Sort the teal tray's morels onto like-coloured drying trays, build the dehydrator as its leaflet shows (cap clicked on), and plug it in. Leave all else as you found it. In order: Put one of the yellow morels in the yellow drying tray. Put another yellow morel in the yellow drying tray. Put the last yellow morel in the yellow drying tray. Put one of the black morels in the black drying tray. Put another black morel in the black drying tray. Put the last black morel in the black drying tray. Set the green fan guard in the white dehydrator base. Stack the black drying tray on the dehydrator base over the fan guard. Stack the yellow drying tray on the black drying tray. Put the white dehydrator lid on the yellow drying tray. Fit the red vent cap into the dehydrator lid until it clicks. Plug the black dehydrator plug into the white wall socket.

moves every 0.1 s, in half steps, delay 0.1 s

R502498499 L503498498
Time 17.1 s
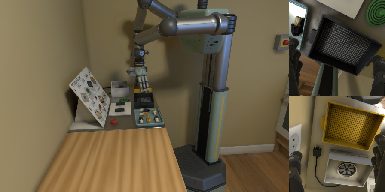C521 R486592657500600501540501408126t500425645i523574647m500574647r477574647e503469605 L490606568500600501460500591126t500576645i523426647m500426647r477426647e532508514

R504492499 L504492499
R504478499e502482499 L503480501e499482503
R504462499e502466499 L503464501e499466503
R503452501e502458499 L504452499e500458500
R503456501e501462497 L504454499e500462500
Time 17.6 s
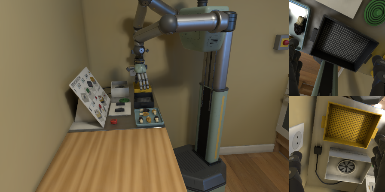C521 R486585658500600501540501408126t500425645i523574647m500574647r477574647e504462605 L491599568500600501460500591126t500576645i523426647m500426647r477426647e532502514

R502458499e501462497 L502458499e500462500
R502466499e497468499 L502468499e499466503
R502482499e493480500 L502482499e499478503
hold
hold
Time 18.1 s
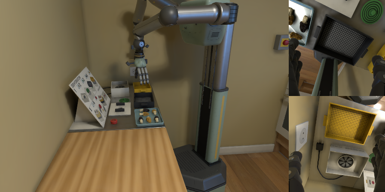C521 R486579658500600501540501408126t500425645i523574647m500574647r477574647e503455605 L490592568500600501460500591126t500576645i523426647m500426647r477426647e532494514

hold
hold
R504492499t500501500i500499500m500499500r500499500 L516498484e505488487
R504490499t500504500i500496500m500496500r500496500 L531498467e511478466
R505492497t500507500i500493500m500493500r500493500 L549496444e524482440
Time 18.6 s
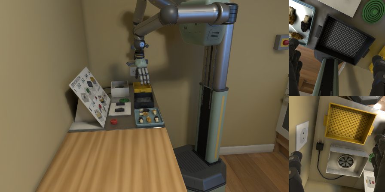C521 R486578658500600501540501408126t500425645i523573647m500573647r477573647e503455605 L492592566500600500460500592126t500576645i523426647m500426647r477426647e532493513

Rt500510500i500491500m500491500r500491500 L567498425e538488418
Rt500510500i500490500m500490500r500490500 L577500411
Rt500509499i500489499m500489499r500489499 L581498406
Rt500507499i500490499m500490499r500490499 L583498405
Rt500506500i500490500m500490500r500490500 L584498406
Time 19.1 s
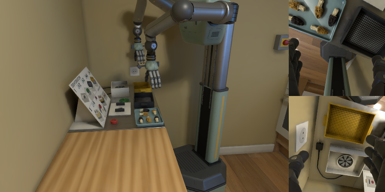C521 R486578657500600501540501408100t500439645i523557647m500557647r477557647e504454605 L511592544500600501460499592126t500576645i523426647m500426647r477426647e544490491

Rt500506500i500490500m500490500r500490500 L584498406
Rt500507500i500489500m500489500r500489500 L582498407
Rt500509500i500488500m500488500r500488500 L583498405
Rt500509500i500488500m500488500r500488500 L581498406e608494438
Rt500510500i500488500m500488500r500488500 L582498407e617490444
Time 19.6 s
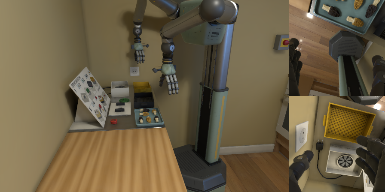C521 R486578657500600501540501408072t500449645i523539647m500539647r477539647e504454605 L535592515500600501460499592126t500576645i523426647m500426647r477426647e576488464

Rt500510500i500489500m500489500r500489500 L582498407e626502455
Rt500510500i500489500m500489500r500489500 L580500409e637516462
Rt500509500i500495500m500495500r500495500 L582500407e640516474
Rt500510500i500496500m500496500r500496500 L581496406
Rt500511499 L580500409
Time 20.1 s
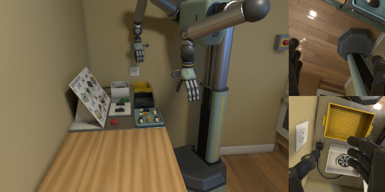C521 R486577657500600501540501408047t500462645i523527647m500527647r477527647e504454605 L557592489499600501460499592126t500576645i523426647m500426647r477426647e615491455

Rt500505500i500499500m500499500r500499500 L580498409
Rt500510498i500494499m500494499r500494499 L579498410
Rt500501500i500499500m500499500r500499500 L580498409499500498500
Rt500504500 L579498410
Rt500508498i500497499m500497499r500497499 L576498416
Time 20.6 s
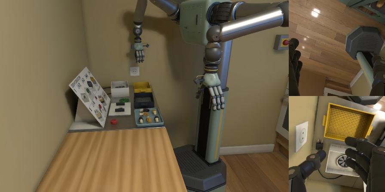C521 R486577657500600501540501408035t500471645i523524646m500524646r477524646e504454605 L579592463500600501460499591126t500576645i523426647m500426647r477426647e648496461

Rt500519495i500491498m500491498r500491498 L567498425
Rt500501500i500502500m500502500r500502500 L553498442e532496515
Rt500495502 L531498464e515490507
L516498484e504496502
L503498498500500500500e499498498
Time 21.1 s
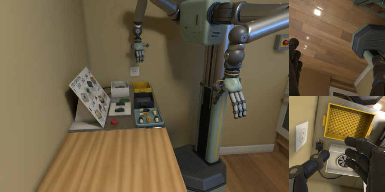C521 R486577657500600501540501408031t500475645i523524646m500524646r477524646e504455605 L592592449500600501460499592126t500576645i523426647m500426647r477426647e657496466

hold
Rt500499500
hold
hold
R502498506 L501496504
hold
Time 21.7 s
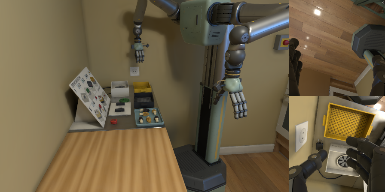C521 R486577657500600501540501408034t500473645i523525646m500525646r477525646e504454605 L592592449500600501460499591126t500576645i523426647m500426647r477426647e657496466

L501496504
hold
hold
L502498503
B501505499
B504514496
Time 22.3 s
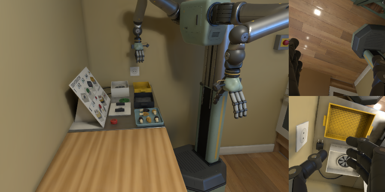C521 R486577657500600501540501408034t500473645i523525646m500525646r477525646e504454605 L591592449500600501460499592126t500576645i523426647m500426647r477426647e657496465

B507524493
B510534491
B512542490
B515548488
B516553486
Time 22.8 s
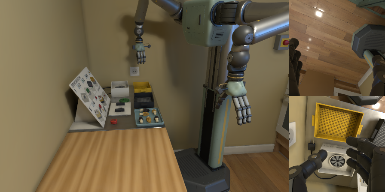C521 R490577644500600501537501407034t500473645i523525646m500525646r477525646e506454593 L589592432500600501462499593126t500576645i523426647m500426647r477426647e655496450

B517556485
B517557484
B517557484
B517556485
B516552487
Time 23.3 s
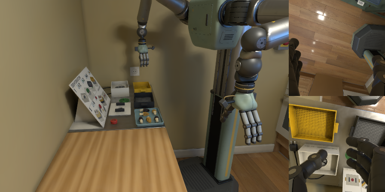C521 R496577618500600501531501405034t500473645i523525646m500525646r477525646e508454567 L582592401500600501468499595126t500576645i523426647m500426647r477426647e650496415

B514547488
B511539489
B509532491
B506522494
B504513497
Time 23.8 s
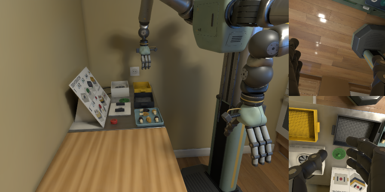C521 R499577598500600501527501404034t500473645i523525646m500525646r477525646e509455545 L576592378500600501472499596126t500576645i523426647m500426647r477426647e644496386

hold
hold
hold
hold
R503498497
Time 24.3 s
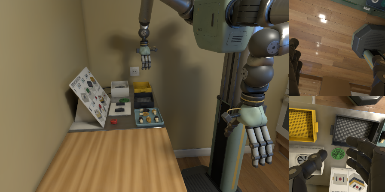C521 R499577598500600501527501404034t500473645i523525646m500525646r477525646e510454544 L576591378500600501472499596126t500576645i523426647m500426647r477426647e643496385

hold
hold
hold
hold
hold
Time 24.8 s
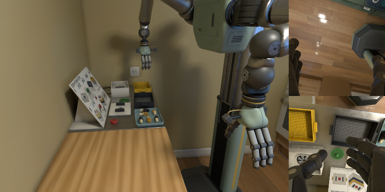C521 R499577597500600501527501404034t500473645i523525646m500525646r477525646e510454544 L576592377500600501472499596126t500576645i523426647m500426647r477426647e643496385

R516494515502504493500
R533488527502508485500
R556480547504514475500
R575472565506518465500
R585462574511520458500
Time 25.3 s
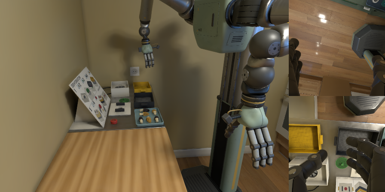C521 R511573607518598503517500402034t500473645i523525646m500525646r477525646e508454548 L576592377500600501472499596126t500576645i523426647m500426647r477426647e643496385

R585450574515516454500e492504518
R584438569517512453500e494508505
R583430565518510451500
R579422558522508450500
R574414555524506449500
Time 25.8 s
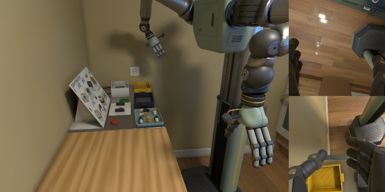C521 R535555624559580513507511401034t500473645i523525646m500525646r477525646e506458548 L576592377500600501472499596126t500576645i523426647m500426647r477426647e643496385

R565406549524504449500
R559400544524502449500
R552394537525504447500
R545390529525506447500e495578464
R537384523527506446500e498594464
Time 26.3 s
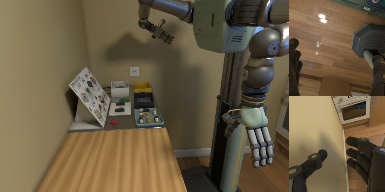C521 R549529634587544522511527404034t500473645i523525646m500525646r477525646e504470541 L576592377500600501472499596126t500576645i523426647m500426647r477426647e643496385

R529382514528508448500
R520380501529510449500
R510382491531514451500
R501382477534518451500
R493386466536520454500
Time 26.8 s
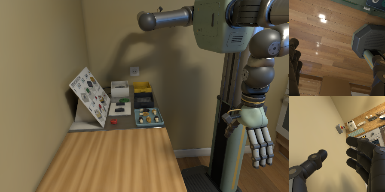C521 R555492632598490514517548414034t500473645i523525646m500525646r477525646e505511537 L576592377500600501472499596126t500576645i523426647m500426647r477426647e643496385

R483396451540522461500
R476402435543524467500
R473416419547522474500
R469430406553520479500
R468446399556514484500
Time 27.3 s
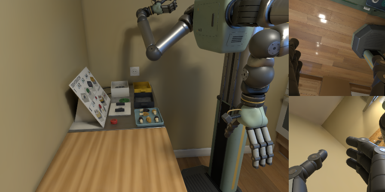C521 R548467611593466484517575437034t500473645i523525646m500525646r477525646e517553565 L576592377500600501472499596126t500576645i523426647m500426647r477426647e643496385

R467460389557508489500
R471476384557500489500
R472490380558494483500
R475504377553494479500
R477516376551498479500
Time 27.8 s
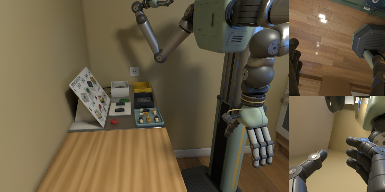C521 R540462578589468469529594483034t500473645i523525646m500525646r477525646e531558611 L576592377500600501472499596126t500576645i523426647m500426647r477426647e643496385

R480534383546504480500
R483550389546510483500
R486564394545514487500
R488574403543518494500e499388582
R488586412543518499500
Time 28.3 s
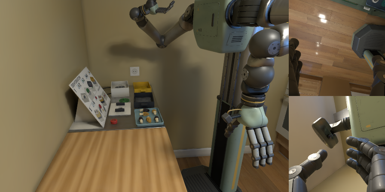C521 R535477547582472450542589520034t500473645i523525646m500525646r477525646e534533642 L576592377500600501472499596126t500576645i523426647m500426647r477426647e643496385

R488596422542518505500
R491606430543518509500
R493610442542516513500
R494614454542512519500
R495616462541508522500
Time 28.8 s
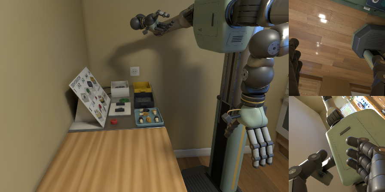C521 R532507529576501435539579547034t500473645i523525646m500525646r477525646e526515645 L576592377500600501472499596126t500576645i523426647m500426647r477426647e643496385

R494618470541506525500
R493622477543502526500
R491622484542500529500
R489622485541498530500
R488622489539498532500
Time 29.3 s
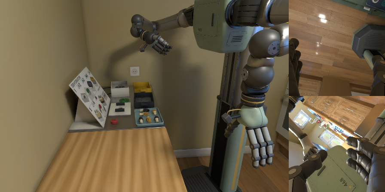C521 R530542523570543443522563575034t500473645i523525646m500525646r477525646e514514633 L576592377500600501472499596126t500576645i523426647m500426647r477426647e643496385

R482618492538498533500e455488444
R479620495539496535500e452468441
R472618496539496537500e451466431
R463614498539498540500e458472430
R455614501539502543500e460472423
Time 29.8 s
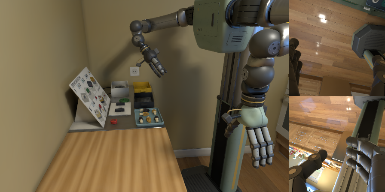C521 R521576522551580469502535594034t500473645i523525646m500525646r477525646e501508616 L576592377500600501472499596126t500576645i523426647m500426647r477426647e643496385

R446608503535504544500e467482425
R439602507532504547500e470482419
R433590509529506550500e477490424
R433576509524508548500e485504433
R449558509518506535500e491514446
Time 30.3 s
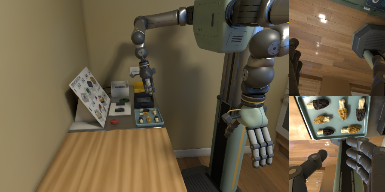C521 R503603524511599495497506600034t500473645i523525646m500525646r477525646e494505596 L576592377500600501472499596126t500576645i523426647m500426647r477426647e643496385

R467538505511504525500e495510462
R484518503
R497504503501502504500
hold
hold
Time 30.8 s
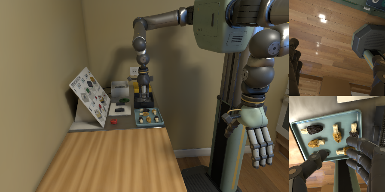C521 R498608525500600500499500600034t500473645i523525646m500525646r477525646e494506592 L576592377500600501472499596126t500576645i523426647m500426647r477426647e643496385

E502500
E519499
E547498
E577497
E594497
E589497
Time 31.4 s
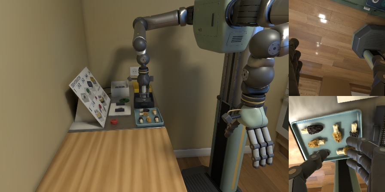C521 R498608524500600500499500600034t500473645i523525646m500525646r477525646e494506591 L576592377500600501472499596126t500576645i523426647m500426647r477426647e643496385

E564498
hold
hold
hold
hold
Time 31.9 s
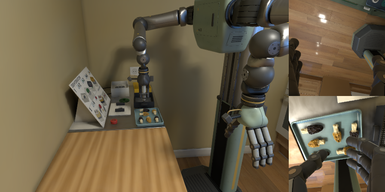C521 R498608524500600500499500600034t500473645i523525646m500525646r477525646e494506591 L576592377500600501472499596126t500576645i523426647m500426647r477426647e643496385

hold
hold
R502502501500510500500
R502504501500524500500
R501506504500538500500
R501510504500548500500
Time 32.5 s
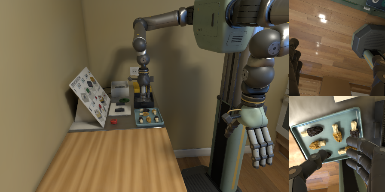C521 R498609524500600500511500599034t500473645i523525646m500525646r477525646e494507591 L576592377500600501472499596126t500576645i523426647m500426647r477426647e643496385

R503512503500554500500
R501512504500558500500
R500512502500558500500
R502512501500558500500
R503510503500558500500e502510500
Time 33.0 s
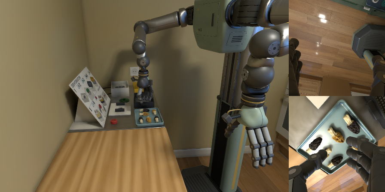C521 R498613524500600500564500577034t500473645i523525646m500525646r477525646e495513592 L576592377500600501472499596126t500576645i523426647m500426647r477426647e643496385

R501510504500558500500e497492497
R500510502500558500500e499498494
R500512502500558500500e502510500
R503512503500558500500
R501512504500558500500
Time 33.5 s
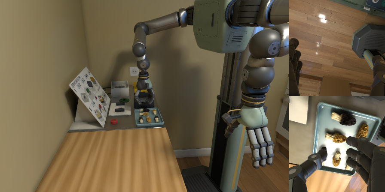C521 R498616525500600500595500531034t500473645i523525646m500525646r477525646e496515592 L576592377500600501472499596126t500576645i523426647m500426647r477426647e643496385

R501512504500558498500
R501510504498558500500
R501512504500558500500
R503512503500558500500
R502512501500558500500
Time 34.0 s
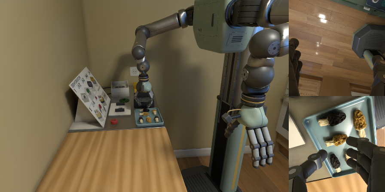C521 R498619525500600500598500482034t500473645i523525646m500525646r477525646e497519593 L576592377500600501472499596126t500576645i523426647m500426647r477426647e643496385

R500512502500558500500
R500510502500558500500
R501510504500558500500e504512501
R503512503500558500500e504512501
R503512503500558500500e501504498
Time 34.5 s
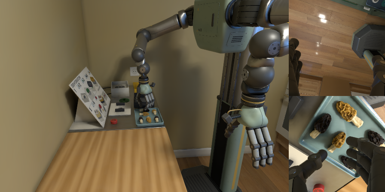C521 R498623525500600500570500428034t500473645i523525646m500525646r477525646e499525593 L576592377500600501472499596126t500576645i523426647m500426647r477426647e643496385

R500510502500558498500e499496494
R500510502498558500500e501502498
R500512502500558500500
R503514503500554500500
R503518503500544500500
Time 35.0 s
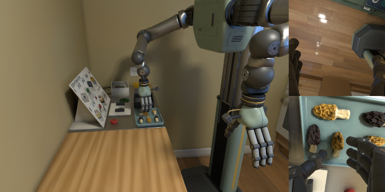C521 R498626525500600500527500404034t500473645i523525646m500525646r477525646e500526593 L576592377500600501472499596126t500576645i523426647m500426647r477426647e643496385

R501524504500530500500
R501532504500514500500
R500534502498504500500t500502500i500499500m500499500r500499500
R500522502t500505500i500496500m500496500r500496500
hold
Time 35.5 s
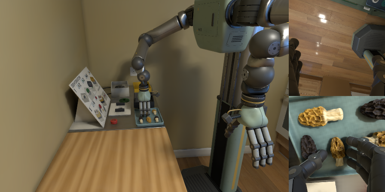C521 R498634525500600500508500400031t500475645i523524646m500524646r477524646e502532593 L576592377500600501472499596126t500576645i523426647m500426647r477426647e643496385

Rt500505500i500496500m500496500r500496500
Rt500505500i500496500m500496500r500496500
Rt500505500i500496500m500496500r500496500
Rt500499500i500496500m500501500r500496500
Rt500499500i500496501r500496501
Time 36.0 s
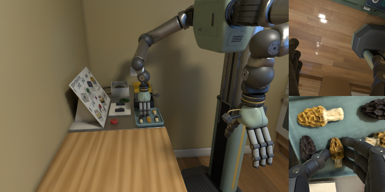C521 R498634525500600499508499400024t500479645i523518646m500521647r477518646e502532593 L576592377500600501472499596126t500576645i523426647m500426647r477426647e643496385

Ri500496501r500496501
Ri500495500r500495500
Ri500494500r500494500
Ri500494500r500497500
Rt500504499i500499499m500499500r500499499
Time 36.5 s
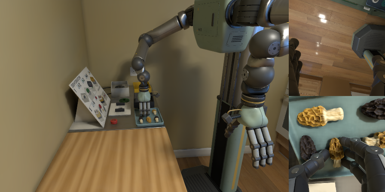C521 R498634525500600499508499400027t500477645i523512647m500522646r477513647e502532593 L576592377500600501472499596126t500576645i523426647m500426647r477426647e643496385

Rt500508497i500499498m500498499r500498498
Rt500509497i500499498m500497499r500497498
Ri500497499
Rt500506499i500495499r500496499
hold
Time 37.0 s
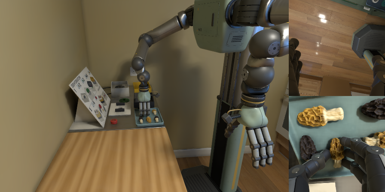C521 R498634525500600499508499400023t500480644i523514647m500521646r477514647e502532593 L576592377500600501472499596126t500576645i523426647m500426647r477426647e643496385

hold
R503480503
R502460508
R498440527500492500500
R498432552500480500500e485442547
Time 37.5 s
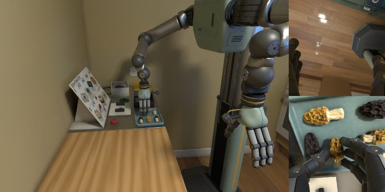C521 R498627527500600499511499401023t500480645i523513647m500521646r477514647e501528596 L576592377500600501472499596126t500576645i523426647m500426647r477426647e643496385

R495454588500466500500e493434572
R493480615500456500500e513450596
R495496629500452500500e530462606
R493500629500452500500e542472603
R492498626500452500500e554480600
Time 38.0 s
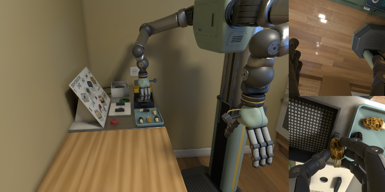C521 R496620554500600500544500410023t500480645i523513647m500521646r477514647e504516617 L576592377500600501472499596126t500576645i523426647m500426647r477426647e643496385

R494500625500452500500e558474595
R492500626500450502500
R490500628500450502500
R493498629500450502500
R493498629500450502500
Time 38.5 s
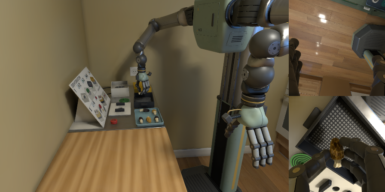C521 R494620588500600499579500439023t500480645i523513647m500521646r477514647e520509642 L576592377500600501472499596126t500576645i523426647m500426647r477426647e643496385

R492500628502450501500
R492500628502452501500
R492500626500452500500
R492500626500450500500
R493504621500450502500
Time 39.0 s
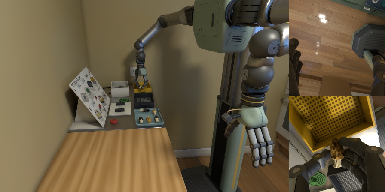C521 R491621626500600499599499486023t500480645i523513647m500521646r477514647e540501657 L576592377500600501472499596126t500576645i523426647m500426647r477426647e643496385

R494514611500452502500
R497534581502466501500
R497550548502482501500
R499552521
R502544508t500504499i500497499r500497499
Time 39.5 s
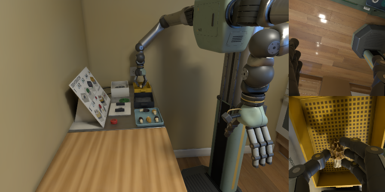C521 R490629645500600500599500511023t500480645i523513647m500520646r477514647e541502658 L576592378500600501472499596126t500576645i523426647m500426647r477426647e643496385

R502524500t500501500i500499500m500499500r500499500
Rt500499500i500501500m500501500r500501500
hold
Rt500499500i500501500m500502500r500501500
Ri500502500r500501500
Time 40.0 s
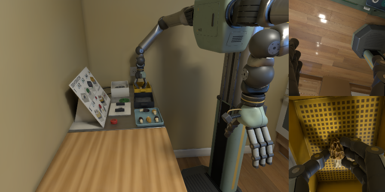C521 R490634645500600500599500511025t500478645i523514647m500521646r477515647e539505656 L576592377500600501472499596126t500576645i523426647m500426647r477426647e643496385

Rt500497500i500504500m500504500r500503500
Rt500494500i500509500m500506501r500507500
Rt500496500i500512500r500508500
Rt500498499i500511499m500502500
Ri500508500m500499500
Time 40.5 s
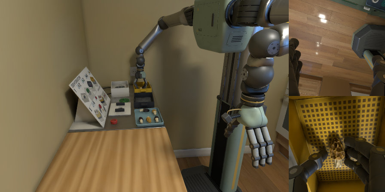C521 R490634645500600500599500511035t500474645i523523647m500527647r477521647e539505656 L576592377500600501472499596126t500576645i523426647m500426647r477426647e643496385

Ri500501500
Ri500497500m500498500
Rm500498500
Rm500498500r500501500
hold
hold
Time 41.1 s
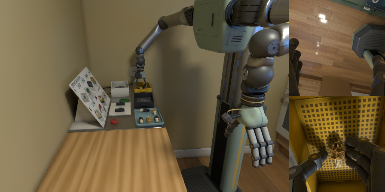C521 R490634645500600500599500511033t500474645i523525646m500524646r477524647e539505656 L576592377500600501472499596126t500576645i523426647m500426647r477426647e643496385

hold
hold
hold
R501498498
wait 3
R502480500
R503458495t500501500i500499500
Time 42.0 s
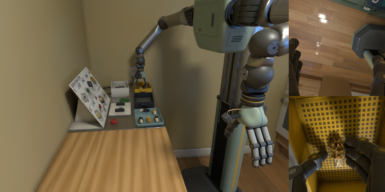C521 R490634645500600500599500511032t500474645i523525646m500524646r477524647e539505656 L576592377500600501472499596126t500576645i523426647m500426647r477426647e643496385

R505440470498498500500t500502500m500499500r500498500
R509434438t500501500r500499500
R513454404500498500500
R516484381r500501500e465502484
R515498371500496498500
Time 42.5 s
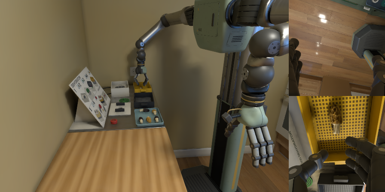C521 R492620629499600500599501513030t500475645i523524646m500523646r477523647e543501658 L576592377500600501472499596126t500576645i523426647m500426647r477426647e643496385

R513498371
R518500372500496498500
R518498372
R520498372500496500500
R518498372
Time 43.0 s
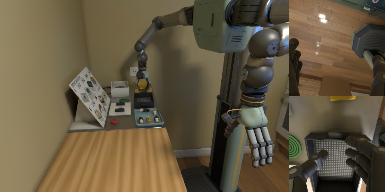C521 R496620590500600500599500517030t500475645i523524646m500523646r477524647e524507645 L576592377500600501472499596126t500576645i523426647m500426647r477426647e643496385

R518500372500496500500e424524418
R516500372e426522407
R516498372500496498500
R516498374
R516498374500498500500
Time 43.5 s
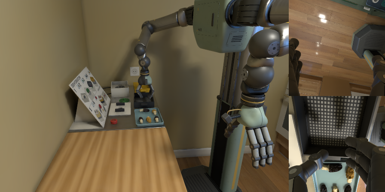C521 R500620558500600500598500520030t500475645i523524646m500523646r477524647e508512625 L576592377500600501472499596126t500576645i523426647m500426647r477426647e643496385

R518498374498496500500
R518498374498496500500e466518379
R517498376500496500500e474512377
R514500381e486516378
R515502393500498500500e496514392
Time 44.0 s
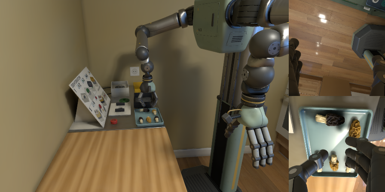C521 R504620519500600500597500523030t500475645i523524646m500523646r477524647e496520586 L576592377500600501472499596126t500576645i523426647m500426647r477426647e643496385

R512510425
R507514455498498500500
R504510483
hold
hold
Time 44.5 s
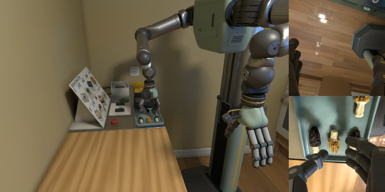C521 R506623507500600500597500524030t500475645i523524646m500523646r477524647e497522574 L576592377500600501472499596126t500576645i523426647m500426647r477426647e643496385

hold
hold
hold
R498510500500492500500
R494522501500486500500
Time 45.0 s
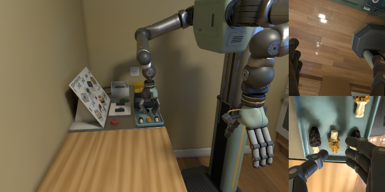C521 R505624507500600500596500526030t500475645i523524646m500523646r477524647e497522574 L576592377500600501472499596126t500576645i523426647m500426647r477426647e643496385

R494534499500486502500
R496542499500488502500
R498540500
R501530504
R501516504
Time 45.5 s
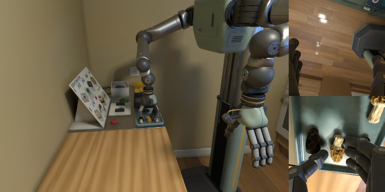C521 R504634506500600500594500534030t500475645i523524646m500523646r477524647e499527571 L576592377500600501472499596126t500576645i523426647m500426647r477426647e643496385

hold
Rm500501500
Rt500501500i500499500m500499500r500498500
Rt500504500i500496500m500495500r500494500
Ri500496500
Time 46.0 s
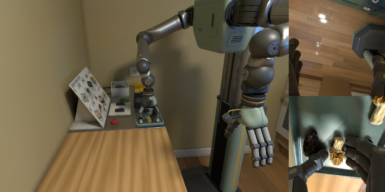C521 R504634506500600500594500534029t500475645i523523646m500523646r477523647e499527571 L576592377500600501472499596126t500576645i523426647m500426647r477426647e643496385

Rt500504500i500496500m500495500r500494499
Rt500501500i500496500m500499500r500494499
Rt500499500i500495500r500495500
Ri500501500m500501500r500496500
Rr500496500
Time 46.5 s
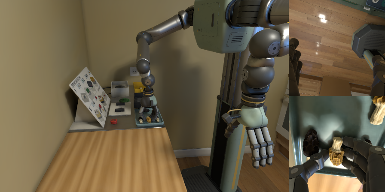C521 R504634506500600500594500534025t500477645i523518647m500519647r477514647e499527571 L576592377500600501472499596126t500576645i523426647m500426647r477426647e643496385

Rr500495500
Rt500501500i500499500m500499500r500501500
Rt500505499i500497499m500497499r500500499
hold
Rt500504499r500499499
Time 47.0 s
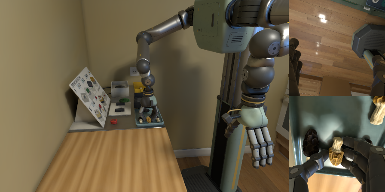C521 R504634506500600500594500534024t500478645i523519646m500519646r477513646e499527571 L576592377500600501472499596126t500576645i523426647m500426647r477426647e643496385

Rr500498500
Ri500498500
Rt500504499r500497500
Ri500497500m500498500r500497499
Rm500497500
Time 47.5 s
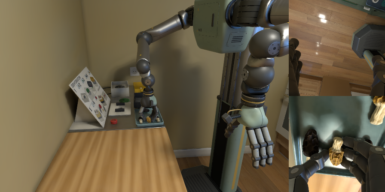C521 R504634506500600500594500534023t500478645i523519647m500519646r477513647e499527571 L576592377500600501472499596126t500576645i523426647m500426647r477426647e643496385

Rt500505499
Ri500497499m500497499
Rr500497499
hold
Ri500497499
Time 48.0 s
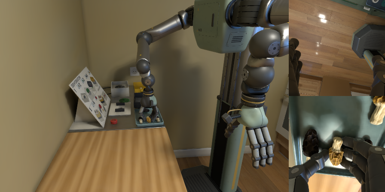C521 R504634506500600500594500534022t500478645i523518647m500518646r477512646e499527571 L576592377500600501472499596126t500576645i523426647m500426647r477426647e643496385

Rt500506498
hold
R501490504
R501472504
R500450516
R499434539
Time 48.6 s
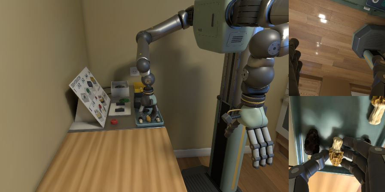C521 R504632507499600500594500534022t500478645i523518647m500518646r477512646e499526572 L576592377500600501472499596126t500576645i523426647m500426647r477426647e643496385

R497440571500504500500
R496466602500506498500
R494490619500506498500e506482610
R492498626500506500500e515480612
R494500625500506500500e524478614
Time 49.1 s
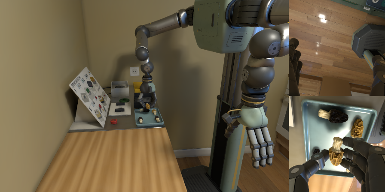C521 R503620527500600500595500531022t500478645i523518647m500518646r477512646e497518594 L576592377500600501472499596126t500576645i523426647m500426647r477426647e643496385

R495500623500506500500
R493500623500506500500
R493500623500506500500
R494500625500506500500
R493500623500506500500
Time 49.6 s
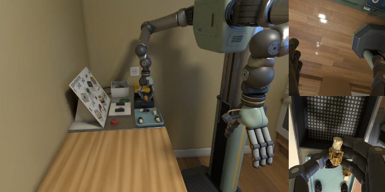C521 R501620561500600500597500525022t500478645i523518647m500518646r477512646e508512626 L576592377500600501472499596126t500576645i523426647m500426647r477426647e643496385

R493498623500506500500
R493498623500506500500
R494500625500508500500e570470565
R493500623500508500500
R491498622500506502500
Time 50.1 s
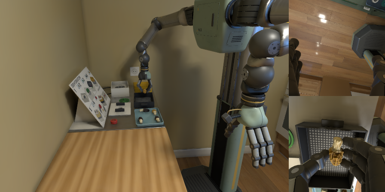C521 R499620595500600500598500519022t500478645i523518647m500518646r477512646e527505649 L576592377500600501472499596126t500576645i523426647m500426647r477426647e643496385

R493500623500506502500
R495504621500506500500
R495510613500506500500
R496524592
R496544559502502501500
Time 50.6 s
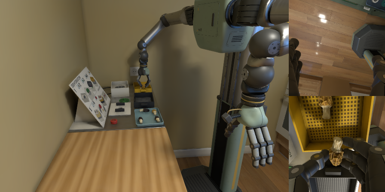C521 R497622627500600499599500513022t500478645i523518647m500518646r477512646e544500659 L576592377500600501472499596126t500576645i523426647m500426647r477426647e643496385

R499552531
R499548513500502500500
R500532502t500503499i500498499m500499499r500498499
Rt500501500i500499500m500499500r500499500
Rt500499500i500501500m500501500r500501500
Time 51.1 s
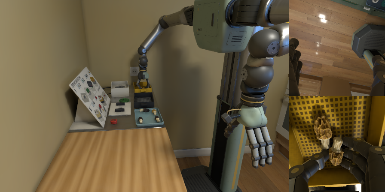C521 R496634636500600500599500512022t500478645i523518646m500518646r477512646e540504657 L576592377500600501472499596126t500576645i523426647m500426647r477426647e643496385

R502498501t500499500
Rt500499500i500502500m500501500r500502500
R502500500t500499500m500502500
Rt500496500i500504500m500504500r500504500
hold
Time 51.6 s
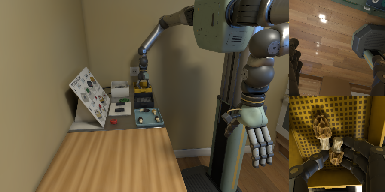C521 R496634636500600500599500511025t500476645i523520647m500520647r477514647e540504657 L576592377500600501472499596126t500576645i523426647m500426647r477426647e643496385

Rt500498500m500503500r500504500
Rr500503500
Rt500501500r500504500
Rr500506500
hold
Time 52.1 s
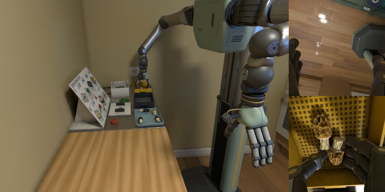C521 R497634636500600500599500511032t500474645i523523647m500523647r477520647e540504657 L576592377500600501472499596126t500576645i523426647m500426647r477426647e643496385

hold
R502480500
R503460495t500499500i500502500m500502500r500501500
R505442472r500501500
R510434442500498500500i500501500m500501500
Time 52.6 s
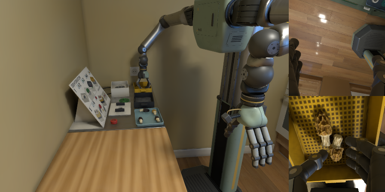C521 R497628635500600500599500511033t500474645i523524647m500524647r477524647e544501659 L576592377500600501472499596126t500576645i523426647m500426647r477426647e643496385

R516454407
R517484387
R519498376500498500500e440516467
R521500375
R519498376500498500500
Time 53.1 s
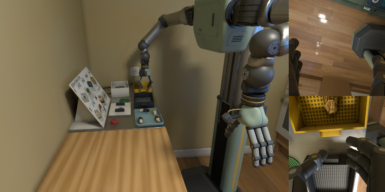C521 R500621610500600500599500513034t500473645i523525647m500525647r477525647e537502655 L576592377500600501472499596126t500576645i523426647m500426647r477426647e643496385

R523500377500498498500
R521498375
R521498377e422528418
R521500377500498500500e421524406
R519500376
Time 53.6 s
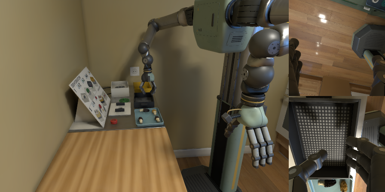C521 R506620572500600500599500515034t500473645i523525647m500525647r477525647e512511633 L576592377500600501472499596126t500576645i523426647m500426647r477426647e643496385

R521500377500498498500
R522498379
R519500386500498500500
R518504397
R513510427
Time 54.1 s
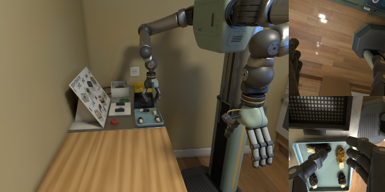C521 R510621542500600500599500516034t500473645i523525647m500525647r477525647e501518608 L576592377500600501472499596126t500576645i523426647m500426647r477426647e643496385

R508514459
R504510484
hold
hold
hold
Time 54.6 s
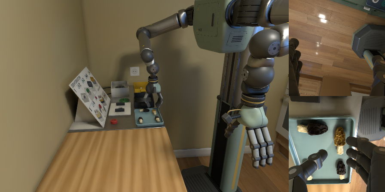C521 R512623530500600500599500517034t500473645i523525647m500525647r477525647e499522596 L576592377500600501472499596126t500576645i523426647m500426647r477426647e643496385

R503514505498498500500t500501500i500498500m500498500r500499500e500500498
R506528507t500504499r500498500e502508501
R504534507500498500500t500501500i500499500m500499500r500499500
R502532508
R495522503
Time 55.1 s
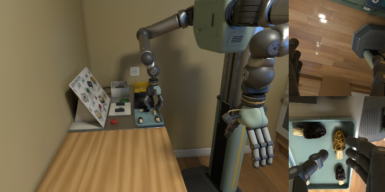C521 R512628531500600500598500518031t500475645i523524647m500524647r477524647e499523596 L576592377500600501472499596126t500576645i523426647m500426647r477426647e643496385

R490512500
R494514499
R500518502
R503512503
R503504503
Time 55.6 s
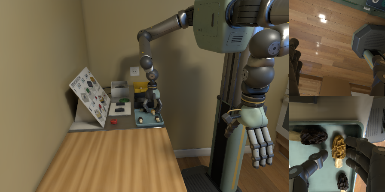C521 R511634531500600500598500518031t500475645i523524647m500524647r477523647e500526595 L576592377500600501472499596126t500576645i523426647m500426647r477426647e643496385

hold
Rt500502500i500498500m500498500r500498500
Rt500505500i500495500m500495500r500495500
hold
Rt500505500i500495500m500495500r500495500
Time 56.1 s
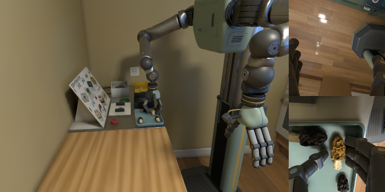C521 R511634531500600500598500518028t500476645i523522647m500522647r477521647e500526596 L576592377500600501472499596126t500576645i523426647m500426647r477426647e643496385

Rt500501500i500495500m500499500r500495500
Ri500495500r500495500
Ri500495500r500495500
Ri500500499r500495500
Ri500502500r500495500
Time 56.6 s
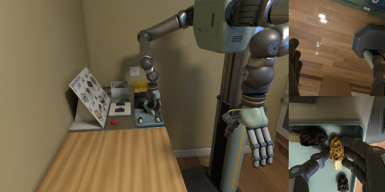C521 R511634531500600500598500518024t500478645i523515647m500520647r477514647e500526596 L576592377500600501472499596126t500576645i523426647m500426647r477426647e643496385

Rt500502499i500498499m500499499r500499499
Rt500506498i500496499m500497499r500499499
Rt500508498i500494499m500496499r500498499
Ri500496499
Rr500497499
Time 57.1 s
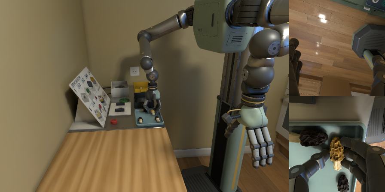C521 R511634531500600500598500518022t500479645i523514646m500519646r477513647e500526596 L576592377500600501472499596126t500576645i523426647m500426647r477426647e643496385

hold
hold
R500480502
R500458508
R497438532
R494432561
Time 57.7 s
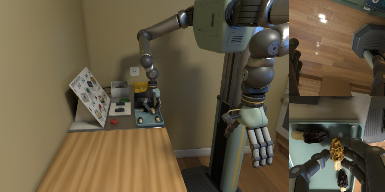C521 R511628533500600500598500518022t500479645i523514646m500519647r477513647e499522600 L576592377500600501472499596126t500576645i523426647m500426647r477426647e643496385

R489454596500502500500
R485482621
R483498632500502500500e550468618
R483500630e558466611
R483500630500502500500e568466607
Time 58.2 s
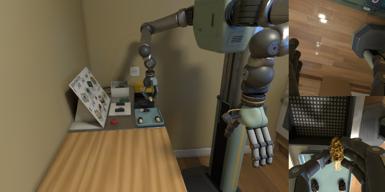C521 R507620558500600500599500517022t500479645i523514646m500519647r477513647e507514623 L576592377500600501472499596126t500576645i523426647m500426647r477426647e643496385

R483500630e573466597
R483500630500502500500
R483498630
R483500630500502502500
R483500630
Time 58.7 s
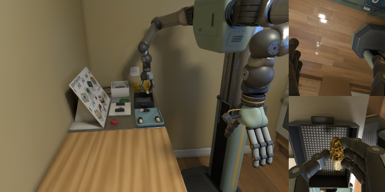C521 R502620597500600500599500515022t500479645i523514646m500519647r477513647e532504652 L576592377500600501472499596126t500576645i523426647m500426647r477426647e643496385

R482500628
R483498630500502500500
R484498628
R484500628500502502500
R483504624500502502500
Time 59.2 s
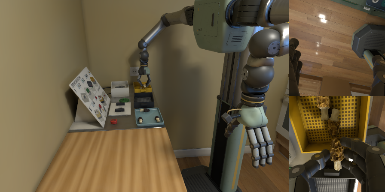C521 R498621629500600500599500513022t500479645i523514646m500519647r477513647e545500659 L576592377500600501472499596126t500576645i523426647m500426647r477426647e643496385

R485512615
R490534583
R495552553
R498552523
R502544508t500504499i500497499m500498499
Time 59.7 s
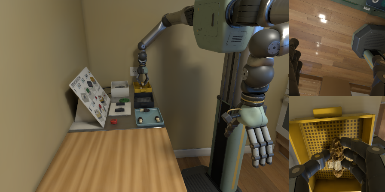C521 R494630656500600499599500512022t500479645i523514646m500519647r477513647e544502659 L576592378500600501472499596126t500576645i523426647m500426647r477426647e643496385

R502524500t500501500i500499500m500499500r500499500
R504506499t500499500i500501500m500501500r500501500
R504500499
Rt500499500i500501500m500501500r500501500
Ri500502500m500502500r500502500
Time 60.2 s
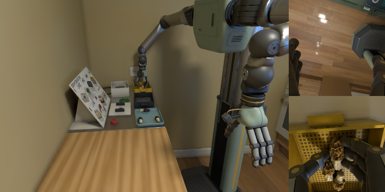C521 R494634656500600500599500512024t500478645i523515646m500519647r477513647e542504658 L576592377500600501472499596126t500576645i523426647m500426647r477426647e643496385

Rt500497500i500504500m500504500r500504500
Rt500494499i500509500m500507500r500508500
Rt500493499i500510500m500507500r500509500
Rt500496500i500510500m500506500r500508500
Rt500500501m500505500r500506500
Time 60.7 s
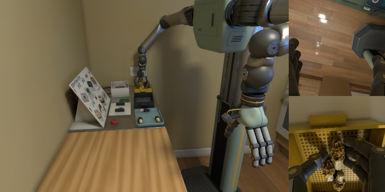C521 R494634656500600500599500512034t500473645i523522646m500525646r477520647e542504658 L576592377500600501472499596126t500576645i523426647m500426647r477426647e643496385

Rt500502500r500504500
Rr500503500
Rt500502500i500501501m500500501r500501500
Ri500500501r500499500
Ri500499501m500498501
R502494501i500498500
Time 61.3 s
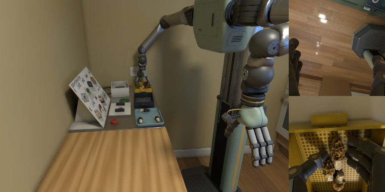C521 R494634656500600500599500512037t500474645i523527647m500529647r477525646e542504658 L576592377500600501472499596126t500576645i523426647m500426647r477426647e643496385

R502476500i500498500m500498500
R501454489i500497500m500497500r500499500
R501436463t500502499i500499499m500498499
R501436430t500501500i500498500m500497500
R499460397m500498500
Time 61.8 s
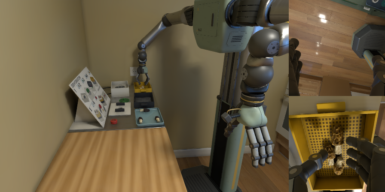C521 R494622648499600500599501512032t500475645i523525646m500525647r477524646e548499661 L576592378500600501472499596126t500576645i523426647m500426647r477426647e643496385

R498488377
R499498370t500499500e449514478
R499500372500500498500e441514469
R499498372e436512464
R504500375500498498500
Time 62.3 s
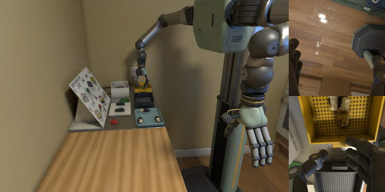C521 R493620616500600500599500513031t500475645i523524647m500524647r477524646e539501656 L576592377500600501472499596126t500576645i523426647m500426647r477426647e643496385

R502498374
R501500372
R501500372
R499498372500498500500
R501498372e429522412
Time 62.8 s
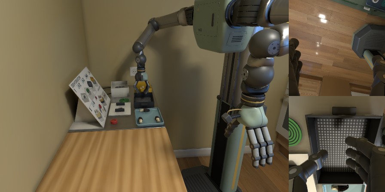C521 R493620581500600500599500514032t500474645i523524647m500524647r477524646e519507641 L576592377500600501472499596126t500576645i523426647m500426647r477426647e643496385

R502500376e433518403
R500498376e440518397
R500498374498498500500e448520391
R500498374
R502498374
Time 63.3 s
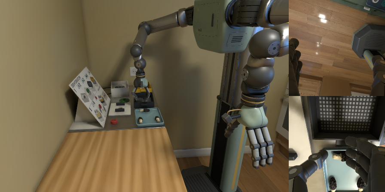C521 R492620542500600500599500515032t500474645i523524647m500524647r477524646e499514608 L576592377500600501472499596126t500576645i523426647m500426647r477426647e643496385

R502498376500498500500
R501498378
R501500386
R501506403
R501512436
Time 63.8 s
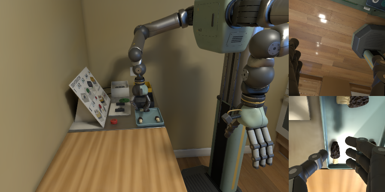C521 R492621512500600500599500516032t500474645i523524647m500524647r477524646e496518582 L576592377500600501472499596126t500576645i523426647m500426647r477426647e643496385

R502514465
R500508490
hold
R501498504
hold
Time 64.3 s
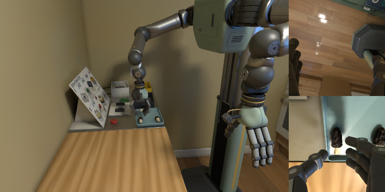C521 R492623505500600500599500516032t500474645i523524647m500524647r477524646e497520572 L576592377500600501472499596126t500576645i523426647m500426647r477426647e644496385

R502504501500502500500
R505518503500512500500
R509530504500516500500
R509534504500512500500
R509528504500506500500
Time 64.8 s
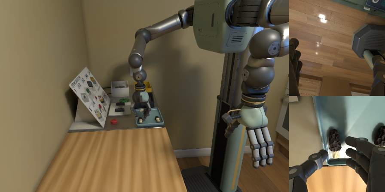C521 R493628505500600500600500508032t500474645i523524647m500524647r477524646e498523571 L576592377500600501472499596126t500576645i523426647m500426647r477426647e643496385

R515514502
R515508502
R509516504
R503520503e504506493
R499512502e502500493
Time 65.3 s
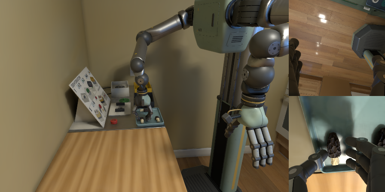C521 R496634505500600500600500507032t500474645i523524647m500524647r477524646e499527570 L576592377500600501472499596126t500576645i523426647m500426647r477426647e643496385

hold
hold
Rt500503500i500497500m500497500r500498500
Rt500505500i500495500m500494500r500496500
Ri500495500r500496500
Rt500505500i500495500m500494500r500496500
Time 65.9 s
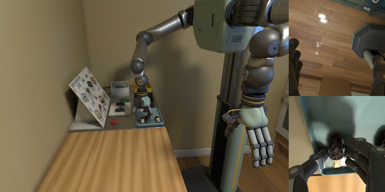C521 R495634505500600500600500507024t500478645i523520647m500520647r477521646e499527570 L576592377500600501472499596126t500576645i523426647m500426647r477426647e643496385

Rt500500501i500495500m500499500r500496500
Rt500499500i500495500r500496500
Ri500498499r500496500
Ri500500499r500496500
Rr500496500
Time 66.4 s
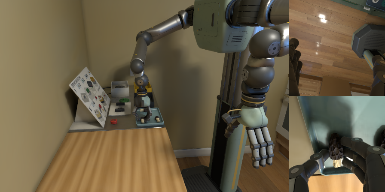C521 R495634505500600500600500507024t500477645i523516647m500519647r477516646e499527570 L576592377500600501472499596126t500576645i523426647m500426647r477426647e643496385

Rr500496500
Ri500501500r500496500
Rr500498500
Rt500504499i500499500m500497499
Rt500506498i500498500m500496499
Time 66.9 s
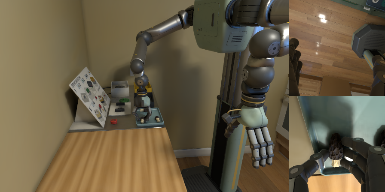C521 R495634505500600500600500507025t500477645i523517646m500519647r477512647e499527570 L576592377500600501472499596126t500576645i523426647m500426647r477426647e643496385

Rt500504499m500497499r500500499
Rt500504499r500499499
Rt500504499m500497499
Ri500498499r500498499
Rt500505498
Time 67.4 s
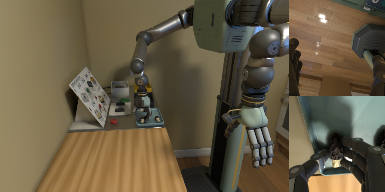C521 R495634505500600500600500507022t500478645i523516647m500518647r477512646e499527570 L576592377500600501472499596126t500576645i523426647m500426647r477426647e643496385

R502492501
R503476503t500505499
R501456512
R500438533i500497499
R500438560500502500500
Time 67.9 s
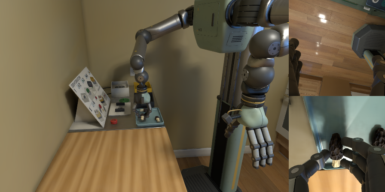C521 R495627507500600500600500507022t500478645i523516646m500518647r477512646e498524572 L576592377500600501472499596126t500576645i523426647m500426647r477426647e643496385

R500460593t500505498m500496499
R500484615t500506498r500497499
R497498622
R497500622500502500500e519482609
R501500619e526480605
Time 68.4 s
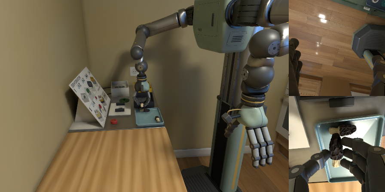C521 R495620538500600500600500505021t500479645i523516646m500518647r477512646e499517604 L576592377500600501472499596126t500576645i523426647m500426647r477426647e643496385

R499498620e534478605
R499500622e542478603
R498502618500502500500e548482593
R499510612e549484583
R498524593e542492560
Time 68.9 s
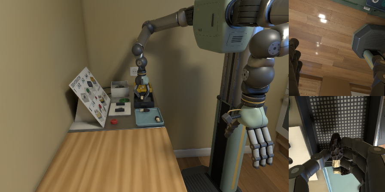C521 R494621567500600500600500504021t500479645i523516646m500518647r477512646e508512627 L576592377500600501472499596126t500576645i523426647m500426647r477426647e643496385

R497542565e526506531
R499552537
R501548514
R500534502t500503499i500498499m500498499r500499499
R500516502t500501500i500499500m500499500r500499500
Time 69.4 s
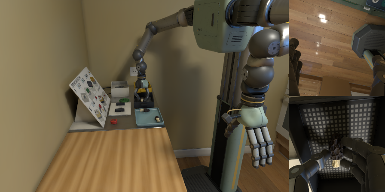C521 R494633579500600500600500504021t500479645i523516646m500518647r477512646e515515634 L576592377500600501472499596126t500576645i523426647m500426647r477426647e643496385

Rt500499500i500501500m500501500r500501500
hold
Rt500499500i500502500m500501500r500501500
Rt500499500m500502500r500502500
Rt500496500i500504500m500504500r500504500
Rt500496500i500504500m500504500r500504500
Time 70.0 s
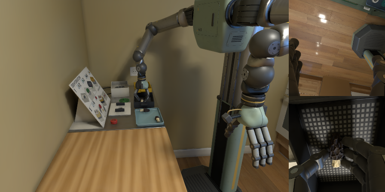C521 R494634579500600500600500504025t500477645i523518646m500519647r477514646e515515634 L576592377500600501472499596126t500576645i523426647m500426647r477426647e643496385

Rt500497500i500504500r500507500
Rt500499500i500503500m500502500r500507500
Rt500501500
Rr500504501
hold
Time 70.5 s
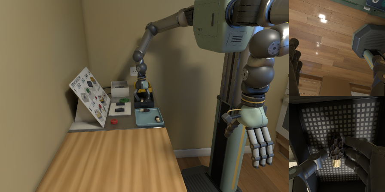C521 R494634579500600500600500504032t500474645i523523646m500524647r477522646e515515634 L576592377500600501472499596126t500576645i523426647m500426647r477426647e643496385

Ri500501500
hold
R502494501
R502478500
R504458491
R512440472i500499500
R522440445500496500500
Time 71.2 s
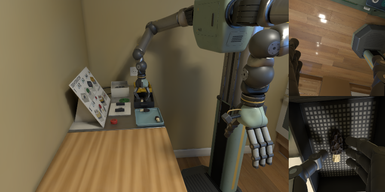C521 R494629578500600500600500504032t500474645i523524646m500524647r477524647e515513635 L576592377500600501472499596126t500576645i523426647m500426647r477426647e643496385

R530462414500494500500e460502446
R536484394500492498500e450516422
R538496388500492498500e450524407
R538500388500492500500e454524398
R541500389500492500500e461524392
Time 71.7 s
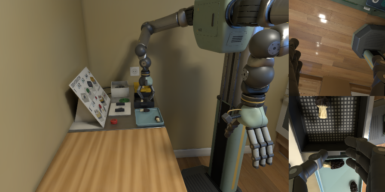C521 R503620551500600500599500510032t500474645i523523646m500524647r477524647e502516614 L576592377500600501472499596126t500576645i523426647m500426647r477426647e643496385

R541498391500492500500e469524390
R541498391500492500500e476522386
R537500392500494500500e484518386
R535500399500494500500e492508391
R531504416498494500500e494494402
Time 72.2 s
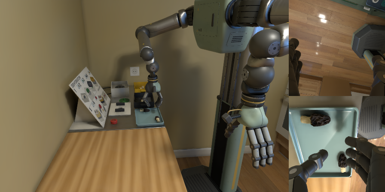C521 R512620523500600500599500517032t500474645i523523646m500524647r477524647e497520589 L576592377500600501472499596126t500576645i523426647m500426647r477426647e643496385

R519510444498496500500e499496430
R510512473e503504462
R506506490
hold
hold
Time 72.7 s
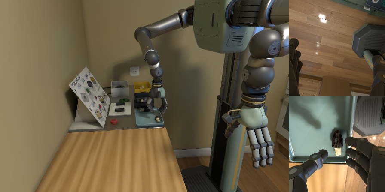C521 R516623509500600500598500520032t500474645i523523646m500524647r477524647e497521573 L576592377500600501472499596126t500576645i523426647m500426647r477426647e643496385

hold
R500514502
R499530502500502500500
R499536502500504500500
R496530501
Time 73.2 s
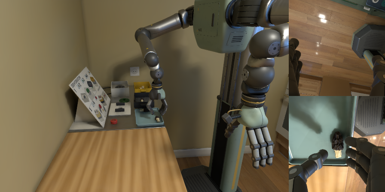C521 R516626509500600500598500519032t500474645i523523646m500524647r477524647e497522573 L576592377500600501472499596126t500576645i523426647m500426647r477426647e643496385

R490518500
R487510499
R494514501
R501520504m500499500
R503514503
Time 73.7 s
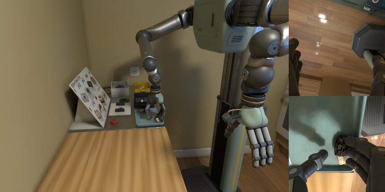C521 R514632508500600500598500518032t500474645i523523646m500524647r477524647e499525572 L576592377500600501472499596126t500576645i523426647m500426647r477426647e643496385

R502504501
hold
Rt500502500i500499500m500498500r500498500
Rt500505500i500496500m500494500r500494500
Rt500505500i500496500
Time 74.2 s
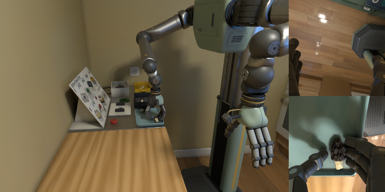C521 R514634508500600500598500518029t500475645i523523646m500522647r477523647e499527572 L576592377500600501472499596126t500576645i523426647m500426647r477426647e643496385

Rt500505500i500496500m500494500r500494500
Rt500501500i500496501m500499500r500494500
Ri500496501r500494500
Ri500495500r500494500
Ri500494499r500494499
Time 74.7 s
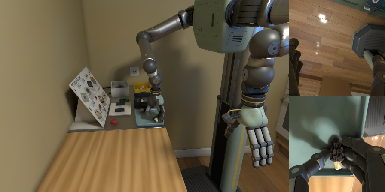C521 R514634508500600500598500518024t500478645i523517647m500519647r477514647e499527572 L576592377500600501472499596126t500576645i523426647m500426647r477426647e643496385

Ri500494499r500499499
Ri500499499m500498499r500498499
Rt500506498i500499499m500497499r500497499
Rt500509497i500498499m500495499r500495499
Rm500496499
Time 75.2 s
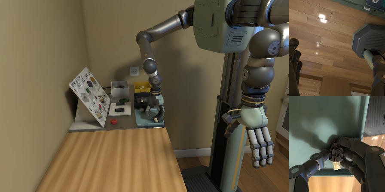C521 R514634508500600500598500518022t500478645i523514646m500518647r477512647e499527572 L576592377500600501472499596126t500576645i523426647m500426647r477426647e643496385

hold
Rt500507498i500497499
hold
hold
R500480502
R499460506
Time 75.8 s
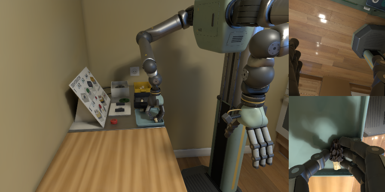C521 R514634508500600500598500518021t500479645i523514646m500518647r477511647e499527572 L576592377500600501472499596126t500576645i523426647m500426647r477426647e643496385

R497442528500502500500
R491436554
R482452585500506500500
R475480609500508500500
R474496620500508500500e509476613
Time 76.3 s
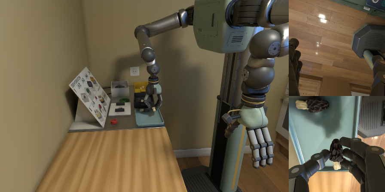C521 R511620522500600500599500515021t500479645i523514646m500518647r477511647e496519585 L576592377500600501472499596126t500576645i523426647m500426647r477426647e643496385

R474500620500508500500e518474613
R474500620500508500500
R474500620500508500500
R474506611500508500500
R478516602500506500500
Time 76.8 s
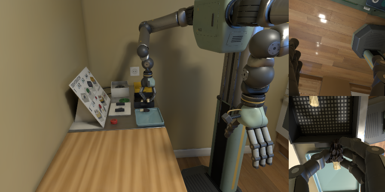C521 R503621555500600500600500507021t500479645i523514646m500518647r477511647e503513617 L576592377500600501472499596126t500576645i523426647m500426647r477426647e643496385

R484536576500504500500
R491550546
R497552521e503520495
R498542507t500505499i500498500m500497499r500497499e494514485
R500522500t500502500i500499500m500499500r500499500e495510489
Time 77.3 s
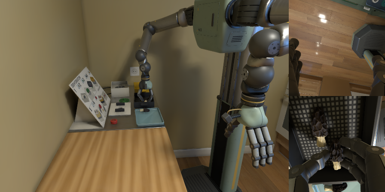C521 R500632569500600500600500504021t500479645i523514646m500518647r477511647e510514628 L576592377500600501472499596126t500576645i523426647m500426647r477426647e643496385

R502504501500502502500t500499500i500501500m500501500r500501500
R503498503
R502500501500500500500t500499500i500501500m500501500r500501500
R500500502i500502500m500501500r500501500
Rt500497500i500503500m500503500r500503500
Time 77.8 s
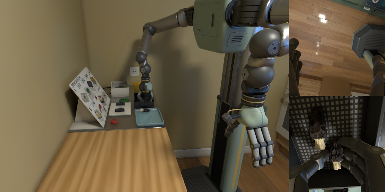C521 R500634569500600500600500504024t500477645i523515647m500519647r477513647e510515627 L576592377500600501472499596126t500576645i523426647m500426647r477426647e643496385

Rt500494500i500508500m500505500r500507500
Ri500508500r500510500
Rt500498500
Rt500501500
hold
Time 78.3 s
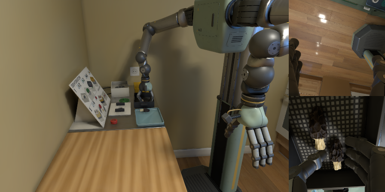C521 R500634569500600500600500504034t500472645i523524647m500524647r477523647e510515627 L576592377500600501472499596126t500576645i523426647m500426647r477426647e643496385

hold
hold
R502482500
R501462498t500501500m500499500
R501448487500492500500
R501448477500482500500
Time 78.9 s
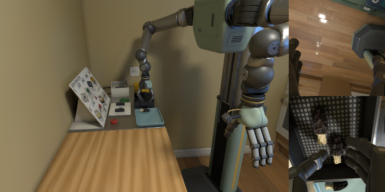C521 R500628568500600500600500505032t500474645i523524647m500524647r477524647e510513628 L576592377500600501472499596126t500576645i523426647m500426647r477426647e643496385

R500460473500466500500r500500499
R500478475500452500500
R500490473500446500500
R499492471500444500500
R501496469500444500500e478494462
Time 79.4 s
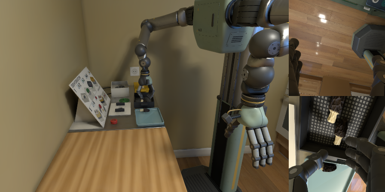C521 R500621560500600500590500543031t500474645i523524647m500523647r477523646e506510624 L576592377500600501472499596126t500576645i523426647m500426647r477426647e643496385

R500498465500446500500e478494460
R499498463500446500500e477492458
R500498465500446500500
R499500461498446500500
R498500457499444502500
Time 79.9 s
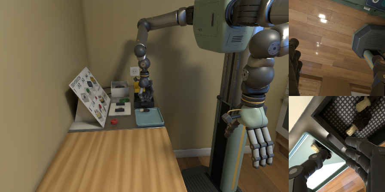C521 R499620550501600500557499582031t500474645i523524647m500523647r477523646e500508614 L576592377500600501472499596126t500576645i523426647m500426647r477426647e643496385

R500500457500446502500
R500502459500446500500
R500504467500446500500
R501506477498450500500
R501506487498464500500
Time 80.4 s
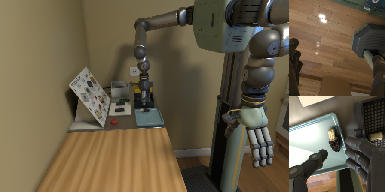C521 R498621539500600500508500600031t500474645i523524647m500523647r477523646e496508601 L576592377500600501472499596126t500576645i523426647m500426647r477426647e643496385

R501506494500478500500
R500504498500490500500
hold
hold
R503500503
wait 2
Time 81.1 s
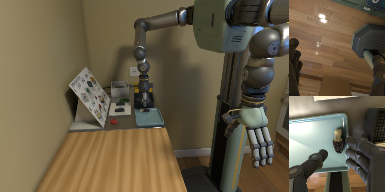C521 R498623537500600500493500600031t500474645i523524647m500523647r477523646e495508598 L576592377500600501472499596126t500576645i523426647m500426647r477426647e643496385

R503516503500508500500t500499500i500501500m500502500r500502500
R503532503500514502500
R502536500500510502500r500501500
R501528496498504500500
R501516489
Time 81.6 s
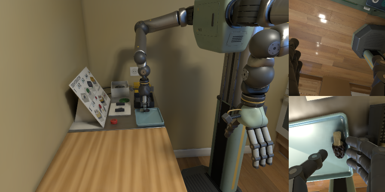C521 R499629537500600500500500600034t500474645i523525647m500525647r477525646e496512597 L576592377500600501472499596126t500576645i523426647m500426647r477426647e643496385

R501508485
R502512491
R502520500
R501516504e500504490
hold
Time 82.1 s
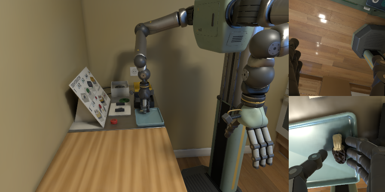C521 R499634534500600500500500600034t500474645i523523646m500525647r477525646e496515594 L576592377500600501472499596126t500576645i523426647m500426647r477426647e643496385

hold
Rt500503500i500500501m500498500r500499500
Rt500506500i500496501m500495500r500495500
Rm500495500
Rt500506500i500495500m500495500r500495500
Rt500506500i500495500m500494500r500495500
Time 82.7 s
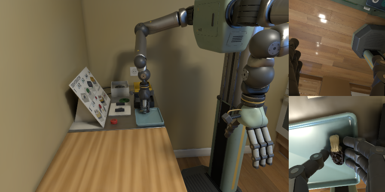C521 R498634535500600500500500600025t500478645i523519647m500521647r477521646e496515593 L576592377500600501472499596126t500576645i523426647m500426647r477426647e643496385

Rt500501500i500494500m500499500r500495500
Rt500500499i500495500r500495500
Ri500494500r500501500
Ri500494500r500501500
Ri500497500
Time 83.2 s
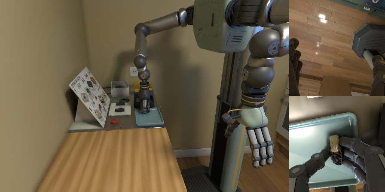C521 R499634535500600500500500600024t500478645i523512647m500520647r477518647e496515593 L576592377500600501472499596126t500576645i523426647m500426647r477426647e643496385

Rt500505499i500500499m500497499r500496499
Rt500507498i500500499m500496499r500494499
Rt500506498
Ri500498499r500496499
hold
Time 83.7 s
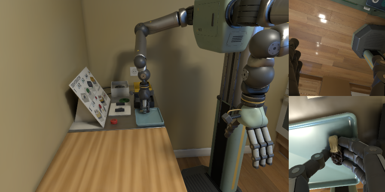C521 R498634535500600500500500600022t500479645i523511647m500519647r477517647e496515593 L576592377500600501472499596126t500576645i523426647m500426647r477426647e643496385

hold
R501480504
R501458506500502500500
R501444520500512500500
R504442540500524500500
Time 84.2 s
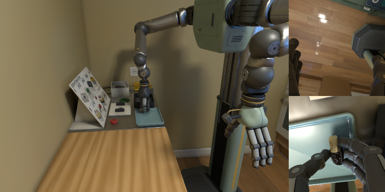C521 R498628535500600500502500600022t500479645i523511646m500519647r477517647e496511597 L576592377500600501472499596126t500576645i523426647m500426647r477426647e643496385

R503456555500540500500
R503478563500554500500
R503492569500560498500
R502498574500560498500
R502500576500558500500
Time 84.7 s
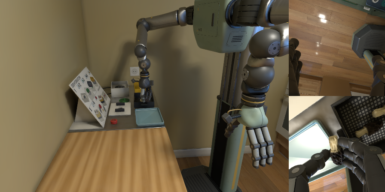C521 R499620551500600500546500589022t500479645i523511646m500519647r477517647e501508616 L576592377500600501472499596126t500576645i523426647m500426647r477426647e643496385

R502500576500558500500
R504500575500560500500e536494561
R503500578502560500500e538492561
R502500576500560498500e541492558
R504502575500560498500
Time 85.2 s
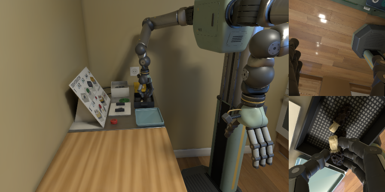C521 R499620570500600500583500555022t500479645i523511646m500519647r477517647e510507631 L576592377500600501472499596126t500576645i523426647m500426647r477426647e643496385

R502506567500558500500
R502516559500554500500
R501532547500538500500
R501546537500522500500
R501550522
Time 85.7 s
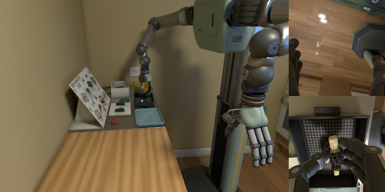C521 R500626587500600500600500506022t500479645i523511646m500519647r477517647e521508642 L576592377500600501472499596126t500576645i523426647m500426647r477426647e643496385

R502544508500502502500t500503499i500499500m500498499r500497499
R500526502t500501500m500499500r500499500
Rt500499500i500501500m500501500r500501500
hold
Rt500499500i500501500m500501500r500501500
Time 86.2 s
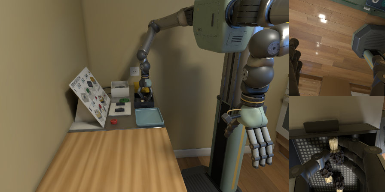C521 R500634589500600500600500504023t500478645i523511647m500519647r477518647e520511641 L576592377500600501472499596126t500576645i523426647m500426647r477426647e643496385

Rt500499500i500502500m500501500r500501500
Rt500497500i500504500m500503500r500504500
Rt500494500i500508500m500505500r500506500
Rt500496500i500510500m500504500
Rt500498500i500508500m500501500
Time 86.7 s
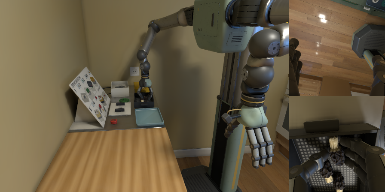C521 R500634589500600500600500504030t500475645i523515647m500523647r477522647e520511641 L576592377500600501472499596126t500576645i523426647m500426647r477426647e643496385

Rt500501500i500505500
hold
hold
R502478501
R497456503t500502500i500498500m500498500r500497500
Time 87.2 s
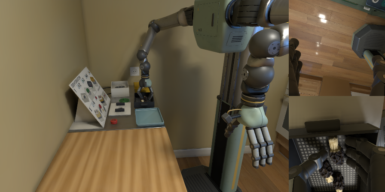C521 R500634589500600500600500504032t500474645i523524647m500524647r477525647e520511641 L576592377500600501472499596126t500576645i523426647m500426647r477426647e643496385

R474442502500500498500t500504499m500497499r500497499e497470503
R445440501501498496500t500502500m500499500
R405460501501498494500
R381488503500498492500
R375506502500496492500
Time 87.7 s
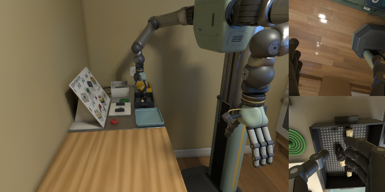C521 R488621590502600500600498504028t500477645i523522647m500522647r477522646e518505640 L576592377500600501472499596126t500576645i523426647m500426647r477426647e643496385

R387516503501496494500
R417516504501498496500
R450512504501498498500
R476506504
hold
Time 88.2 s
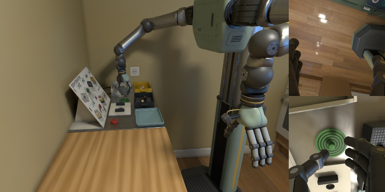C521 R461624590509600500599491507028t500476645i523522647m500523647r477522646e505508623 L576592377500600501472499596126t500576645i523426647m500426647r477426647e643496385

hold
hold
hold
hold
R502510500
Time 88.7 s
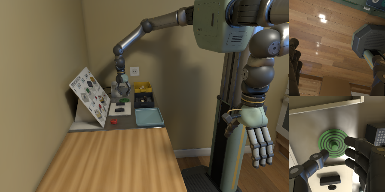C521 R461625590509600501599491507028t500476645i523522647m500523647r477522646e505509622 L576592377500600501472499596126t500576645i523426647m500426647r477426647e643496385

R503522497
R503532497e490514478
R501538498
R500534500
R502526501
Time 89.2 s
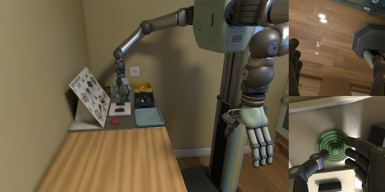C521 R461631589509600501599491507028t500476645i523522647m500523647r477522646e504512619 L576592377500600501472499596126t500576645i523426647m500426647r477426647e643496385

R502514501
R505508503
Rt500502501i500496500m500496500r500497501
Rt500504501i500495500m500494500r500496500
Ri500495500m500494500r500495500
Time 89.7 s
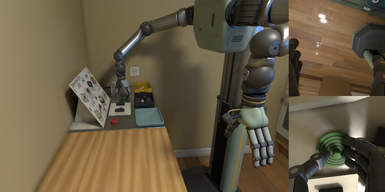C521 R460634589508600501599492507026t500478644i523521647m500522647r477521647e503514617 L576592377500600501472499596126t500576645i523426647m500426647r477426647e643496385

Rt500504501i500495500m500494500r500494500
Rt500505500i500495500m500494500r500495500
Rt500505500i500495500m500499500r500495500
Rt500505500i500495500m500500499r500495500
Rt500499500i500495500r500495500
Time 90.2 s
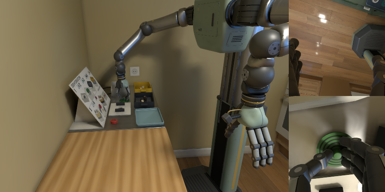C521 R460634589508600501599492507012t500485644i523513647m500515647r477514647e504514618 L576592377500600501472499596126t500576645i523426647m500426647r477426647e643496385

Ri500495500r500495500
Ri500495500r500494500
Rt500498501i500498500r500497500
Rt500503500i500498499m500497499r500499499
Rt500508498i500497498m500495499r500498498
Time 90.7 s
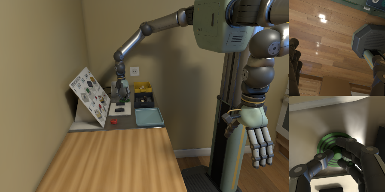C521 R460635589508600501599492507013t500485644i523507647m500516647r477506647e503514617 L576592377500600501472499596126t500576645i523426647m500426647r477426647e643496385

Rt500511496i500495497m500493498r500496497
hold
Ri500497499m500491497r500497499
hold
hold
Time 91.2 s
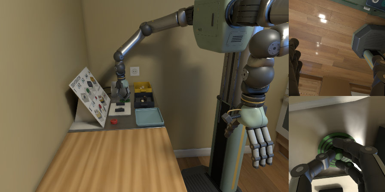C521 R460635589508600501599492507010t500489643i523502644m500516647r477502644e503514617 L576592377500600501472499596126t500576645i523426647m500426647r477426647e643496385

R505484503m500490497
R505462503
R501428504t500505498i500501500m500491497
R500404510t500501500i500502501m500492498r500502501
R490406542i500503501r500503501
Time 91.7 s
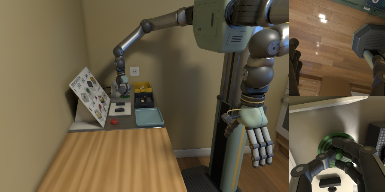C521 R460624590508600501599492507010t500489643i523502644m500516647r477502644e504509621 L576592377500600501472499596126t500576645i523426647m500426647r477426647e643496385

R479424575t500503500i500501501r500502501
R470458602498500500500t500505498m500493497r500500501
R465486616t500507497i500499500m500493497r500499500
R464500620499500502500t500506498
R465504616t500502499i500501500m500494498r500501500
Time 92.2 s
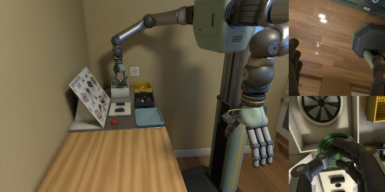C521 R452611617508600499599492507010t500488644i523503645m500516647r477503645e509501631 L576592377500600501472499596126t500576645i523426647m500426647r477426647e643496385

R473516597
R480526571500500502500
R489532540t500503499
R494532518t500503499
R499520506
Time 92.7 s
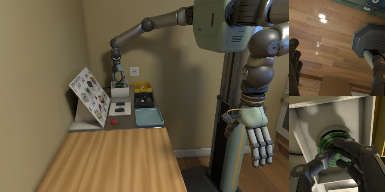C521 R447618633507600499599493507011t500487644i523504645m500516647r477504645e506508625 L576592377500600501472499596126t500576645i523426647m500426647r477426647e643496385

R502506501500500502500
hold
hold
hold
hold
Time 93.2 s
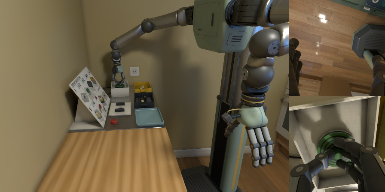C521 R447619634506600499600494507011t500487644i523504645m500516647r477504645e507508625 L576592377500600501472499596126t500576645i523426647m500426647r477426647e643496385

hold
R501498498
hold
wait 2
R504500501t500504499m500496499
R506502501
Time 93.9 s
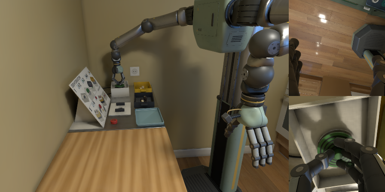C521 R447619633506600499600494507011t500487644i523504645m500516647r477504645e507508625 L576592377500600501472499596126t500576645i523426647m500426647r477426647e643496385

R506504501
R504506499
R504508499
R504512499
R502514501
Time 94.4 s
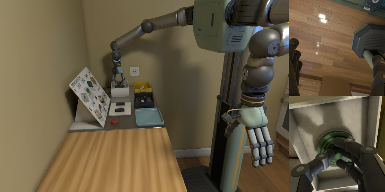C521 R447621633506600499600494507011t500488644i523504645m500516647r477504645e507509625 L576592377500600501472499596126t500576645i523426647m500426647r477426647e643496385

R502512501
R502510501t500505498i500499501m500494499r500499500
R502508501t500507497m500494498r500498499
R503504503t500508497i500499500m500493498
Rt500509496i500499500m500493498r500498499
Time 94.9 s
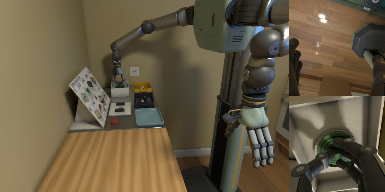C521 R447622633506600500600494507010t500487644i523502644m500515647r477504645e506511624 L576592377500600501472499596126t500576645i523426647m500426647r477426647e643496385

Rt500510495i500498499m500492497r500498499
R503504503500500500500t500510495r500498499
hold
R503502503t500510496i500499500m500491498
hold
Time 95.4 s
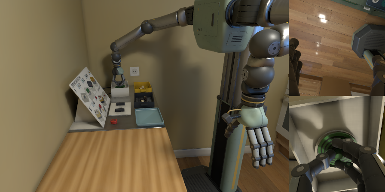C521 R447622633507600500600493507010t500489644i523500644m500516646r477501644e506511623 L576592377500600501472499596126t500576645i523426647m500426647r477426647e643496385

hold
hold
R502502501496500499500
hold
R502504500496500499500
hold
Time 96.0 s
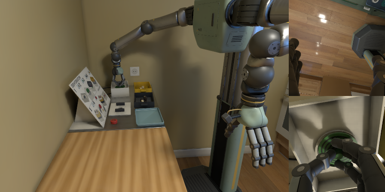C521 R447622633508600497599493507009t500489644i523500644m500516647r477501644e506511622 L576592377500600501472499596126t500576645i523426647m500426647r477426647e643496385

R504502501
hold
R505502503
hold
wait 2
R504504501
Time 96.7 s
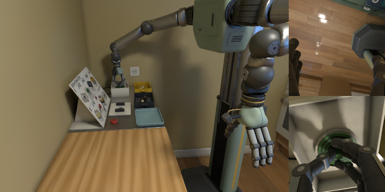C521 R447622632508600496599492507009t500489644i523500644m500516647r477501644e505512622 L576592377500600501472499596126t500576645i523426647m500426647r477426647e643496385

hold
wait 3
R503504503496500499500
hold
R502502501498500499500
Rt500507497r500500501
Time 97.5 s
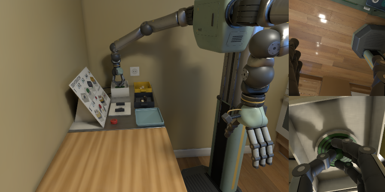C521 R447623632509599494599492507009t500490643i523500644m500517648r477501644e505513620 L576592377500600501472499596126t500576645i523426647m500426647r477426647e643496385

R502500501t500503499i500502502m500492498r500501502
Rt500501500i500503502m500493498r500502502
R504502499t500502499
Rt500503499m500492498
R504502499t500504499i500499500r500499500
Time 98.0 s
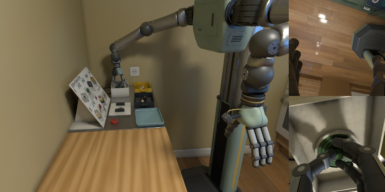C521 R447623633509599494599492507009t500489644i523502645m500517648r477503646e504514619 L576592377500600501472499596126t500576645i523426647m500426647r477426647e643496385

R504504501498498500500t500505498m500491497r500499499
Rt500507497i500498499r500498499
R504502499500500500500t500508497i500498499m500490497r500498499
Rt500509496i500497499r500498499
Rt500510496m500489496r500498499
Rr500498499
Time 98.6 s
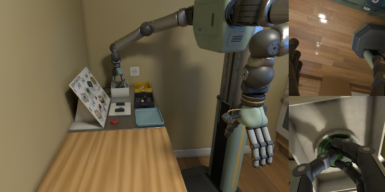C521 R447623633509599494599492507008t500490644i523500644m500516648r477500645e505514619 L576592377500600501472499596126t500576645i523426647m500426647r477426647e643496385

hold
R502494500
R501486498498500499500
R501486498t500507497
R502492500498500499500t500503499i500502501m500490497r500502501
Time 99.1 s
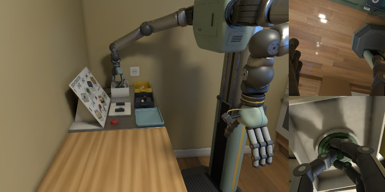C521 R446622632509599493599491507008t500491643i523498644m500517648r477499644e504513619 L576592377500600501472499596126t500576645i523426647m500426647r477426647e643496385

Rt500502499i500503501r500503501
Rm500491497
Rm500491498
Rm500492498
hold
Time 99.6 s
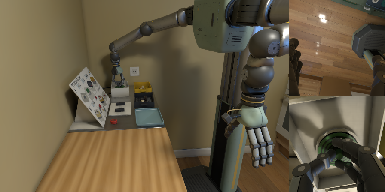C521 R446622632510599492599490507009t500490644i523501645m500516648r477502645e504514618 L576592377500600501472499596126t500576645i523426647m500426647r477426647e643496385

R505498503
hold
R504498501
hold
hold
hold
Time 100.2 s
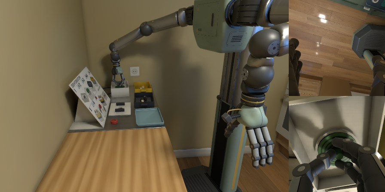C521 R447622632510599492599490507009t500490644i523501645m500516648r477502645e504514618 L576592377500600501472499596126t500576645i523426647m500426647r477426647e643496385

R504500499502500500500
R504502499
R502504500
R502506500
R502508500
R504508499
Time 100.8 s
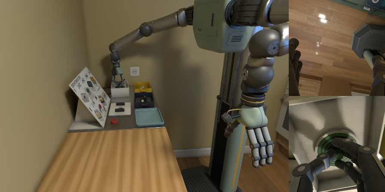C521 R447623632510599493599490507009t500490644i523501645m500516648r477502645e504515617 L576592377500600501472499596126t500576645i523426647m500426647r477426647e643496385

R504508499
Rt500505498i500499500m500491497r500499500
R504506501500500500500t500506498
R504504501t500507497i500498499m500490496r500498499
Rt500508496i500498499m500489496r500498499
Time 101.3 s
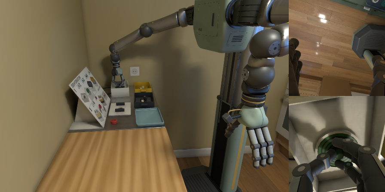C521 R446623632510599493599491507009t500490644i523501645m500516648r477501645e503516616 L576592377500600501472499596126t500576645i523426647m500426647r477426647e643496385

Rt500509496i500497499r500498499
Rt500510496m500488496r500498499
hold
Rt500509496r500499500
hold
R502494500
R504488499496500501500
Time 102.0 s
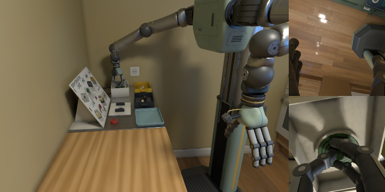C521 R446623632510599493599490507008t500491643i523498644m500517648r477498644e503516616 L576592377500600501472499596126t500576645i523426647m500426647r477426647e643496385

R504488499t500507497i500501500m500489496r500501500
Rt500505498i500502501m500489497r500502501
R503494497t500502500i500504502m500491498r500503502
Rt500503499i500503501m500490497r500502501
Rt500505498i500501501
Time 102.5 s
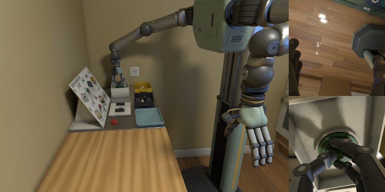C521 R446622632510599491599491507009t500491644i523499644m500517648r477500645e504514618 L576592377500600501472499596126t500576645i523426647m500426647r477426647e643496385

R504500499t500508496m500489496r500499499
R503502497498500499500t500509496i500499500r500498499
R503502497t500510495m500488496r500497499
R503502495i500499499r500498499
R503506497i500498499
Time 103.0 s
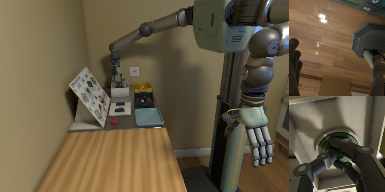C521 R446622632510599491599490507008t500491644i523499645m500517648r477499644e503515617 L576592377500600501472499596126t500576645i523426647m500426647r477426647e643496385

R503508497m500487496
R503508497
hold
R504504499
hold
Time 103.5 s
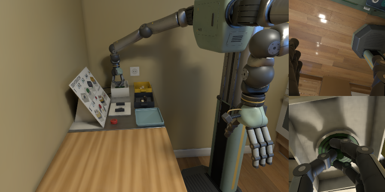C521 R446623632511599491599490507008t500491643i523497644m500517648r477498644e503517615 L576592377500600501472499596126t500576645i523426647m500426647r477426647e643496385

hold
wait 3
R502498501
Rt500507497m500490497
Rt500502499m500497499
R502498501t500499500m500501500
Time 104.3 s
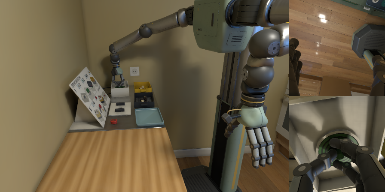C521 R446623632511599491599490507008t500491643i523497643m500517648r477498644e503517615 L576592377500600501472499596126t500576645i523426647m500426647r477426647e643496385

Ri500501500r500501500
Rt500499500i500502500r500502500
Rt500499500m500501500
Rt500496500i500504500m500503499r500504500
Rt500492500i500511501m500505498r500511501
Rt500489501i500519503m500506499r500518503
Rt500488501i500518502m500504499r500517502
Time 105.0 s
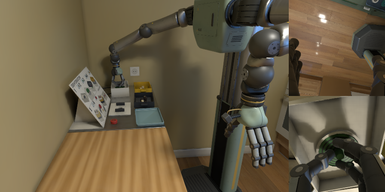C521 R446623633510599490599490507021t500484644i523508645m500523647r477509645e503517615 L576592377500600501472499596126t500576645i523426647m500426647r477426647e643496385

Rt500489502i500512502m500501500r500512502
Rt500490501i500506501m500498500
R504498499t500491501i500503501m500497500
R504484499
R507468496t500492501i500504500m500501500r500504500
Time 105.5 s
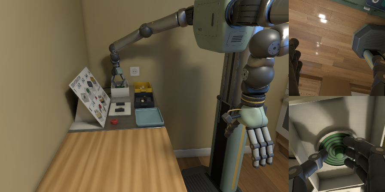C521 R446622632510599491599490507032t500472645i523520647m500522647r477520647e503515616 L576592377500600501472499596126t500576645i523426647m500426647r477426647e643496385

R522454482500502500500i500507500m500505500r500507500
R536444469t500494500i500510500m500509500r500510500e541456581
R547450456502500501500t500493500i500511500m500511500r500511500
R561474440503500503500t500491500i500512500m500512500r500511500
R568492425503500503500t500489500i500512500m500512500r500512500
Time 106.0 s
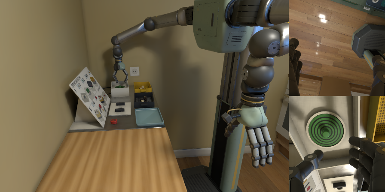C521 R454611625509599492599491507049t500465645i523531647m500532647r477532647e512505633 L576592378500600501472499596126t500576645i523426647m500426647r477426647e643496385

R576498417503502503500t500488500i500512500m500512500r500512500
R583500410503502503500t500488500i500512500m500511500r500512500
R587500409503500503500t500488500i500511500m500511500r500512500
R587500411503500503500t500488500i500511500m500511500r500511500
R587500411503502503500t500487500i500511500m500512500r500511500
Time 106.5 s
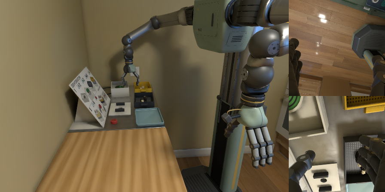C521 R475611601504600497600496505083t500448646i523549647m500549647r477549647e522504645 L576592377500600501472499596126t500576645i523426647m500426647r477426647e643496385

R587500411503502503500t500487499i500512499m500512499r500511499
R580508416503502503500t500486499i500512499m500512499r500512499
R571516429503500503500t500488500i500512500m500511500r500512500
R548526453502500501500i500510500m500511499r500511500
R523530478t500493500i500508500m500508500r500508500
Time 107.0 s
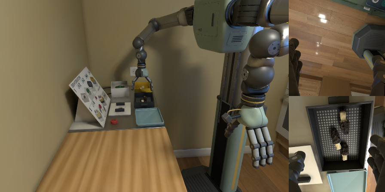C521 R496614578500600500600500504123t500429645i523570647m500569647r477570647e519509640 L576592377500600501472499596126t500576645i523426647m500426647r477426647e643496385

R509520496
R502506501
hold
hold
hold
hold
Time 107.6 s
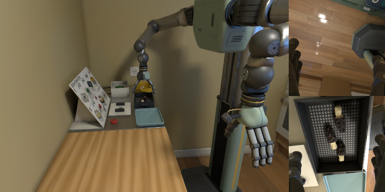C521 R497617577500600500600500504126t500424645i523574646m500574647r477574646e518511639 L576592377500600501472499596126t500576645i523426647m500426647r477426647e643496385

hold
R499500502
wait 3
Rt500499499i500502499m500502499r500502499
Rt500491495i500509496m500509496r500509496
Rt500482487i500519489m500519489r500519489
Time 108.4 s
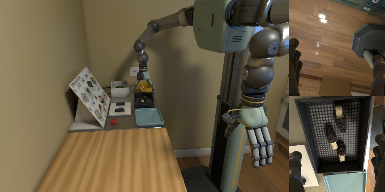C521 R497617577500600500600500504126t500424645i523574646m500574647r477574646e518511639 L576592377500600501472499596126t500576645i523426647m500426647r477426647e643496385

Rt500477483i500524485m500524485r500524485
Rt500480484i500520486m500520486r500520486
hold
hold
hold
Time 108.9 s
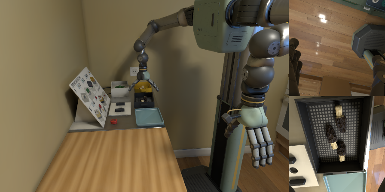C521 R497617577500600500600500504126t500399627i523602629m500601630r477601629e518511639 L576592377500600501472499596126t500576645i523426647m500426647r477426647e643496385

hold
R503512503t500505504i500496502m500496502r500496502
R503530505t500508507i500492505m500492504r500492505
R504544507t500511509i500489506m500489506r500489506
R503548505t500510508i500489507m500489507r500489507
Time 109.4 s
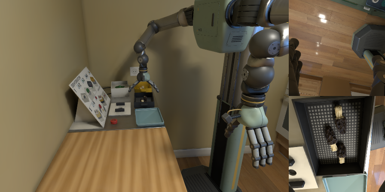C521 R497621578500600500600500504126t500402630i523597632m500596633r477596632e518513638 L576592377500600501472499596126t500576645i523426647m500426647r477426647e643496385

R503544503t500504502i500498501m500499501r500498501
R502534501t500500501i500499500m500500499r500499500
R502518501t500502502i500498502m500498502r500498502
Rt500502502i500497502m500496503r500497502
Rt500511506i500492505m500491506r500493505
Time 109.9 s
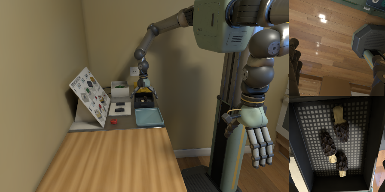C521 R497630578500600500600500504126t500408634i523590636m500591636r477590636e518517637 L576592377500600501472499596126t500576645i523426647m500426647r477426647e643496385

Rt500504502i500498501m500498501r500498501
Rt500505504i500496503m500496502r500496503
Rt500506504i500495504m500495503r500494504
Rt500509506i500491506m500491506r500491506
Rt500511505i500489506m500490506r500489506
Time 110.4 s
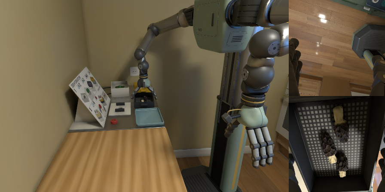C521 R497630578500600500600500504126t500416640i523584641m500584640r477584641e518517637 L576592377500600501472499596126t500576645i523426647m500426647r477426647e643496385

Rt500500499i500488504m500489504r500489504
Rt500502501i500499500m500499500r500499500
Rt500511505i500498501m500498501r500498501
R500500502t500522509i500497502m500497502r500497502
Rt500522508i500492503m500493503r500493503
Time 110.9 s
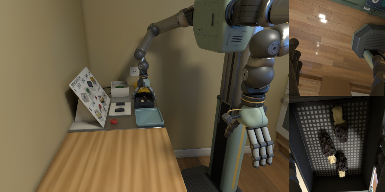C521 R497630578500600500600500504126t500420642i523578644m500578644r477578644e518517637 L576592377500600501472499596126t500576645i523426647m500426647r477426647e643496385

Rt500521507i500488504m500489504r500489504
Ri500487505m500488505r500487505
Ri500489505
Rm500489504r500489504
hold
R502498501
R502482501e496486501
R500458502
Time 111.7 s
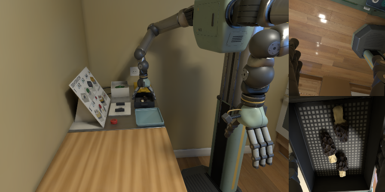C521 R498630578500600500600500504126t500421643i523578645m500577645r477577645e518516637 L576592377500600501472499596126t500576645i523426647m500426647r477426647e643496385

R497424505
R493402512
R466410539500498500500
R439434569500496500500
R421466588500494500500
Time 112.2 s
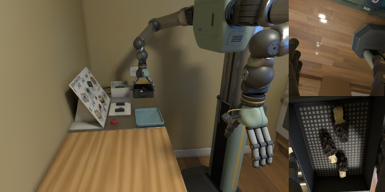C521 R492609584500600500600500505126t500421643i523578645m500577644r477577644e523505645 L576592377500600501472499596126t500576645i523426647m500426647r477426647e643496385

R412488594500494500500
R410498596500494500500
R412498596500494502500
R414498595500496502500e487494489
R416498593500496502500e476494479
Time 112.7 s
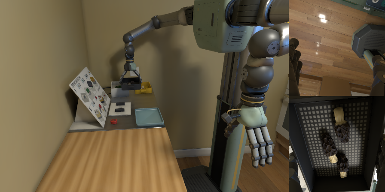C521 R468607610501600500599499510126t500421643i523578645m500577644r477577644e523503645 L576592377500600501472499596126t500576645i523426647m500426647r477426647e643496385

R419498588500494502500
R427500582
R447508560502498501500
R468512537503498503500
R488508517
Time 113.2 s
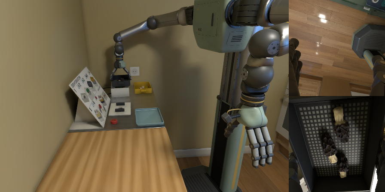C521 R450608629501600499599499514126t500421643i523578645m500577644r477577644e516504638 L576592377500600501472499596126t500576645i523426647m500426647r477426647e643496385

hold
hold
R502496501
hold
R500500502
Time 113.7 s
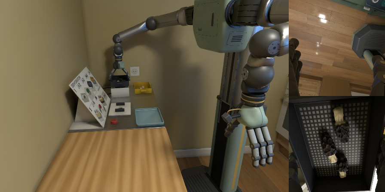C521 R448609632500600500599500514126t500421643i523578645m500577644r477577644e515505637 L576592377500600501472499596126t500576645i523426647m500426647r477426647e643496385

R500502502501500498500
R500504502
R500504500
R502506501
R502508501
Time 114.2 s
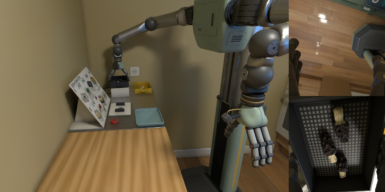C521 R448611632501600501599499514126t500421643i523578645m500577644r477577644e513506635 L576592377500600501472499596126t500576645i523426647m500426647r477426647e643496385

R504508501
R504508499
R502506501
hold
hold
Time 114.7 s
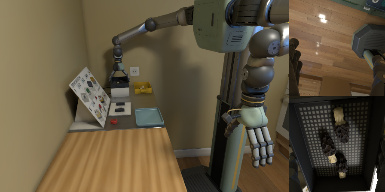C521 R448613632501600501599499514126t500421643i523578645m500577644r477577644e513507634 L576592377500600501472499596126t500576645i523426647m500426647r477426647e643496385

hold
hold
R502500501t500510504i500494502m500495502r500495502
Rt500499500i500500501m500500501r500500501
Ri500501500m500501500r500501500
Rt500500499
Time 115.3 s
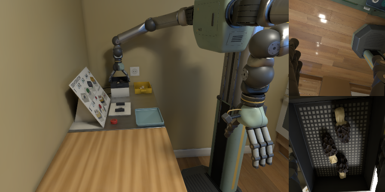C521 R448613632501600501599499514126t500420642i523579644m500579644r477579644e513507634 L576592377500600501472499596126t500576645i523426647m500426647r477426647e643496385

Rt500500499i500500499m500500499r500500499
Rm500501499r500501499
Rt500495497i500505496m500505496r500505496
Rt500490494i500509494m500509494r500509494
Rt500492495i500507495
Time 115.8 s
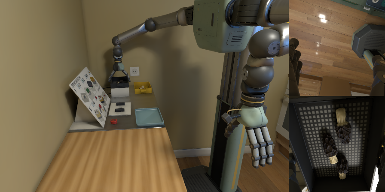C521 R448613632501600501599499514126t500417640i523582642m500582642r477582642e513507634 L576592377500600501472499596126t500576645i523426647m500426647r477426647e643496385

Rt500495497m500504497r500504497
hold
hold
R502490501
R504478501
R522462505t500498499i500502499m500502499r500502499
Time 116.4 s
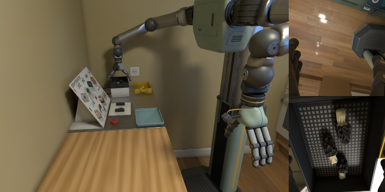C521 R448612632501600501599499514126t500410636i523588638m500588638r477588638e513507635 L576592377500600501472499596126t500576645i523426647m500426647r477426647e643496385

R547448513
R574454523500502500500m500502499r500502499
R596476532i500501499
R610492537498502500500
R612498536
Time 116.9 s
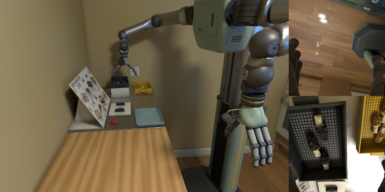C521 R462603637500600502599499513126t500409635i523590637m500589637r477589637e528500649 L576592377500600501472499596126t500576645i523426647m500426647r477426647e643496385

R609508533
R605520532498502499500
R584540525
R551564514
R522570507500500500500
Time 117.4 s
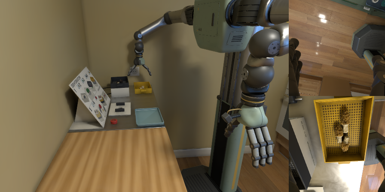C521 R490607645500600500599500512126t500409635i523590636m500590637r477590637e550496662 L576592377500600501472499596126t500576645i523426647m500426647r477426647e643496385

R507556504
R502532501
hold
R504500501
hold
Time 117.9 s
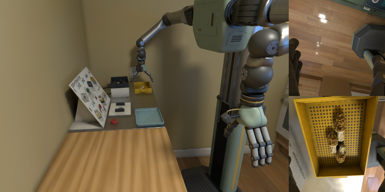C521 R493620646501600500599499512126t500409635i523590636m500590637r477590637e547499660 L575592377500600501472499596126t500576645i523426647m500426647r477426647e643496385

hold
R502510500t500503502m500499500
R504522501500502502500t500506503i500498501m500498501r500498501
R507532502t500502501
R507536502t500503502i500499501m500500501r500499501
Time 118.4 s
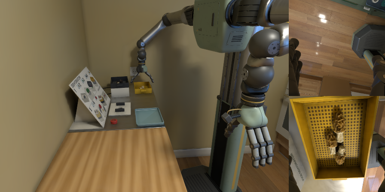C521 R494622646500600500599500511126t500411636i523590636m500589637r477589637e547499660 L576592377500600501472499596126t500576645i523426647m500426647r477426647e643496385

R504534501t500507504i500497502m500498501r500497502
R502526501t500514507i500494503m500494503r500494503
R502514500t500498499i500499501m500499501r500499501
R502504500
Rt500491495
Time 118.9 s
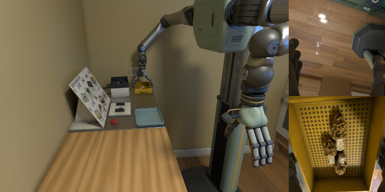C521 R494630646500600500599500511126t500417640i523586639m500586639r477585639e543502658 L576592377500600501472499596126t500576645i523426647m500426647r477426647e643496385

Rt500500501i500499501m500499501r500499501
Rt500506503i500495503m500495503r500495503
Rt500510506i500492505m500491505r500492505
Rt500512506i500490507m500489507r500490507
Rt500510504i500489505m500489505r500489505
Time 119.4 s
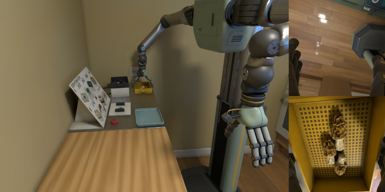C521 R494630646500600500599500511126t500419641i523582642m500581642r477581642e543502658 L576592377500600501472499596126t500576645i523426647m500426647r477426647e643496385

Rt500498499i500499500m500501500r500497501
Rt500505503i500498501m500498501r500497501
Rt500514506i500495502m500495502r500495502
Rt500522507i500491503m500490503r500492503
Ri500491503r500491503
Rt500520506i500489504m500489504r500488504
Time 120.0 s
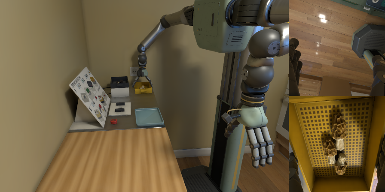C521 R494630646499600500599501511126t500422643i523578644m500578644r477578644e544502658 L576592377500600501472499596126t500576645i523426647m500426647r477426647e643496385

Rt500519507r500488505
hold
R502496500
R502480500
R500456502
R500422502
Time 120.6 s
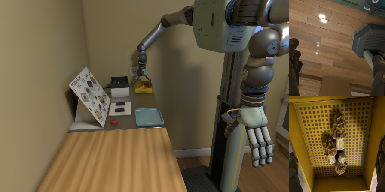C521 R494626647500600500599500511126t500421643i523578644m500577644r477577645e546500660 L576592377500600501472499596126t500576645i523426647m500426647r477426647e643496385

R501394498
R490378494
R470384489
R432420476
R396460464500498498500
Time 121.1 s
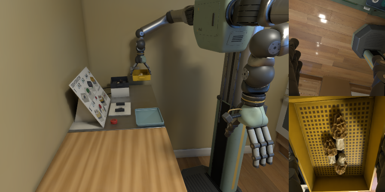C521 R489599645499600500599501511126t500421643i523578644m500577644r477577645e554494663 L576592377500600501472499596126t500576645i523426647m500426647r477426647e643496385

R376486458500496498500e391520451
R374496457500496500500t500521507i500491504r500490504e388514437
R383496461500496502500
R400502463500496502500
R430508474
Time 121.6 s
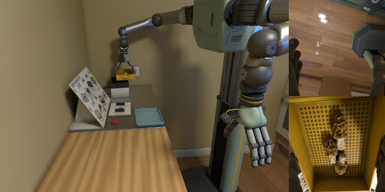C521 R454597633500600500599500514126t500421643i523578644m500577644r477578645e522500645 L575592377500600501472499596126t500576645i523426647m500426647r477426647e643495385

R457514484500498502500
R482510494
hold
hold
hold
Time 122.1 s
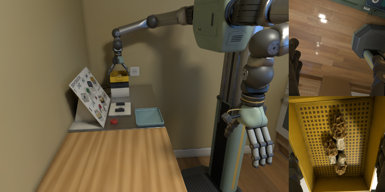C521 R448600631500600500599500515126t500421643i523578644m500577644r477578645e516502639 L576592377500600501472499596126t500576645i523426647m500426647r477426647e643495385

hold
hold
hold
R504498499
hold
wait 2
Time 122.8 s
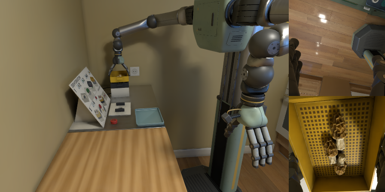C521 R448600631499600500599501515126t500421643i523578644m500577644r477578645e517502640 L576592377500600501472499596126t500576645i523426647m500426647r477426647e643495385

R499496506501498504500
R497496511500498508500
hold
hold
hold
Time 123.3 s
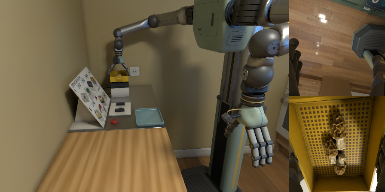C521 R447600632496600500599504516126t500421643i523578644m500577644r477578645e519501642 L576592377500600501472499596126t500576645i523426647m500426647r477426647e643495385

hold
R502498500500500498500t500520507i500489504r500488504
R504500499499500496500
R504502499499502496500
R504504499499502496500
R504506499
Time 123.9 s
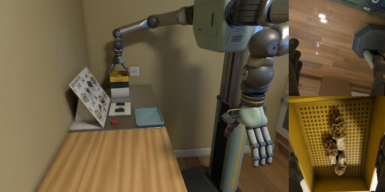C521 R447600632498600499599502516126t500421643i523577644m500577644r477577645e517502640 L576592377500600501472499596126t500576645i523426647m500426647r477426647e643495385

R502508500
R502508501
R502506501
R502506501
R502504500
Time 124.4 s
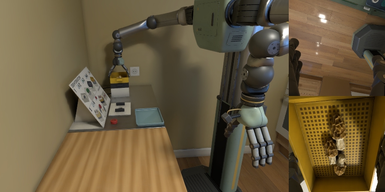C521 R448603632499600499599501515126t500421643i523577644m500577644r477577645e516503639 L576592377500600501472499596126t500576645i523426647m500426647r477426647e643495385

R504504499
R502504500500500500500
hold
hold
R502498501
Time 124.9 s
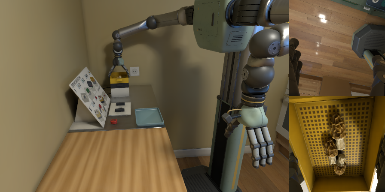C521 R448603632499600500599501515126t500421643i523577644m500577644r477577644e516503638 L576592377500600501472499596126t500576645i523426647m500426647r477426647e643495385

R504498501t500515505i500492503m500492503r500492503
Rt500505502i500497501m500498501r500497501
Rt500499500i500501500m500501500r500501500
R502498501500500500500
Rt500500499i500501499m500501499r500501499
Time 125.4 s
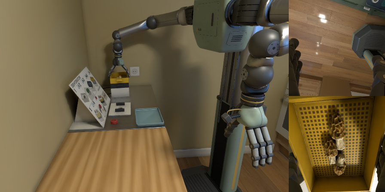C521 R448603632500600499599501515126t500419642i523578644m500578644r477578644e516503639 L576592377500600501472499596126t500576645i523426647m500426647r477426647e643496385

Ri500501499
Rt500498499i500503498m500503498r500503498
Rt500492495i500507495m500507495r500507495
Rt500492495m500508495r500508495
Rt500495496i500504497m500505497r500505497
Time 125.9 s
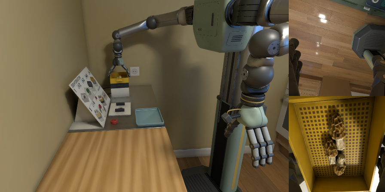C521 R448603632500600500599500515126t500416640i523582641m500582642r477581642e516503639 L576592377500600501472499596126t500576645i523426647m500426647r477426647e643495385

Rt500498498i500502499
hold
R502496500t500499500i500501500
R503482497
R504464491500502500500t500498499i500499501m500499501r500499501
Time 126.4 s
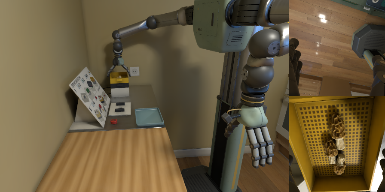C521 R448602632500600500599500515126t500411636i523587638m500587639r477586639e516503639 L576592377500600501472499596126t500576645i523426647m500426647r477426647e643495385

R505454472500514500500t500503502i500495503m500495503r500496503
R508454449500530500500t500506504i500492505m500492505r500492505
R511470427500544498500t500510506i500490506m500490506r500490506e492484492
R513486410500552498500t500511507i500490505m500490505r500490505e481478482
R515496402500556498500t500510505i500496502m500497502r500496502e478486477
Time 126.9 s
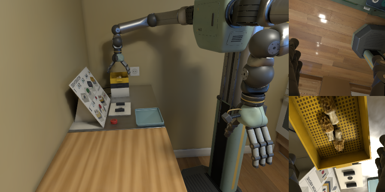C521 R449593619500600500599500489126t500417640i523578644m500578644r477578644e517499640 L576592377500600501472499596126t500576645i523426647m500426647r477426647e643496385

R515498402500556498500t500503502i500497502m500497502r500497502e479492472
R517498401498556499500t500502501i500498501m500498501r500498501e474492469
R515498404498556499500t500501501e468492463
R515500404500558498500m500499501e466490455
R515500404500556500500t500508504i500496502m500495502r500495502e466494453
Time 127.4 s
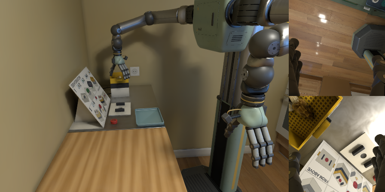C521 R453593589500600500577500436126t500423644i523573646m500574646r477573646e508495630 L576592377500600501472499596126t500576645i523426647m500426647r477426647e643495385

R515498402500556500500t500502500i500499500m500499500r500499500e464494447
R515498404498558499500t500501500r500501500e464494445
R516498405498556499500e469490442
R516500405500556498500i500501500e469494433
R513508412500556498500i500501500e474506434
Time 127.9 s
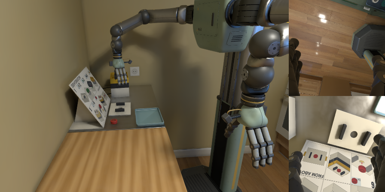C521 R456593565500600500539500408126t500426645i523572646m500572647r477573647e501494619 L576592377500600501472499596126t500576645i523426647m500426647r477426647e643495385

R513524427500554498500
R509554446500536500500
R505584470
R503596489498502500500
R502594500
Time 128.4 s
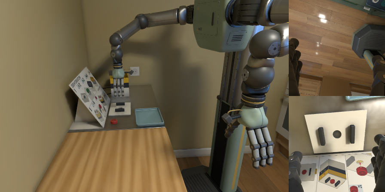C521 R458607549501600501508501400126t500426645i523573646m500573646r477574647e496501603 L576592377500600501472499596126t500576645i523426647m500426647r477426647e643495385

R501572504
R501546504
R502522501
hold
R501500504
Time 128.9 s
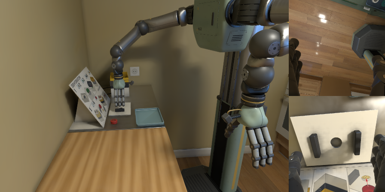C521 R458622548501600500508500400126t500426645i523573646m500573646r477574647e496511599 L576592377500600501472499596126t500576645i523426647m500426647r477426647e643495385

hold
Rt500501500i500498500m500498500r500499500
R501510504500500502500t500502501i500498501m500498501
R501522504t500509503i500495502m500495502r500496502
R501532504t500501500i500499500m500499500r500499500
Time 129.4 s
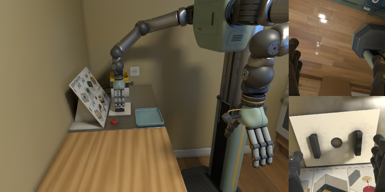C521 R458624549500600500508500400125t500428646i523571647m500570647r477572647e497512598 L576592377500600501472499596126t500576645i523426647m500426647r477426647e643495385

R499536502t500506502i500497501m500497501r500497501
R501534504t500512503i500494501m500494501r500494501
R501526504t500497498i500502499m500502499r500501499
R500514502
Rt500491497
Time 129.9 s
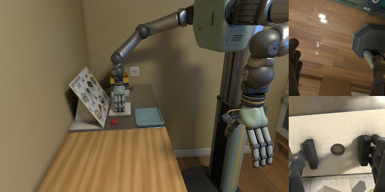C521 R458632549500600500508500400117t500433647i523568648m500568648r477569648e497517596 L576592377500600501472499596126t500576645i523426647m500426647r477426647e643495385

R502498501t500496498
Rt500501500i500499500m500499500r500499500
Rt500506500i500495500m500495500r500495500
Rt500509500i500492500m500492500r500492500
Rt500510500i500490500m500490500r500490500
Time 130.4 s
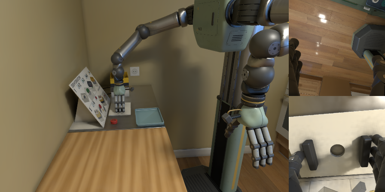C521 R458632549500600500508500400115t500433645i523566647m500565647r477566647e497517596 L576592377500600501472499596126t500576645i523426647m500426647r477426647e643495385

Rt500509500i500490500m500494500r500490500
Rt500500501i500500501m500499500r500501500
Rt500509503i500498501m500497501r500498501
Rt500519504i500494502m500493502r500494502
Rt500521504i500491502m500491502r500490502
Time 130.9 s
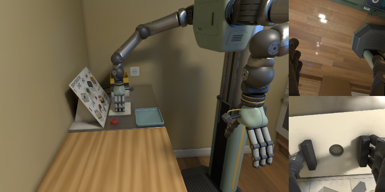C521 R458632549500600500508500400110t500435646i523563647m500563647r477563647e497517596 L576592377500600501472499596126t500576645i523426647m500426647r477426647e643495385

Rt500521502i500488501m500488501r500487501
Rm500487501
hold
Rt500521502r500489502
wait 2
R501500504
hold
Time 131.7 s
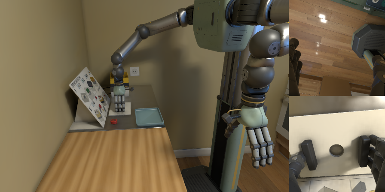C521 R458632549500600501508501400109t500436646i523562647m500562646r477562647e497517595 L576592377500600501472499596126t500576645i523426647m500426647r477426647e643495385

hold
R501500504
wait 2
R503480503
R502454501
R500420502
R503394503
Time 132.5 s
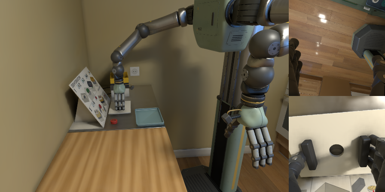C521 R458628549500600500508500400109t500436646i523562647m500562646r477562647e497515598 L576592377500600501472499596126t500576645i523426647m500426647r477426647e643495385

R502374501
R502372508e497432528
R498382535e503426538
R494404567500498500500e514418550 Le495500497
R490444601e525436560
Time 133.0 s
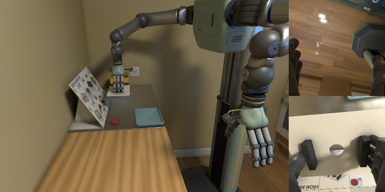C521 R457594554499600500508500400109t500436646i523562647m500562646r477562647e498493612 L576592377500600501472499596126t500576645i523426647m500426647r477426647e643496385

R488478625500498498500e532466570
R486496635500496498500
R484498634500496500500
R485500631
R485498631502496501500
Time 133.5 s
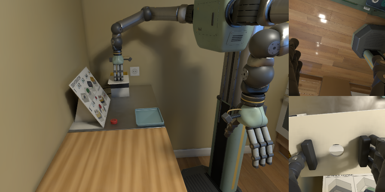C521 R453590588500600500511500401109t500436646i523562647m500562646r477562647e509489631 L576592377500600501472499596126t500576645i523426647m500426647r477426647e643495385

R487498631
R487498629500498502500
R487500623500498500500
R489502614
R492506582502498501500
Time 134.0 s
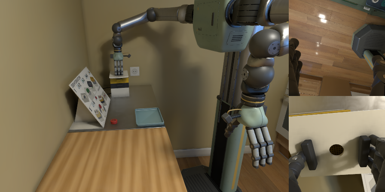C521 R450590620500600500513500401109t500436646i523562647m500562646r477562647e515490639 L576592377500600501472499596126t500576645i523426647m500426647r477426647e643495385

R496510550502498501500
R499506523
hold
hold
hold
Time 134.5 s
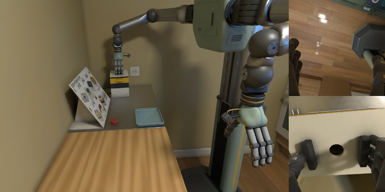C521 R448592633500600500515500401109t500436646i523562647m500562646r477562647e516491640 L576592377500600501472499596126t500576645i523426647m500426647r477426647e643495385

hold
hold
hold
R503496497
hold
hold
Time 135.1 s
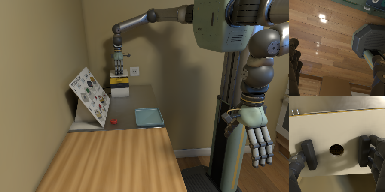C521 R448592632500600501515501401109t500436646i523562647m500562646r477562647e516491640 L576592377500600501472499596126t500576645i523426647m500426647r477426647e643495385

hold
R502498500
R501500496
R501504494
R501504496
R502504500
R502506500499500502500
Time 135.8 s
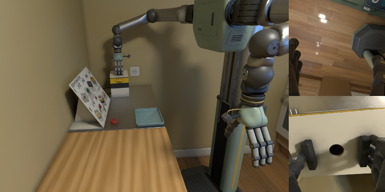C521 R448593631500600501514501401109t500436646i523562647m500562646r477562647e516492639 L576592377500600501472499596126t500576645i523426647m500426647r477426647e643495385

R504508499
R504506501
R502504501
R502504501
hold
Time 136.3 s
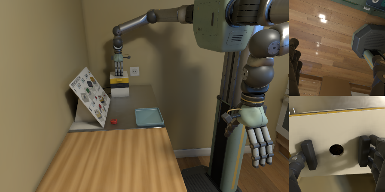C521 R448595631499600500514500401109t500436646i523562647m500562646r477562647e516493640 L576592377500600501472499596126t500576645i523426647m500426647r477426647e643495385

hold
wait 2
R502498501
Rt500516502i500491501m500491501r500492501
Rt500505501i500497500m500497500r500497500
Rt500499500i500501500m500501500r500501500
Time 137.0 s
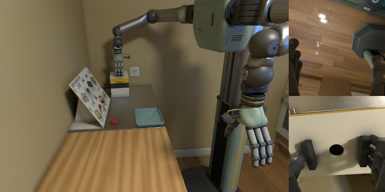C521 R448595631499600500514500401112t500434645i523563646m500563646r477563647e516493640 L576592377500600501472499596126t500576645i523426647m500426647r477426647e643495385

hold
Ri500501500m500501500r500501500
Rt500500501
Rt500498500i500503500m500503500r500503500
Rt500494500i500506500m500507500r500506500
hold
Rt500497499m500503500
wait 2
R502496500
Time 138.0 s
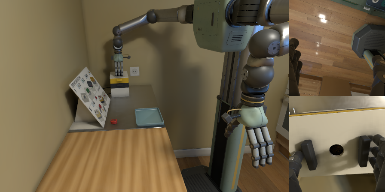C521 R448595631499600500514500401125t500428645i523570646m500571646r477570647e516493640 L576592377500600501472499596126t500576645i523426647m500426647r477426647e643495385

R502480500
R502464493t500504501i500497501m500497501r500498500
R505456464500504500500t500507500i500494500m500493500r500495500
R509462428500510498500t500510500i500491500m500490500r500492500
R508478397498514499500t500511500i500490500m500489500r500490500
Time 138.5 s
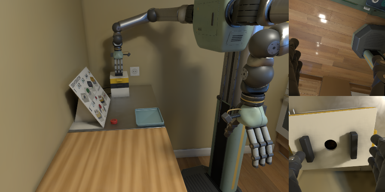C521 R449587623499600500511500401111t500434645i523564647m500563646r477565647e516490640 L576592378500600501472499596126t500576645i523426647m500426647r477426647e643495385

R508496381498514499500t500509500i500489500m500490500r500490500
R509508378498514499500t500507500i500489500m500489500r500489500e467502465
R509516378496516501500t500505500i500489500m500489500r500489500e467502457
R510522380496516501500t500506500i500489500m500489500r500489500
R511526384496516499500t500507500i500489500m500489500r500489500
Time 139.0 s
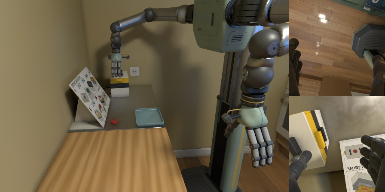C521 R450590590499600498496498400085t500445645i523547647m500547646r477548647e508491630 L576592377500600501472499596126t500576645i523426647m500426647r477426647e643495385

R510532382496516499500t500508500i500488500m500489500r500489500
R509536385498516500500t500509500i500495500m500495500r500495500
R509538385498514500500t500510500i500495500m500495500r500495500
R509542385496514499500t500510500i500497500r500495500e468526419
R507544387496516499500t500510500m500497500r500496500
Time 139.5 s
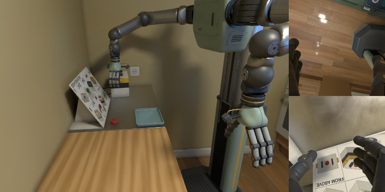C521 R452600557499600496482496402062t500457645i523537647m500537646r477537647e498498611 L576592377500600501472499596126t500576645i523426647m500426647r477426647e643495385

R508544389496516501500t500503500i500496500m500496500r500496500
R510546388496516501500i500499500m500499500r500499500
R508546391498516500500t500502500
R508546391498516500500t500506499i500498500m500498500r500497500
R508546389496516501500t500513498i500494499m500494499r500494499
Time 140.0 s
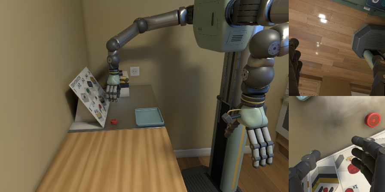C521 R453613526498600494467494406055t500462645i523534647m500534646r477534647e494509585 L576592377500600501472499596126t500576645i523426647m500426647r477426647e643495385

R507544395496514501500t500501500i500501500m500501500r500501500
R506536408497512503500
R506526431499510502500
R504516458498506500500m500501500
R503506481
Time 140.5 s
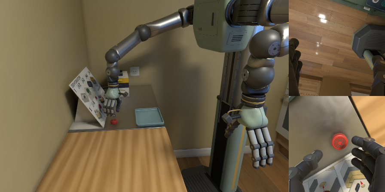C521 R454623503497600493457492410053t500464645i523535647m500535646r477535647e498518561 L576592377500600501472499596126t500576645i523426647m500426647r477426647e643495385

hold
hold
hold
hold
hold
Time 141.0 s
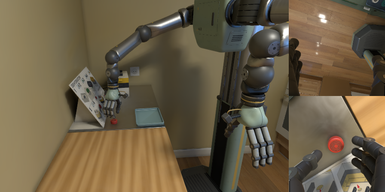C521 R454623502497600492457492410053t500464645i523535647m500535646r477535647e498518561 L576592377500600501472499596126t500576645i523426647m500426647r477426647e643495385

R503498503
R501498506
hold
hold
hold
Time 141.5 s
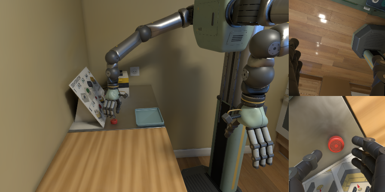C521 R454623503497600492457491410053t500464645i523535647m500535646r477535647e498518561 L576592377500600501472499596126t500576645i523426647m500426647r477426647e643495385

R500510502500502502500t500501500
R499522502i500499500m500499500r500499500
R500532500
R498536500
R500536502
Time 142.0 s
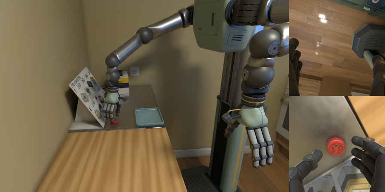C521 R454630502497600492456492410052t500464645i523534647m500534646r477534647e501522556 L576592377500600501472499596126t500576645i523426647m500426647r477426647e643495385

R501526504
R503512503
hold
hold
Rt500502500i500498500m500499500r500498500
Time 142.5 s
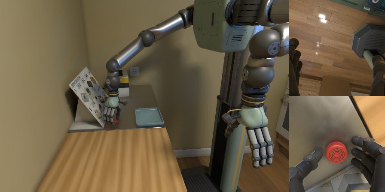C521 R454634502496600492456492410052t500464645i523534647m500534646r477534647e503525553 L576592377500600501472499596126t500576645i523426647m500426647r477426647e643495385

Rt500505500i500495500m500495500r500495500
R502498501t500509500i500492500m500492500r500491500
Rt500511500i500489500m500489500r500489500
Rt500512500i500488500m500488500r500488500
Rt500512500i500488500m500488500r500489500
Rt500507498i500498499m500496499r500497499
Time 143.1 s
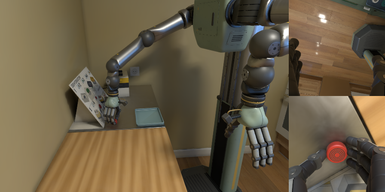C521 R453634502496600492456491410034t500473645i523523647m500525647r477523647e503525553 L576592377500600501472499596126t500576645i523426647m500426647r477426647e643495385

Rt500521491i500493497m500488496r500493497
Rt500533482i500488494m500479492r500487494
Rt500535480i500485494m500473490r500484493
Rt500534481i500488495m500467487r500482492
Rt500532483i500491497m500466487r500482493
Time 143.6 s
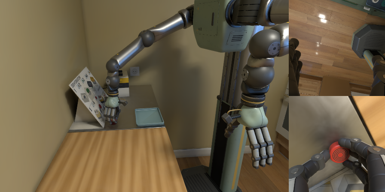C521 R453634502496600492456491410031t500481643i523511643m500529648r477516645e503525553 L576592377500600501472499596126t500576645i523426647m500426647r477426647e643495385

hold
Ri500492497
hold
R503494503
R503478503
R503456503e481468521
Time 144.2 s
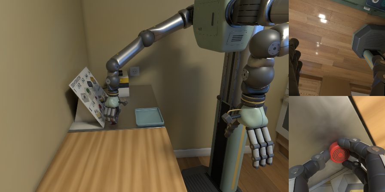C521 R454632502496600492456491410031t500481643i523510643m500529648r477516645e502524555 L576592377500600501472499596126t500576645i523426647m500426647r477426647e643495385

R503426503
R505398503
R503380503
R503374505
R504374516e484428535
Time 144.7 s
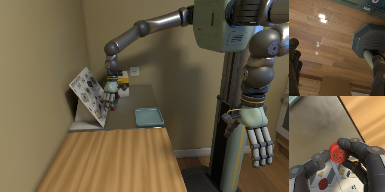C521 R454608502495600492456491410031t500481643i523510643m500529648r477516645e495511565 L576592377500600501472499596126t500576645i523426647m500426647r477426647e643495385

R502384533500504498500e486422543
R499418572500514500500e488424569
R500456609498526500500i500493497m500465486e497450604
R499484628498530500500e507482614
R498496632498528500500e513500612
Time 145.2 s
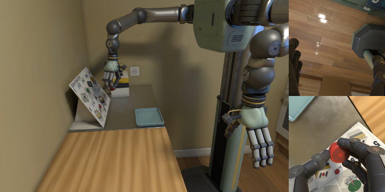C521 R453586520493599492445490417031t500481643i523510643m500529648r477516645e492492584 L576592377500600501472499596126t500576645i523426647m500426647r477426647e643495385

R497500630498526500500e522504608
R499500628499526502500e528502604
R499498628499528502500e535498601
R499498628499528502500t500531484i500493498e541498593
R499498630498528500500
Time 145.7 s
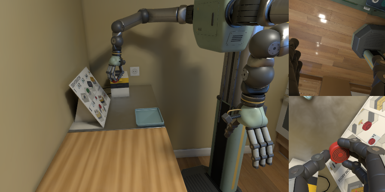C521 R452586555489599493425487435031t500481643i523510643m500529648r477516645e500492615 L576592377500600501472499596126t500576645i523426647m500426647r477426647e643495385

R498500632498526500500
R498502632500526502500
R499500628500528502500
R498498626499528502500
R498498626499526502500
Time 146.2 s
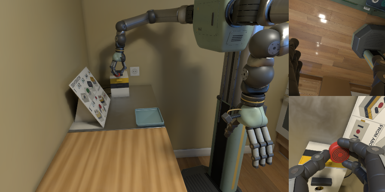C521 R452586591486599495411485457031t500480643i523510644m500529648r477515645e515493638 L576592377500600501472499596126t500576645i523426647m500426647r477426647e643495385

R499498628499526502500
R497500629499528502500
R496504618499526502500
R499512605500522502500
R501522572500514502500
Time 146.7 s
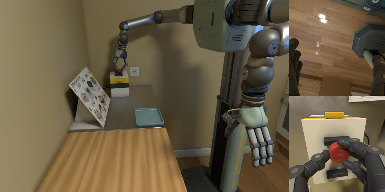C521 R451587625483599497404483480031t500480643i523510644m500529648r477515645e528494650 L576592377500600501472499596126t500576645i523426647m500426647r477426647e643495385

R501526537500508502500
R501516514m500465485r500484493
hold
R502498500
hold
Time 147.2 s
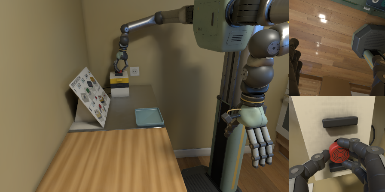C521 R451591632482598498403482485031t500480643i523510644m500529647r477515645e531496652 L576592377500600501472499596126t500576645i523426647m500426647r477426647e643495385

hold
hold
R502498500
R501498498
hold
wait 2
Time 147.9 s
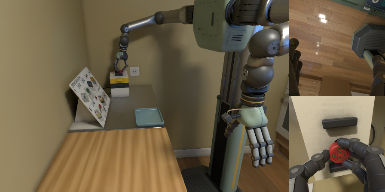C521 R451591632482598498403482485031t500480643i523510644m500528647r477515645e531496652 L576592377500600501472499596126t500576645i523426647m500426647r477426647e643495385

R500502500t500534481i500491496m500472491
R495506497498500499500
R493512498
R495514497500500498500
R498518499
R500520500
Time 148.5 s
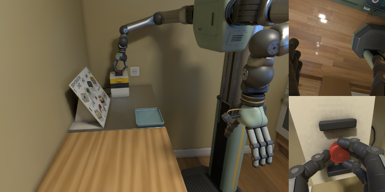C521 R449594631484599497403484485031t500481643i523510643m500529648r477516645e528497650 L576592377500600501472499596126t500576645i523426647m500426647r477426647e643495385

R502520501
R502526501
R502524501500500498500
hold
hold
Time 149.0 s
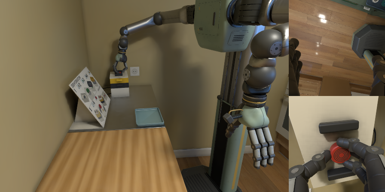C521 R449596631483598497403483486031t500483642i523509643m500531648r477517645e527497649 L576592377500600501472499596126t500576645i523426647m500426647r477426647e642495385

R503522503
hold
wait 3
R501502506
R503502505t500524488i500494497m500477494r500487495
R503504505t500509497i500498499m500492499r500495499
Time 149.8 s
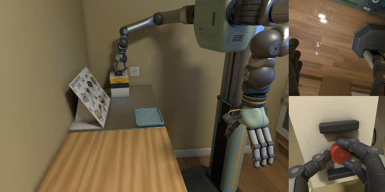C521 R449595631484599497403483485031t500482642i523508643m500531648r477517645e528497650 L576592377500600501472499596126t500576645i523426647m500426647r477426647e643495385

Rt500500499i500501500m500501500r500501500
Rt500500499
Rt500500499i500501500
Ri500502500m500501500r500501500
Rt500498500i500504501m500502500r500503500
Rt500492501i500513502m500506499r500510501
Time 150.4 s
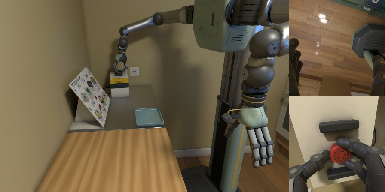C521 R449595631484599497403483485036t500480642i523509642m500533648r477519645e528497650 L576592377500600501472499596126t500576645i523426647m500426647r477426647e643495385

Rt500487502i500523503m500505499r500513501
Rt500484503i500526503m500502499r500513501
Rt500483504i500514502m500499500r500505501
Rt500483504i500503501m500497500r500500501
R507504504501500498500t500484503i500497500m500497499r500498500
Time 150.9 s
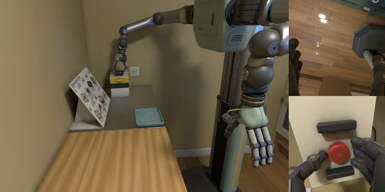C521 R449595632484599497403483485047t500473643i523534646m500538647r477533646e528497650 L576592377500600501472499596126t500576645i523426647m500426647r477426647e643495385

R507494504501500489500t500484503m500496500
R503480503502502481500t500495502i500499500m500498500r500498500
R489472499503502479500t500503500i500497500m500496500r500495500
R484474496503500481500t500504499i500496500m500495500
R490484494503500487500t500506499i500496500m500495500r500495500
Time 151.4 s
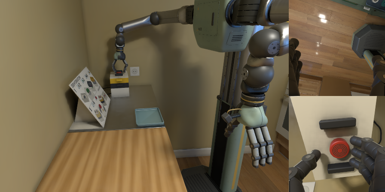C521 R448591632497600499401497486052t500463646i523530646m500532647r477528647e518496641 L576592378500600501472499596126t500576645i523426647m500426647r477426647e643495385

R500492498t500506499i500496500m500495500r500495500
Ri500496500m500495500r500495500
Rt500505500i500496501m500495500r500495500
Rt500505500i500496500m500495500r500495500
Rt500505500i500496500m500495500r500495500
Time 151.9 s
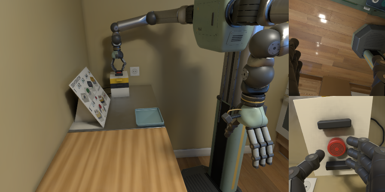C521 R447589632502600500401501486037t500470645i523525647m500525647r477521647e516496639 L576592377500600501472499596126t500576645i523426647m500426647r477426647e643495385

Rt500505500i500495500m500495500r500495500
Rt500505500i500495500m500495500r500495500
Rt500505500i500495500m500495500r500495500
R504504501t500505500i500495500m500495500r500495500
R502508501t500505500i500495500m500495500r500495500
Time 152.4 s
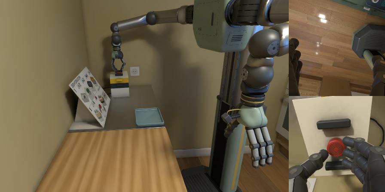C521 R447590631502600500401501486023t500477645i523518646m500518647r477514647e516496639 L576592377500600501472499596126t500576645i523426647m500426647r477426647e643495385

R502512501t500505500i500495500m500495500r500495500
R502514500t500505500i500495500m500495500r500495500
R502514500t500505500i500495500m500495500r500495500
R504516501t500501500i500495500m500496501r500495500
R504522501i500495500
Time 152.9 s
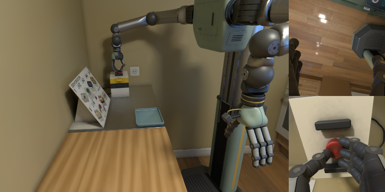C521 R447592632501600500401501486013t500481646i523511647m500512646r477507647e515497639 L576592377500600501472499596126t500576645i523426647m500426647r477426647e643495385

R504528501t500501499i500495500m500495500
R506532501i500496500
R509534502
R509534502t500501500
Rm500497501
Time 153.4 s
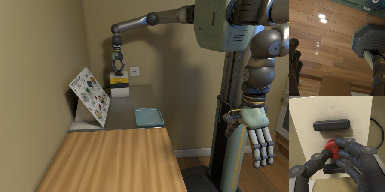C521 R446592631500600500401500486014t500479645i523505647m500510645r477504647e515497638 L576592377500600501472499596126t500576645i523426647m500426647r477426647e642495385

R509534502t500501500
hold
R499502504500500500500t500511497i500494498m500497500r500494498
R501502506500500498500t500525489i500487494m500490497r500487494
R506504507t500533482i500484491m500486493r500484491
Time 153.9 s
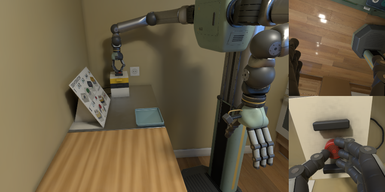C521 R446592632501600500401501486010t500480645i523502646m500508645r477501646e515497638 L576592377500600501472499596126t500576645i523426647m500426647r477426647e643495385

R514488523t500516494i500504501m500503501r500504501
R518470547502500501500t500474509i500551510m500542508r500552510e522478523
R534472572504502501500t500431504i500584503m500574499r500584503e536474536 Le498496500
R551484588504504501500t500425497i500573495r500576494
R559500599506506501500t500445489i500546489m500541490r500547488
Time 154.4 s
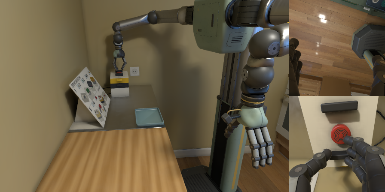C521 R451588641501600502401501487054t500469650i523537652m500541651r477537652e520494643 L576592377500600501472499596126t500576645i523426647m500426647r477426647e643496385

R559514597506506501500t500470489i500524490m500521491r500523490
R552520586506504501500t500484492m500511494
R545524575506504501500t500491495
R534522555504502501500
R523516535502502501500t500498498i500501499
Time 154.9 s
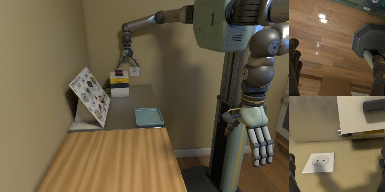C521 R465592666501600507400501492126t500413639i523586640m500586639r477586639e533495653 L576591378500600501472499596126t500576645i523426647m500426647r477426647e643495385

R514508517
R508502506
hold
hold
R503516503504500501500t500498498i500502498m500503498r500503498
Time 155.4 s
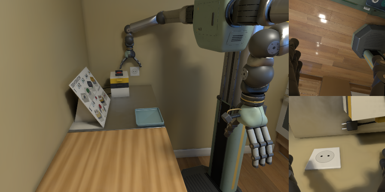C521 R468594671500600508400501492126t500411637i523587639m500586639r477586639e536495655 L576592377500600501472499596126t500576645i523426647m500426647r477426647e643495385

R504538507507500502500t500494495i500506495m500506495r500507495
R504566509t500493495i500507495m500507495r500507495
R504588509504502501500
R503600505
R502602501500502502500e466542469
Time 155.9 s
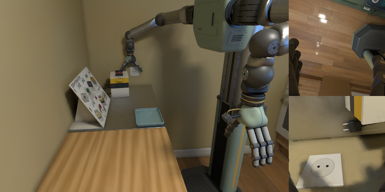C521 R469608673500599512400501493126t500405632i523593634m500593634r477593634e532500653 L576592377500600501472499596126t500576645i523426647m500426647r477426647e643495385

R502584500500502502500e468534469
R502562500500502502500e477534475
R502550501e482536478
R506548501
R515538501500502502500
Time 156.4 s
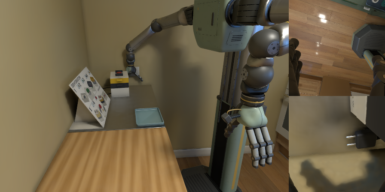C521 R469630673500599512400500495126t500404632i523594634m500593634r477594633e525510645 L576592377500600501472499596126t500576645i523426647m500426647r477426647e643495385

R529528501
R543514500500502500500
R553504497
R556500494500502500500
R556498494m500501500
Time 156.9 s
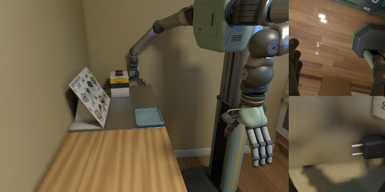C521 R479636672499599513400500496126t500404632i523594634m500594634r477594633e532510650 L576592377500600501472499596126t500576645i523426647m500426647r477426647e643495385

R554498493500498500500
R552498493500496498500
R552498493500494498500
R550498494m500499500
R546500493498496500500
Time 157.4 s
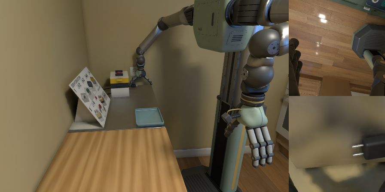C521 R491636670499599513400500494126t500404632i523594634m500595633r477594633e539506656 L576592377500600501472499596126t500576645i523426647m500426647r477426647e643495385

R537496493500496500500t500505503i500499500m500501499r500498501
R519482495500496498500t500508506r500494504
R501468498500500498500t500511508r500491506
R497468497500506500500t500512508r500489507
R499474494500512500500t500513508r500489508
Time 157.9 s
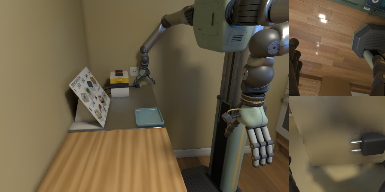C521 R498632669499599513400500492126t500412638i523592635m500595633r477588638e546501660 L576592377500600501472499596126t500576645i523426647m500426647r477426647e643495385

R502484493500520500500t500513506r500489507
R504490493500524500500t500511504r500489505
R506490492500526500500t500508502r500489503
R506488492500526500500t500503501r500490502
R506488492500526500500r500490500
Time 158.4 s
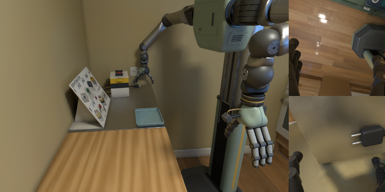C521 R499628667502599513401500512126t500428645i523591635m500595633r477571646e547500660 L576592377500600501472499596126t500576645i523426647m500426647r477426647e643495385

R506488490500526498500r500490500
R504488491500526498500t500501500r500490500
R502486491500526500500r500490500
R502486491502526500500r500489500
R500486492502526500500r500489500
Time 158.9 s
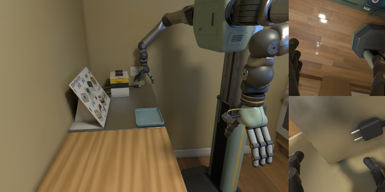C521 R500625665505599512406501534126t500429645i523591635m500595633r477557647e547499660 L576592377500600501472499596126t500576645i523426647m500426647r477426647e643495385

R498484492500524500500r500489500
R498484492500524500500r500489500
R498484492500526498500t500501500r500488500
R494484493500526498500r500490500
R492484494500526500500t500502500r500495500
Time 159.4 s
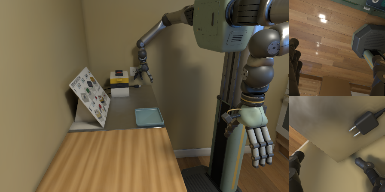C521 R499621662509599512417501556126t500429645i523591635m500595633r477540647e547499660 L576592377500600501472499596126t500576645i523426647m500426647r477426647e643495385

R492484494500526500500t500504500r500497500
R490482494500526500500t500507500r500498500
R488482495502526500500t500509500
R489484497502526500500
R487484497500524500500t500506499
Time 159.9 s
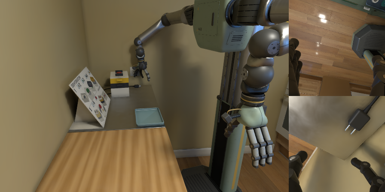C521 R496616661512599510436500576126t500438645i523591635m500595633r477533647e544499659 L576592377500600501472499596126t500576645i523426647m500426647r477426647e643495385

R484484500500524500500
R482484500500526498500t500503500
R480486503502528500500t500503500e475498490
R478488503502528500500t500504500
R473490507502528500500
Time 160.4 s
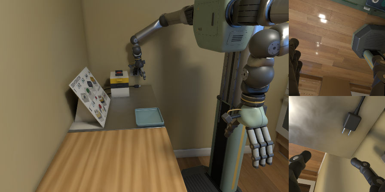C521 R491613659515599507453501588126t500443645i523591635m500589637r477533647e541500657 L576592377500600501472499596126t500576645i523426647m500426647r477426647e643495385

R471496509502526500500
R466504514502526501500t500502500
R466514519502526501500t500502500m500512493e474536478
R469530526502526501500t500502500e471550474
R479548532502524500500t500502500e470550468
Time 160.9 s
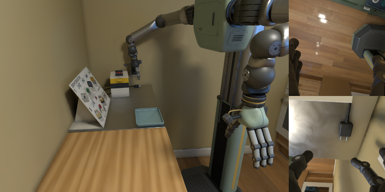C521 R482613659516599504477500597118t500446645i523586638m500582641r477533647e533504652 L576592377500600501472499596126t500576645i523426647m500426647r477426647e643494385

R488554536500518500500t500502500
R497552538500512500500t500502500
R503534538t500502500
Rt500502500i500515493
Rt500502500
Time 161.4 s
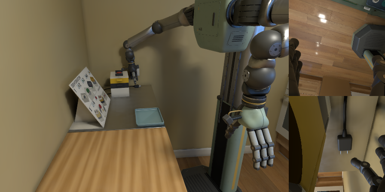C521 R477623660516599503489498599109t500449645i523577642m500576643r477533647e527513646 L576592376500600501472499596126t500576645i523426647m500426647r477426647e643495385

Rt500503500
Rt500503500
Rt500503500
hold
Rt500502500
Rt500502500
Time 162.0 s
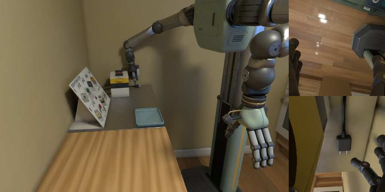C521 R477622660515599504489498599104t500454645i523576643m500575644r477533647e527513646 L576592376500600501472499596126t500576645i523426647m500426647r477426647e643495385

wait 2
Rt500501500
Rt500496500i500512494m500516492
R507516535t500501501i500485505m500487504r500494499
R502530534t500517499i500477506m500479505r500487497
R499542529t500534494i500472505m500474505r500480495
R498544517t500534492i500479502m500481502r500483496
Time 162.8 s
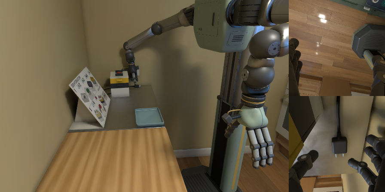C521 R477626664516599504490498599076t500461645i523555649m500555649r477525645e525515644 L576592377500600501472499596126t500576645i523426647m500426647r477426647e643495385

R500538506t500525492i500485499m500487499r500490497
R502534501t500524489i500478494m500478494r500497499
R505526505t500515494i500481494m500481494r500483498
Rt500516494i500481494m500480494r500474495
R502518501t500513496i500486496m500486496r500476496
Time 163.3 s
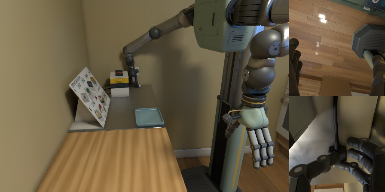C521 R477633665516599503491499600010t500497634i523524644m500525645r477505640e520522636 L576592377500600501472499596126t500576645i523426647m500426647r477426647e643495385

Rt500511496i500489497m500489497
Rt500508498i500491498m500491498r500495500
Rt500507499i500493499m500491498r500501503
Ri500495500m500490498
R504502499t500505499r500504504
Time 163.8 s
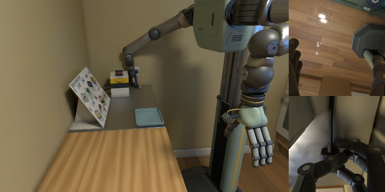C521 R476634665517599502491499600000t500509631i523508641m500518644r477484635e520523635 L576592377500600501472499596126t500576645i523426647m500426647r477426647e643495385

R502492500t500492505i500506502m500497499r500516508
R502480501500500500500t500469512i500520505m500509502r500531511
R504468499500504502500t500459512i500527505m500518502r500542509
R504464493501506504500t500461509i500522504
R505466488499508504500i500513501r500525501
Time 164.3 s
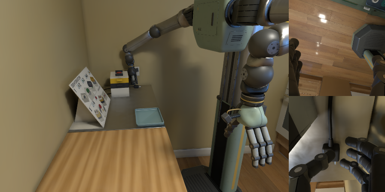C521 R476629664516599502493499600029t500482643i523528646m500529646r477518646e522519640 L576592377500600501472499596126t500576645i523426647m500426647r477426647e643495385

R505470488499508502500t500486501
R505482495498506500500i500502500
Rr500503500
R500500500
hold
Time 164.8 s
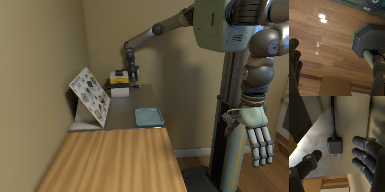C521 R477625663514599501498500600055t500463645i523536647m500535646r477536647e527516645 L576592377500600501472499596126t500576645i523426647m500426647r477426647e643495385

hold
Rt500501500
R504510499500502502500
R502524500t500505499i500498500m500498500r500498500
R502534500500502500500t500501500m500499500r500499500
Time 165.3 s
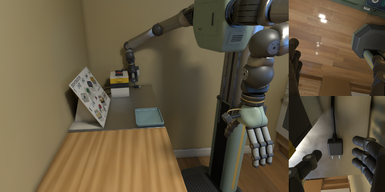C521 R477627663514599501499500600054t500464645i523536647m500535646r477536647e527518644 L576592377500600501472499596126t500576645i523426647m500426647r477426647e643495385

R502536500500502500500t500502500m500499500r500499500
R502532500t500508499i500496500m500496500r500495500
R502526500t500501500i500499500m500499500r500499500
R504514501t500499500i500499500m500499500r500499500
hold
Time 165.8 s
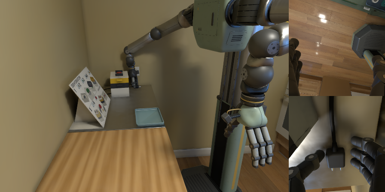C521 R477635663514599500500500600047t500468645i523533646m500533647r477533647e524523639 L576592377500600501472499596126t500576645i523426647m500426647r477426647e643495385

hold
R502500500t500501500i500499500m500498500r500498500
Rt500505500i500495500m500495500r500495500
Rr500495500
Rt500505500m500495500r500495500
Rt500505500i500495500m500495500r500495500
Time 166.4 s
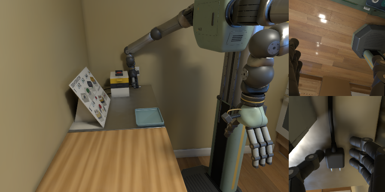C521 R477635663514599501500499600042t500469645i523530646m500529647r477529647e524523639 L576592377500600501472499596126t500576645i523426647m500426647r477426647e643495385

Rt500505500m500495500r500495500
Rt500505500i500495500m500495500r500495500
Rt500499500i500496500m500495500r500495500
Rt500499500i500496500m500501500r500500499
Ri500496501m500501500
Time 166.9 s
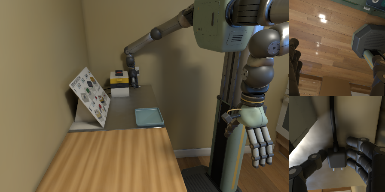C521 R477635663514599501500499600033t500473645i523525646m500524647r477524647e524523639 L576592377500600501472499596126t500576645i523426647m500426647r477426647e643495385

Ri500496501r500501500
Ri500495500
Ri500494500
Ri500494500
Ri500495500
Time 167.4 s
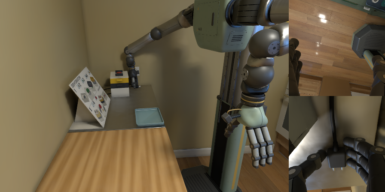C521 R477635663514599501500499600035t500472645i523519647m500525647r477525647e524523639 L576592377500600501472499596126t500576645i523426647m500426647r477426647e643495385

Ri500495500
Ri500495500
Ri500495500
Ri500495500
Ri500495500
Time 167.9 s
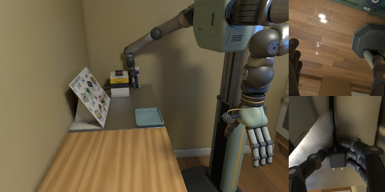C521 R477635663514599501500499600035t500472645i523512647m500525647r477525647e524523639 L576592377500600501472499596126t500576645i523426647m500426647r477426647e643495385

Ri500495500
Ri500495500
Rt500501500i500499500m500499500r500499500
Rt500507498i500498499m500496499r500496499
Rt500513496i500496497m500493498r500493498
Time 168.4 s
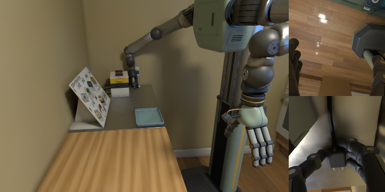C521 R477635663514599501500499600035t500472645i523508647m500525647r477525647e524523639 L576592377500600501472499596126t500576645i523426647m500426647r477426647e643495385

Rt500516495i500493497m500492498r500492498
Rr500492498
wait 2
Rt500524491i500488495m500487496r500487496
Rt500535482i500481491m500480493r500480493
Rt500537481i500480490m500479493r500479493
hold
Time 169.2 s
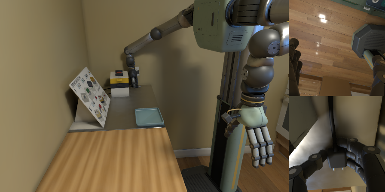C521 R477635663514599500500500600030t500475644i523508646m500523646r477523646e524523639 L576592377500600501472499596126t500576645i523426647m500426647r477426647e643495385

hold
R502480500
R502460501500498500500
R505436505500490500500
R507424504500478500500
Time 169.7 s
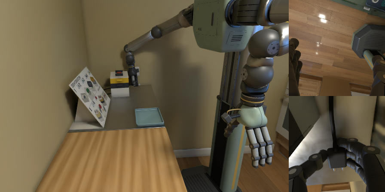C521 R477630663514599501498499600029t500475644i523508646m500523646r477523646e526520642 L576592377500600501472499596126t500576645i523426647m500426647r477426647e643495385

R505424503500464500500
R501432496499456502500
R500444492499454502500
R498452492500454500500
R498458492500454500500
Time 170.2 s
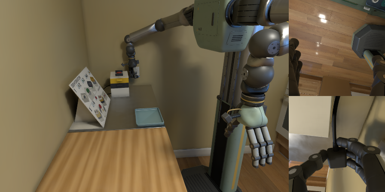C521 R477612663511599505462499592029t500476644i523508646m500523646r477523646e533508652 L576592377500600501472499596126t500576645i523426647m500426647r477426647e643495385

R498462492500452500500
R500464492500452502500
R500466492499452502500
R501468494498452500500
R501472496500452502500
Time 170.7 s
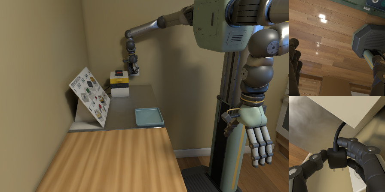C521 R476602661508599510425499566029t500476644i523509647m500523647r477523646e537503655 L576591378500600501472499596126t500576645i523426647m500426647r477426647e643495385

R503484505500452502500
R507498511499452502500
R507506513499452502500
R507510513498452500500
R509512512500454500500
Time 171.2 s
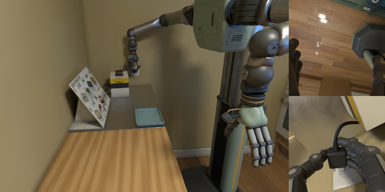C521 R476601664501599511403499523029t500476644i523509647m500523647r477523646e542500658 L576592377500600501472499596126t500576645i523426647m500426647r477426647e643495385

R509514512500456502500
R507512511500466502500
R506508509500476502500
R505504505
R504500501498496500500
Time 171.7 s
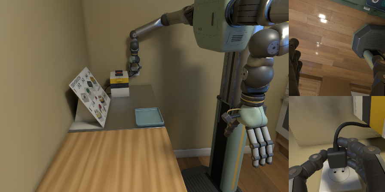C521 R477605667497599512400498496029t500476644i523509647m500523647r477523646e544499659 L576592377500600501472499596126t500576645i523426647m500426647r477426647e643495385

hold
hold
R503500505500498502500
R505502511501496504500
R503500514
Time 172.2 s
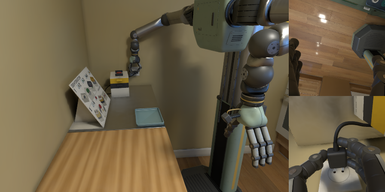C521 R478605668496599511400497494029t500476644i523509647m500523647r477523646e546498660 L576592377500600501472499596126t500576645i523426647m500426647r477426647e643495385

R501498512
R501496512
R501496512
hold
hold
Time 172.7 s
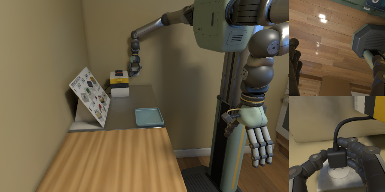C521 R477605671496599511400496493029t500476644i523509646m500523647r477523647e546498660 L576592377500600501472499596126t500576645i523426647m500426647r477426647e643495385

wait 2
R502496501
R501496506
R502496510
R501496512
R501496514
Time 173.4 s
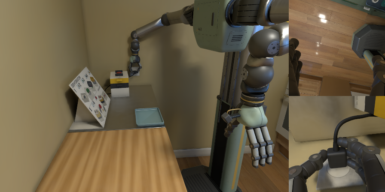C521 R477605672496599511400496493029t500476644i523509646m500523647r477523647e546498660 L576592377500600501472499596126t500576645i523426647m500426647r477426647e643495385

R501496514500498502500
R502496516
R501496522
R498496527
R499496531
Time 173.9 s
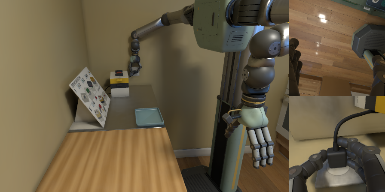C521 R477605673495599510400496492029t500476644i523509646m500523647r477523647e545499659 L576592377500600501472499596126t500576645i523426647m500426647r477426647e643495385

R499496537502502501500
R498496542
R499496546
R497496548
hold
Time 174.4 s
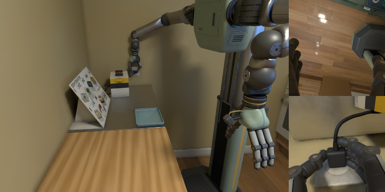C521 R477605674496600509400496492029t500476644i523509646m500523647r477522647e544500659 L576592376500600501472499596126t500576645i523426647m500426647r477426647e643495385

hold
hold
R498496550
hold
hold
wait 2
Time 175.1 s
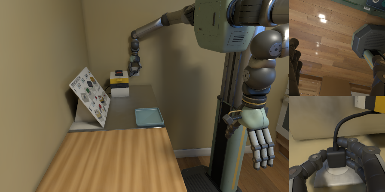C521 R477605674496600508400496491029t500475644i523509646m500522647r477522647e544500659 L576592376500600501472499596126t500576645i523426647m500426647r477426647e643495385

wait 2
R500498541
R501498529
R502498518
R502498510
R502496510
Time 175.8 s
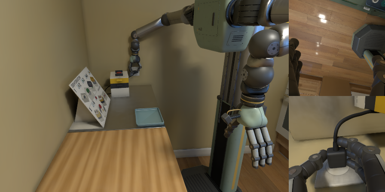C521 R477605673495599510400496492029t500476644i523509646m500523647r477523647e545499660 L575592377500600501472499596126t500576645i523426647m500426647r477426647e643495385

R502496510
hold
hold
R503498503t500534483i500481491m500480493r500480493
R503498497t500531486i500483492m500482494r500482494
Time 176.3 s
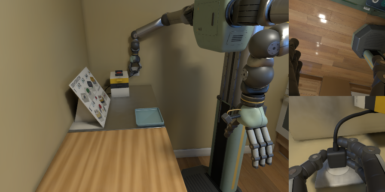C521 R477605673495599511400496493029t500476644i523509646m500523647r477523647e546499660 L576592377500600501472499596126t500576645i523426647m500426647r477426647e643495385

Rt500523491i500491495m500488496r500488496
Rt500507498i500508499m500498498r500498498
Rt500495501i500516500m500506500r500505500
Rt500493501i500518500m500506500r500506500
Rt500492501i500515501m500505500r500505500
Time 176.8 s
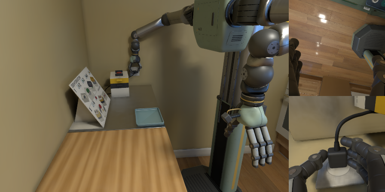C521 R477605673495599511400496493035t500474644i523519646m500527647r477526647e546498660 L576592378500600501472499596126t500576645i523426647m500426647r477426647e643495385

Rt500495501m500502500r500503500
Rt500498500i500503500r500501500
hold
R503500497
R503500495t500502500i500498500m500498500r500498500
Rt500505500i500495500m500495500r500495500
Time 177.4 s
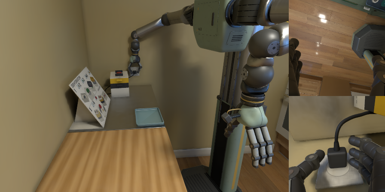C521 R477606672495599511400496493044t500469645i523529646m500530647r477530647e546498660 L576592377500600501472499596126t500576645i523426647m500426647r477426647e643495385

R501498498m500495500r500495500
Rt500505500i500495500m500495500r500495500
Rt500504500i500495500m500495500r500495500
Rt500504500i500495500m500499500r500495500
Rt500499500i500495500r500500499
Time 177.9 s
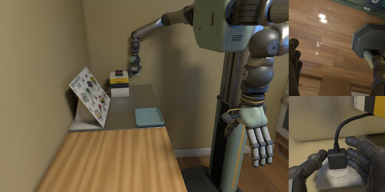C521 R477605672495599511400496493033t500474645i523522646m500525647r477524647e546498660 L576592377500600501472499596126t500576645i523426647m500426647r477426647e643495385

Ri500495500r500501500
Ri500495500
Ri500495500
Ri500495500
Ri500495500
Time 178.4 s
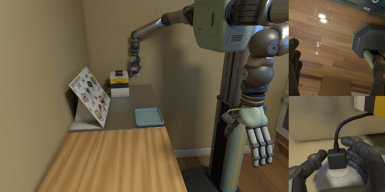C521 R477605672495599511400496493035t500472645i523516646m500525647r477525647e546498660 L576592377500600501472499596126t500576645i523426647m500426647r477426647e643495385

Ri500495500
Ri500495500
Ri500495500
Ri500495500
Ri500494500
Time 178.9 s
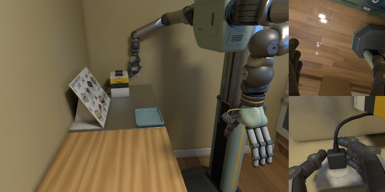C521 R477605672495599511400496493035t500472645i523509647m500525647r477525647e546498660 L576592377500600501472499596126t500576645i523426647m500426647r477426647e643495385

Rt500504499i500497498m500497499r500497499
Rt500509498i500496498m500495499r500495499
Rt500513496i500494496m500493498r500493498
Rt500511497i500494497m500495499
Rm500495499
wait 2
R503498503t500517495i500490496m500491498r500491498
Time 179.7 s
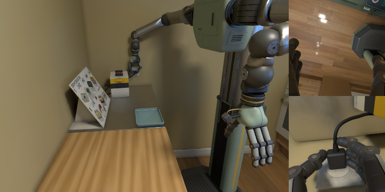C521 R477606672495599511400496493032t500474645i523509647m500523646r477523646e546498660 L576592377500600501472499596126t500576645i523426647m500426647r477426647e643495385

R502498508t500526490i500485494m500486496r500486496
R501498512t500527489i500485493m500485496r500485496
R502498518t500531486i500483492m500483495r500483495
R501500522t500534483i500481491m500481494r500481494
R501500529t500538480i500479489m500479492r500479492
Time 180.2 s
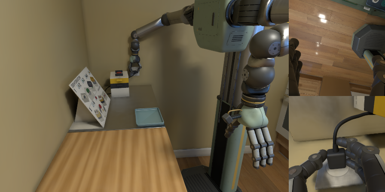C521 R477605673495599510400496492030t500475644i523508647m500522646r477522646e545499660 L576592377500600501472499596126t500576645i523426647m500426647r477426647e643495385

R500500533
R499500537
R500500543
R499500546
R499500548
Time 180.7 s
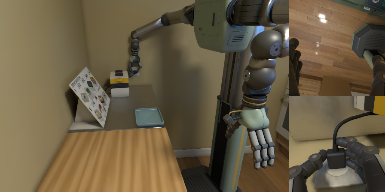C521 R477605673495600509400496492029t500475644i523508646m500522646r477522646e545499659 L576592376500600501472499596126t500576645i523426647m500426647r477426647e643495385

R499500548
R498500550
hold
hold
hold
R500500541
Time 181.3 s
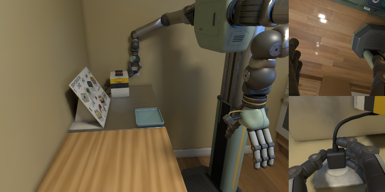C521 R477605673496600508400496492029t500475644i523508646m500522646r477521646e544500659 L576592376500600501472499596126t500576645i523426647m500426647r477426647e643495385

R501500531
R501502520
R503502514
R503502512
hold
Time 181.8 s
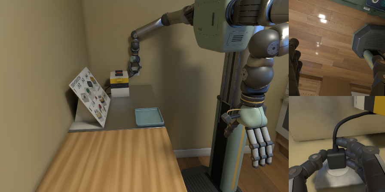C521 R477605673495599510400496493029t500475644i523508646m500522646r477522646e545499660 L576592377500600501472499596126t500576645i523426647m500426647r477426647e642495385

hold
R503502505
R503502497t500537481i500480490m500480493r500480493
Rt500527488i500490495m500487496r500487496
R503502497t500507497i500511499m500501499r500501499
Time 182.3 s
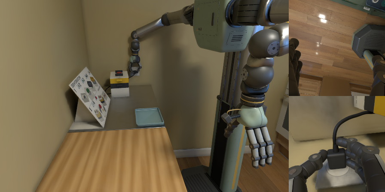C521 R477605673495599511400496493029t500475644i523508646m500522646r477522646e546499660 L576592377500600501472499596126t500576645i523426647m500426647r477426647e643495385

Rt500491500i500523500m500511500r500510500
Rt500488501m500511500r500511500
Rt500487501i500519500m500510500r500510500
Rt500493501i500509500m500504500r500504500
Rt500498500
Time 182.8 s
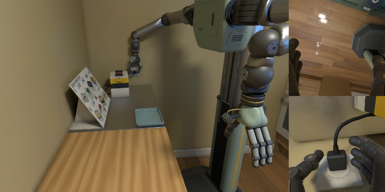C521 R477606672495599511400496493052t500465645i523532646m500534646r477534646e546499660 L576592377500600501472499596126t500576645i523426647m500426647r477426647e643495385

R504494499
R503478497
R504460493
R511442477498500499500
R519430458
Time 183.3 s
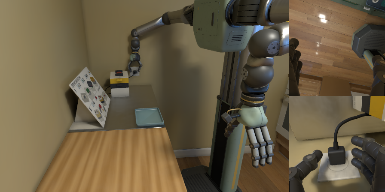C521 R478598670495599510400496493053t500464645i523534646m500535646r477534646e548495661 L576592377500600501472499596126t500576645i523426647m500426647r477426647e643495385

R535432432495500497500
R548440410493500496500
R554444400493500496500
R555444398493500496500
R553448405493500496500
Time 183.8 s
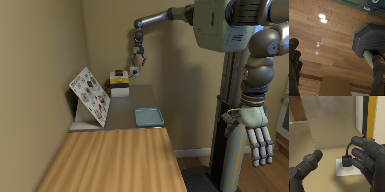C521 R490581646497600506400498493053t500464645i523534646m500534646r477534646e557487664 L576592377500600501472499596126t500576645i523426647m500426647r477426647e643495385

R546454412493500496500
R535466434493500496500
R524478457
R511488479
R505496495498500499500
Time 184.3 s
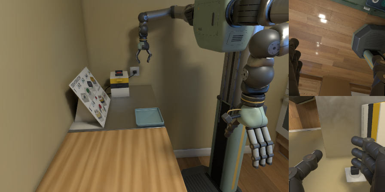C521 R498573631499600502400500493053t500464645i523534646m500534646r477534646e559485664 L576592377500600501472499596126t500576645i523426647m500426647r477426647e643495385

hold
hold
hold
R502500500
hold
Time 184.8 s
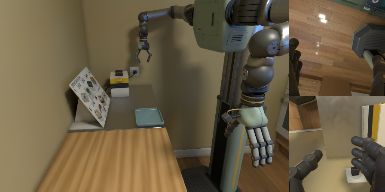C521 R498573631500600501400500493053t500464645i523534646m500534646r477534646e559485664 L576592377500600501472499596126t500576645i523426647m500426647r477426647e643495385

hold
hold
hold
hold
hold
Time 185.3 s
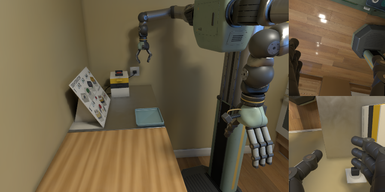C521 R498573630500600501400500493053t500464645i523534646m500534646r477534646e559486664 L576592377500600501472499596126t500576645i523426647m500426647r477426647e643495385

done
